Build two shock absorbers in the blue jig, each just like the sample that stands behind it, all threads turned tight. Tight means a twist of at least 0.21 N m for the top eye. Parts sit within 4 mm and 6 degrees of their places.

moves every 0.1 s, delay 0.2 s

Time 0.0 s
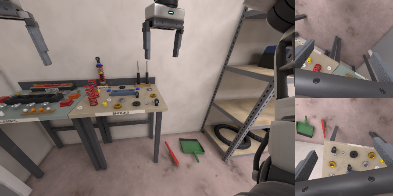C529 R510512346500600500414500449110e566484308 L427512306500600500414500449110e419478237 E470529

hold
R500499500 L500498500
R500495500e500495500 L500495500e500495500
R500489500e500489500 L500489500e500488500
R500483500e500483500 L500484500e499483500
R500479500e500480500 L500479500e500480500
R500475500e498477499 L500476500e501479501
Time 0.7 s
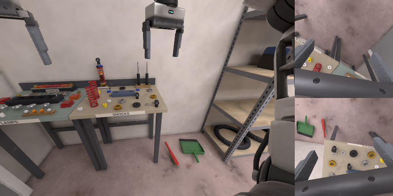C529 R514508344500600500413500450110e568480306 L429508304500600500413500450110e422474236 E470529

R500475500e498477499 L500474500e502479501
R500477500e499479500 L500477500e501479501
R500479500e500479500 L500479500e500479500
R500480500e500479500 L500480500e500479500
R500479500e500479500 L500479500e500479500
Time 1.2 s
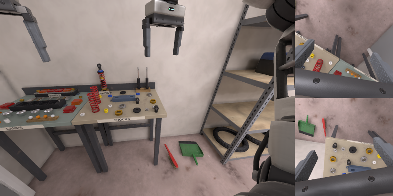C529 R513508343500600500413500450110e567483305 L429508303500600500413500450110e421477235 E470529

R500480500e501479500 L500480500e500479500
R500479500e500479500 L500479500e500479500
R500478500e500479500 L500478500e500479500
R500479500e500479500 L500479500e500479500
R500480500e500479500 L500480500e500479500
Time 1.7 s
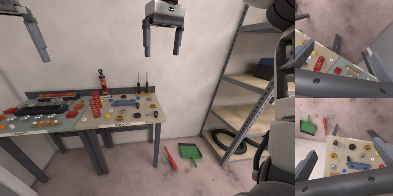C529 R513506345500600500414500449110e568480307 L429506305500600500414500449110e423474236 E470529

R500480500e500479500 L500479500e500479500
R500479500e500479500 L500479500e500479500
R500479500e500480500 L500480500e500479500
R500480500e501480500 L500481500e499480500
R500481500e501480500 L500480500e499480500
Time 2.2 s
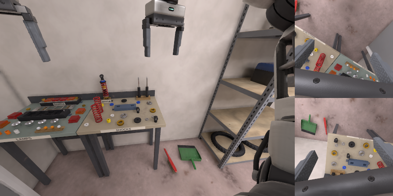C528 R514505342500600500413500450110e568479303 L429505303500600500413500450110e422473234 E470529

R500480500e501480500 L500480500e500479500
R500480500e500479500 L500480500e500479500
R500481500e501480500 L500481500e499479500
R500484500e502481501 L500484500e498479499
R500489500e503485501 L500489500e498483499
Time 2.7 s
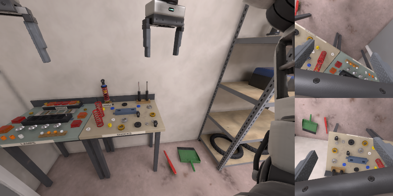C528 R510506339500600500413500451110e564479301 L425506300500600500413500451110e417473232 E470529

R500495500 L500494500
hold
hold
hold
hold
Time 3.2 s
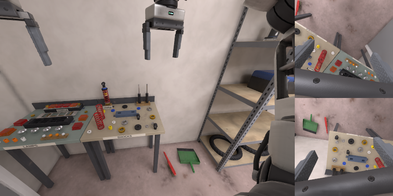C529 R514511341500600500414500449110e569483304 L430511301500600500414500449110e422477233 E470529

R500499500 B503500498
B510500494
B520500489
B530500484
B538499479
B546499474
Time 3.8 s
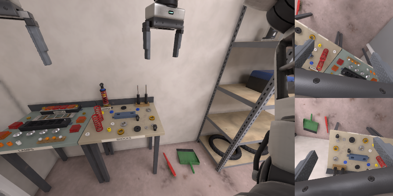C528 R518511343500600500412500452110e572484304 L433511305500600500413500452110e424477237 E470529

R501500501 B553498470
B559498467
L500501502 B564498465
B567498463
B569498461
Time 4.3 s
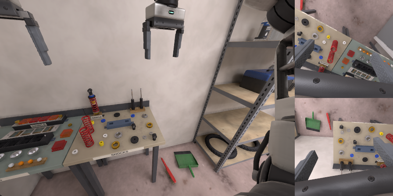C529 R514510350500600500412500452110e568482311 L429510313500600500412500452110e419476244 E470529

B570497460
B571497460
B569497461
B566498463
B561498466
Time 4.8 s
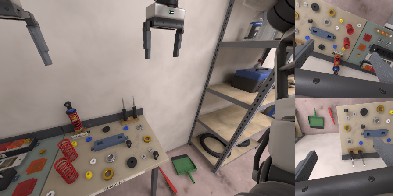C528 R514506342500600500412500452110e569479301 L429507305500600500413500451110e422473232 E470529

B556499469
B550499472
B543499476
L500499499 B535499480
B526499485
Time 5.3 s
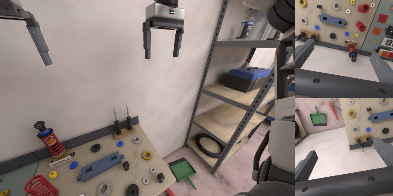C529 R513511346500600500412500452110e568483307 L428511308500600500413500451110e420477240 E470529

L500499498 B516500491
B507500496
R500499498
hold
hold
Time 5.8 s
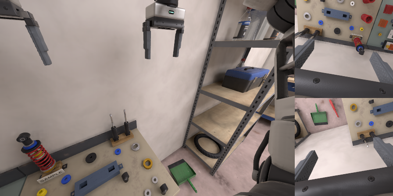C529 R513509342500600500413500450110e567482303 L428510302500600500413500450110e420476233 E470529

hold
E501501
E517515
E545541
E579571
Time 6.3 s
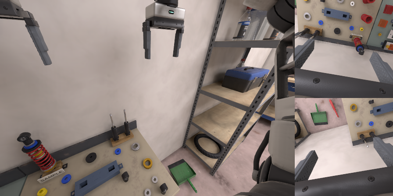C529 R512509342500600500413500450110e567482304 L428510302500600500413500450110e420476234 E470529

E603592
E610598
E595584
E563556
hold
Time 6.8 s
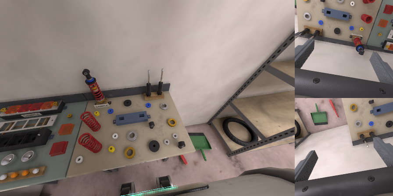C548 R552500335500600500401500486110e589472279 L459500329500600500401500485110e426466268 E498554

hold
hold
hold
hold
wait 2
L500501501
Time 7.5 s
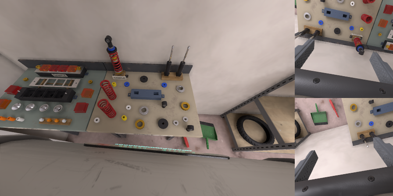C558 R576497323500600500400500508110e600470261 L484497338500600500400500507110e439463286 E505560

L501503503501500500500
L503506506502500499500
L505509509503501498500
L507512512504501498500e496507509
L509515515505502497500e495509511
L511517518506502496500e494510512
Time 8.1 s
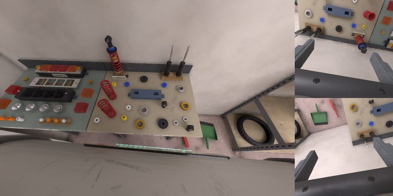C558 R576497323500600500400500508110e600470261 L486501342502600504400502508110e438465288 E505560

L513518520508502495500e493512513
L517520522509503494500e493514514
L520521524510503492500e493516514
L523520524511504490500e491517515
L526518524512505488500e489520516
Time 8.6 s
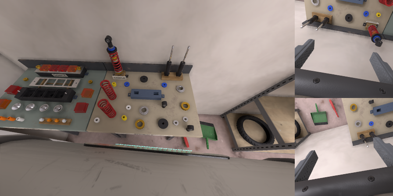C559 R574499319500600500400500507110e598472257 L492513349512598518401510514110e433474291 E505560

L529515524514506486500e489522517
L532512523515506484500e488525516
L535507520515506482500e487528516
L536500517516507479500e486529515
L535492514518508477500e485531514
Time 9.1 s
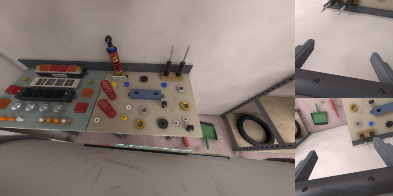C558 R576497323500600500400500508110e600470261 L508518364536586537408527527110e431481302 E505560

L532484511520509475500e484535513
L527476507522510474500e483540512
L518470505524511473500e479543508
L505466503527510475500e479544505
L491467502529507479500e477548501
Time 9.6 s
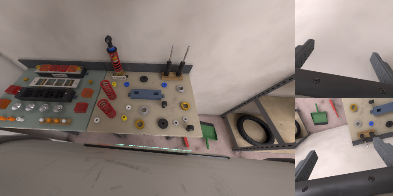C558 R576497323500600500400500508110e600470261 L525509371576539552435549558110e421503310 E505560

L478471502532504483500e477548497
Re500500499 L468478503534500488500e476546492
L460484501536497492500e477544488
L455489498538494496500
L453494493538492500500
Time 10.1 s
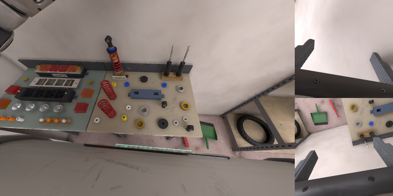C559 R574499319500600500400500507110e598472257 L511497367583485554450521584110e406529303 E505560

L454499487539490503500
L456504482539489506500
L459511478538487510500e479532470
L463516476538486515500e479526468
L468522475537486519500e480521467
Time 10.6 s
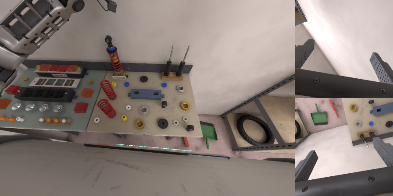C558 R576497323500600500400500508110e600470261 L491495365577457547438465571110e398543298 E505560

L473527476536486522500
L478532478535486524500
L481536479535487526500e484508469
L483539481533488529500e486506469
L485541483531490530500e486501471
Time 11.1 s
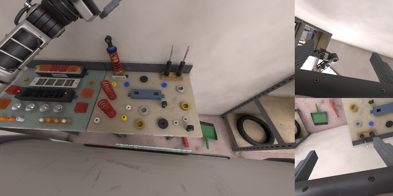C559 R574499319500600500400500507110e598472257 L474511347583460538453413513110e385554275 E505560

L487542483530492531500e486496472
L488544484528495532500e487493475
L488544484526497532500e489490478
L488543485524500531500e490490480
L488541486523502531500e491488483
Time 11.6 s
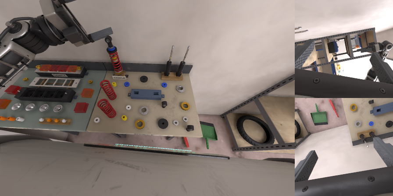C558 R576497323500600500400500508110e600470261 L468533342593495537513413453110e378551262 E505560

L487540487521504530500e492487485
L486538487518505529500e493487487
L485535488516506527500e494487489
L485531490514507525500e494487491
L485527491513507523500e496487494
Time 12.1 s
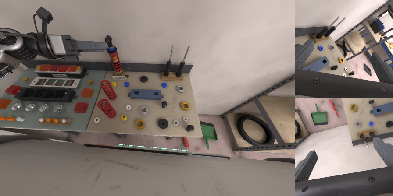C559 R574499319500600500400500507110e598472257 L458556330588531535547454425110e372546249 E505560

L486524492511507521500e496489494
L487521492509507518500e497490495
L488518493508507516500e498491497
L489515495507507514500e498492498
L491512496505505511500e499492500
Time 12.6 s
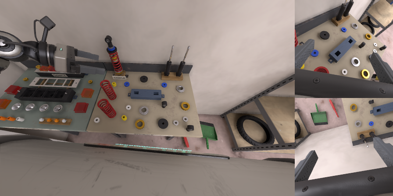C558 R576497323500600500400500508110e600470261 L454566330578554533547485413110e373540252 E505560

L493509497503504509500e499495500
L495506498502503506500e499498499
L497503499502502503500
hold
hold
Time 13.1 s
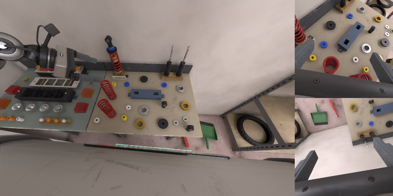C559 R574499319500600500400500507110e598472257 L448573324570564532541500409110e370539246 E505560

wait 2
R501500500501499500500
R502500501502498499500
R503499502504497498500
R504499503507496497500
R506499503509494496500
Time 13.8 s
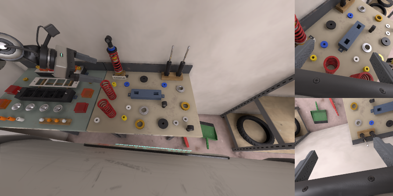C559 R575499320501600503400501505110e599472256 L448573324570564532541500409110e370539246 E505560

R507498504510492495500
R507496505512490494500e506500485
R507495506514489492500e507500482
R507493507516487490500e509502481
R507491507517484489500e511504480
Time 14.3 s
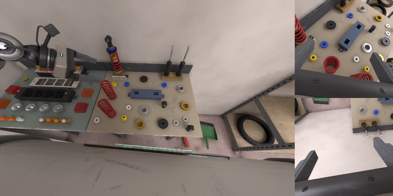C558 R580495326509597524401512491110e604470253 L450571329570564531541500409110e372537251 E505560

R505489507519482488500e512506478
R503486507521481485500e513507477
R500482506522479483500e513509476
R496478506524477480500e513512476
R494473505527476477500e515516476
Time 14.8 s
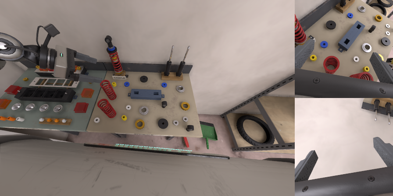C559 R580492326517580557413539471110e607475240 L448573324570564532541500409110e370539246 E505560

R493469505529477474500e516519477
R495468505529480474500e515521479
R498469505528484476500e514522483
R502471506527488478500e513522487
R506474506525490480500e512522491
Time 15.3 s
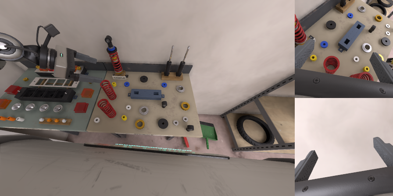C559 R578475329510529595458588478110e617485226 L448573324570564532541500409110e370539246 E505560

R508479506522492481500e511522494
R509484507520494481500e511522497
R508490507518494481500e510522498
R505496506516494481500e509521498
R500503505515493480500e508522500
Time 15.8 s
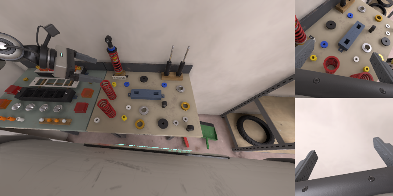C558 R583463336500490600490599510110e623492227 L450571329570564531541500409110e372537251 E505560

R495510504513492478500e508523501
R490518504511492477500e507522502
R484524503509491476500e507523504
R479531502507490475500e506522504
R476538501505489475500e504519505
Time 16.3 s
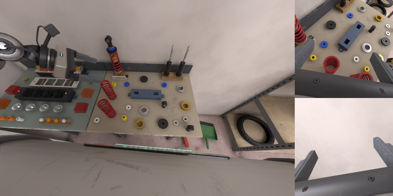C558 R579470338475471592528589536110e628507228 L450571329570564531541500409110e372537251 E505560

R473544499504488475500e504520505
R472549498503487474500
R471553497502487474500
R472557495501487474500e503518508
R473559493500487475500e501517508
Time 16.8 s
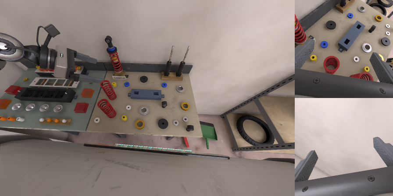C559 R565493334446481582553568550110e628518226 L448573324570564532541500409110e370539246 E505560

R475560491499488475500
R477561490498488475500
R480559489498488476500e501516509
R484557489499488477500e500512509
R487554488499488478500e500509508
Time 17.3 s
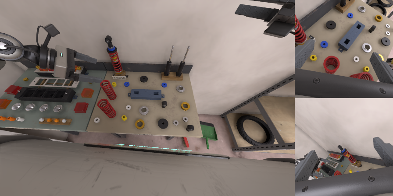C559 R550528329426514565565539565110e629529232 L448573324570564532541500409110e370539246 E505560

R490551488498489480500
R492547488498491481500
R494543489499492482500
R497539490499492483500
R499534491499493485500
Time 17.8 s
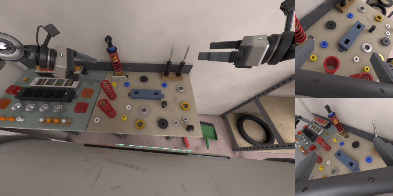C558 R547550327425541552563518576110e630531239 L450571329570564531541500409110e372537251 E505560

R500529493499494487500
R500525493499494489500e499503506
R501520495500495490500
R501516496500497492500
R501512497499498495500
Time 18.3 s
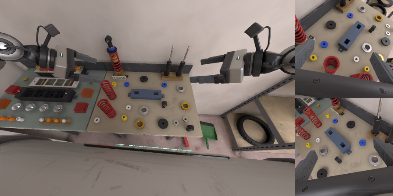C558 R547567323432560542555503584110e629535243 L450571329570564531541500409110e372537251 E505560

R501507498499498497500
R500504499500499498500
hold
hold
hold
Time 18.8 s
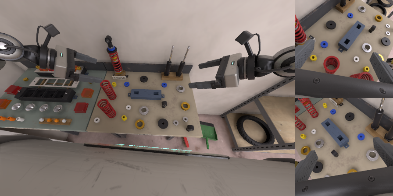C559 R545573318435564540553500585110e627538240 L448573324570564532541500409110e370539246 E505560

R494504496500497500496 L508503502500500501495e501500508
R488508493500494500500 L515505504e505510515
R486511492500493500500 L518505506
R482514490500491499494 L523508506499501500492
R472522484500486499500 L535512509499502501500
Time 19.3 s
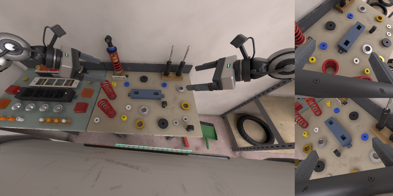C558 R543574320432564536547500588106e628539246 L455572330570565531541500409105e374541255 E505560

R465528480499482500495 L545514513499502501492
R462530478499481500500 L549515515500502501500
R462530477500481499494 L549515516500502501492
R461530476500480499500 L548515517
R462531477500480499494 L546515519500501501493
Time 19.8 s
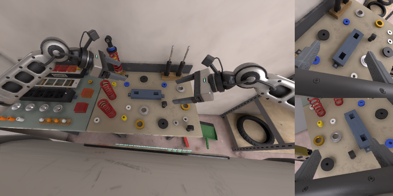C558 R525588309426565514518500598089e621553255 L477580337570566528537500407081e389563273 E505560

R462531478500480499500 L544516522500502502500
R463530477500481500494 L543516525499502502492
R463530477500481500500e471522522 L541516527
R464530477500481499495e468520522 L539515529500501501492
R466528479500481499500 L538515532500502501500
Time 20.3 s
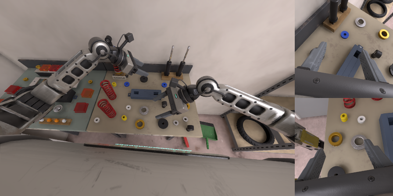C558 R507603298426566489485500599077e610565264 L499587348569568525534500406066e407570287 E505560

R469526481500483499497 L537515533500502500493
R475521484500486499500 L536515533500501500500
R482515488501490500500 L533514531500501501496
R491508494 L526511526
R498502499500499500500 L517508518500500500500
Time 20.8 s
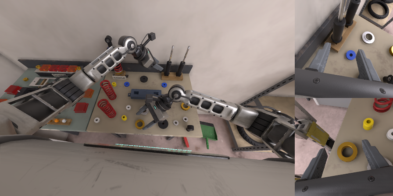C559 R488619283434567466454500589069e589578271 L519598362568570522531500405047e433571297 E505560

L507504509
hold
R500500500
hold
hold
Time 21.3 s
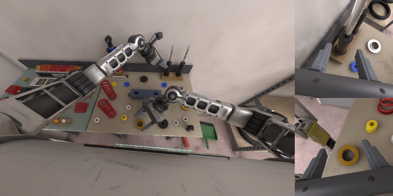C559 R487619283434567465453500588069e589578271 L523600366568570522531500405047e440568299 E505560

L507504502500500500496
L514508504
L519510505
L518510506
L514507505
L509504503
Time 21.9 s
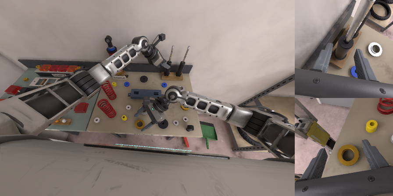C559 R487619283434567465453500588069e589578271 L529604368568570522531500405043e447567300 E505560

L504502501
hold
hold
L500500500500500500460
L500500500500500500460
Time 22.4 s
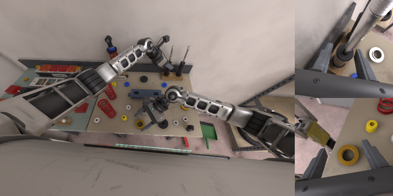C559 R487619283434567465453500588069e589578271 L533605369568570522531500405043e450566301 E505560

L500500500500500500473
hold
L500498500
L500488500
L499476499
L492470494
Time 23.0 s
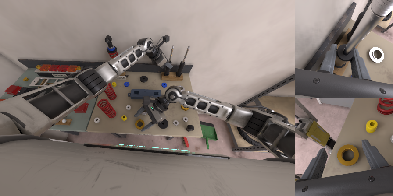C559 R488619283434567465453500588069e589578271 L533605369568570522531500405027e450566301 E505560

L482474486
L470485478e463514490
L463493472
L460499469
L460499469
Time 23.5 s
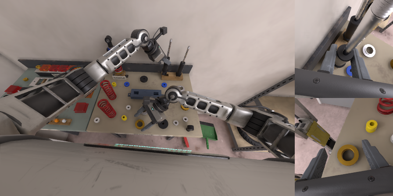C559 R487619283434567465453500588069e589578271 L523594362568570522531500405027e434569298 E505560

L460499469
L460499469
L460499469
L460500469
L460499470
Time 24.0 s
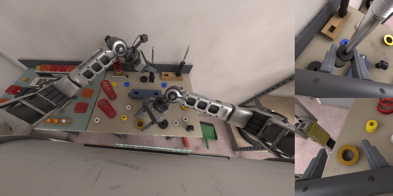C559 R487619283434567465453500588069e589578271 L502594346568570522531500405027e411574285 E505560

L462500471
L473505479
L485510488
L493509495
hold
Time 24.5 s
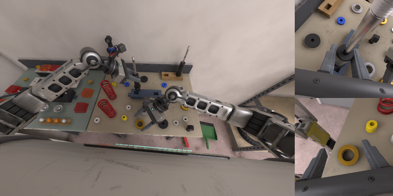C559 R487619283434567465453500588069e589578271 L485595332568570522531500405027e394571272 E505560

L499500500
hold
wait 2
L500500501499500501500
L501500503497500502500
L501500504495500504500
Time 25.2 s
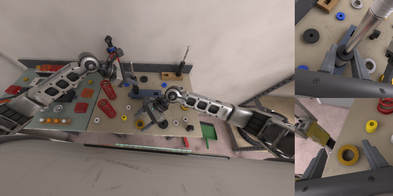C559 R487619283434567465453500588069e589578271 L484597331568570522531500405027e394571271 E505560

L502499503494500504500
L502499503494500504500
L501500503495500504500
L501502503
L501502501499500501500
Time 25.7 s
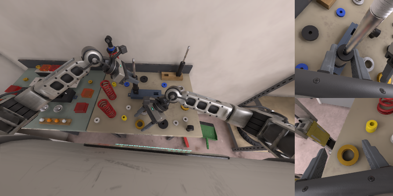C559 R487619283434567465453500588069e589578271 L485598333563576515531493405027e398570278 E505560

L500502501
L501501501
L503500502
L504499503
L503499503
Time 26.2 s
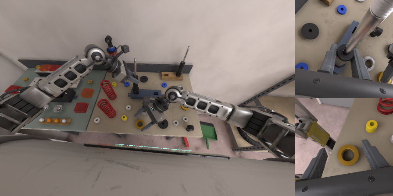C559 R487619283434567465453500588069e589578271 L485599334562578513531492405027e399571278 E505560

L502499502501500499500
L500500501502500498500
L499501499504500497500
L498502498505500496500
L498502498504500496500
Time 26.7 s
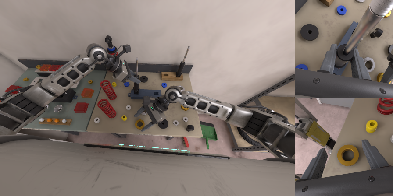C559 R488619283434567465453500588069e589578271 L486599334561578513531491405027e400571279 E505560

L498502498504500497500
L498502498504500498500
L497502498504500498500
L497502498503500497500
L497502498503500498500
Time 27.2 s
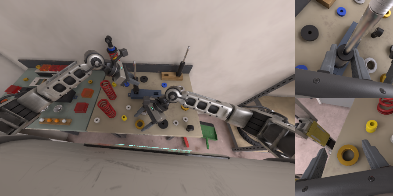C559 R488619283434567465453500588069e589578271 L485601333565574518530496405027e397572274 E505560

L497502497503500498500
L497503497503500498500
L497503497
L498504498
L499505499
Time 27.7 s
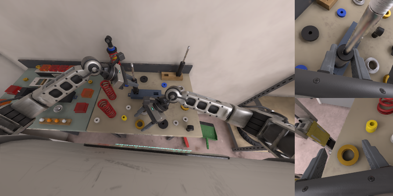C559 R487619283434567465453500588069e589578271 L483603331569570522530500405027e394572269 E505560

L499506500
L499504500500500500500
hold
hold
R499507500500500500496 L500499499500500501517
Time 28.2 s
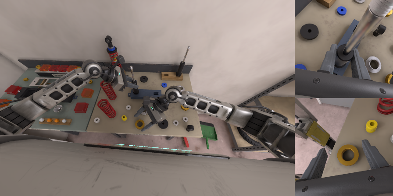C559 R487619283434567465453500588069e589578271 L483605331569570522530500405027e394573269 E505560

R499514500 L500500500
R499518500 L500500500500500500500
R499518500
R500514500
R500509500
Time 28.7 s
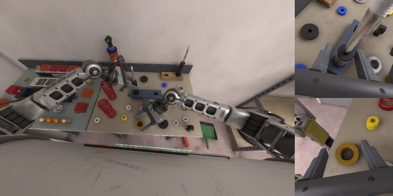C559 R487625283434567465453500588065e587580270 L483605331568570522530500405044e394573269 E505560

hold
hold
hold
R500500500500500500460
R500500500500500500460
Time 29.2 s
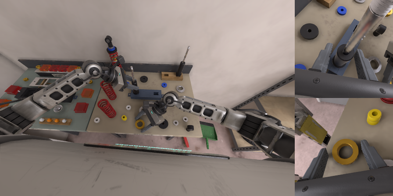C559 R487628283434567465453500588065e586581269 L483605331568570522530500405044e394573269 E505560

R500500500500500500460
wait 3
R500500500500500500460
R500500500500500500490
R500492501500500500490 L493495497
R500478502500501500490 L480487493500501500500
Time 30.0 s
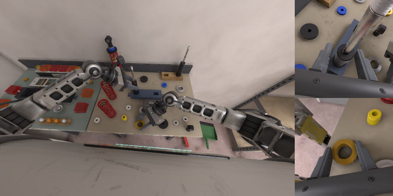C559 R487628283434567465453500588045e586581269 L483605331568570522530500405044e394573269 E505560

R499464508500502500500 L468480487500503501500
R497456516500504500500 L460476482499507502500
R496452524500505500500 L457475478499511503500
R496450527500506500500 L457474476499514503500
R496450528500507500500 L457475474499515504500
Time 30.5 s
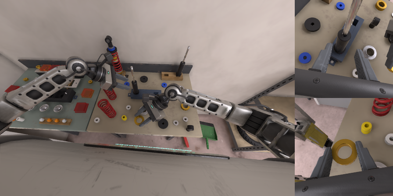C559 R486615287433567468456500590045e588577273 L471598326568571518526500403044e384564264 E505560

R495450528500507500500 L455477473499516504500
R495450528500506500500 L456483472500517505500
R495451528500506500500 L459493471500518505500
R496451529500507500500 L465507470500519505500
R495452531500507501500 L471522471500519505500
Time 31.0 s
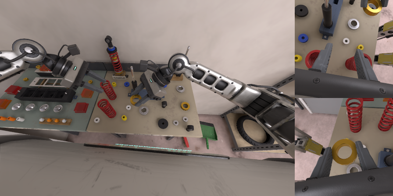C559 R484589301430567476467500594045e586567284 L448586312565576500499500400044e372541253 E505560

R495460537500508501500 L478536472501519505503
R494471544500509500500 L485545475501517504500
R494486543500508500500 L491549477501516504500
R495502534500506500500 L493551478502515504500
R497510521500504500500 L494546480502513504500
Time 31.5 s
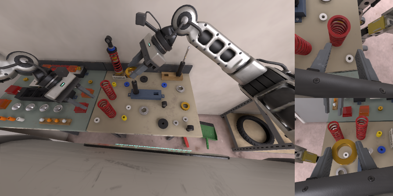C559 R481565322427567486482500598045e578554295 L434602296554582479464500407047e370534249 E505560

R498507510 L495536484501510503500
R500503504 L497523490501507502500
R500501501 L499510496
hold
hold
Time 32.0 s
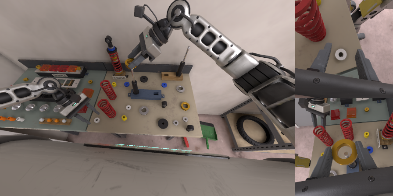C559 R480568330427567490486500599045e576554296 L432621288545585472446500416047e372543249 E505560

hold
hold
hold
R500500499
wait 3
R499512500
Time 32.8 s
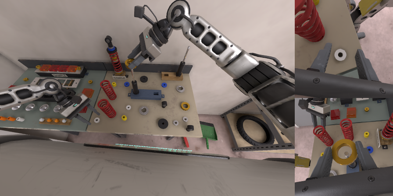C559 R480568330427567490486500599045e576554296 L432621288545585472447500415047e372543249 E505560

R499525500
R499537500
R500542500
R500546500
R500544500
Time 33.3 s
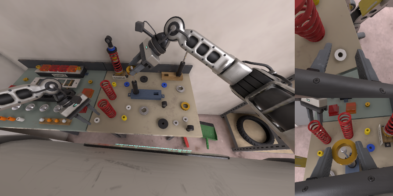C559 R479580330427567489486500599045e576558294 L432620288545585472447500415047e372543249 E505560

R500532500
R500522500
R500527500
R500538500
R500543500
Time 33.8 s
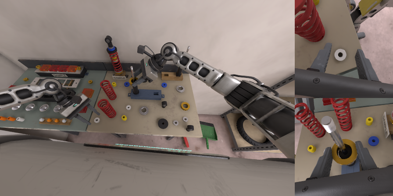C559 R479600330427567490486500599045e574567289 L432620288545585472447500415047e371543249 E505560

R500541500
R500529500
R500515500501501500500
hold
R501501500
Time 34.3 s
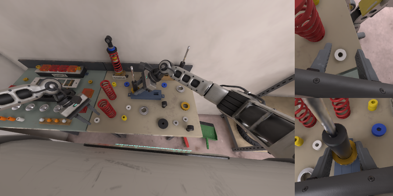C559 R479617330426567490487500599045e571573285 L432620288545585472447500415047e372543248 E505560

R500500500
hold
R500500500500500500522
hold
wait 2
R502499500
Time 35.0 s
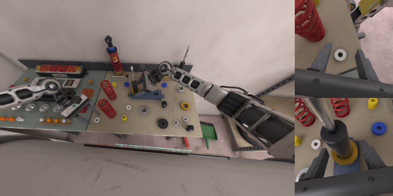C559 R479617330426567491487500599067e571574285 L432621288545585472447500415047e372543249 E505560

R512494501
R524489501500499500500
R534489494500495500500 L500500500
R537494484499490499503
R531501475499486499500
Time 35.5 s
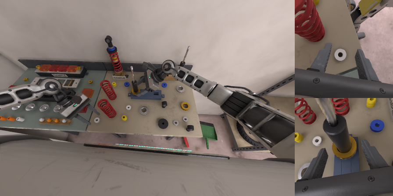C559 R486614330427567490486499599067e579572284 L432620288545585472447500415047e372543249 E505560

R520506470500483499500
R508509467500482499500
R499510468500483499500
R492510468500483499500
R487509470501484499503
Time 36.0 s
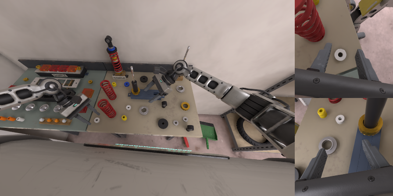C559 R497616318432568473462500593070e585571281 L432621288545585472447500415047e371543249 E505560

R487507476501487499500
R490505483500491499500
R494503491500495500500
hold
hold
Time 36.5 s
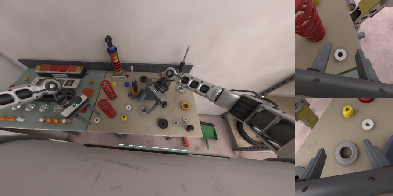C559 R492620304442570457440500580073e580573282 L432621288545585472447500415047e372543249 E505560

hold
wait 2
R500507500500500500496
R500514500
R500518499
R500517500
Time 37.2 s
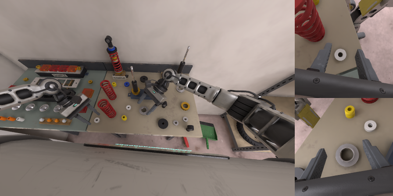C559 R492623303443569456439500579069e578575281 L432621288545585472447500415047e372543249 E505560

R500514500
R500509500
R500504500
hold
R500500500500500500460
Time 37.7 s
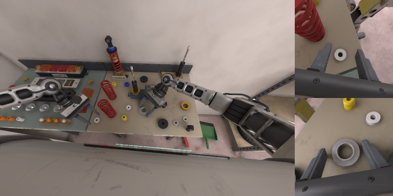C559 R492629303443569456439500579069e577576280 L432621288545585472447500415047e372543249 E505560

R500500500500500500460
R500500500500500500460
R500500500500500500490
R500497500500500500490
R500485501500500500490
R499471502500501500500
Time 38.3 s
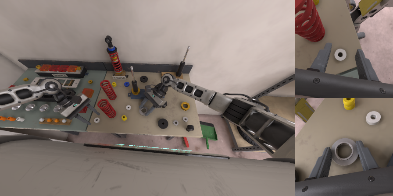C559 R492629303443569456439500579049e577576280 L432621288545585472447500415047e372543249 E505560

R498458503500504500500
R497451505499508500500
R497446507499510500500
R496445507500510500500
R496445507500510500500
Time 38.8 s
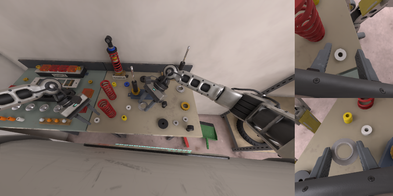C559 R491610304440570461445500584049e583570283 L432621288545585472447500415047e372543248 E505560

R496446508499510500500
R497446509499510500500
R495446510500511501500e501482511
R493448514500511501500e496481513
R490453521500512500500e491479516
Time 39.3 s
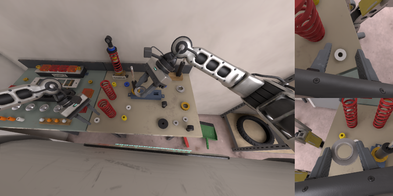C559 R489581309434570473462500593049e586559289 L432621288545585472447500415047e371543249 E505560

R485472534500512500500
R481492542500511500500
R483507537500509500500
R488511526501507500500
R494509514
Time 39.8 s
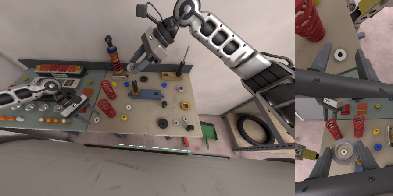C558 R484563329429570487482501598049e579550300 L434618293545585472446500416047e373541253 E505560

R498505506
hold
R500501500
hold
hold
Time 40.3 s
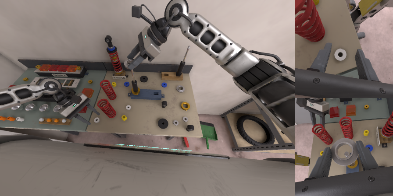C558 R481566334429570491487500599049e577550301 L434618292545585472446500416047e373541253 E505560

hold
R500512501 L500507501500500500496
R501525501 L500514501500500500495
R501537501 L500518501
R501542501 L500518501
R500546500 L500514500
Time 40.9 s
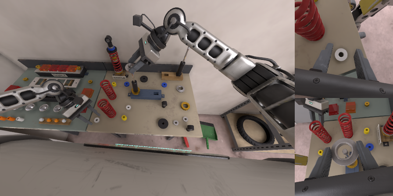C558 R482573334429570490486500599049e578553300 L434622293545585471446500416042e374543253 E505560

R500544500500501500500 L500509500
R500532499 L500504500
R500522500500500500500
R500523500
R500531500
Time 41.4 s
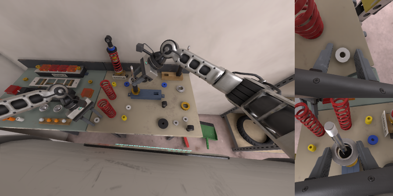C558 R482595334429569491487500599049e577563294 L434627293545585471446500416042e375548253 E505560

R500535500
R500534500
R500524500
R500513500
R500505500
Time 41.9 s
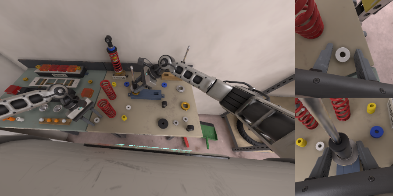C558 R482611334429569490487500599049e574569291 L434627293545585472446500416042e375548253 E505560

hold
hold
R500500500500500500522 L500500500500500500460
L500500500500500500460
L500500500500500500474
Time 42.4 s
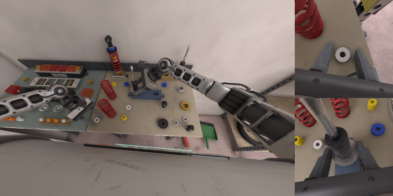C558 R482612334429570491487500599057e574569291 L434627293545585472446500416026e375548253 E505560

hold
R503498500 L500498500
R515493502 L500486501
R529487504 L500471503500499500500
R542483505500502499500 L500459510500498500500
R548481505500505499495 L499453518500496500500
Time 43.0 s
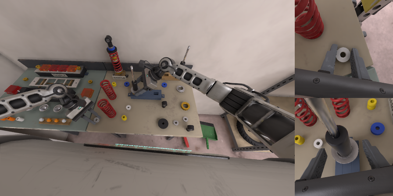C558 R484611335429570491487500599071e576569291 L434625293545585472446500416026e375547253 E505560

R551482506500507498500 L498450523500495500500
R552483506500508498500 L498449524500495500500
R552483506500509498497 L499450524499495500500
R552483505500509498494 L499450525499495499500
R552483506499509497500 L502451526500495499500
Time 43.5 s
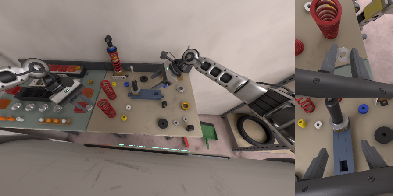C558 R512601338430572499498500600063e599562282 L433598303546585476453500412026e373536256 E505560

R552484507499509497496 L507452526500495500500
R551486512500510498500 L517457527500494500500
R550490518500510497497 L527464528500493500500
R547497527499511497500 L538475527500493500500
R542503535499511497496 L545484525500494500500
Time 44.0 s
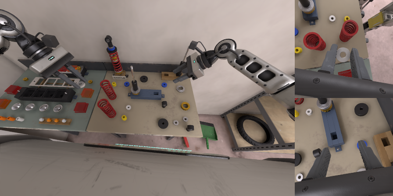C558 R539592343434575511516500599053e612554274 L437573317549585480463500407026e378545269 E505560

R533510541499511497500 L550493522500494500500
R525513545499510497500 L552498520501494500500
R516514539499508497500 L553500519501495499500
R509511529500506498500 L550500518500495499500
R504507515 L541500515500496500500
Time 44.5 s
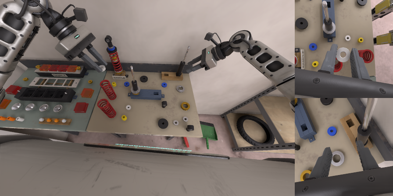C558 R558596363441578521534501594049e606553282 L462567329550585486473500404026e395553290 E505560

R502502505 L530500511501497500500
R500500501 L516500505
L506500502500499499500
hold
hold
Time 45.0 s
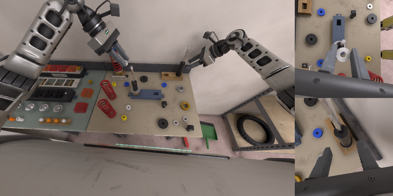C558 R559598368443579523538500593049e603553285 L478567335551585488478500402026e404554297 E505560

hold
hold
hold
R493504503500500500495 L507500498
R486508506500500500494 L514500497
R481510508 L516501497
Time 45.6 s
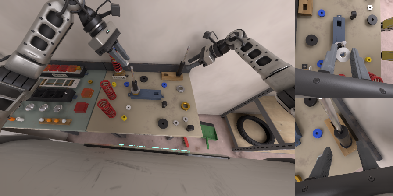C558 R559598369443579523538500592049e603553285 L479567335552585488478500402026e404554298 E505560

R481510508 L512502498
R485507506 L507504498
R491505504 L503506499
L501507500
L500510500
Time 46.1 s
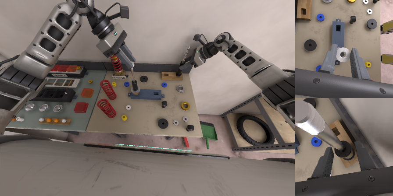C558 R551603372443579523538500593043e597554289 L485568334552585488478500402026e408555299 E505560

L500526500
L500542500
L499551500
L499549500
L499534500
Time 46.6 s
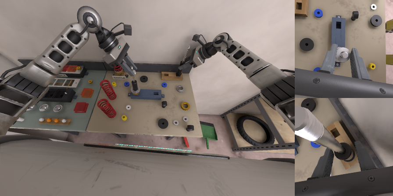C558 R550603373443579523538500593043e596555289 L485585334552585488478500402026e406562294 E505560

L500517500
hold
L500501500
hold
hold
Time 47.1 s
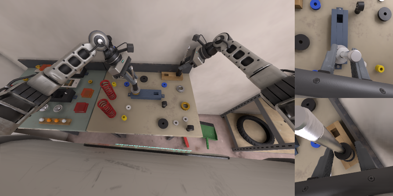C558 R550603372443579523538500593043e596555289 L485594334552585488478500402026e406565292 E505560

R499500500500500500460 L500500500500500501519
R499500500500500500460
R500500500500500500469
hold
R500493500 L493496502
R500481500 L479488506
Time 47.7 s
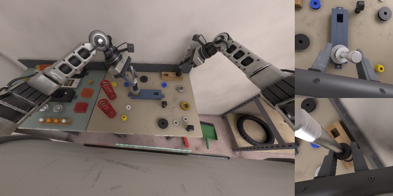C558 R550603372443579523538500592027e596555289 L485594334551585488478500402045e406565292 E505560

R494471495 L466485512500498500500e485491494
R486471486 L457488519501497501500
R476479476 L454497523500496501500
R469490469 L454505527500495502500
R463496465 L458518526500495502500
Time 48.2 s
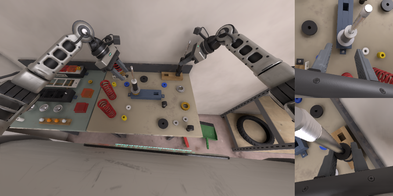C558 R546593369444579524538500592028e600552288 L470589340551586490481500402045e401561290 E505560

R462499463 L465531522501494503500
R462499463 L473543516501494503500
R462499463 L479549513501495503500
R462498464 L485546510500495502500
R463498464 L490537506500496501500
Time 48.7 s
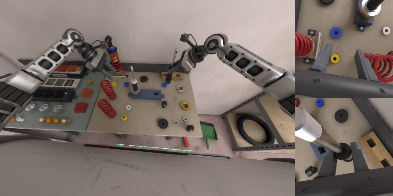C558 R527592350444579524538500592028e605554282 L451604352548587495491500400045e398560288 E505560

R469502469 L493523504501497501500
R479508479 L497510501501499501500
R489510489 L500502500
R496506496
R499501499
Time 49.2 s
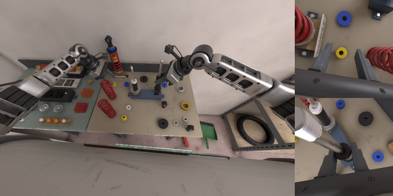C558 R511595334443579523538500592028e602559281 L447618354547588498496500400045e400564287 E505560

hold
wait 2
R500499501499500500500
R499500502497500498500
R498499503495500497500
R498499504494500496500
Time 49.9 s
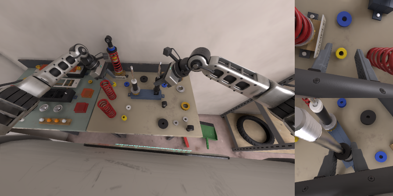C558 R511596335444580522538502592028e601559282 L447617354547588498496500400045e400564287 E505560

R498500504494500496500
R498500504495500497500
R499501502497501498500
R500501502498501499500
R499501501499500499500
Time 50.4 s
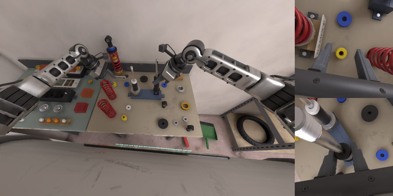C558 R510596336449585514539508592028e596557287 L447618354547588498496500400045e400564287 E505560

R499501501
R498501502
R497500503
R497499503
R498499503
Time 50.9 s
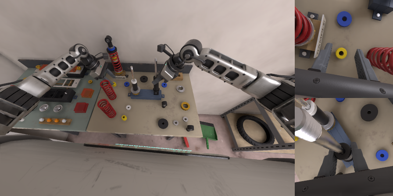C558 R509597337450586513539509592028e595557289 L447618354547588498496500400045e400564287 E505560

R499500502502500501500
R500501500504500502500
R501502499505500503500
R502502498505500504500
R502501498505500503500
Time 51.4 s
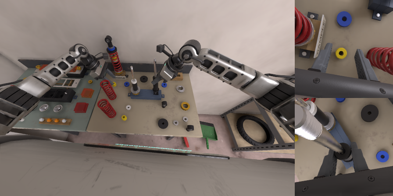C558 R509598337450585514538508592028e595558289 L447618354547588498496500400045e400564287 E505560

R502502498504501503500
R502502498504501502500
R502502498504500502500
R502502498503500502500
R503503498503500502500
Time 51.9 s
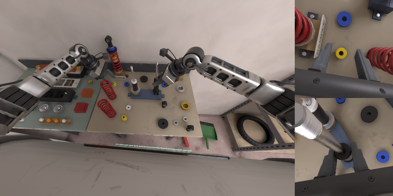C558 R510599336446582520538503592028e599560284 L447617354547588498496500400045e400564287 E505560

R503503497503500502500
R503503497503500502500
R502503498
R501504499
R501505499500500499500
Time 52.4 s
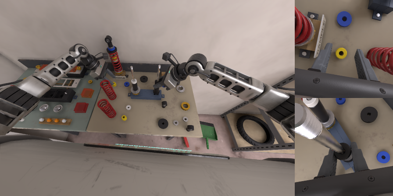C558 R511601335443578523538501592028e601561280 L447618354547588498496500400045e400564287 E505560

R501505499
L500500500
hold
hold
R501499500500500499517 L501507500500500500496
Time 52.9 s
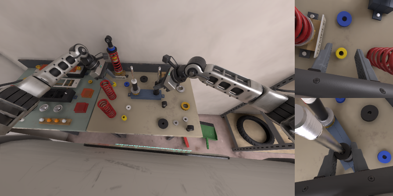C558 R511603334443578524538500592028e601562280 L447618354547588498496500400045e400564287 E505560

R500500500 L501514500
L500518500
L499518500
L500514500
L500509500
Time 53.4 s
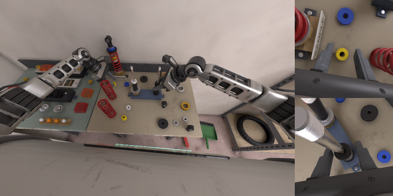C558 R511603334443579524538500592045e601562280 L447623354547588498496500400041e401565287 E505560

hold
hold
L500500500
L500500500500500500460
hold
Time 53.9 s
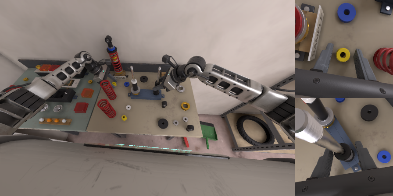C558 R511603334443579524538500592045e601562280 L447627354547588498496500400041e403567287 E505560

hold
hold
R506497497 L501492500
R517491493 L502477499
R529491488500500501505 L506463496
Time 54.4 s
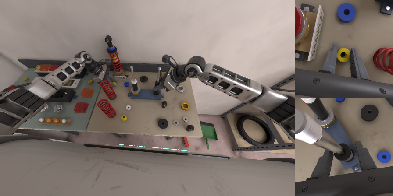C558 R511603334443579524538500592045e601562280 L447626354547588498496500400024e403567287 E505560

R537498484501500503500 L513455491
R540508482502500504507 L519451488e492491499
R540516482502500505500 L522450487
R539520483502500505505 L523450486
R538522483502500505500 L523450486
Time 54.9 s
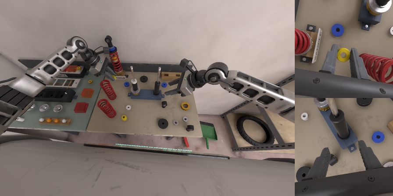C559 R526605323440576525538500592056e612559264 L451607346546589499496500400024e396564281 E505560

R538522483502500505506 L523450485
R538522484502500505500 L523451485
R533519486502500504500 L526453484
R526515489502500503500 L530457482
R516509493 L530467481
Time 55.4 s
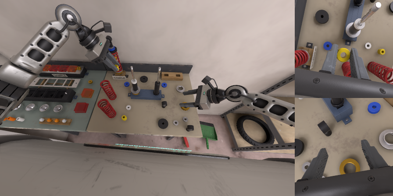C559 R548617313433568528539500592067e623552243 L465578338547589499496500400024e396557287 E505560

R507504496 L526481483
R501501499500499500503 L519491489
L510497495
hold
L500500499
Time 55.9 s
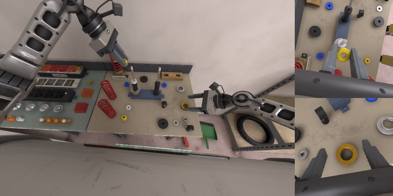C559 R552620311432567528538500592070e624551240 L476568331547588498496500400024e401555292 E505560

hold
L500500500
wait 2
R499506500500500501496 L507500500
R498514500500500501495 L514500500
R499519500 L516501501
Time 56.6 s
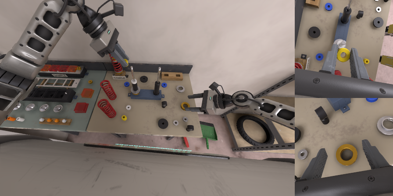C559 R552620312431567528538500593070e623552240 L477568330547588498496500400024e402555293 E505560

R500518500 L513503500
R500513499 L507504500
R500508499 L502505500
R500504500 L500507500
L500511500
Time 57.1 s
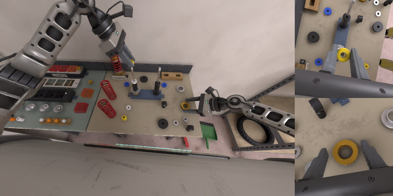C559 R551627311431566528538500593065e621556241 L483569330547588498496500400024e405556295 E505560

L500524500
L500538500
L499545500e497521485
L500544500
L500530500
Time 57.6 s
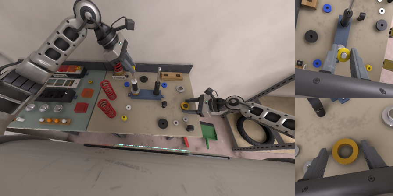C559 R551629311431567528538500593065e621557241 L483582330547588498496500400024e404562290 E505560

L500515500
L500505500
hold
L500500500
hold
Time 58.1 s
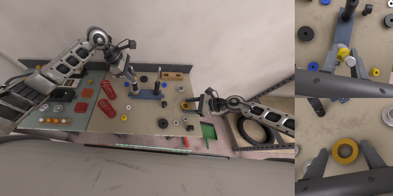C558 R554626315431567529538500592065e623555245 L485591335547588498496500400024e406564292 E505560

R500500500500500500460 L500500500500500500519
R500500500500500500460
R500500500500500500460
R500500500500500500490
R500498500500500500490 L497498500
R499485501500500500490 L485492498500501500500
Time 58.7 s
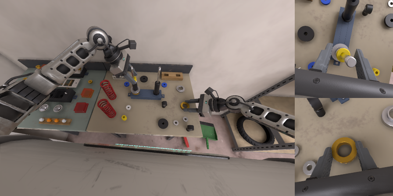C558 R554626315431567529538500592045e623555245 L485591335547588498496500400043e406564292 E505560

R496470502 L472486494500503500508
R489459505 L464489481500509499500
R481453508 L462497468500515499514
R477451510 L464503460499518499500
R475450510 L467505458499519499507
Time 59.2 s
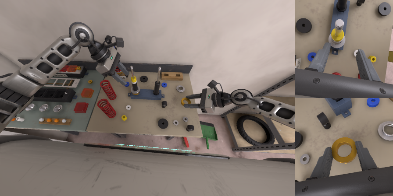C558 R550613317431567529538500592045e625550245 L473587329547588494487500401059e398560288 E505560

R475450511 L469506457499520499500
R475450511 L469507458499520499504
R475451511 L474506465499517499500
R474450512 L481504474499512499500
R473452512e489496533 L490502486499506500500
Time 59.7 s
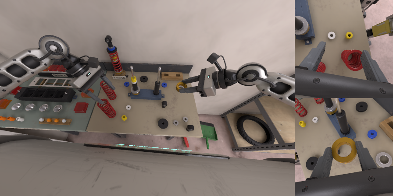C558 R536584323431567529538500592045e624546255 L455590306543587476451500413070e380550268 E505560

R471455513
R465465516
R460477518 L500500501500500500500
R464494515
R475507511
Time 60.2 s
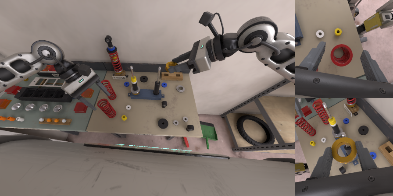C558 R519563331431567528538500593045e614546276 L452591302542587473447500415070e378548266 E505560

R487509506
R495505502
hold
hold
hold
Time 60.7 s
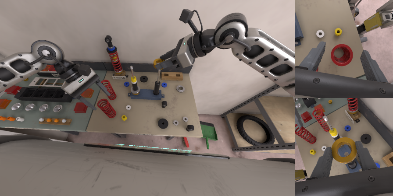C558 R511566334431567528538500592045e608548281 L452590302542587473447500415070e378548266 E505560

R502512500 L499507500500500500497
R503526500 L499514499500500500496
R503537500 L499518499
R501542499 L500518500
R500545499 L500514500
R500544500 L500509500
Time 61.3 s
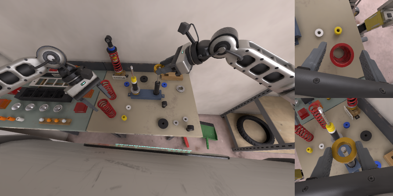C558 R512575334431567528538500592045e609552278 L452595302542587473447500415066e379549265 E505560

R500533500
R500523500 L500501500
R500526500
R500537500
R500543500
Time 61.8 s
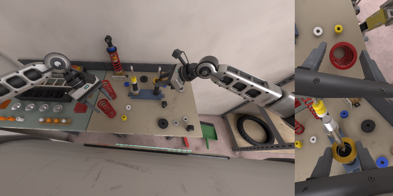C558 R512596334431567529538500592045e607561274 L452600302542587473447500415066e379550265 E505560

R500541500e493511496
R500529500
R501515500
R500505499
hold
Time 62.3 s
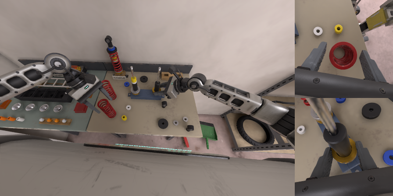C559 R510617329431567528538500593045e602569268 L450602298542587473447500415066e377552260 E505560

R500500500
hold
R500500500500500500522 L500500500500500500460
L500500500500500500460
L500500500500500500460
L500500500500500500490
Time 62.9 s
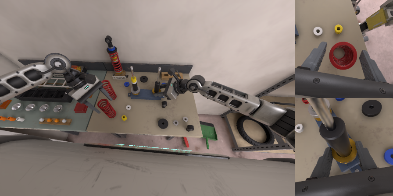C559 R510617329431567528538500593045e602569267 L450602298542587473447500415058e377553260 E505560

R502499499 L500498500500500500490
R513493495 L500486501500500500490
R526488492 L502470502500498500500
R538488496499502500500 L507458507500494500500
R544492504499504500503 L512452511500490499500
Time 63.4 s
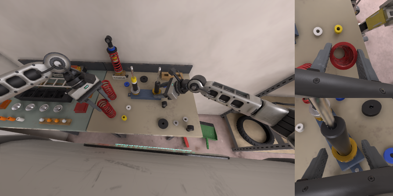C559 R514615328431567528538500593067e607566264 L450598298542587473447500415047e377551261 E505560

R546500516500506500500 L515449515500488499500
R545509524500507500500 L516448516500487500500
R544514527500507500500 L517448516500487500500
R542514525500507500503 L517448516500486500500
R534513520500506500500 L518450517500486499500
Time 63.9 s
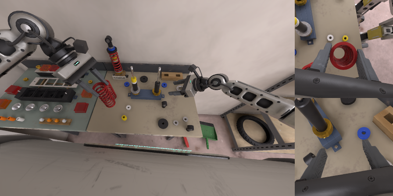C559 R537615335434567534546501589070e614561259 L457572305546587482465500406047e381549272 E505560

R525510515500505499500 L520452519500485499500
R513505508 L524456524500484500500
R505501503501501500500 L529462528500484500500e527480537
L534471533501484499500e528477533
L535480534501485499500e528481528
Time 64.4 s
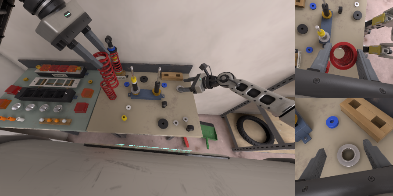C559 R550620343437567539553500585073e613562258 L468547315549587495491499400047e393542291 E505560

L530489529500488500500
L522496522500491500500
L512499513
L504499505
L501499501
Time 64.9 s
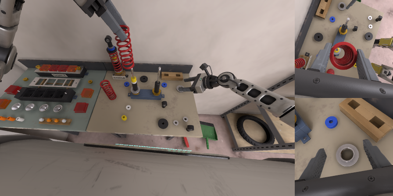C558 R552618347437567540554500584073e615560262 L485538334549587506513499401047e406534306 E505560

hold
hold
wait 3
L499500499
hold
hold
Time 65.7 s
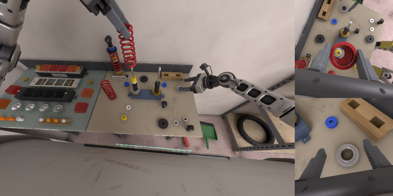C558 R552618347437567540554500584073e615560262 L485538335549587506513500401047e407534306 E505560

hold
R500507501500500500496 L500511500
R499514501 L500525499500499500500
R499518500 L500540500
R500518500 L500550500
R500514500 L500555500
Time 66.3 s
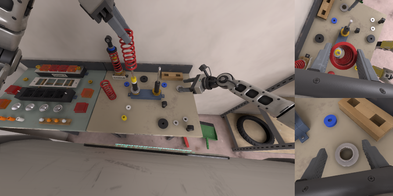C558 R552621347437567540554500584069e614561262 L485543335549587506513500401047e405537305 E505560

R500509500 L500555500
R500504500 L499555499
L499552499
L499538500
L500521500500500500500
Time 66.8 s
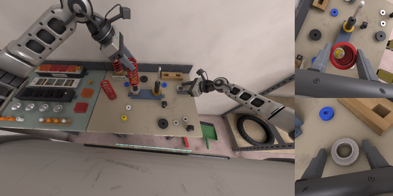C558 R552627347437567540554500584069e612564262 L485571335549587507513500401047e400550297 E505560

L500508500
hold
L500500500
hold
L500499500
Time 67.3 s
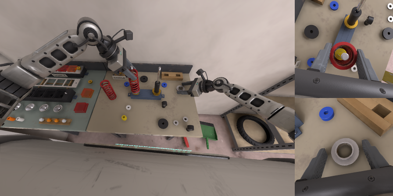C558 R552627347437567540554500584069e612564263 L485583335549587506513500401047e399554293 E505560

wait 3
R500500500500500500460 L500500500500500500521
R500500500500500500460
R500500500500500500460
R500500500500500500490
R499492500500500500490 L492496499
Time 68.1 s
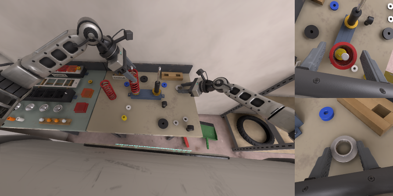C558 R552627347437567540554500584049e612564263 L485583335549587507513500401068e400554293 E505560

R499478499500500500490 L479490498
R494465498500499500500 L473483505500501500500
R486456495499498500500 L477477521500502501500
R479452494499497500500 L490478536500503502500
R477451493500497500500 L504487544500504502500
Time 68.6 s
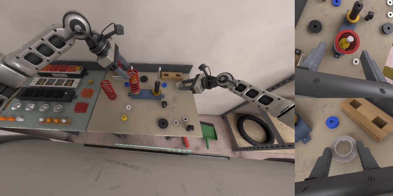C558 R549614346437567539553500585049e616558263 L476576338549587506512500401068e395550292 E505560

R476451493500496500500 L513505542500504503503
R476450493500496501500 L518524534500504503500
R476450493500497501500e501484511 L520539525500504503500
R476451492500497500500 L521546517500504502500
R475451492500496500500 L520549512501503502500
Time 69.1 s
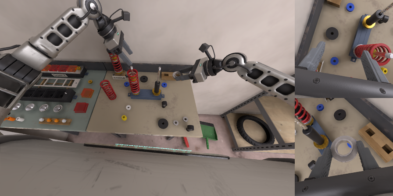C558 R537587342435567535548500588049e618550266 L482582357545589501504499400071e411550304 E505560

R473452491500496501500 L519551510501503502500
R468458490500496501500 L519551510501503502500
R461469488500495500500 L519549510501503502500
R461484488500496500500 L517543508500503502500
R469501490500497500500 L513535506500502502500
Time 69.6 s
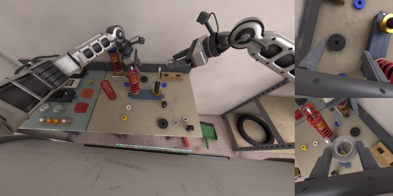C559 R519567333432567530541500591049e612547273 L490610359542591499498500400071e423560302 E505560

R482509493 L509522505
R491507497 L504510502
L500502501501500500500
hold
L500499500
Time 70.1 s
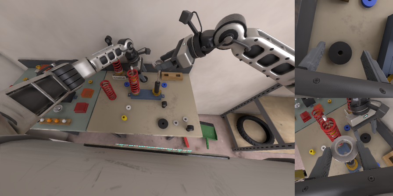C559 R509568330432567528538500592049e607549278 L494620361541591498496500400071e431562303 E505560

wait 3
L500500500
hold
L500500501
hold
hold
R500500499
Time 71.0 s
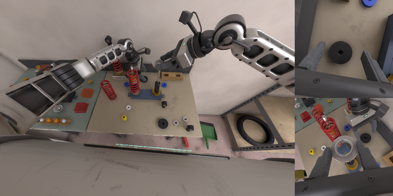C559 R510568330432567528538500592049e607549278 L494620361541591499496500400071e431562303 E505560

hold
L501501500
R502501499 L501507500
R504504498 L500514501500500500497
R504513499 L499518501
R502523500 L500518500
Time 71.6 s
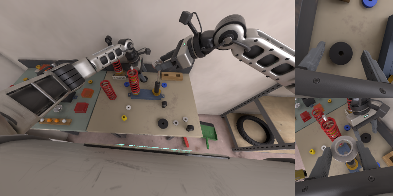C559 R510569329432567528538500592049e608549277 L494622361541591499496500400071e432562302 E505560

R501534500 L500514500
R500542500 L500508500
R500545500e499515492 L500504500
R500543500
R501532499
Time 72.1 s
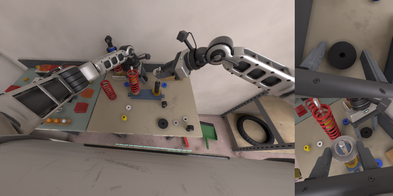C559 R511585329431567528538500592049e608556273 L494629361541591499496500400068e435564302 E505560

R500523499
R500523500
R500531500500499500500
R500535500
R500534500
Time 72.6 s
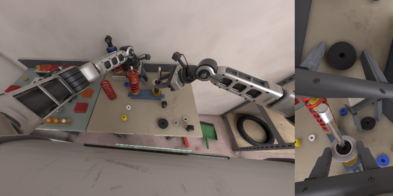C558 R513597333432567529539500592049e609558275 L496627366541591499496500400068e437562306 E505560

R500524500
R500513500
R500505500
hold
hold
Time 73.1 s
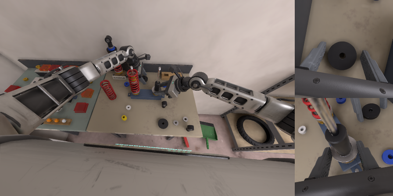C558 R513612333431567528538500593049e606564273 L496627366541591499496500400068e437562306 E505560

hold
R500499500500500500522 L500500500500500500460
L500500500500500500460
L500500500500500500460
L500500500500500500490
R507497497 L500492500500500500490
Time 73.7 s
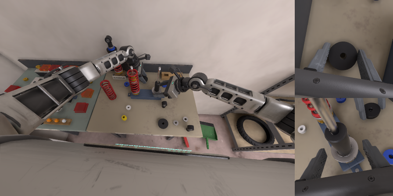C558 R513612333431567528538500593071e606564273 L496627366541591499496500400053e437562306 E505560

R520491492 L499478500500500500490
R532490495499499497496 L497463497500499500500
R540496507497497492500 L495453492500498500500
R536505521495495488495 L493448488499498500500
R524513531495493486500 L492446487499497500500
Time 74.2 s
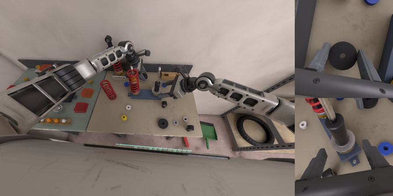C558 R523609332433569527537500593067e612558269 L496616365541591499497501400053e429558307 E505560

R508516536495493484496 L491446486499497500500e479487499
R495517537495493483500 L491446486500497500500e482486500
R488514533496494485497 L491446486500497500500
R486512525497495488500 L491446486499497500500
R490507516498497492500 L489448482499497500500
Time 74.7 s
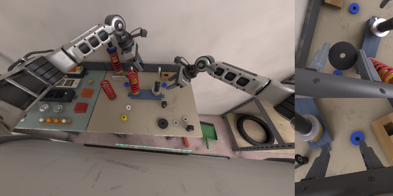C559 R527618345452587512525500597055e595559283 L489589353540591502503501400053e415552302 E505560

R496503507499499496500 L486453477499496500500
L481465469500496500500
L476482461500496500500
R499500500 L475498461499496500500
L480507470
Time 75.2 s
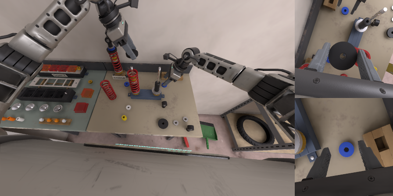C558 R526619355460591508522501598055e590556293 L484565347540591504509501400053e409543305 E505560

L488509481499499500500
L495506491
hold
hold
hold
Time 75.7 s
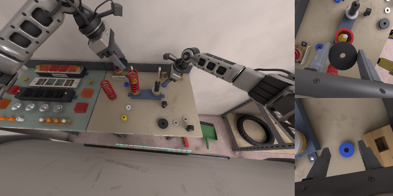C558 R526619355460591508522501598055e590556293 L476566333540592506513500401053e397545296 E505560

hold
R500507500500500500497 L507500501
R500515501500500500496 L515500502
R499519501 L520500503
R500518501 L519500503
R500514500 L514501502500500499500
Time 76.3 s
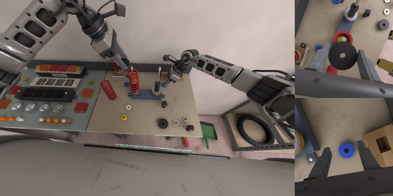C558 R526622355460591508522501598051e589557293 L479566334540592505513500401053e400545298 E505560

R500508499 L509503502
R500503500 L505505501
L502505500
L501506500
L500509500
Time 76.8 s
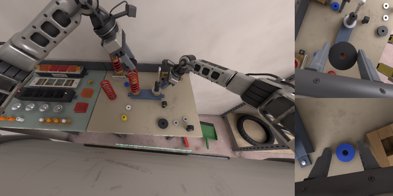C558 R526628355460591508522501598051e587559292 L485567335540591505513500401053e405546301 E505560

L500518500
L500526500
L500523500
L499513500
L500505500
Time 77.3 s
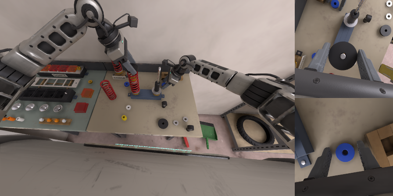C558 R526628355460591508522501598051e587559292 L486575335541591505513500401053e404550299 E505560

hold
L500500500
hold
R500500500501500500460 L500500500500500500518
R500500500501500500460
R500500500500500500460
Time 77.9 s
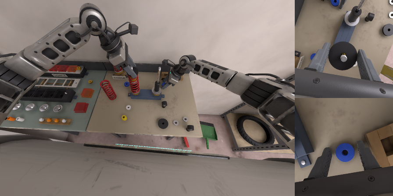C558 R526628355460591508522500598051e587559292 L486579335541591505513500401053e403551298 E505560

hold
hold
hold
R499498500 L498499500
R499486500 L487494498
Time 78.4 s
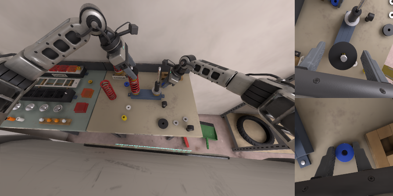C558 R526628355460591509522500598035e587559292 L486579335541591505513500401071e403551298 E505560

R497472500 L475488495500501500496
R491459500500498500500 L467483489500505499500
R484454498499497500500 L466481483500509499491
R480451499500497500500 L471482479500513498500
R478450499500497500500 L478484477500516498494
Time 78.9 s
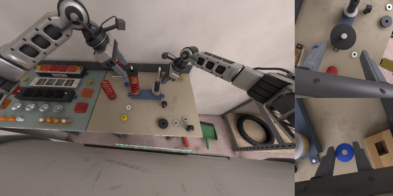C558 R522612355460591508520500598035e589553294 L473572331542591503506500400060e393547292 E505560

R477449499500497500500 L482485476500517498500
R477450498500496500500 L483486476499517498494
R476451496500496500500 L482486476499517498500
R474453493499496500500 L483487477499516498497
R471457486499496500500 L487489481499513498500
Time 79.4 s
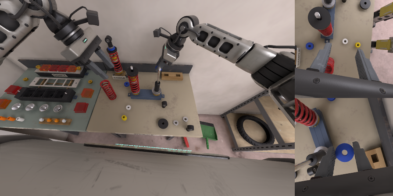C558 R510585353460591506513500599035e585542301 L463564318544589489476500403048e385542283 E505560

R469463479500496500500 L491492486499510499500
R467472471500496500500 L495496493
R467482466500496500500 L498499498500502500500
R473491469500497501500e493494503
R481497477500498501500 L500500500
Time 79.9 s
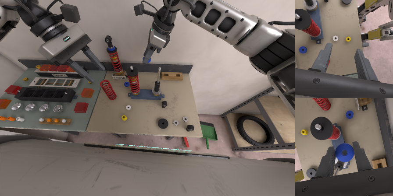C558 R494568341460592503506500600035e577534305 L458561312544588482462500408045e382540280 E505560

R490499487
R496500495
R499500499
hold
hold
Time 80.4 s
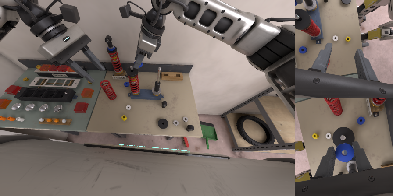C558 R488567334459591502505500600035e576533306 L458561312544588482462500408045e382540280 E505560

R491501500
R483501501
R481501501
R486502501
R492504501
R497505500
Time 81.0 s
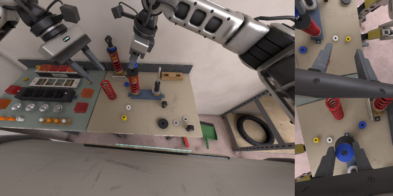C558 R482568335459591502504500600035e570533307 L458561312544588482462500408045e382540280 E505560

R499507500
R500509500
R501512500
R500513500
R500511500
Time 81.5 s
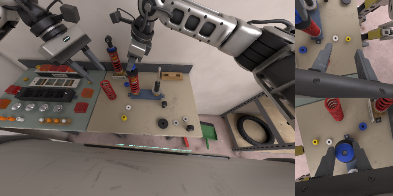C558 R481572335459591502504500600035e569535307 L458561312544588482462500408045e382540280 E505560

R500509500
hold
R500502500
hold
hold
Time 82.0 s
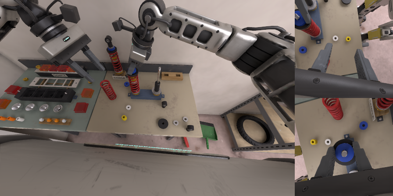C558 R481576335459591502504500600035e569537307 L458561312544588482462500408045e382540280 E505560

R500500500500500500518
hold
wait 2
R507496499
R520489497
R528486487500501500500
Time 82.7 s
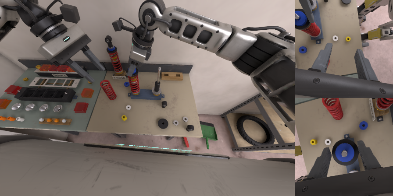C558 R481576335459591502504500600053e569537307 L458561312544588482462500408045e382540280 E505560

R528488472500503501500
R520496460500506502500
R510507455500508503500 L500500500
R499521460500508503497
R488535473500508504500
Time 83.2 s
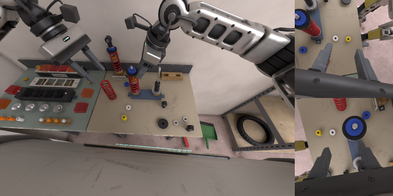C558 R493571322457590505511499599053e586537301 L458561312544588482462500408045e382540280 E505560

R481544486500508504500
R477547495500508503500
R476547500500507502500
R476546502501507502500
R476546503501507503497
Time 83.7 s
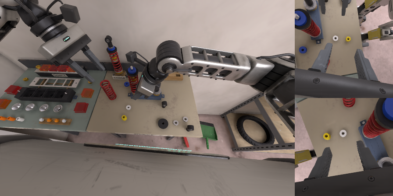C558 R486589312453588512524500597050e583549299 L458561312544588482462500408045e382540280 E505560

R476546504501506503500
R479541503501506502500
R484532502501505502500
R490521502501503501500
R496509501
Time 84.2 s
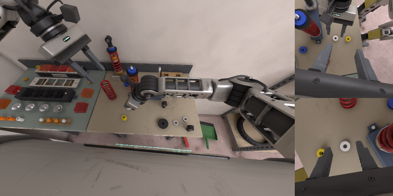C558 R473615313452585519536500593047e571566294 L458561312544588482462500408045e382540280 E505560

hold
R500500500
hold
R500504500500500500497
R500510500
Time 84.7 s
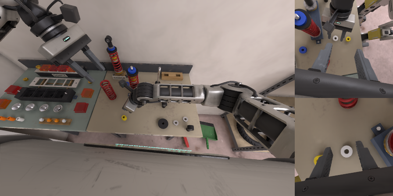C558 R471619313451585520538500592047e569567294 L458561312544588482462500408045e382540280 E505560

R499516500500500500496
R499518500
R500516500
R500511500
R500506501
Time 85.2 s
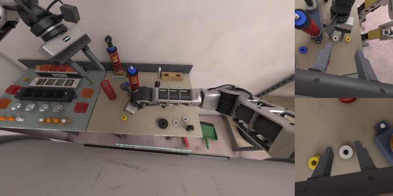C558 R471626313451585520538500593043e568570292 L458561312544588482462500408045e382540280 E505560

hold
hold
R501500500500500500460
R501500500500500500460
R500500500500500500465
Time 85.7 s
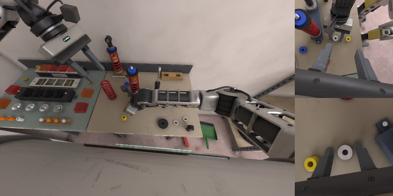C558 R471628313451585520538500592043e568570291 L458561312544588482462500408045e382540280 E505560

hold
R500497500
R502485500
R505471501
R514461502e517481510
R523457502e526477509
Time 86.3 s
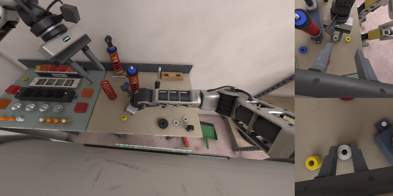C558 R471623313451585520538500592027e570568293 L458561312544588482462500408045e382540280 E505560

R530456503e531475506
R532455503
R532455504
R532455504
R533455504
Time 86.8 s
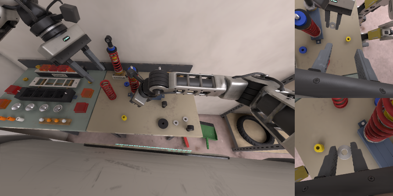C558 R483603315451585520538500592027e582558295 L458560312544588482462500408045e382540280 E505560

R533456505
R533457508
R534460513
R535466521
R534474528
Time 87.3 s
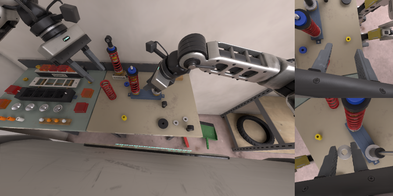C558 R501579317451585520538500592027e598544293 L458561312544588482462500408045e382540280 E505560

R527484528
R518493524
R510498514
R504500506
hold
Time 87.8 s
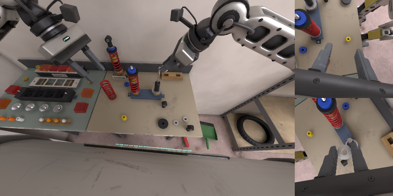C558 R517567331451585520538500593027e606537288 L458561312544588482462500408045e382540280 E505560

hold
hold
R493500504
R487500507
R485502507e489499510
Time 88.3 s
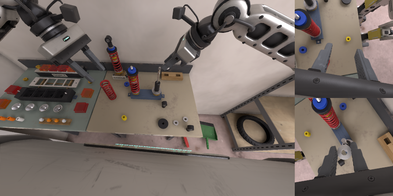C558 R517567332451585520538500592027e606537288 L458561312544588482462500408045e382540280 E505560

R489503505e492498507
R494504503
R497505501
R499507500
R500510500
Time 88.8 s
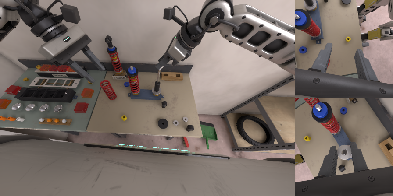C559 R509571330451585520538500593027e599539288 L456563307544588482462500407045e380542275 E505560

R501526500
R501543500
R500551500
R500549500
R500533500
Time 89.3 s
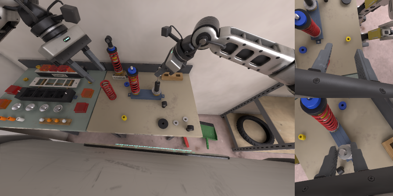C559 R509587330451585520538500593027e600547286 L456563307544588482462500407045e380542275 E505560

R500516500
R500505500
hold
hold
R500500500500500500518
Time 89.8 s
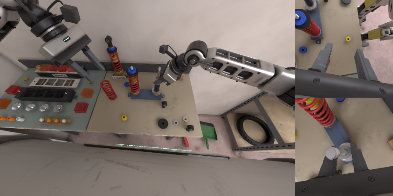C559 R509596330451585520538500593027e599551284 L456563307544588482462500407045e380542275 E505560

hold
hold
hold
R502499499 L501503499
R512493493 L503515496
R524489485500498500500 L506530492
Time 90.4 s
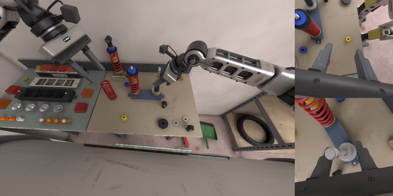C559 R509596330451585520538500593045e599551284 L456563307544588482462500407045e380542275 E505560

R528499473499493499500 L510542488
R526514463499488497500 L511548486
R522526458499486496500 L511550486
R519530458499485496500 L511550486
R517531458499484496500 L512551485
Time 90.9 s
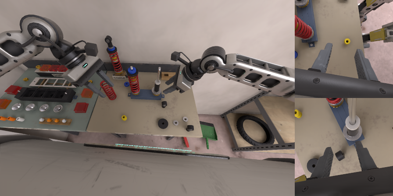C559 R521598317451586514526499596045e609549275 L460582302544588482462500407045e379546271 E505560

R517531458499484496500e511500481 L511551485
R518531458499484495500e511499482 L511550486
R517530460500485496503 L510548487
R514525467500488497500 L509540489
R511518475500491497500 L507530491
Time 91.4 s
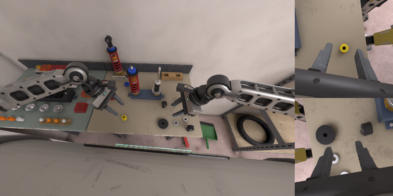C558 R534614297457590498496500600046e620548265 L469610298544588482462500408045e384556270 E505560

R506510487500495498500 L503516496
R502504496 L501505499
hold
hold
hold
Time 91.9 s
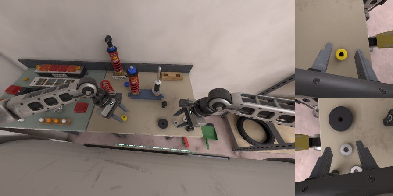C558 R537619290459591495487499599048e621548262 L471618296544588482462500408045e385560269 E505560

hold
hold
hold
R500500501
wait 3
L499507500500500500496
L499514500
L500518500
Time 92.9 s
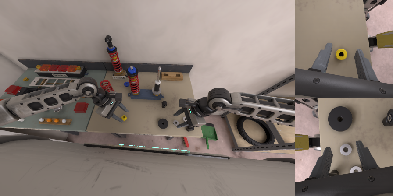C558 R537619291460591495487500599048e621548262 L471618296544588482462500408041e385560269 E505560

L500518500
L500514500
L500509500
hold
hold
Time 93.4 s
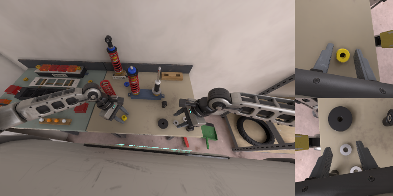C558 R537619291460591495487500599048e621548262 L471626296544588482462500408041e387563268 E505560

L500500500500500500460
hold
hold
hold
L500498500
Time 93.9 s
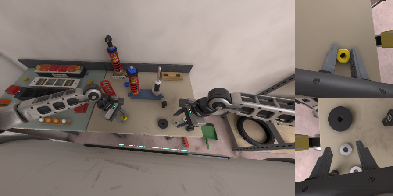C558 R537619291460591495487500599048e621548262 L471627296544588482462500408025e387563268 E505560

L501486501
L503472503500498500500
L510462509500494501500
L518457516500490500500
L523455521499487500500
L524456523499486500500
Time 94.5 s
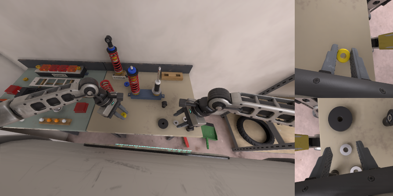C558 R537619291460591495487500599048e621548262 L474614299544589485467500405025e387561272 E505560

L525456523500486500500
L525456523500486500500
L525455523500486500500
L525456523500486500500
L526458524500485500500
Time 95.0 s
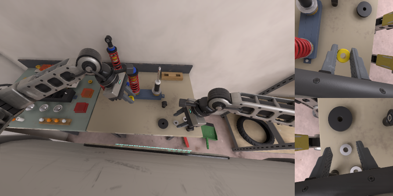C558 R537619291460591495487500599048e621548262 L486590311546588496492499400025e398561288 E505560

L528460526500485500500
L531465529501485500500
L532472530501485499500
L528483526500488499500
L521492519500491500500
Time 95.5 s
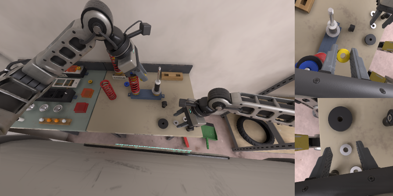C558 R537619291460591495487500599048e621548262 L501569325546589509519500402025e417554305 E505560

L512497511
L505499505
hold
hold
hold
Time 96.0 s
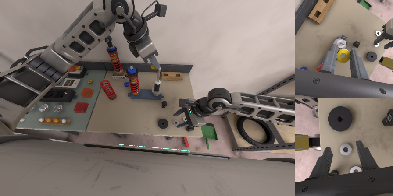C558 R536619291460591495487500599048e621548262 L509566332544589514530500405025e423552308 E505560

L500500500500499500500
R500501500500500500496 L501500500
R499507500 L508500502
R499513500 L514500505
R499517500 L515502505
R499518500 L512503504
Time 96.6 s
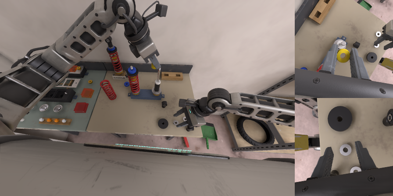C558 R536621291460591495487500599044e620550262 L511566333544588514530500405025e426552309 E505560

R499514500500499500500 L507504503
R500508500 L503505501
R500503500 L500506500
L500510500
L500524500
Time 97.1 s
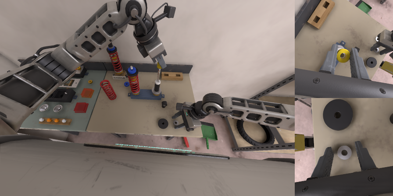C558 R536627291460591495486500599044e619552263 L516568334544589514531500405025e429552310 E505560

L500538500
L499545500
L499544500
L500531500
L500516500
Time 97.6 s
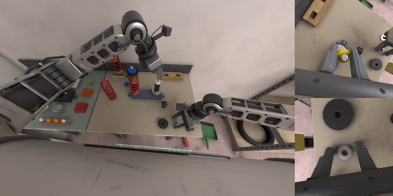C558 R536628291460591495487500599044e619552263 L515585334544589514530500405025e426561305 E505560

hold
hold
hold
R500500500500500500460 L500500499500500500518
R500500500500500500460
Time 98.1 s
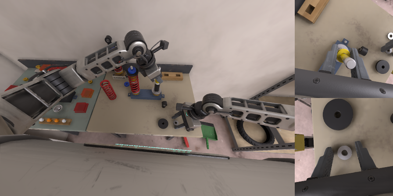C558 R536628291460591495487500599044e619552263 L515591334544588514531500405025e426563303 E505560

R500500500500500500468 L500500500
hold
R500493500 L494495498
R498479501 L483487493
R492467507500501500500 L474479487500500500503
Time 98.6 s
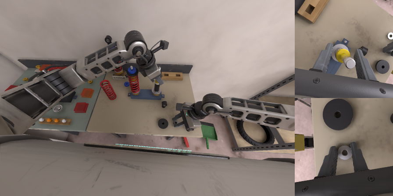C558 R536627291460591495487500599027e619552263 L515591334544588514530500405043e426563303 E505560

R484462515500502500500 L471472480
R477460521499503500500e489493527 L471467475500500499503
R473460524500503500500 L473466472
R472460525500503500500 L471470473500500500505
R472461525500503500500 L465476478500500500500
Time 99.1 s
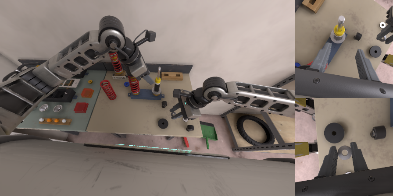C558 R529609297460591496490500599027e617549269 L502577324545588515531500405049e414559301 E505560

R472460525500503500500 L457488488500500499505
R472460525500503500500 L453503499
R472461525500503500500 L454515509499501499503
R472461525500503500500 L457522515
R471463527500503500500 L458525518500500500503
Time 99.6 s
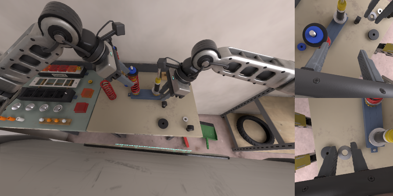C558 R512586312460591498496500600027e602543290 L478572319547587515530500405062e391552286 E505560

R469466528500503500500 L459525519
R467471530501504501500 L460525519500500500504
R465478532501504501500 L460525519500500499500
R468485530500503500500 L464523517
R474492524500502500500 L472518514
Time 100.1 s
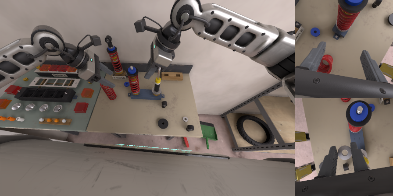C558 R495569327459591500502500600027e584535303 L457586328548587514530499405069e380547270 E505560

R483497515 L483511509
R493500507 L492504503
R498500503
hold
L501500500
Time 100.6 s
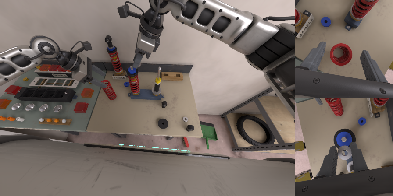C558 R487567334459591501504501600027e575533306 L448591332548587515530499405069e378545267 E505560

hold
hold
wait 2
R493500500500501500500 L500507500501500500497
R486501501 L500514500
R484502501 L499519500
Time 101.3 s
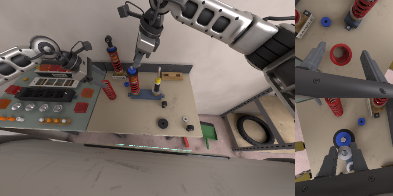C558 R487567335459591501504500600027e574533306 L448591332548587515530500405069e378545267 E505560

R487503501 L499518500
R493504500 L499514500
R497505500 L500509500
R499506500
R500508500
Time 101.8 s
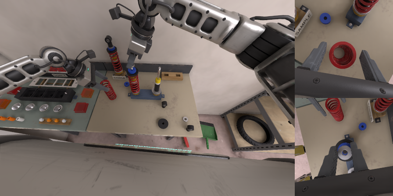C558 R481569335459591502505500600027e569533307 L448599332548587515530500405066e378547266 E505560

R500510500
R501511500
R500508500
R500503500
hold
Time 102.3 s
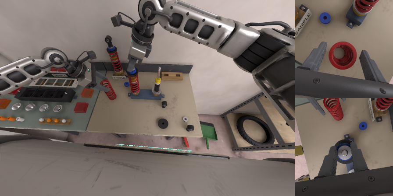C558 R481573335459591502505500600027e569535307 L448600332548587515530500405066e379548266 E505560

hold
R500500500500500500518 L500500500500500500460
L500500500500500500460
L500500500500500500460
L500500500500500500490
R508496499 L500493500500500500490
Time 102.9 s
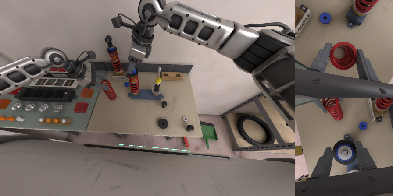C558 R481574335459591502505500600045e569536307 L448600332548587515530500405048e379548266 E505560

R521488496500499500500 L502479499500500500490
R532486487500496500504 L508464496500499500500
R536491473500491500500 L517457490500498500500
R533506463500488500505 L524454487500498500500
R527522461500486500500 L527454485500498500500
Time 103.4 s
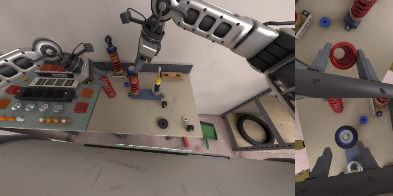C558 R490570331459591500501500600049e576534305 L450590331547587515531500405048e378546267 E505560

R523534463499485500504 L528454484500498499500
R521539466499484500500 L528455484500497499500
R520542467500485500505e521517482 L528455484
R519543469500486500500 L529455485500498500500
R519543469500486500504 L531456487500497500500
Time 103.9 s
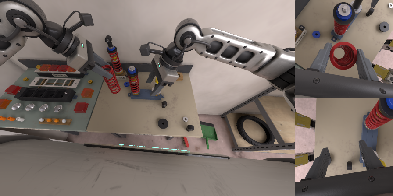C558 R504584312460591489474500597063e593542297 L465565323547587518536500407048e381544276 E505560

R519543469500485500500 L534458490500497500500
R520542470500485499504 L538462496500497499500
R519542471500486499500 L543467503500497499500
R517537473500488500500 L547476512500497499500
R514530478500490500500 L548484519500497500500
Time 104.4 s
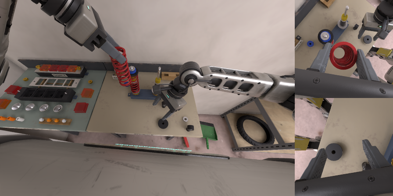C558 R515609294466591479448500585071e603553285 L485542319545587520541500409048e402538303 E505560

R509519486500493500500 L547491524500497500500
R504509495 L547496527501497499500
R501502499500500500503 L541499525501497499500
L531500520
R500499500 L520500514
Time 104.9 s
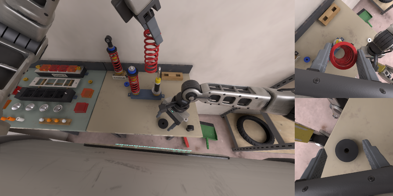C558 R519618288468591475439500579071e605556280 L508538329544587522545500411048e422532313 E505560

L509500508
hold
L500499500
hold
hold
R499507500500500500496 L500511500
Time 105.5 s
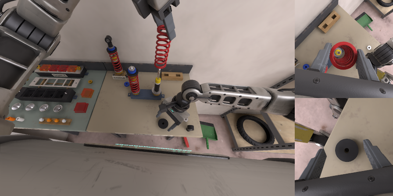C558 R519618288467591476439500579074e605556280 L515538334544587523546500411048e431530316 E505560

R499514500500500500495 L500525501
R499518500 L499541501
R499518500 L499550500
R500514500 L500555499
R500508501 L500555500
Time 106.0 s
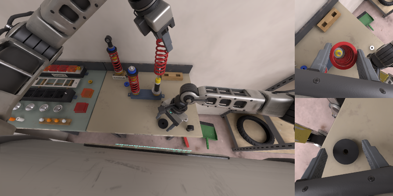C558 R519625288468591475439500579069e604558280 L515553334544587523546500411048e427539314 E505560

R500504500 L500555500
L499552500
L499538499
L499521499500499500500
L500508500
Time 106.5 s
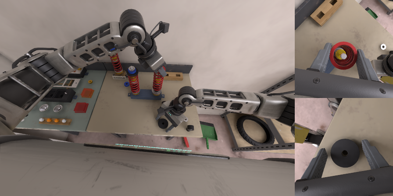C558 R519627288467591476439500579069e604559279 L515581334545587523546500411048e423553308 E505560

L500502500
L500500500
hold
hold
R500500500500500500460 L500499500500500500520
R500500500500500500460
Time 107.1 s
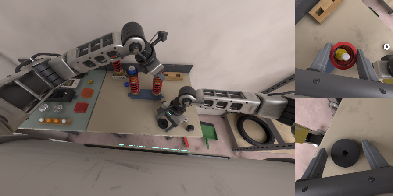C558 R519627288467591476439500579069e604559279 L515583334544587523547500411048e423555307 E505560

R500500500500500500460
R500500500500500500490
R500497500500500500490 L498500499
R500486501500500500490 L487494493
R501473504500501500500 L474487491
R503462512500506500500 L467482504
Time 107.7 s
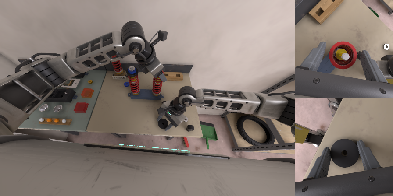C558 R519627288467591475439500579052e604559279 L515583334544587523546500411068e422554307 E505560

R506457519499510500500 L467481523499500501497
R509456525499512500500 L472483539499500502500
R509456528500513500500 L476487546499500502500
R509455529500514500500e508476503 L476493548499500502500
R509455528500514500500e507476503 L474501546499500502496
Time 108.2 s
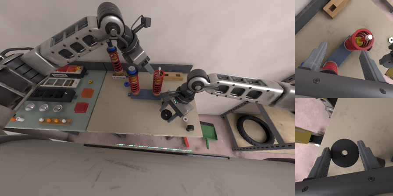C558 R522607295465591479450500586052e608551281 L500574341543587523547500412065e412549305 E505560

R509456529500514500500e504477504 L472517536499500502500
R509456529500514500500 L471532524499500502500
R506457531500514500500 L472544510500500502500
R502459534500515500500 L475548499500500502496
R495465538500516500500 L477550493499500502500
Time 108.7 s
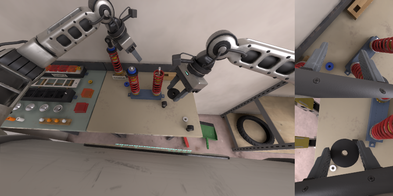C559 R524586306461591489473500596052e609541278 L483581357540589520546499411061e408549300 E505560

R489472540500515500500 L478550491
R486483533500512500500 L479550491500499502500
R486493524500509500500 L480548491500500502500
R491499513501505500500 L483540493
R496500506 L487529495499500501497
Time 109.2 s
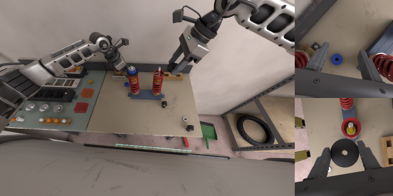C559 R520569326459591500501501600052e601533288 L470610354537591520547500412057e400559289 E505560

L493515497499500501497
R500500500500500500500 L498505499
hold
L501500500
hold
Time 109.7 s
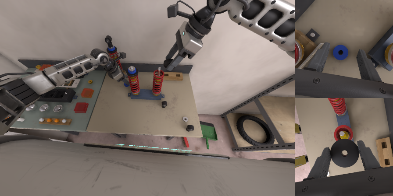C559 R519568329459591502504500600052e600533289 L465621352536591519546500411054e399561287 E505560

hold
hold
hold
R492500500 L500506500500500500497
R485500501 L500514501
R481500501 L499519501
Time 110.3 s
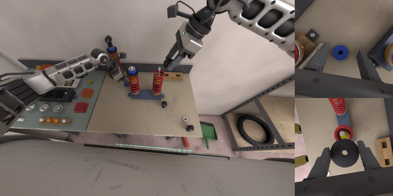C559 R517569329459591501504500600052e599533289 L466622352536591519546500411051e400562287 E505560

R481500501 L499518500
R485501501 L500513500
R490502501 L500508500501499500500
R495504500 L500504500
R498505500
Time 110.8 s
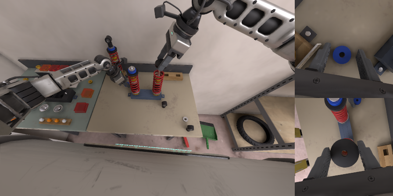C559 R509569329460591501504500600052e593533294 L466629352536591519547500412051e402565287 E505560

R500506500
R500509500
R500519500
R500526500
R501522500
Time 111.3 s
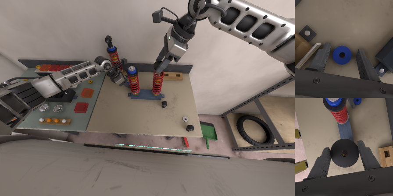C559 R509574329459591501504500600052e593536293 L465630352536591519547500412051e402565286 E505560

R501513500
R500505500
hold
hold
hold
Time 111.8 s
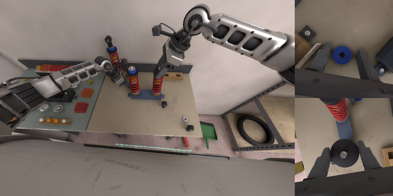C559 R509581329459591502504500600052e593539292 L465630352536591519547500412051e402565286 E505560

hold
R500500500500500500519 L500500500500500500460
L500500500500500500460
L500500500500500500465
hold
R508497499 L500492500
R523491498 L501478500
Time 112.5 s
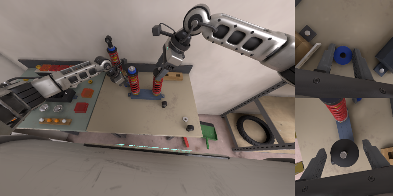C559 R509581329459591502504500600071e593539292 L465630352536591519547500412034e402565286 E505560

R535494493500503499496 L503462499500501500500
R539507484500507496500 L506452496500502500500
R536523475499510494493 L508447494500503500500
R530534470498512494500e526503473 L510445494499503500500
R526540469498513493496e521507475 L510445494499503500500
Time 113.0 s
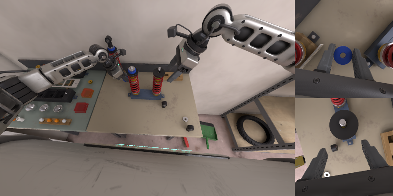C559 R525583323464593505513500599063e606539282 L468610351536591519545501411034e398558288 E505560

R524541469498513493500e516510477 L510445494500503500500
R524541468498513493495 L510445493500503500500
R524540468498513493500 L512446492500504500500
R524540468497513493496 L518448490500504500500
R523540469497513494500 L524452486499504500500
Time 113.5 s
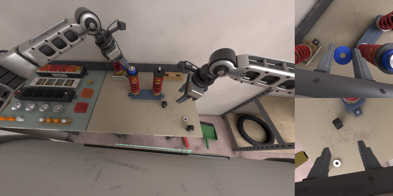C558 R541602311478597509536500593054e617541273 L475578352537591517539501408034e400546298 E505560

R521536472497512494497 L532464481499503500500
R517528477497509495500 L540480475500503500500
R511518485498506497500 L545495472500503500500
R505508493 L547505471500503499500
L542510474500503499500
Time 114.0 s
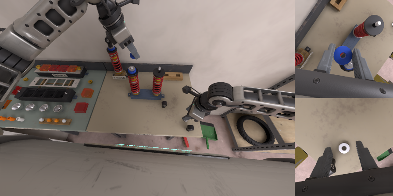C558 R550619298488599507553500585047e620546265 L493563341538591514534500406034e411540307 E505560

L532511480
L520508488500502500500
L509504494
L503502498
hold
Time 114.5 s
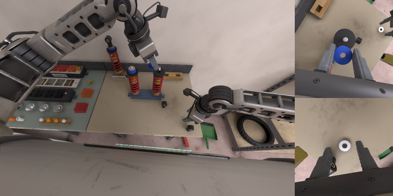C558 R551619297488599507554500584047e621546264 L508567332539591513530500405034e420543311 E505560

L500500500
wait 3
R499507500500500500497 L508500503
R498515500 L515500506
R499519500 L517501506
R500518500 L514503505
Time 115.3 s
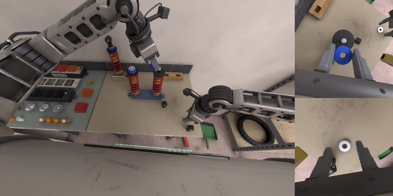C558 R550621297488599507554500584044e620548265 L510567332539591512530500405034e424543312 E505560

R500513500 L508504503
R500508499 L503505501
R500504500 L500507500
L500508500
L500511500
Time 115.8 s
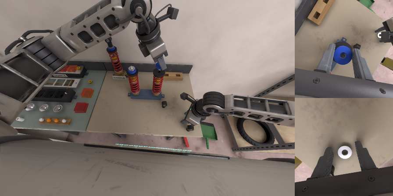C558 R550628297488599507554500584044e619550265 L515569334539591513530500405034e427543313 E505560

L500513500
L500512500
L500509500
L500505500
hold
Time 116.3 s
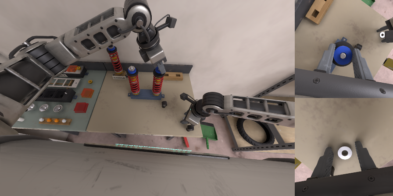C558 R550628297488599507554500584044e619550265 L515575334539591512530500405034e427546312 E505560

hold
R500500500500500500460 L500500500500500500519
R500500500500500500460
R500500500500500500468
hold
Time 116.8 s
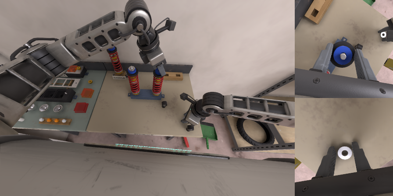C558 R550628297488599507554500584025e619550265 L515576334539591513530500405053e427547312 E505560

R500498500 L498499499
R499486501 L486493496
R498473504e502487505 L473486493
R493465513500499499500 L460483491
R488462523500497500500 L453484490
R484461529500496500500 L449488491
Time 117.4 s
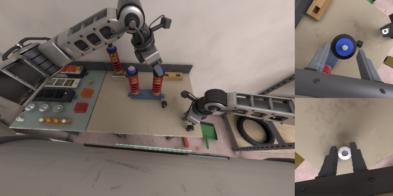C558 R549623298488599507554500584025e619548265 L509573332539591513530500405053e421546310 E505560

R483461532500497500500 L448491492
R482461532500497500500 L447494492
R482461532500496500500 L447496492
R481461531500496500500 L448497492
R480461530500497500500 L450499493
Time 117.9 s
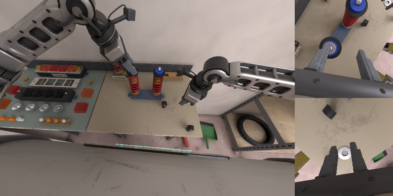C558 R542602313488599507549500587025e614542278 L483567328539591513530501405053e398542298 E505560

R477461527500497500500 L459500494
R473462523500496500500 L469500496
R469463518500496500500 L483500498
R468465514500497500500e471478523
R473472509500497500500e474481518 L500500500
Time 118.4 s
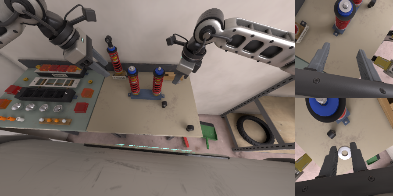C558 R528579328487599505542500591025e598533296 L459566324539591513530500405053e380536277 E505560

R480480505e480489512
R488490502
R495496501
hold
hold
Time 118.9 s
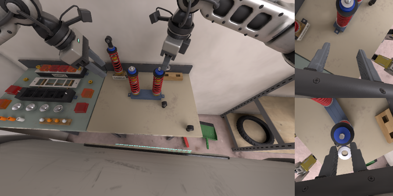C559 R515571327487599505538501592025e587530297 L456568319539591513530500405053e378538273 E505560

R500500500501499500500
hold
R500500500500500500500
hold
R499500501
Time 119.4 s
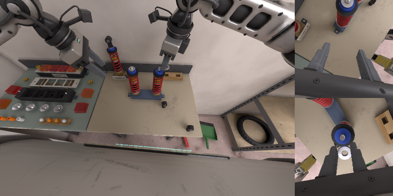C559 R515570327487599506538500593025e587530297 L456568319539591513530500405053e378538273 E505560

R493500503
R487500506
R486501506
R489503505
R493504503
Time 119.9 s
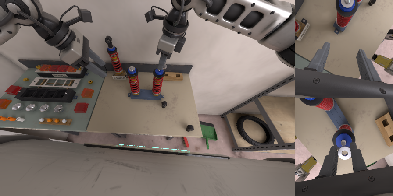C559 R511570329487599505538500592025e584529298 L456568320539591513530500405053e378538273 E505560

R497505502
R499506501
R500508500
R500510499
R501511500
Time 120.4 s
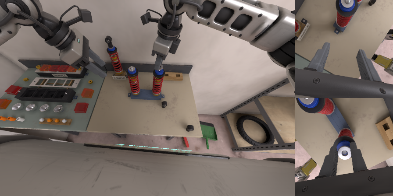C559 R509574330487599505538500593025e581531300 L456568319539591513530500405053e378538273 E505560

R501508500
R500503500
hold
hold
R500499500500500500520
hold
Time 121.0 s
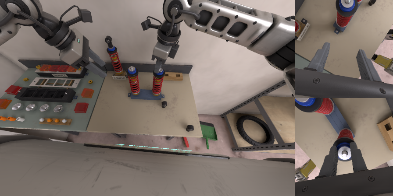C559 R509577330487599505538500592025e582532299 L456568319539591513530500405053e378538273 E505560

R500500500
hold
R507497497500501500500
R521491491500503500500
R529495488499507499500
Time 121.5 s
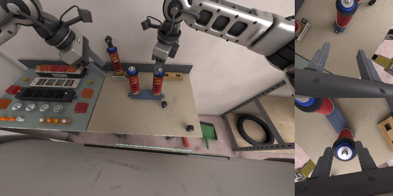C559 R509577330487599505538500592045e583532299 L456568320539591513530500405053e378538273 E505560

R528508489499513498500
R522520491498518498500
R518526493498520498500
R514528493498519498500
R511527493499519498500
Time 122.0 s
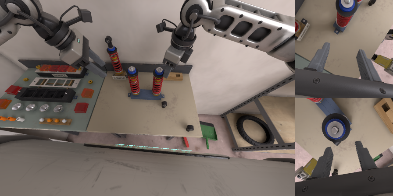C559 R522580325491599506557501582045e594535293 L456568320539591513530500405053e378538273 E505560

R507527492499519498500
R505527491498519498500
R502528491498519498500
R499527490498519499500
R497527489498519499500
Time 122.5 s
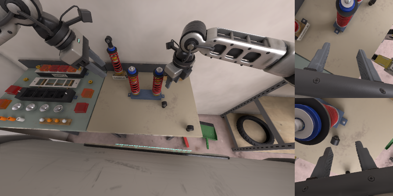C559 R526595321496600505582500557045e595542291 L456568320539591513530500405053e378538273 E505560

R496527488498520499500
R494527488498519499500
R493527488497519499500
R493523489498517500500
R494519491498513500500
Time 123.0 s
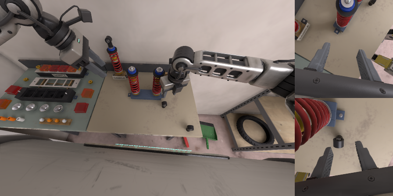C559 R524609315500600502597500525045e592551290 L456568319539591513530500405053e378538273 E505560

R496512494499508500500
R499505498500504500500
R500501500500501500500
hold
hold
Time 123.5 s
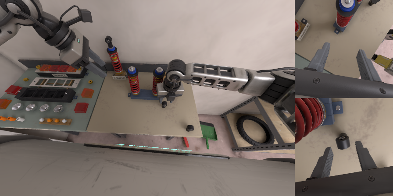C559 R522616311500600500600500507045e591554289 L456568319539591513530500405053e378538273 E505560

R500508500500501500497
R499517499500502500496
R499523499
R499522499
R500517500
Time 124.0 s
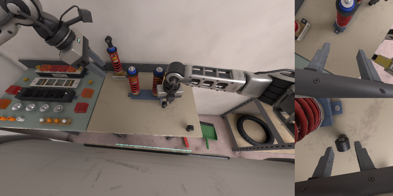C559 R522620311500600500600500506041e590556288 L456568320539591513530500405053e378538273 E505560

R500510500
R500505500
Re500498502
R500500500
R500499500500500500460
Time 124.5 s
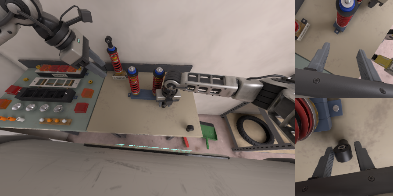C559 R522627311500600500600500506041e589559287 L456568319539591513530500405053e378538273 E505560

hold
hold
hold
R500498500
R501486501
R501471502
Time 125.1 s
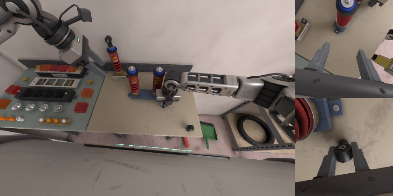C558 R524625315500600500600500506029e591556292 L458566324539591513530500405053e380536278 E505560

R502459504500498500500
R503452507500496500500
R505448509500495500500
R506447509500495500500
R506447509500495500500
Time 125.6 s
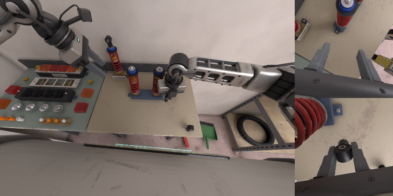C558 R526603318500600500599500510029e594547294 L458566324539591512530500405053e380536278 E505560

R505447509500495500500
R501447511500494500500
R496449512499494500500
R485454514499493499500e481466515
R475462515500493499500e473465517
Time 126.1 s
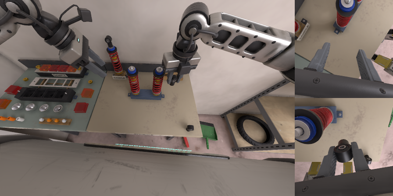C558 R527575323500600500598501520029e593533298 L458566324539591512530500405053e380536278 E505560

R471477512501495500500e473478515
R475491508500497501500e476490510
R485498505e485498506
R494500503e495501502
R498501500e497501501
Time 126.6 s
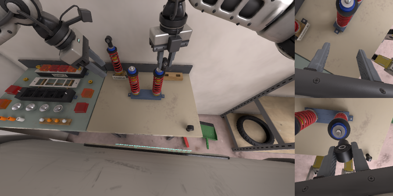C559 R513567325500600499596500528029e580525300 L456568320539591513530500405053e378538273 E505560

hold
hold
hold
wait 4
R499499505
R498500509501499500500
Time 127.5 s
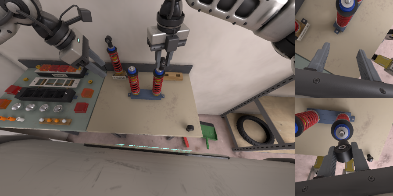C559 R512567325500600499596500528029e579525301 L456568319539591513530500405053e378538273 E505560

R497501510
R497503508
R498504505
R499505502
R500505501
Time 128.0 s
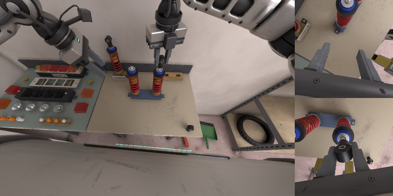C559 R511567328500600500596500529029e577525301 L456568319539591513530500405053e378538273 E505560

R500505500
R500504500
R500504500
hold
hold
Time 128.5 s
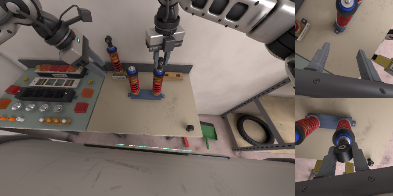C559 R511570329500600500596500529029e577526301 L456568319539591513530500405053e378538273 E505560

R500501500500524500500
R500501500500547500500
R501501500500557500500
R501501500500557500500
R501501500500557500500
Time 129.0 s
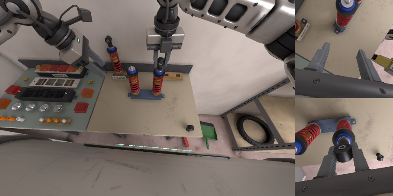C559 R511570329500600500599500486029e577527301 L456568319539591513530500405053e378538273 E505560

R500501500500557500500
R500501500500557500500
R500501500499553500500
R500501500500534500500
R500501500500513499500
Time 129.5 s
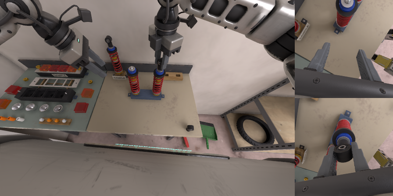C559 R511570329500600500539500408029e577527301 L456568320539591513530500405053e378538273 E505560

hold
hold
R501501500500500500516
hold
hold
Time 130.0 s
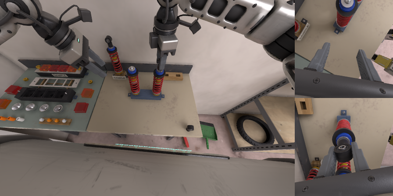C559 R511570329500600500519500402029e577527301 L456568320539591513530500405053e378538273 E505560

hold
hold
hold
R500500500500496500500
R500500500500477500500
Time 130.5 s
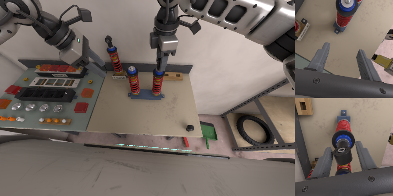C559 R511571329500600500519500402045e577527301 L456568320539591513530500405053e378538273 E505560

R500500500500456500500
R500500500500445500500
R500500500500443500500
R500500500500443500500
R500500500500443500500
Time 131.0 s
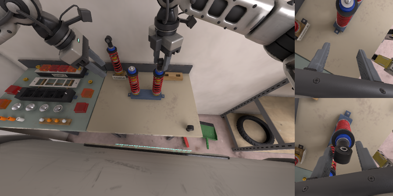C559 R511571329500600500566500425045e577527301 L456568319539591513530500405053e378538273 E505560

R500500500500442500500
R500500500500442500500
R500500500500443500500
R500500500500443500500
R500500500500443500500
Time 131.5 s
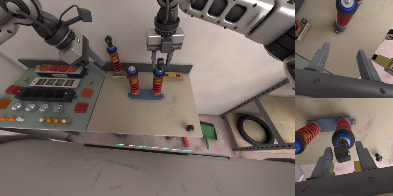C559 R511571329500600500595500530045e577527301 L456568319539591513530500405053e378538273 E505560

R500500500500443500500
R500500500500443500500
R500500500500443501500
R500500500500443501500
R500500500500443500500
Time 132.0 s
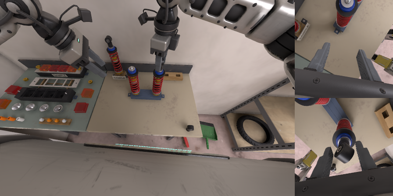C559 R511571329500600500522500598045e577527301 L456568319539591513530500405053e378538273 E505560

R500500500500443500500
R500500500500443500500
R500500501500443500500
R500500500500442500500
R500500500500442500500
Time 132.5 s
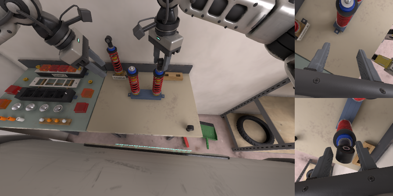C559 R511571329500600500435500576045e577527301 L456568319539591513530500405053e378538273 E505560

R500500500500447500500
R500500500500466500500
hold
hold
R500500500500500500460
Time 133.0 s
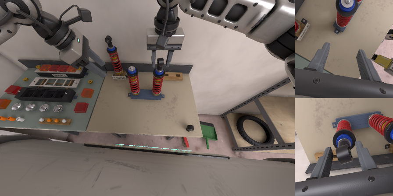C559 R511571329500600500400500494045e577526301 L456568320539591513530500405053e378538273 E505560

R500500500500500500460
R500500500500500500460
R500500500500500500478
R500500500500504500500
R500500500500524500500
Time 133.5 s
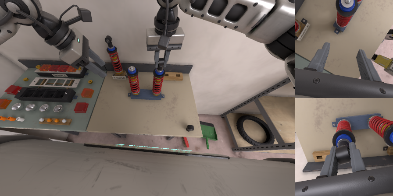C559 R511571329500600500400500492022e577526301 L456568319539591513530500405053e378538273 E505560

R500500500500545500500
R501500500500555500500
R501500500500557500500
R501500500500557499500
R500500500500557499500
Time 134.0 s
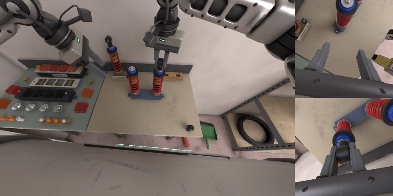C559 R511571329499600500415500553022e577527301 L456568319539591513530500405053e378538273 E505560

R500500500500557499500
R501500500500557499500
R501500500500557499500
R501500500499557499500
R500500499499558500500
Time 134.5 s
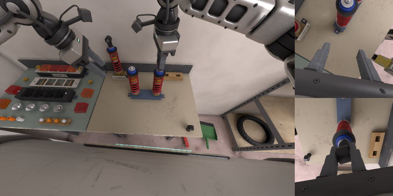C559 R511571329499600500503500600022e577527301 L456568319539591513530500405053e378538273 E505560

R500500499499558500500
R500500499499557500500
R500500500499557500500
R500500499499557500500
R500500499499557500500
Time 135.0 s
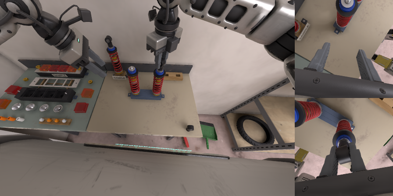C559 R511571329500600500583500556022e577527301 L456568319539591513530500405053e378538273 E505560

R500500499500557500500
R500500500500558500500
R500500500499558500500
R500500500499557500500
R500500500500557500500
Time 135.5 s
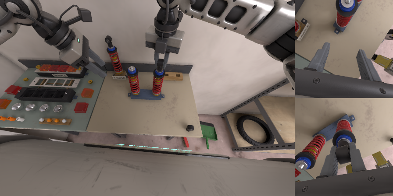C559 R511571329500600500590500457022e577527301 L456568319539591513530500405053e378538273 E505560

R500500500500553500500
R500500500500534500500
R500500500500513500500
hold
hold
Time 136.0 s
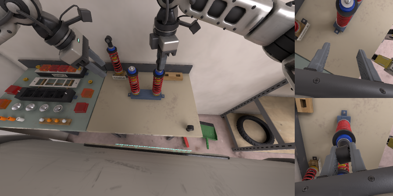C559 R511571329500600500520500402022e577528301 L456568320539591513530500405053e378538273 E505560

R500500500500500500523
hold
hold
hold
R500500500500496500500
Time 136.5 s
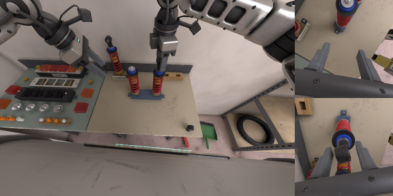C559 R511571329500600500519500402045e577528301 L456568319539591513530500405053e378538273 E505560

R500500500500477500500
R500500500500456500500
R500500500500445500500
R500500500500443500500
R500500500500443500500
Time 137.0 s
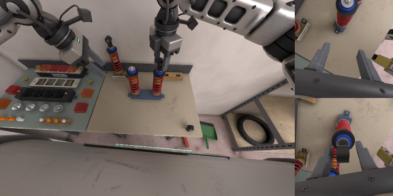C559 R511571329500600500558500419045e577528301 L456568319539591513530500405053e378538273 E505560

R500500500500443500500
R500500500501443500500
R500500500501443500500
R500500500500443500500
R500500500500443500500
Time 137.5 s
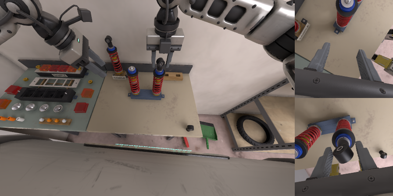C559 R511571329500600500600500509045e577527301 L456568319539591513530500405053e378538273 E505560

R500500500500443500500
R500500500500443500500
R500500500500442500500
R500500500500442500500
R500500500500443500500
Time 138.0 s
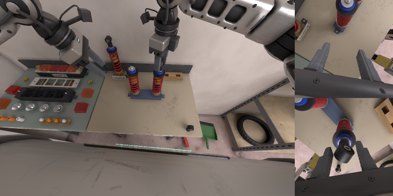C559 R511571329500600500532500595045e577527301 L456568320539591513530500405053e378538273 E505560

R500500500500443500500
R500500500500443500500
R500500500500443500500
R500500500500443500500
R500500500500443500500
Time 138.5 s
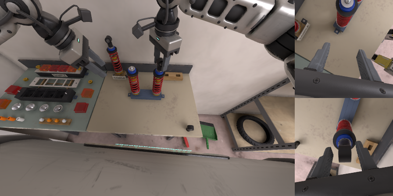C559 R511571329500600500434500575045e577527301 L456568319539591513530500405053e378538273 E505560

R500500500500443500500
R500500500500447500500
R500500500500466500500
R500500500500487500500
hold
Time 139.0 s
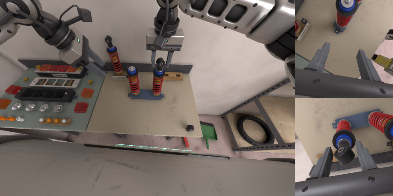C559 R511571329500600500400500494045e577527301 L456568319539591513530500405053e378538273 E505560

R500500501500500500460
R500500501500500500460
R500500500500500500460
hold
R500500499500504500500
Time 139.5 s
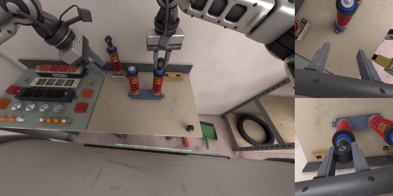C559 R511571329500600500400500492029e577526301 L456568320539591513530500405053e378538273 E505560

R500500500500523500500
R501500500500544500500
R501500500500555500500
R500500500500557500500
R500500500500557500500
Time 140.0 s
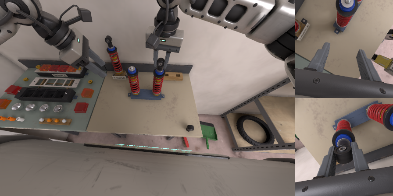C559 R511571329500600500406500534029e577527301 L456568320539591513530500405053e378538273 E505560

R500500500500557500500
R500500500500558500500
R500500500499558500500
R500500500499557500500
R501500499500557500500
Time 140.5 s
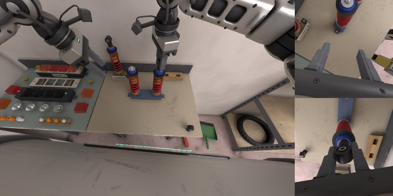C559 R511571329500600500483500598029e577527301 L456568319539591513530500405053e378538273 E505560

R501500499500557500500
R500500499499557500500
R500500500499557500500
R500500500499558500500
R500500500499558500500
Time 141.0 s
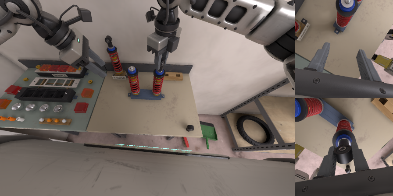C559 R511571329500600500582500557029e577527301 L456568320539591513530500405053e378538273 E505560

R500500499500557500500
R500500499500557500500
R500500500499557500500
R500500500499557500500
R500500499499557500500
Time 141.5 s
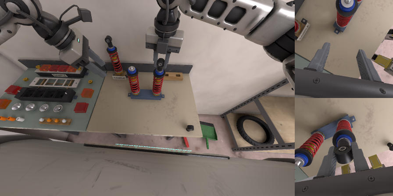C559 R511571329500600500590500457029e577528301 L456568319539591513530500405053e378538273 E505560

R500500499500558500500
R500500500500554500500
R500500500499534500500
R500500500499513500500
hold
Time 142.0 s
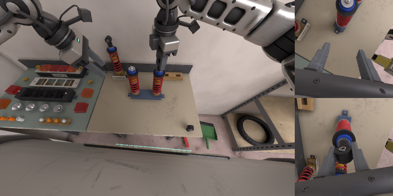C559 R511571329500600500524500403029e577528301 L456568319539591513530500405053e378538273 E505560

hold
R500500500500500500516
hold
hold
hold
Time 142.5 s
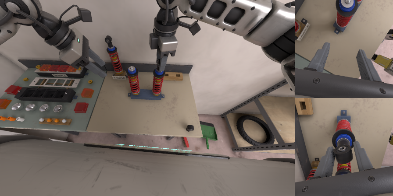C559 R511571329500600501519501402045e577528301 L456568319539591513530500405053e378538273 E505560

R500500500499496500500
R500500500500477500500
R500500500500456500500
R500500500500445500500
R500500500500443500500
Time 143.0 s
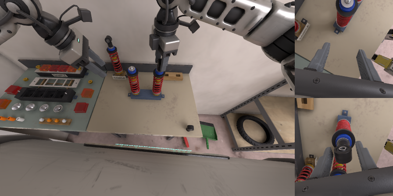C559 R511571329500600500549500413045e577528301 L456568319539591513530500405053e378538273 E505560

R500500500500443500500
R500500500500443500500
R500500500500442500500
R500500500501442500500
R500500500500443500500
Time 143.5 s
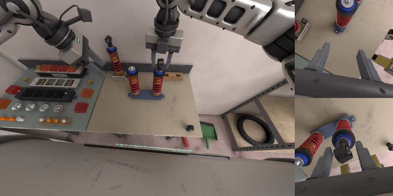C559 R511571329500600500600500499045e577528301 L456568320539591513530500405053e378538273 E505560

R501500500500443500500
R500500500500443500500
R500500500500443500500
R500500500500443500500
R500500500500443500500
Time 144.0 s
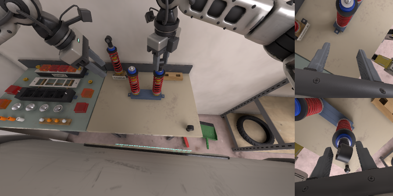C559 R511571329500600500560500580045e577527301 L456568319539591513530500405053e378538273 E505560

R500500500500443500500
R500500500500443500500
R500500500500443500500
R500500500500443500500
R500500500500442500500
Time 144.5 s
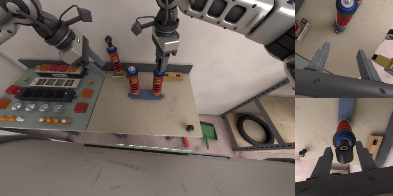C559 R511571329500600500461500592045e577527301 L456568319539591513530500405053e378538273 E505560

R500500500500442500500
R500500500500443500500
R500500500500447500500
R500500500500466500500
R500500500500487500500
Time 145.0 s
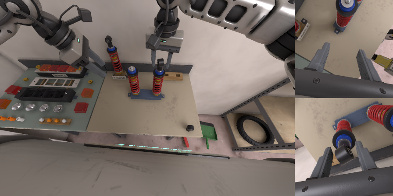C559 R511571329500600500400500504045e577527301 L456568319539591513530500405053e378538273 E505560

hold
R500500500500500500460
R500500500500500500460
R500500500500500500466
hold
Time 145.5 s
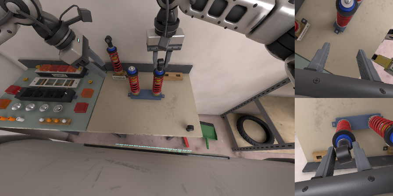C559 R511571329500600500400500492022e577527301 L456568319539591513530500405053e378538273 E505560

R500500500500504500500
R500500500500524500500
R500500500500545500500
R500500500500555500500
R501500500500557500500
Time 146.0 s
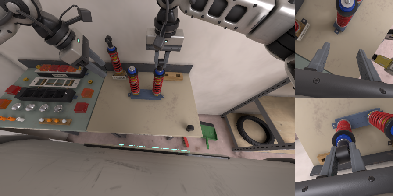C559 R511571329500600500403500525022e577527301 L456568319539591513530500405053e378538273 E505560

R501500500500557500500
R501500500499557500500
R500500500499557500500
R500500499499557499500
R500500499499557499500
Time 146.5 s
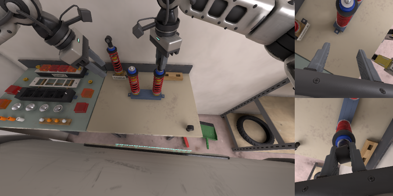C559 R511571329499600500462500593022e577527301 L456568320539591513530500405053e378538273 E505560

R500500499499557500500
R501500499499558500500
R501500499499558500500
R500500499499557500500
R500500499499557500500
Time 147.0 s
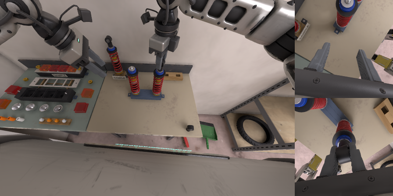C559 R511571329500600501569500572022e577527301 L456568319539591513530500405053e378538273 E505560

R500500499499557500500
R500500500499557500500
R500500500499557500500
R500500500499558500500
R500500500500558500500
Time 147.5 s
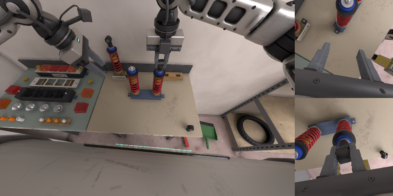C559 R511571329500600500597500477022e577528301 L456568320539591513530500405053e378538273 E505560

R500500500500557500500
R500500500500557500500
R500500500500554500500
R500500500500534500500
R500500500500513500500
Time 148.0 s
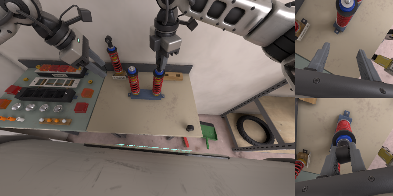C559 R511571329500600500530500405022e577528301 L456568320539591513530500405053e378538273 E505560

hold
hold
R500500500500500500523
hold
hold
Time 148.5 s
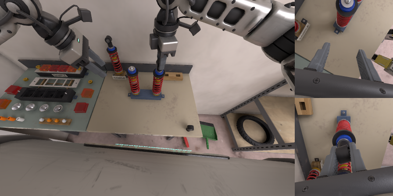C559 R511571329500600500519500402027e577528301 L456568319539591513530500405053e378538273 E505560

hold
R500500500500496500500
R500500500500477500500
R500500500500456500500
R500500500500445500500
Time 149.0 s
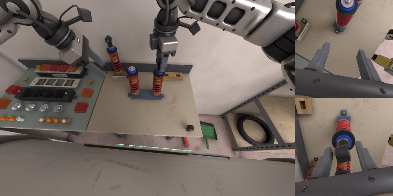C559 R511571329500600500532500405045e577528301 L456568319539591513530500405053e378538273 E505560

R500500500500443500500
R500500500500443500500
R500500500500443500500
R500500500500442500500
R500500500500442500500
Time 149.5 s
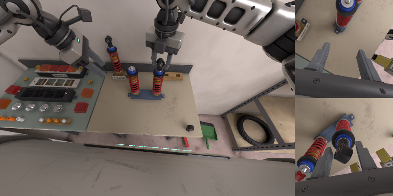C559 R511571329500600500597500478045e577528301 L456568319539591513530500405053e378538273 E505560

R500500500500443500500
R500500500500443500500
R500500500500443500500
R500500500500443501500
R500500500500443501500
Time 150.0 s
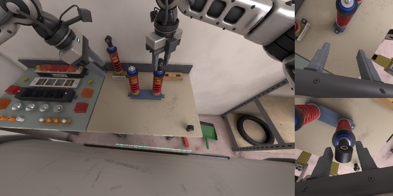C559 R511571329501600500568500573045e577527301 L456568319539591513530500405053e378538273 E505560

R500500500500443500500
R500500500500443500500
R500500500500443500500
R500500500500443500500
R500500500500442500500
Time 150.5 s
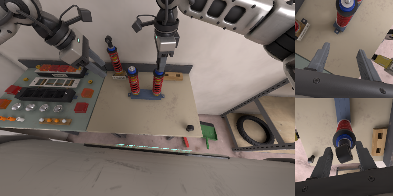C559 R511571329500600500471500596045e577527301 L456568319539591513530500405053e378538273 E505560

R500500500500442500500
R500500500500443500500
R500500500500443500500
R500500500500447500500
R500500500500466500500
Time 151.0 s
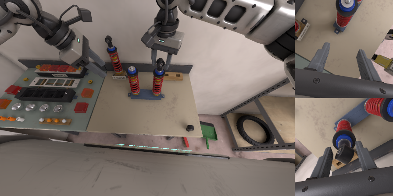C559 R511571329500600500403500522045e577527301 L456568319539591513530500405053e378538273 E505560

R500500500500487500500
hold
R500500500500500500460
R500500500500500500460
R500500500500500500460
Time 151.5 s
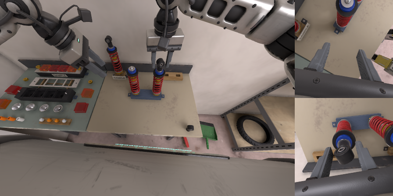C559 R511571329500600500400500492045e577527301 L456568319539591513530500405053e378538273 E505560

hold
R500500500500504500500
R500500500500524500500
R500500500500545500500
R500500500500555500500
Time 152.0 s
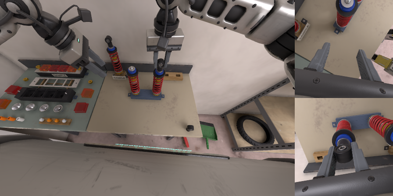C559 R511571329500600500400500506029e577527301 L456568319539591513530500405053e378538273 E505560

R501501500500557500500
R501501500500557500500
R500500500500557500500
R500500500500557500500
R500500500500557500500
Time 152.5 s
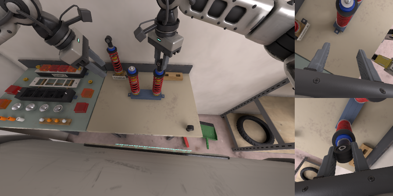C559 R511571329500600500453500588029e577527301 L456568320539591513530500405053e378538273 E505560

R500500500500557499500
R500500500500557499500
R500500500500558500500
R500500500500558500500
R500500500500557500500
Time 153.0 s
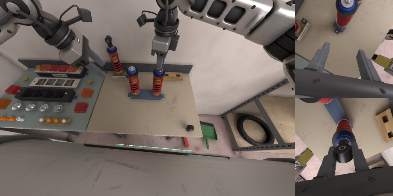C559 R511572329500600500553500585029e577527301 L456568319539591513530500405053e378538273 E505560

R500500500500557500500
R500500500500557500500
R500500500500557500500
R500500500500557500500
R500500500500558500500
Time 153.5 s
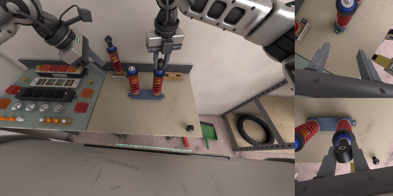C559 R511572329500600500600500508029e577528301 L456568319539591513530500405053e378538273 E505560

R500500500500558500500
R501500500499557500500
R501500500499557500500
R500500499500554500500
R500500499500534500500
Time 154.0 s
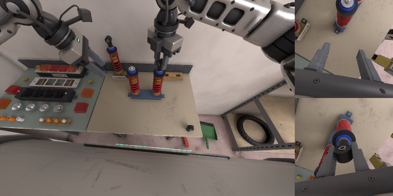C559 R511572329500600500548500412029e577529301 L456568319539591513530500405053e378538273 E505560

R500500500499513500500
hold
hold
R500500499500500500516
hold
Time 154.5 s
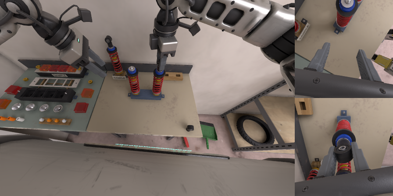C559 R511572329500600500519500402029e577529301 L456568319539591513530500405053e378538273 E505560

hold
hold
R500500500500496500500
R500500500500476500500
R500500500500455500500
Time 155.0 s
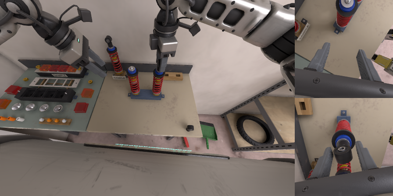C559 R511572329500600500521500402045e577529301 L456568319539591513530500405053e378538273 E505560

R500500500500445500500
R500500500500444500500
R500500500500443500500
R500500500500443500500
R500500500500443500500
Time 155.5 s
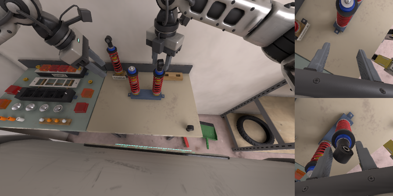C559 R511572329500600500586500449045e577528301 L456568319539591513530500405053e378538273 E505560

R500500500500443500500
R500500500500443500500
R500500500500442500500
R500500500500442500500
R500500500500443500500
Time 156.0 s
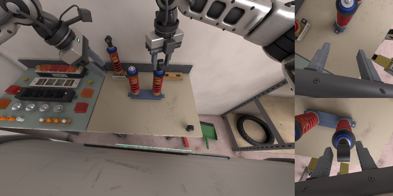C559 R511572329500600500582500558045e577528301 L456568319539591513530500405053e378538273 E505560

R500500500500443500500
R500500500500443501500
R500500500500443501500
R500500500500443500500
R500500500500443500500
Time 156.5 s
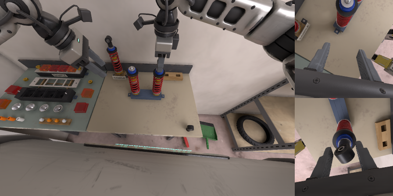C559 R511572329500600500491500600045e577527301 L456568319539591513530500405053e378538273 E505560

R500500500500443500500
R501500500500443500500
R500500500500443500500
R500500500500443500500
R500500500500446500500
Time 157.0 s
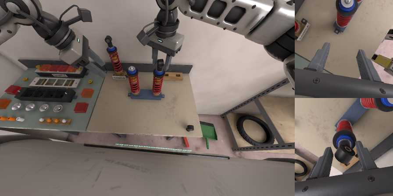C559 R511572329500600500414500552045e577527301 L456568319539591513530500405053e378538273 E505560

R500500500500466500500
R500500500500487500500
hold
R500500500500500500460
R500500500500500500460
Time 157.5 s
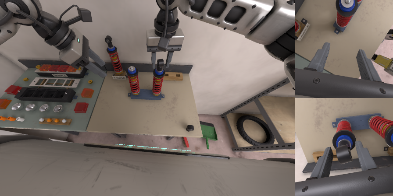C559 R511572329500600500400500492045e577527301 L456568319539591513530500405053e378538273 E505560

R500500500500500500472
hold
R500500500500504500500
R500500500500524500500
R500500500500545500500
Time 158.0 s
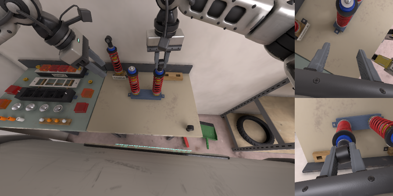C559 R511572329500600500400500494022e577527301 L456568319539591513530500405053e378538273 E505560

R500500500500555500500
R500500500500557500500
R500500500500557500500
R501500500500557500500
R501500500500557500500
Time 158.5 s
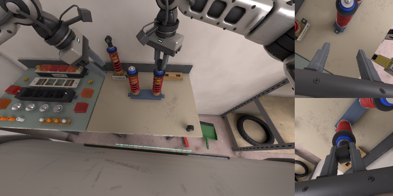C559 R511572329500600500436500577022e577527301 L456568319539591513530500405053e378538273 E505560

R501501500500557499500
R500501500500557499500
R500501500500557499500
R500501500500558500500
R501501500500558500500
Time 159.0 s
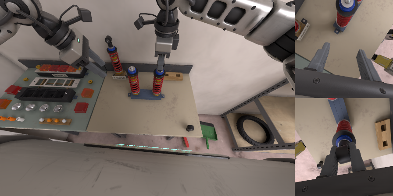C559 R511572329500600500524500597022e577528301 L456568320539591513530500405053e378538273 E505560

R501501500499557500500
R501501500499557500500
R500501499499557499500
R500501499500557499500
R500501500500557500500
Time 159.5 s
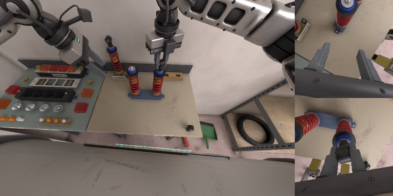C559 R511572329500600500598500518022e577528301 L456568319539591513530500405053e378538273 E505560

R501501500500554500500
R500501500500535500500
hold
hold
hold
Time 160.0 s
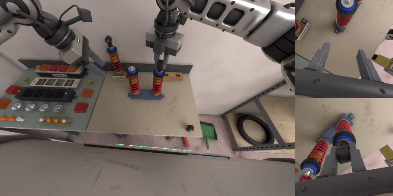C559 R511572329500600500586500449022e577529301 L456568319539591513530500405053e378538273 E505560

R500500500500500500523
hold
hold
hold
R500500500500488500500
R500500500500467500500
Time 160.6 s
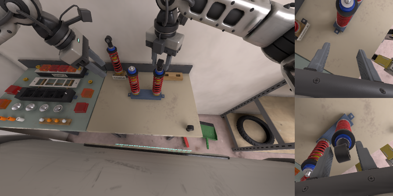C559 R511572329500600500585500448045e577529301 L456568319539591513530500405053e378538273 E505560

R500500500500452500500
R500500500500447500500
R500500500500447500500
R500500500500447500500
R500500500500446500500
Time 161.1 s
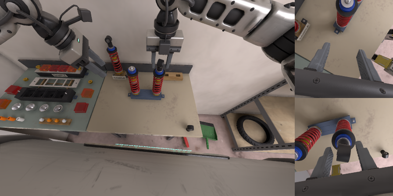C559 R511572329500600500600500506045e577528301 L456568319539591513530500405053e378538273 E505560

R500500500500446500500
R500500500500458500500
R500500500500479500500
hold
hold
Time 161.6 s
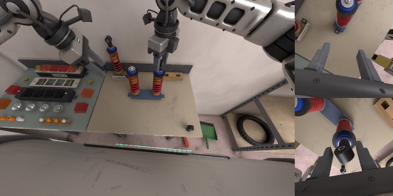C559 R511572329500600500553500585045e577528301 L456568319539591513530500405053e378538273 E505560

R500500500500500500460
R500500500500500500460
R500500500500500500466
hold
R500500500500510500500
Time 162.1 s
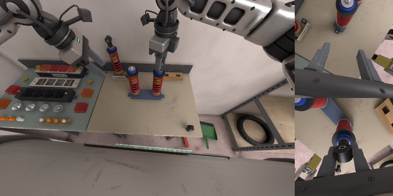C559 R511572329500600500552500586029e577528301 L456568320539591513530500405053e378538273 E505560

R500500500500528500500
R500500500500541500500
R500500500500545500500
R500500500500535500500
R500500500500518500500
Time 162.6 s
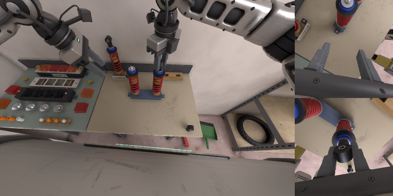C559 R511572329500600500578500563029e577528301 L456568319539591513530500405053e378538273 E505560

hold
hold
R500500501500504500500
R500500501500509500500
R500500500500511500500
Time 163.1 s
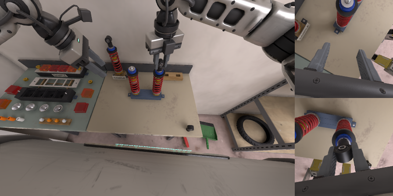C559 R511572329500600500594500535029e577528301 L456568319539591513530500405053e378538273 E505560

R500500500500511500500
R501500500500511500500
R501500501500512500500
R500500501500512500500
R500500500500512499500
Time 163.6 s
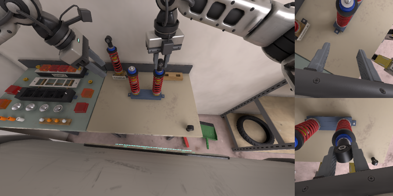C559 R511572329500600500598500517029e577528301 L456568319539591513530500405053e378538273 E505560

R500500500500512500500
R501500500500511500500
R501500501500509500500
R500500500500500500500
hold
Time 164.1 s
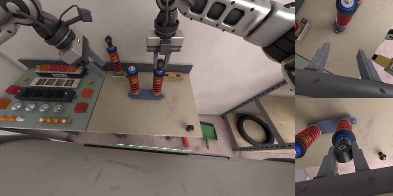C559 R511572329500600500600500500029e577528301 L456568319539591513530500405053e378538273 E505560

hold
hold
hold
R500500500500499500514
hold
hold
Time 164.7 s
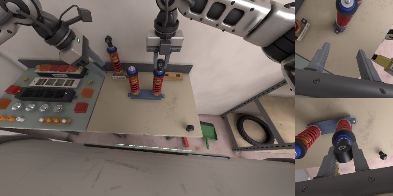C559 R511572329500600500600500501029e577528301 L456568319539591513530500405053e378538273 E505560

R500488500
R501472500
R508465496502495500500e507472497
R518469491504489500500e521474491
R525480488505484501500e529486487
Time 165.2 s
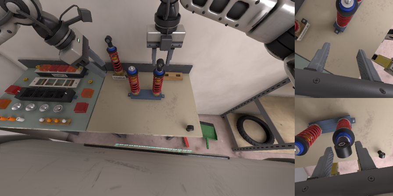C559 R511565329500600500600500502043e578522301 L456568319539591513530500405053e378538273 E505560

R528493487506482501500
R528502488506481501500
R528505488506481502500
R527507487506482502500
R527508487505482502500
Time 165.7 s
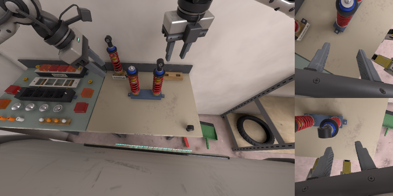C558 R527556327496599510595500532043e597518296 L458566324539591512530500405053e380536277 E505560

R523507489504484502500
R518505491503488502500
R511503495502493501500
R504501498501497501500
hold
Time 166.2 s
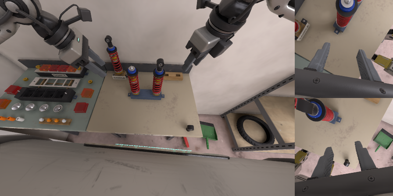C558 R538559321489598517583500556043e610522286 L458566324539591512530500405053e380536278 E505560

hold
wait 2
R500500501
hold
R499500501
hold
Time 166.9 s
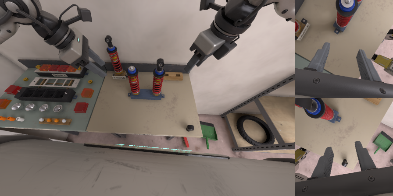C558 R539560321488598517582500558043e611523285 L458566324539591512530500405053e380536278 E505560

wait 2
R500501500 L500501500
Re501496499 Le499495498
Re501493499 Le499490497
Re501492499 Le499489497
R501500499e501495499 L500500500e499493498
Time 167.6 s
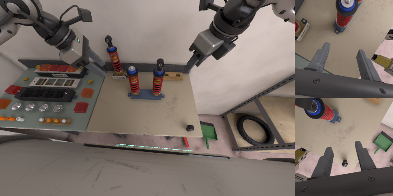C558 R539560321488598517582500558043e611522285 L458566324539591512530500405053e380536277 E505560

R501500500e501498499 Le500497499
R500500500
hold
hold
hold
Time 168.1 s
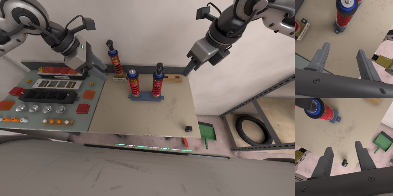C560 R538566319488598517582500557043e610527282 L457573322539591512530500405053e379539275 E505560

R500499502 L500499501 B499500500
R500500505 L500500504 B496500500
R501500508 L501500508 B493500500
R501500509 L501500510 B490500500
R501500511 L501500511 B488500500
R500500510 L501500510 B489500500
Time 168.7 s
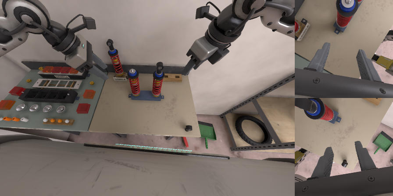C560 R538566320488598517582500557043e609527281 L457572324539591512530500404053e380540275 E505560

R500500508 L500499508 B492500500
R501500505 L500500505 B496500500
hold
hold
hold
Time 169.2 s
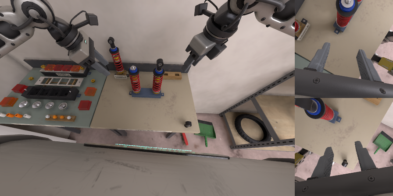C560 R543569322488598517582500558043e613529280 L462574325539591512530500404053e386543275 E505560

hold
R500502498500499500500
R503512491499495499500
R506523483498490498500
R509533476497486497500
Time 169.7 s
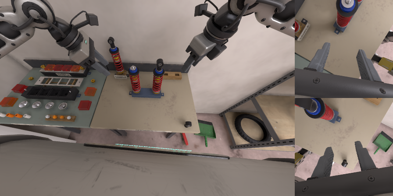C560 R544570320488598516580500560043e614530279 L462575325539591512530500405053e386543275 E505560

R510538472497483497500
R510541471497482497500
R511541470497482497500
R511541470497482496500
R511540471497482496500
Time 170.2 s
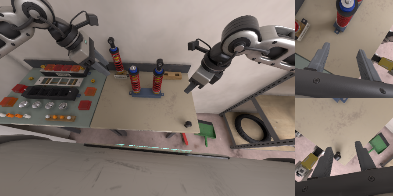C560 R548588308489599509561500579043e619536273 L462575325539591512530500405053e386543275 E505560

R511540471498482496500
R511540471498482496500
R511540471498482496500e504509489
R511538473499483496503
R509531478500486496500
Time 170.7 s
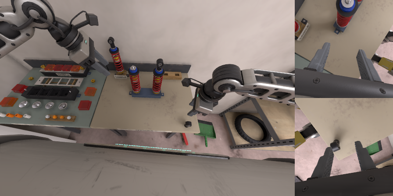C560 R554610292495600502532500595043e623543264 L462575325539591512530500405053e386543275 E505560

R507523483499489497500
R504513490
R501505497500498499500
R500500500
hold
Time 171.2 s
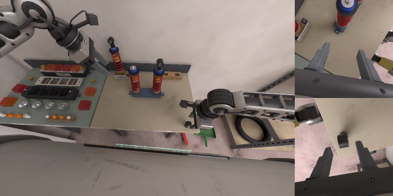C560 R558622283500600500512500599046e623547261 L462574325539591512530500405053e386543275 E505560

hold
hold
R499509500500501501495
R499518499
R499523499500501500500
R499522499
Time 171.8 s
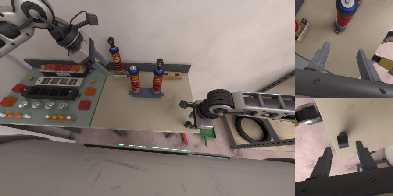C560 R558625283500600500513500599041e623549261 L462574325539591512530500405053e386543275 E505560

R500517500
R500510500
R500505500
hold
hold
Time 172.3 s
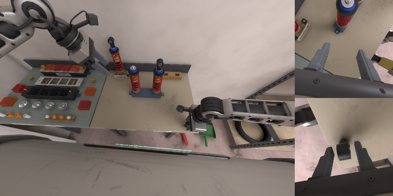C560 R557633283500600500514500599041e621553261 L462574325539591512530500405053e386543275 E505560

R500499500500501500460
hold
R501500500500500500500
hold
R500498500 L498499500
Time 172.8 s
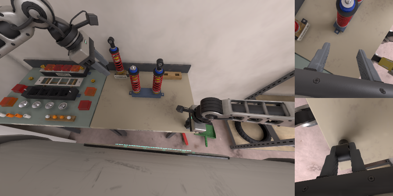C560 R557634283500600500514500599022e621553261 L462574325539591512530500405053e386543275 E505560

R498487501 L485496501
R495474503500499500500 L470492501
R486467508500497500500 L458488501
R475465514500496500500 L452486502
R468465519500495500500e479492536 L450485503
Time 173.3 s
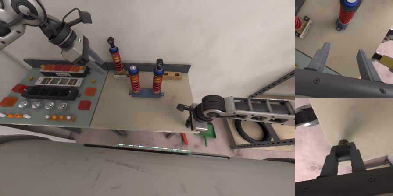C560 R556628283500600500514500599022e622551261 L456573325539591512530500405053e383541271 E505560

R466466520500494500500e476492537 L451486502
R466467520500494500500e473493535 L459489501
R465468520500494500500e470492534 L470492501
R465467521500494500500 L484496501
R465467521500494500500
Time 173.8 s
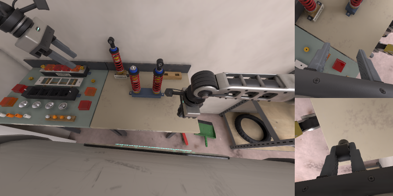C560 R539608293500600500503500600022e608546282 L430565326539591512530500404053e376532256 E505560

R465467521500494500500 L500500500
R466467520500494500500 L500500500
R466467520500494500500
R465468522500495500500
R465470525500494500500
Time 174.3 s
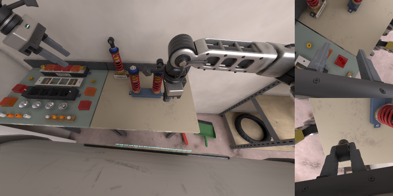C560 R522593303500600500493500600022e594541293 L427565326539591512530500405053e376531256 E505560

R466473527500494501500
R468477532501494501500
R469481536501494500500
R471486539501493500500
R474491539501494500500
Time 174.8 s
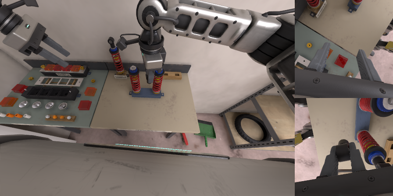C560 R503577319500600500481500598022e570530302 L427565326539591512530500405053e376531256 E505560

R481495534501495501500
R487499526501497501500
R494500515
R498500506501499500500
R500500502
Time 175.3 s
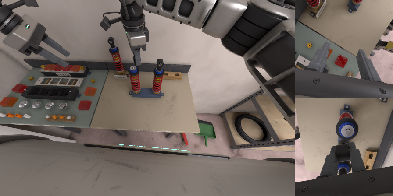C560 R492573335500600500473500596022e557527303 L427565326539591512530500405053e376531256 E505560

hold
hold
hold
R495500499
R490500498
R489501497 L500500500
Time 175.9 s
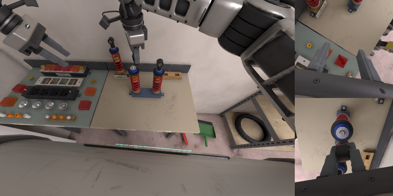C560 R491573336500600500472499596022e555527303 L427565326539591512530500405053e376531256 E505560

R492503498
R495504499
R498505500
R499505500
R500505500
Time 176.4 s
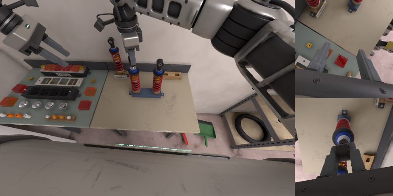C560 R487575336500600500472500596022e551527303 L427565326539591512530500405053e376531256 E505560

R500504500
R500504500
hold
hold
R500501500500523500500
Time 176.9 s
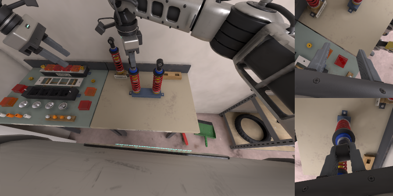C560 R487577336500600500472500596022e551529303 L427564326539591512530500405053e376531256 E505560

R500502500499547500500
R500502500499557500500
R500502500500557500500
R500502499500557500500
R500502500500557500500
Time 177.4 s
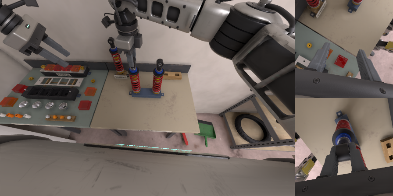C560 R487577336500600500544500590022e551529303 L427565326539591512530500405053e376531256 E505560

R500502500499557500500
R500502500499558500500
R500502500500558500500
R500502500500557500500
R500502500500557500500e501507499
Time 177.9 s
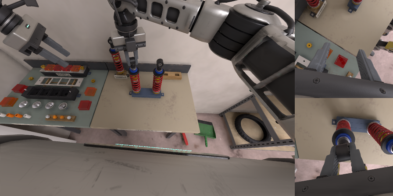C560 R487577335500600500599500517022e551529303 L427565326539591512530500405053e376531256 E505560

R500502501500557500500
R500502501500557500500
R500502500500558500500
R500502500500558500500
R500502501500554500500
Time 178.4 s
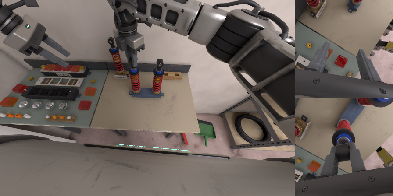C560 R483576336500600500565500424022e547530304 L424563327539591513530500405053e373530256 E505560

R500502501500534500500
R501502500500513500500
hold
hold
R500500500500500500500
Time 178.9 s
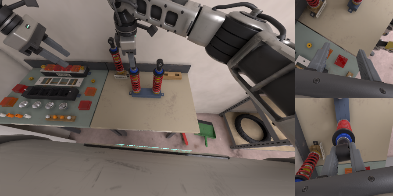C560 R483576336500600500508500400022e547531304 L424563327539591513530500405053e373530256 E505560

hold
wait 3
R500500500500500500523
hold
hold
hold
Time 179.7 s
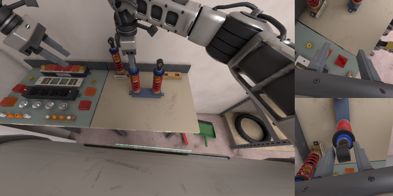C560 R483576336500600500508500400045e547531304 L424563327539591513530500405053e373530256 E505560

R500500500500489500500
R500501501500467500500
R500502501500450500500
R500501500500444500500
R500500500500443500500
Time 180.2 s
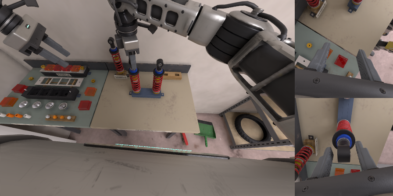C560 R483576336500600500547500412045e547530304 L424563327539591513530500405053e373530256 E505560

R500500500500443500500
R500500500500443501500
R500500500500442501500
R500500500501442500500
R500500500501443500500
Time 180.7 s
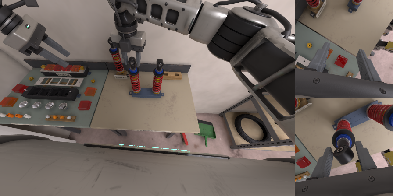C560 R483576336500600500600500497045e548529304 L424563327539591513530500405053e373530256 E505560

R500500500500443500500
R500500500500443500500
R500500500500443500500
R500500500500443500500
R500500500500443500500
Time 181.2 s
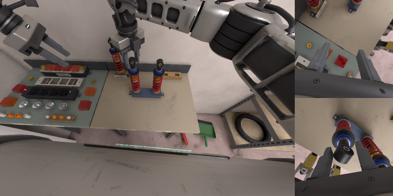C560 R483576336500600500553500585045e548527304 L424563327539591513530500405053e373530256 E505560

R500500500500443500500
R500500500500443500500
R500500500500443500500
R500500500500443500500
R500500500500443500500
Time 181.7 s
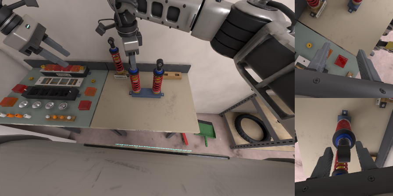C560 R483576336500600500454500589045e548527304 L424563327539591513530500405053e373530256 E505560

R500500500500443500500
R500500500500442500500
R500500500500453500500
R500500500500475500500
hold
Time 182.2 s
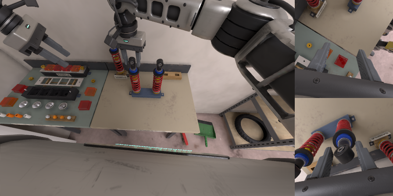C560 R483576336500600500401500516045e548526304 L424563327539591513530500405053e373530256 E505560

hold
R500500500500500500460
R500500500500500500460
R500500500500500500469
hold
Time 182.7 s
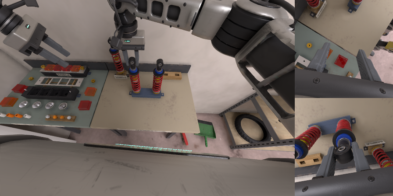C560 R483576336500600500400500503029e548526304 L424563327539591513530500405053e373530256 E505560

R500500500500511500500
R500500500500533500500e500503501
R500500500500550500500
R500500500500556500500
R500500500500557500500
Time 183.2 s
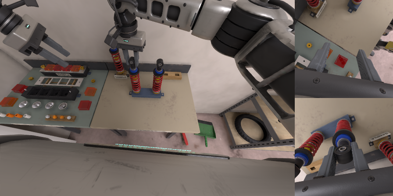C560 R487577335500600500410500543029e551528303 L427565326539591512530500405053e376531256 E505560

R501500500500557500500
R501500500500557500500
R500500500500557500500
R500500500500558500500e498504500
R500500500500558500500
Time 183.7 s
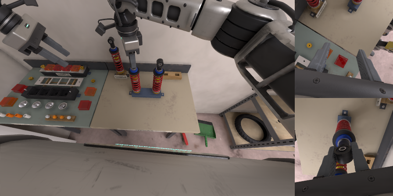C560 R487577335500600500481500598029e552528303 L427564326539591512530500405053e376531256 E505560

R500500500500557500500
R500500500500557500500
R500500500500557500500
R500500500500557500500
R500500500500557500500
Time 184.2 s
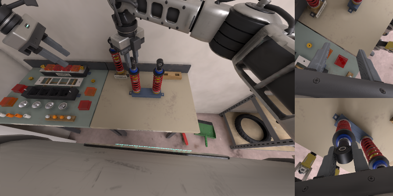C560 R487577335500600500582500557029e551529303 L427564326539591512530500405053e376531256 E505560

R500500500500558500500
R500500500500558500500
R500500500500557500500
R500500500500557500500e498506500
R500500500500557500500
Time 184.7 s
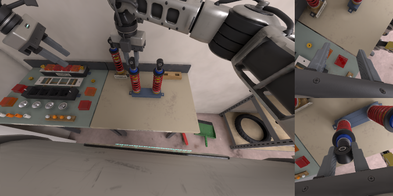C560 R487577335500600500591500458029e551530303 L427564326539591512530500405053e376531256 E505560

R500500500500557500500
R500500500500557500500
R500500500500547500500
R500500500500525500500
hold
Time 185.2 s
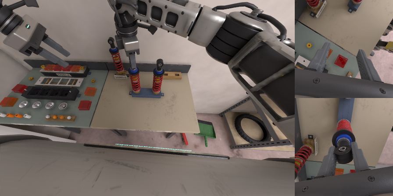C560 R483576336500600500522500402029e547531304 L424563327539591512530500405053e373530256 E505560

R500500500500501500500
hold
hold
R500500500500500500516
hold
hold
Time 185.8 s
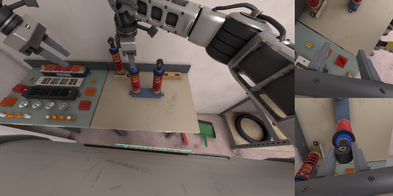C560 R483576336500600500508500400034e547531304 L424563327539591513530500405053e373530256 E505560

hold
R500500500500489500500
R500500500500467500500
R500500500500450500500
R500500500500444500500
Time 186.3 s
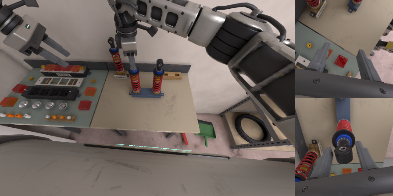C560 R483576336500600500520500402045e547531304 L424563327539591513530500405053e373530256 E505560

R500500500500443500500
R500500500500443500500
R501500500500443500500
R501500500500443500500
R500500500500443500500
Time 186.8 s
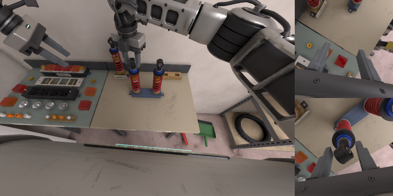C560 R483577336500600500597500476045e547529304 L424563327539591513530500405053e373530256 E505560

R499500500500443501500
R499500500500443501500
R500500501500443500500
R501500500501443500500
R500500500500443500500
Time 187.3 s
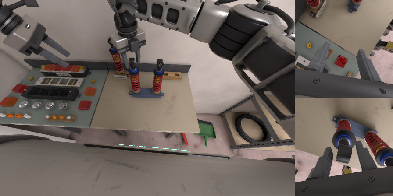C560 R483576336500600500570500572045e547528304 L424563327539591513530500405053e373530256 E505560

R500500500500443500500
R500500500500442500500
R500500500500442500500
R500500500500443500500
R500500500500443500500
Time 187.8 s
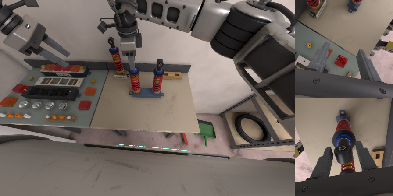C560 R483577336500600500472500596045e548527304 L424563327539591513530500405053e373530256 E505560

R500500500500443500500
R500500500500443500500
R500500500500443500500
R500500500500453500500
R500500500500475500500
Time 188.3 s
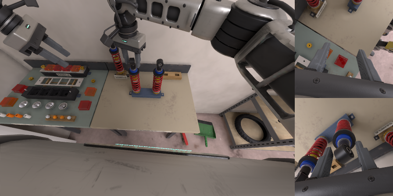C560 R483577336500600500403500525045e548526304 L424563327539591513530500405053e373530256 E505560

hold
hold
R500500500500500500460
R500500500500500500460
R500500500500500500460
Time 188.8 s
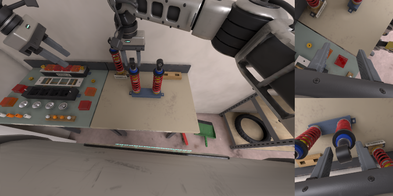C560 R483577336500600500400500503045e548526304 L424563327539591513530500405053e373530256 E505560

R500500500500500500490
R500500500500511500490
R500500500500533500490e501503500
R500500500500550500500
R500500500500556500500
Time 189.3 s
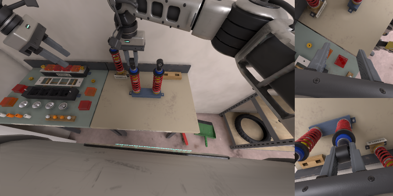C560 R483577336500600500403500524022e548526304 L424563327539591513530500405053e373530256 E505560

R500500500500557500500
R500500500500557500500
R500500500500557500500
R500500500500557500500
R500500500500557500500e501505499
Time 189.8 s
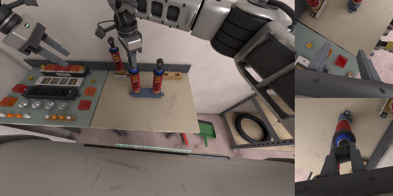C560 R487578335500600500461500592022e551528303 L427564326539591512530500405053e376531256 E505560

R500500500500558500500
R500500500500558500500
R500500500500557500500
R500500500500557500500
R500500500500557500500
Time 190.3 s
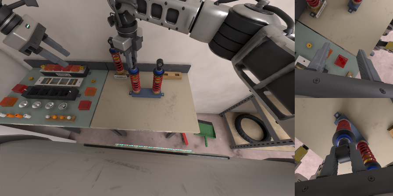C560 R487578335500600500560500580022e551529303 L427565326539591512530500405053e376531256 E505560

R500500500500557500500
R501500500500558500500
R501500500500558500500
R500500500500557500500
R500500500500557499500
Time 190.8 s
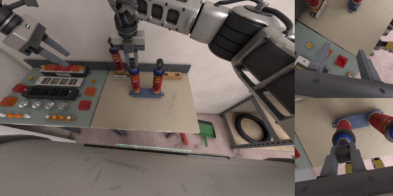C560 R487578335500600500597500477022e551530303 L427565326539591512530500405053e376531256 E505560

R500500500500557499500e499505499
R500500500500557500500
R500500500500557500500
R500500500500547500500
R500500500500525500500
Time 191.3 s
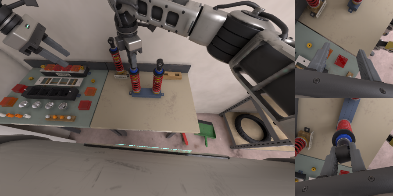C560 R487578335500600500530500405022e551532303 L427564326539591512530500405053e376531256 E505560

R500500500500508500500
hold
hold
R500500500500500500523
hold
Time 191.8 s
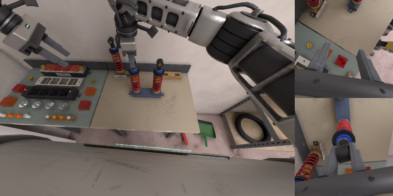C560 R487578335500600500508500400022e551532303 L427564326539591512530500405053e376531256 E505560

hold
hold
R500500500500489500500
R500500500500467500500
R501500500500450500500
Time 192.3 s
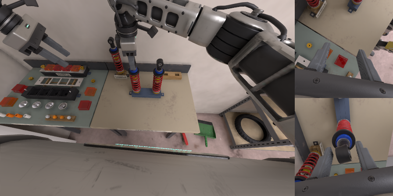C560 R487578335500600500509500400045e551532303 L427564326539591512530500405053e376531256 E505560

R501500500500444500500
R500500500500443500500
R500500500500443500500
R500500500500443500500
R500500500501443500500
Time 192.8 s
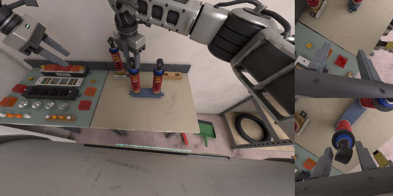C560 R487578335500600500590500456045e551531303 L427564326539591512530500405053e376531256 E505560

R499499500501443500500
R500499500500443500500
R500500500500443500500
R500501500500443500500
R500500500500442500500
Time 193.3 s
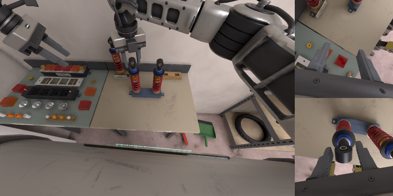C560 R487578335500600500583500555045e551529303 L427564326539591512530500405053e376531256 E505560

R500500500500442500500
R500500500500443500500
R500500500500443500500
R500500500500443500500
R500500500500443500500
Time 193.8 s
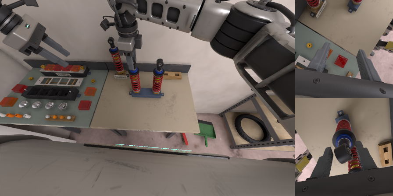C560 R487578335500600500504500600045e551528303 L427564326539591512530500405053e376531256 E505560

R500500501500443500500
R500500501500443500500
R500500500500443500500
R500500499500443500500
R500500500500453500500
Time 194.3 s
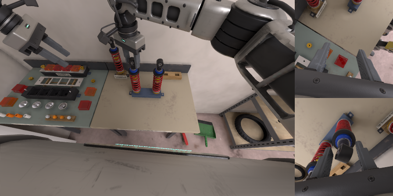C560 R487578336500600500411500545045e551527303 L427564326539591512530500405053e376531256 E505560

R500500500500475500500
hold
hold
R500500500500500500460
R500500500500500500460
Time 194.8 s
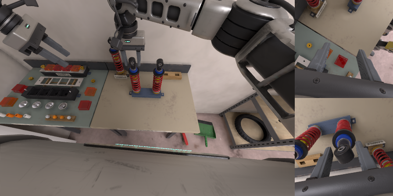C560 R487578335500600500400500503045e551527303 L427564326539591512530500405053e376531256 E505560

R500500500500500500490
R500500500500500500490
R500500500500511500490
R500500500500532500500e500504500
R500500500500550500500
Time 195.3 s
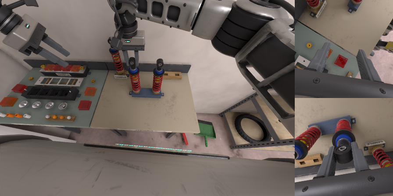C560 R487578335500600500400500505029e551527303 L427564326539591512530500405053e376531256 E505560

R500500500500556500500
R500500500500557500500
R500500500500557500500
R500500500500557500500
R500500500500557500500
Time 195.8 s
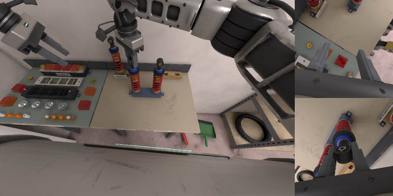C560 R487577335500600500452500588029e551528303 L427564326539591512530500405053e376531256 E505560

R500500500500558500500
R500500500500558500500
R500500500500557500500e501504499
R500500500500557500500
R500500500500557500500
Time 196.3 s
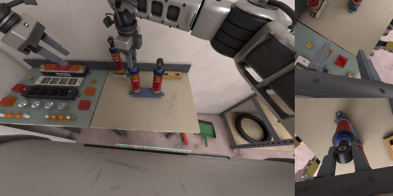C560 R487577335500600500543500590029e551528303 L427564326539591512530500405053e376531256 E505560

R500500500500557500500
R500500500500557500500
R500500500500558500500
R500500500500558500500
R500500500500557500500
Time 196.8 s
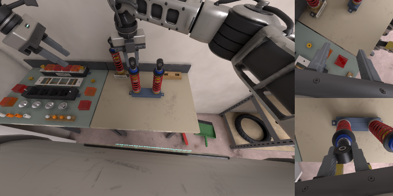C560 R487578335500600500600500498029e551530303 L427564326539591512530500405053e376531256 E505560

R501500500500557500500e500505500
R501500500500557500500
R500500500500557500500
R500500500500557500500
R500500500500547500500
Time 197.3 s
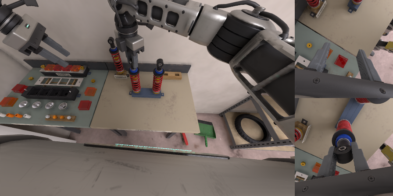C560 R487578335500600500549500413029e551532303 L427564326539591512530500405053e376531256 E505560

R500500500500525500500
R500500500500508500500
hold
hold
R500500500500500500516
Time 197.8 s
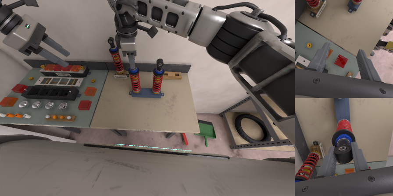C560 R487578335500600500508500400029e551532303 L427564326539591512530500405053e376531256 E505560

hold
hold
hold
R500500500500489500500
R500500500500467500500
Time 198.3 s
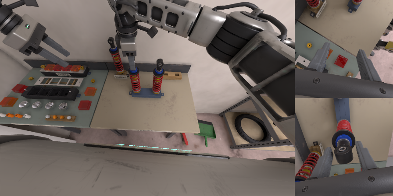C560 R487578335500600500508500400045e551532303 L427564326539591512530500405053e376531256 E505560

R500500500500450500500
R500500500500444500500
R500500500500443500500
R500500500500443500500
R500500500500443500500
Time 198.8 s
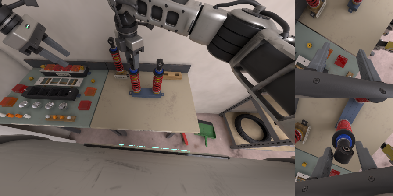C560 R487578335500600500572500430045e551531303 L427564326539591512530500405053e376531256 E505560

R500500500500443500500
R500500500501443500500
R500500500501443500500
R500500500500443500500
R500500500499443500500
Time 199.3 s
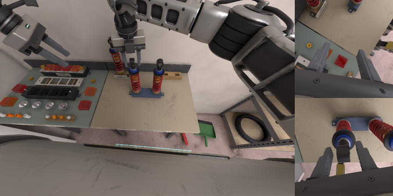C560 R487578335500600500593500537045e551529303 L427564326539591512530500405053e376531256 E505560

R500500500500442500500
R500500500500442500500
R500500500500443500500
R500500500500443500500
R500500500500443500500
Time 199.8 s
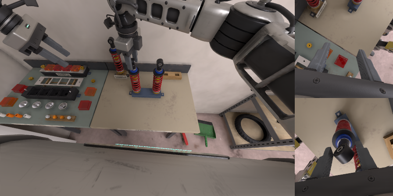C560 R487578335500600500525500597045e551529303 L427564326539591512530500405053e376531256 E505560

R500500501500443500500
R500500501500443500500
R500500500500443500500
R500499499500443500500
R500500500500443500500
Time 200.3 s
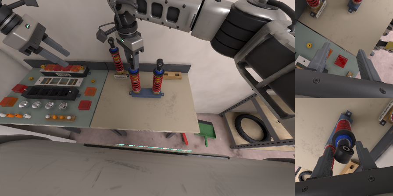C560 R487578336500600500429500570045e551528303 L427564326539591512530500405053e376531256 E505560

R500500500500453500500
R500500500499475500500
hold
R500500500500499500500
R500500500500500500460
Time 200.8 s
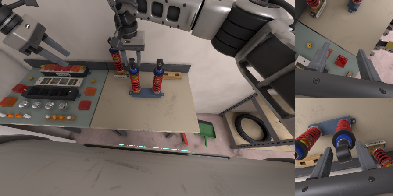C560 R487578335500600500400500503045e551527303 L427564326539591512530500405053e376531256 E505560

R501500500500500500460
R500500500500500500466
hold
R500500500500511500500
R500500500500533500500e500504500 Le500499500
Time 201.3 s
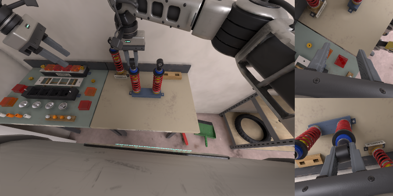C560 R487578335500600500400500503022e551527303 L427564326539591512530500405053e376531256 E505560

R500501500500550500500
R500501500500556500500
R500501500500557500500
R500501500500557500500
R500501500500557500500
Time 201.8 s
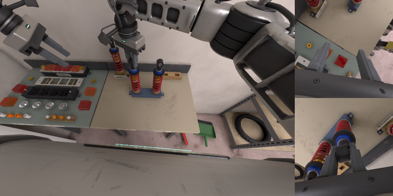C560 R483577336500600500427500568022e548527304 L424563327539591513530500405053e373530256 E505560

R500501500500557500500
R500501500500558500500
R500501500500558500500
R500501500500557500500
R500501500500557500500
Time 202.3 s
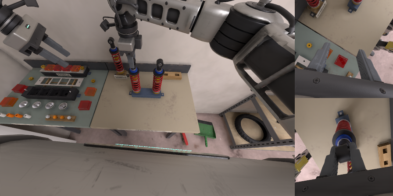C560 R483577336500600500522500597022e548527304 L424563327539591513530500405053e373530256 E505560

R500501500500557500500e499505500
R500501500500557500500
R500501500500558500500
R501501500500558500500
R500501500499557500500
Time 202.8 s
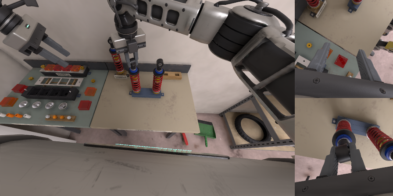C560 R487578335500600500598500519022e551530303 L427564326539591512530500405053e376531256 E505560

R500501501499557500500
R500501500500557500500
R500501500500557500500
R500501500500557500500
R500501500500558500500
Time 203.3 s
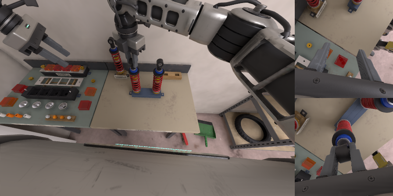C560 R487578335500600500574500432022e551531303 L427564326539591512530500405053e376531256 E505560

R500501500500547500500
R501500500500525500500
hold
hold
hold
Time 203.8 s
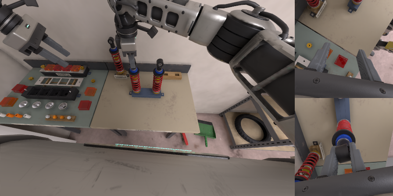C560 R487578335500600500508500400022e551532303 L427565326539591512530500405053e376531256 E505560

R500500500500500500523
hold
hold
hold
R500500500500489500500
R500500500500468500500
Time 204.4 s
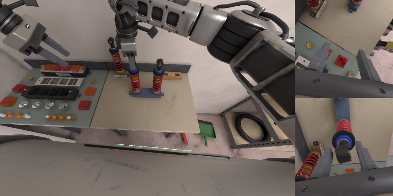C560 R487578335500600500508500400045e551532303 L427564326539591512530500405053e376531256 E505560

R500500501500451500500
R500500501500444500500e498502500
R500500500500442500500
R500501499500442500500
R500500500501443500500
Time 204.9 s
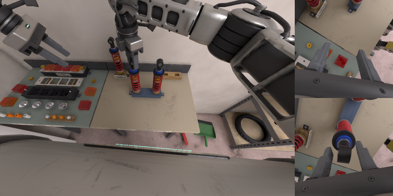C560 R487578336500600500572500430045e551532303 L427564326539591512530500405053e376531256 E505560

R500500500501443500500
R500500500500443500500
R500500500500443500500
R499500500500443500500
R500500500500443500500
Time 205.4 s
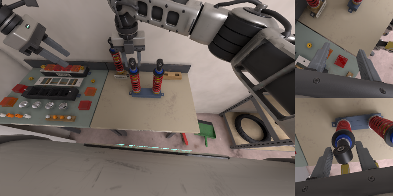C560 R487579335500600500596500527045e551530303 L427565326539591512530500405053e376531256 E505560

R500500500500443500500
R500500500500443500500
R500500500500443500500
R500500500500443500500
R500500500500442500500
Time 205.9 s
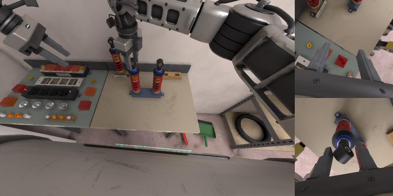C560 R487579335500600500525500597045e551529303 L427565326539591512530500405053e376531256 E505560

R500500500500442500500
R500500500500443500500
R500500500500443500500
R500500500500443500500
R500499500500443500500
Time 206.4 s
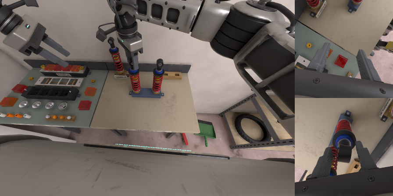C560 R487579335500600500436500577045e551528303 L427565326539591512530500405053e376531256 E505560

R500499500500453500500
R500500500500475500500
hold
hold
R500500500500500500460
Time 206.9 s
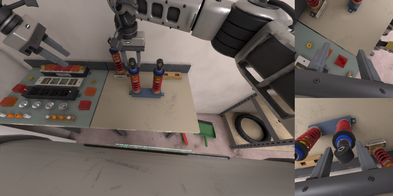C560 R487578335500600500400500504045e551528303 L427565326539591512530500405053e376531256 E505560

R500500500500500500460
R500500500500500500466
hold
R500500500500510500500
R500500500500531500500
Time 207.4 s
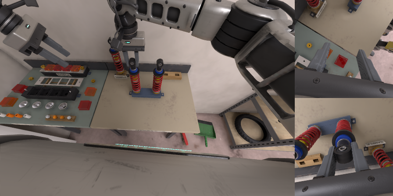C560 R487578335500600500400500503029e552528303 L427565326539591512530500405053e376531256 E505560

R500500500500547500500
R500500500500553500500
R500500500500554500500e500505499
R500500500500554500500
R500500500500554500500
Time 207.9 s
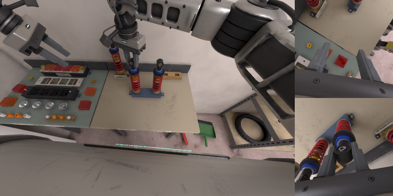C560 R487579335500600500418500558029e551528303 L427565326539591512530500405053e376531256 E505560

R500500500500554500500
R500500500500554501500
R500500500500554501500
R500500500500554500500
R500500500500553500500
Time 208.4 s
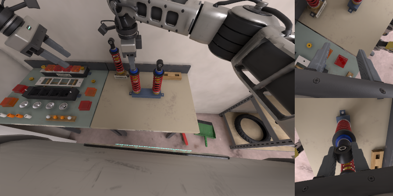C560 R483578336500600500512500599029e548529304 L424564327539591512530500405053e373530256 E505560

R500500500500553500500
R500500500500554500500
R500500500500545500500
R500500500500524500500
hold
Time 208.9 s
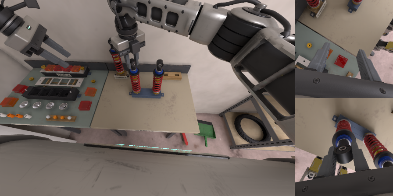C560 R483578336500600500589500546029e548529304 L424564327539591513530500405053e373530256 E505560

hold
R500500500500504500500
R500500500500509500500
R500500500500511500500
R500500500500511500500
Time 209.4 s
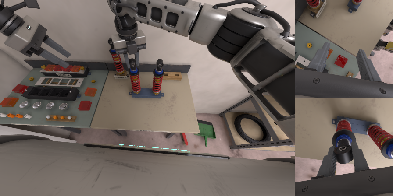C560 R483578336500600500594500533029e548529304 L424564327539591513530500405053e373530256 E505560

R500500500500511500500
R500500500500511500500
R501500500500511500500
R501500500500511500500
R500500500500512500500
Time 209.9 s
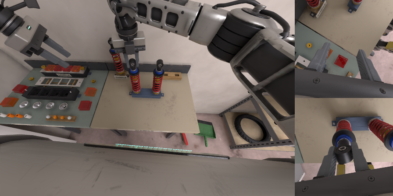C560 R483578336500600500599500514029e548530304 L424564327539591513530500405053e373530256 E505560

R500500501500512500500
R500500501500512500500
R500500500500512500500
R500500500500512500500
R500500500500511500500
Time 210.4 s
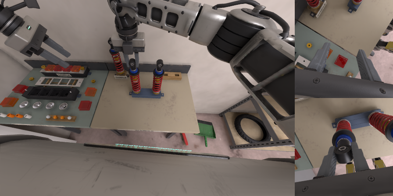C560 R483578336500600500600500495029e547530304 L424564327539591513530500405053e373530256 E505560

R501500500500509500500
R500500500500498500500
hold
hold
hold
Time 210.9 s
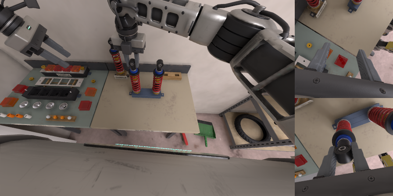C560 R483578336500600500599500486029e548530304 L424564327539591513530500405053e373530256 E505560

hold
R500500500500499500514
hold
hold
hold
R500494500
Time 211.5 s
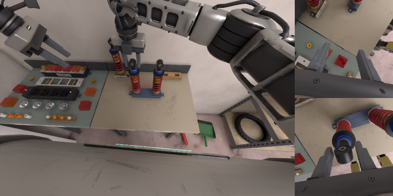C560 R483578336500600500599500487043e548530304 L424564327539591513530500405053e373530256 E505560

R500480500
R505468498501498500500
R519466495502494500500
R534474492503490500500
R545488490504487500500
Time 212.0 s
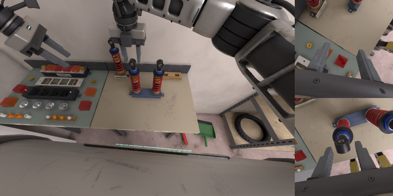C560 R485569335500600501599500489043e548526304 L423564327539591513530500405053e373530256 E505560

R550499489505485500500
R552504488506484500500
R551505487505484500500
R551506487505484501500
R551506488505484501500
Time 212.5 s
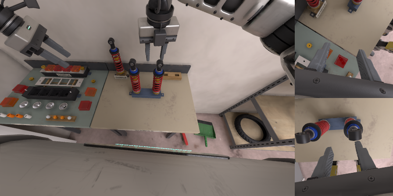C560 R512565329498599511598500518043e580525300 L424564327539591513530500405053e373530256 E505560

R550506488505484501500
R546505488504486501500
R537504491503489501500
R525503494502492501500
R512501497
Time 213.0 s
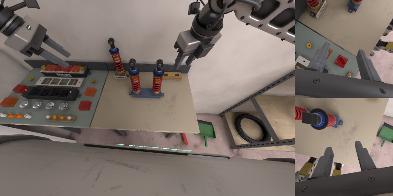C560 R535567324492598518591500541043e602529288 L424564327539591513530500405053e373530256 E505560

R503500499
hold
hold
hold
hold
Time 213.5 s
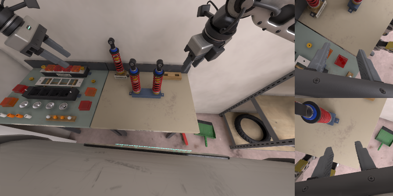C560 R540568323490598519589500546043e609530282 L424564327539591512530500405053e373530256 E505560

hold
hold
hold
hold
hold
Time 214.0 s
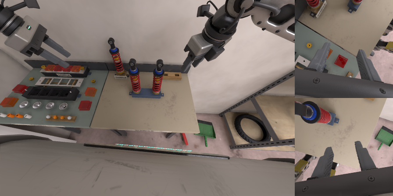C560 R540568323490598519589500546043e609530282 L424564327539591513530500405053e373530256 E505560

hold
hold
hold
hold
hold
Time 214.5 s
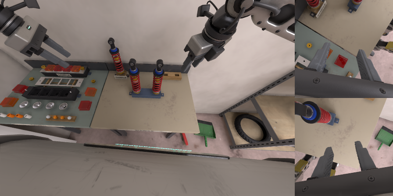C560 R540568323490598519589500546043e609530282 L424564327539591513530500405053e373530256 E505560

done
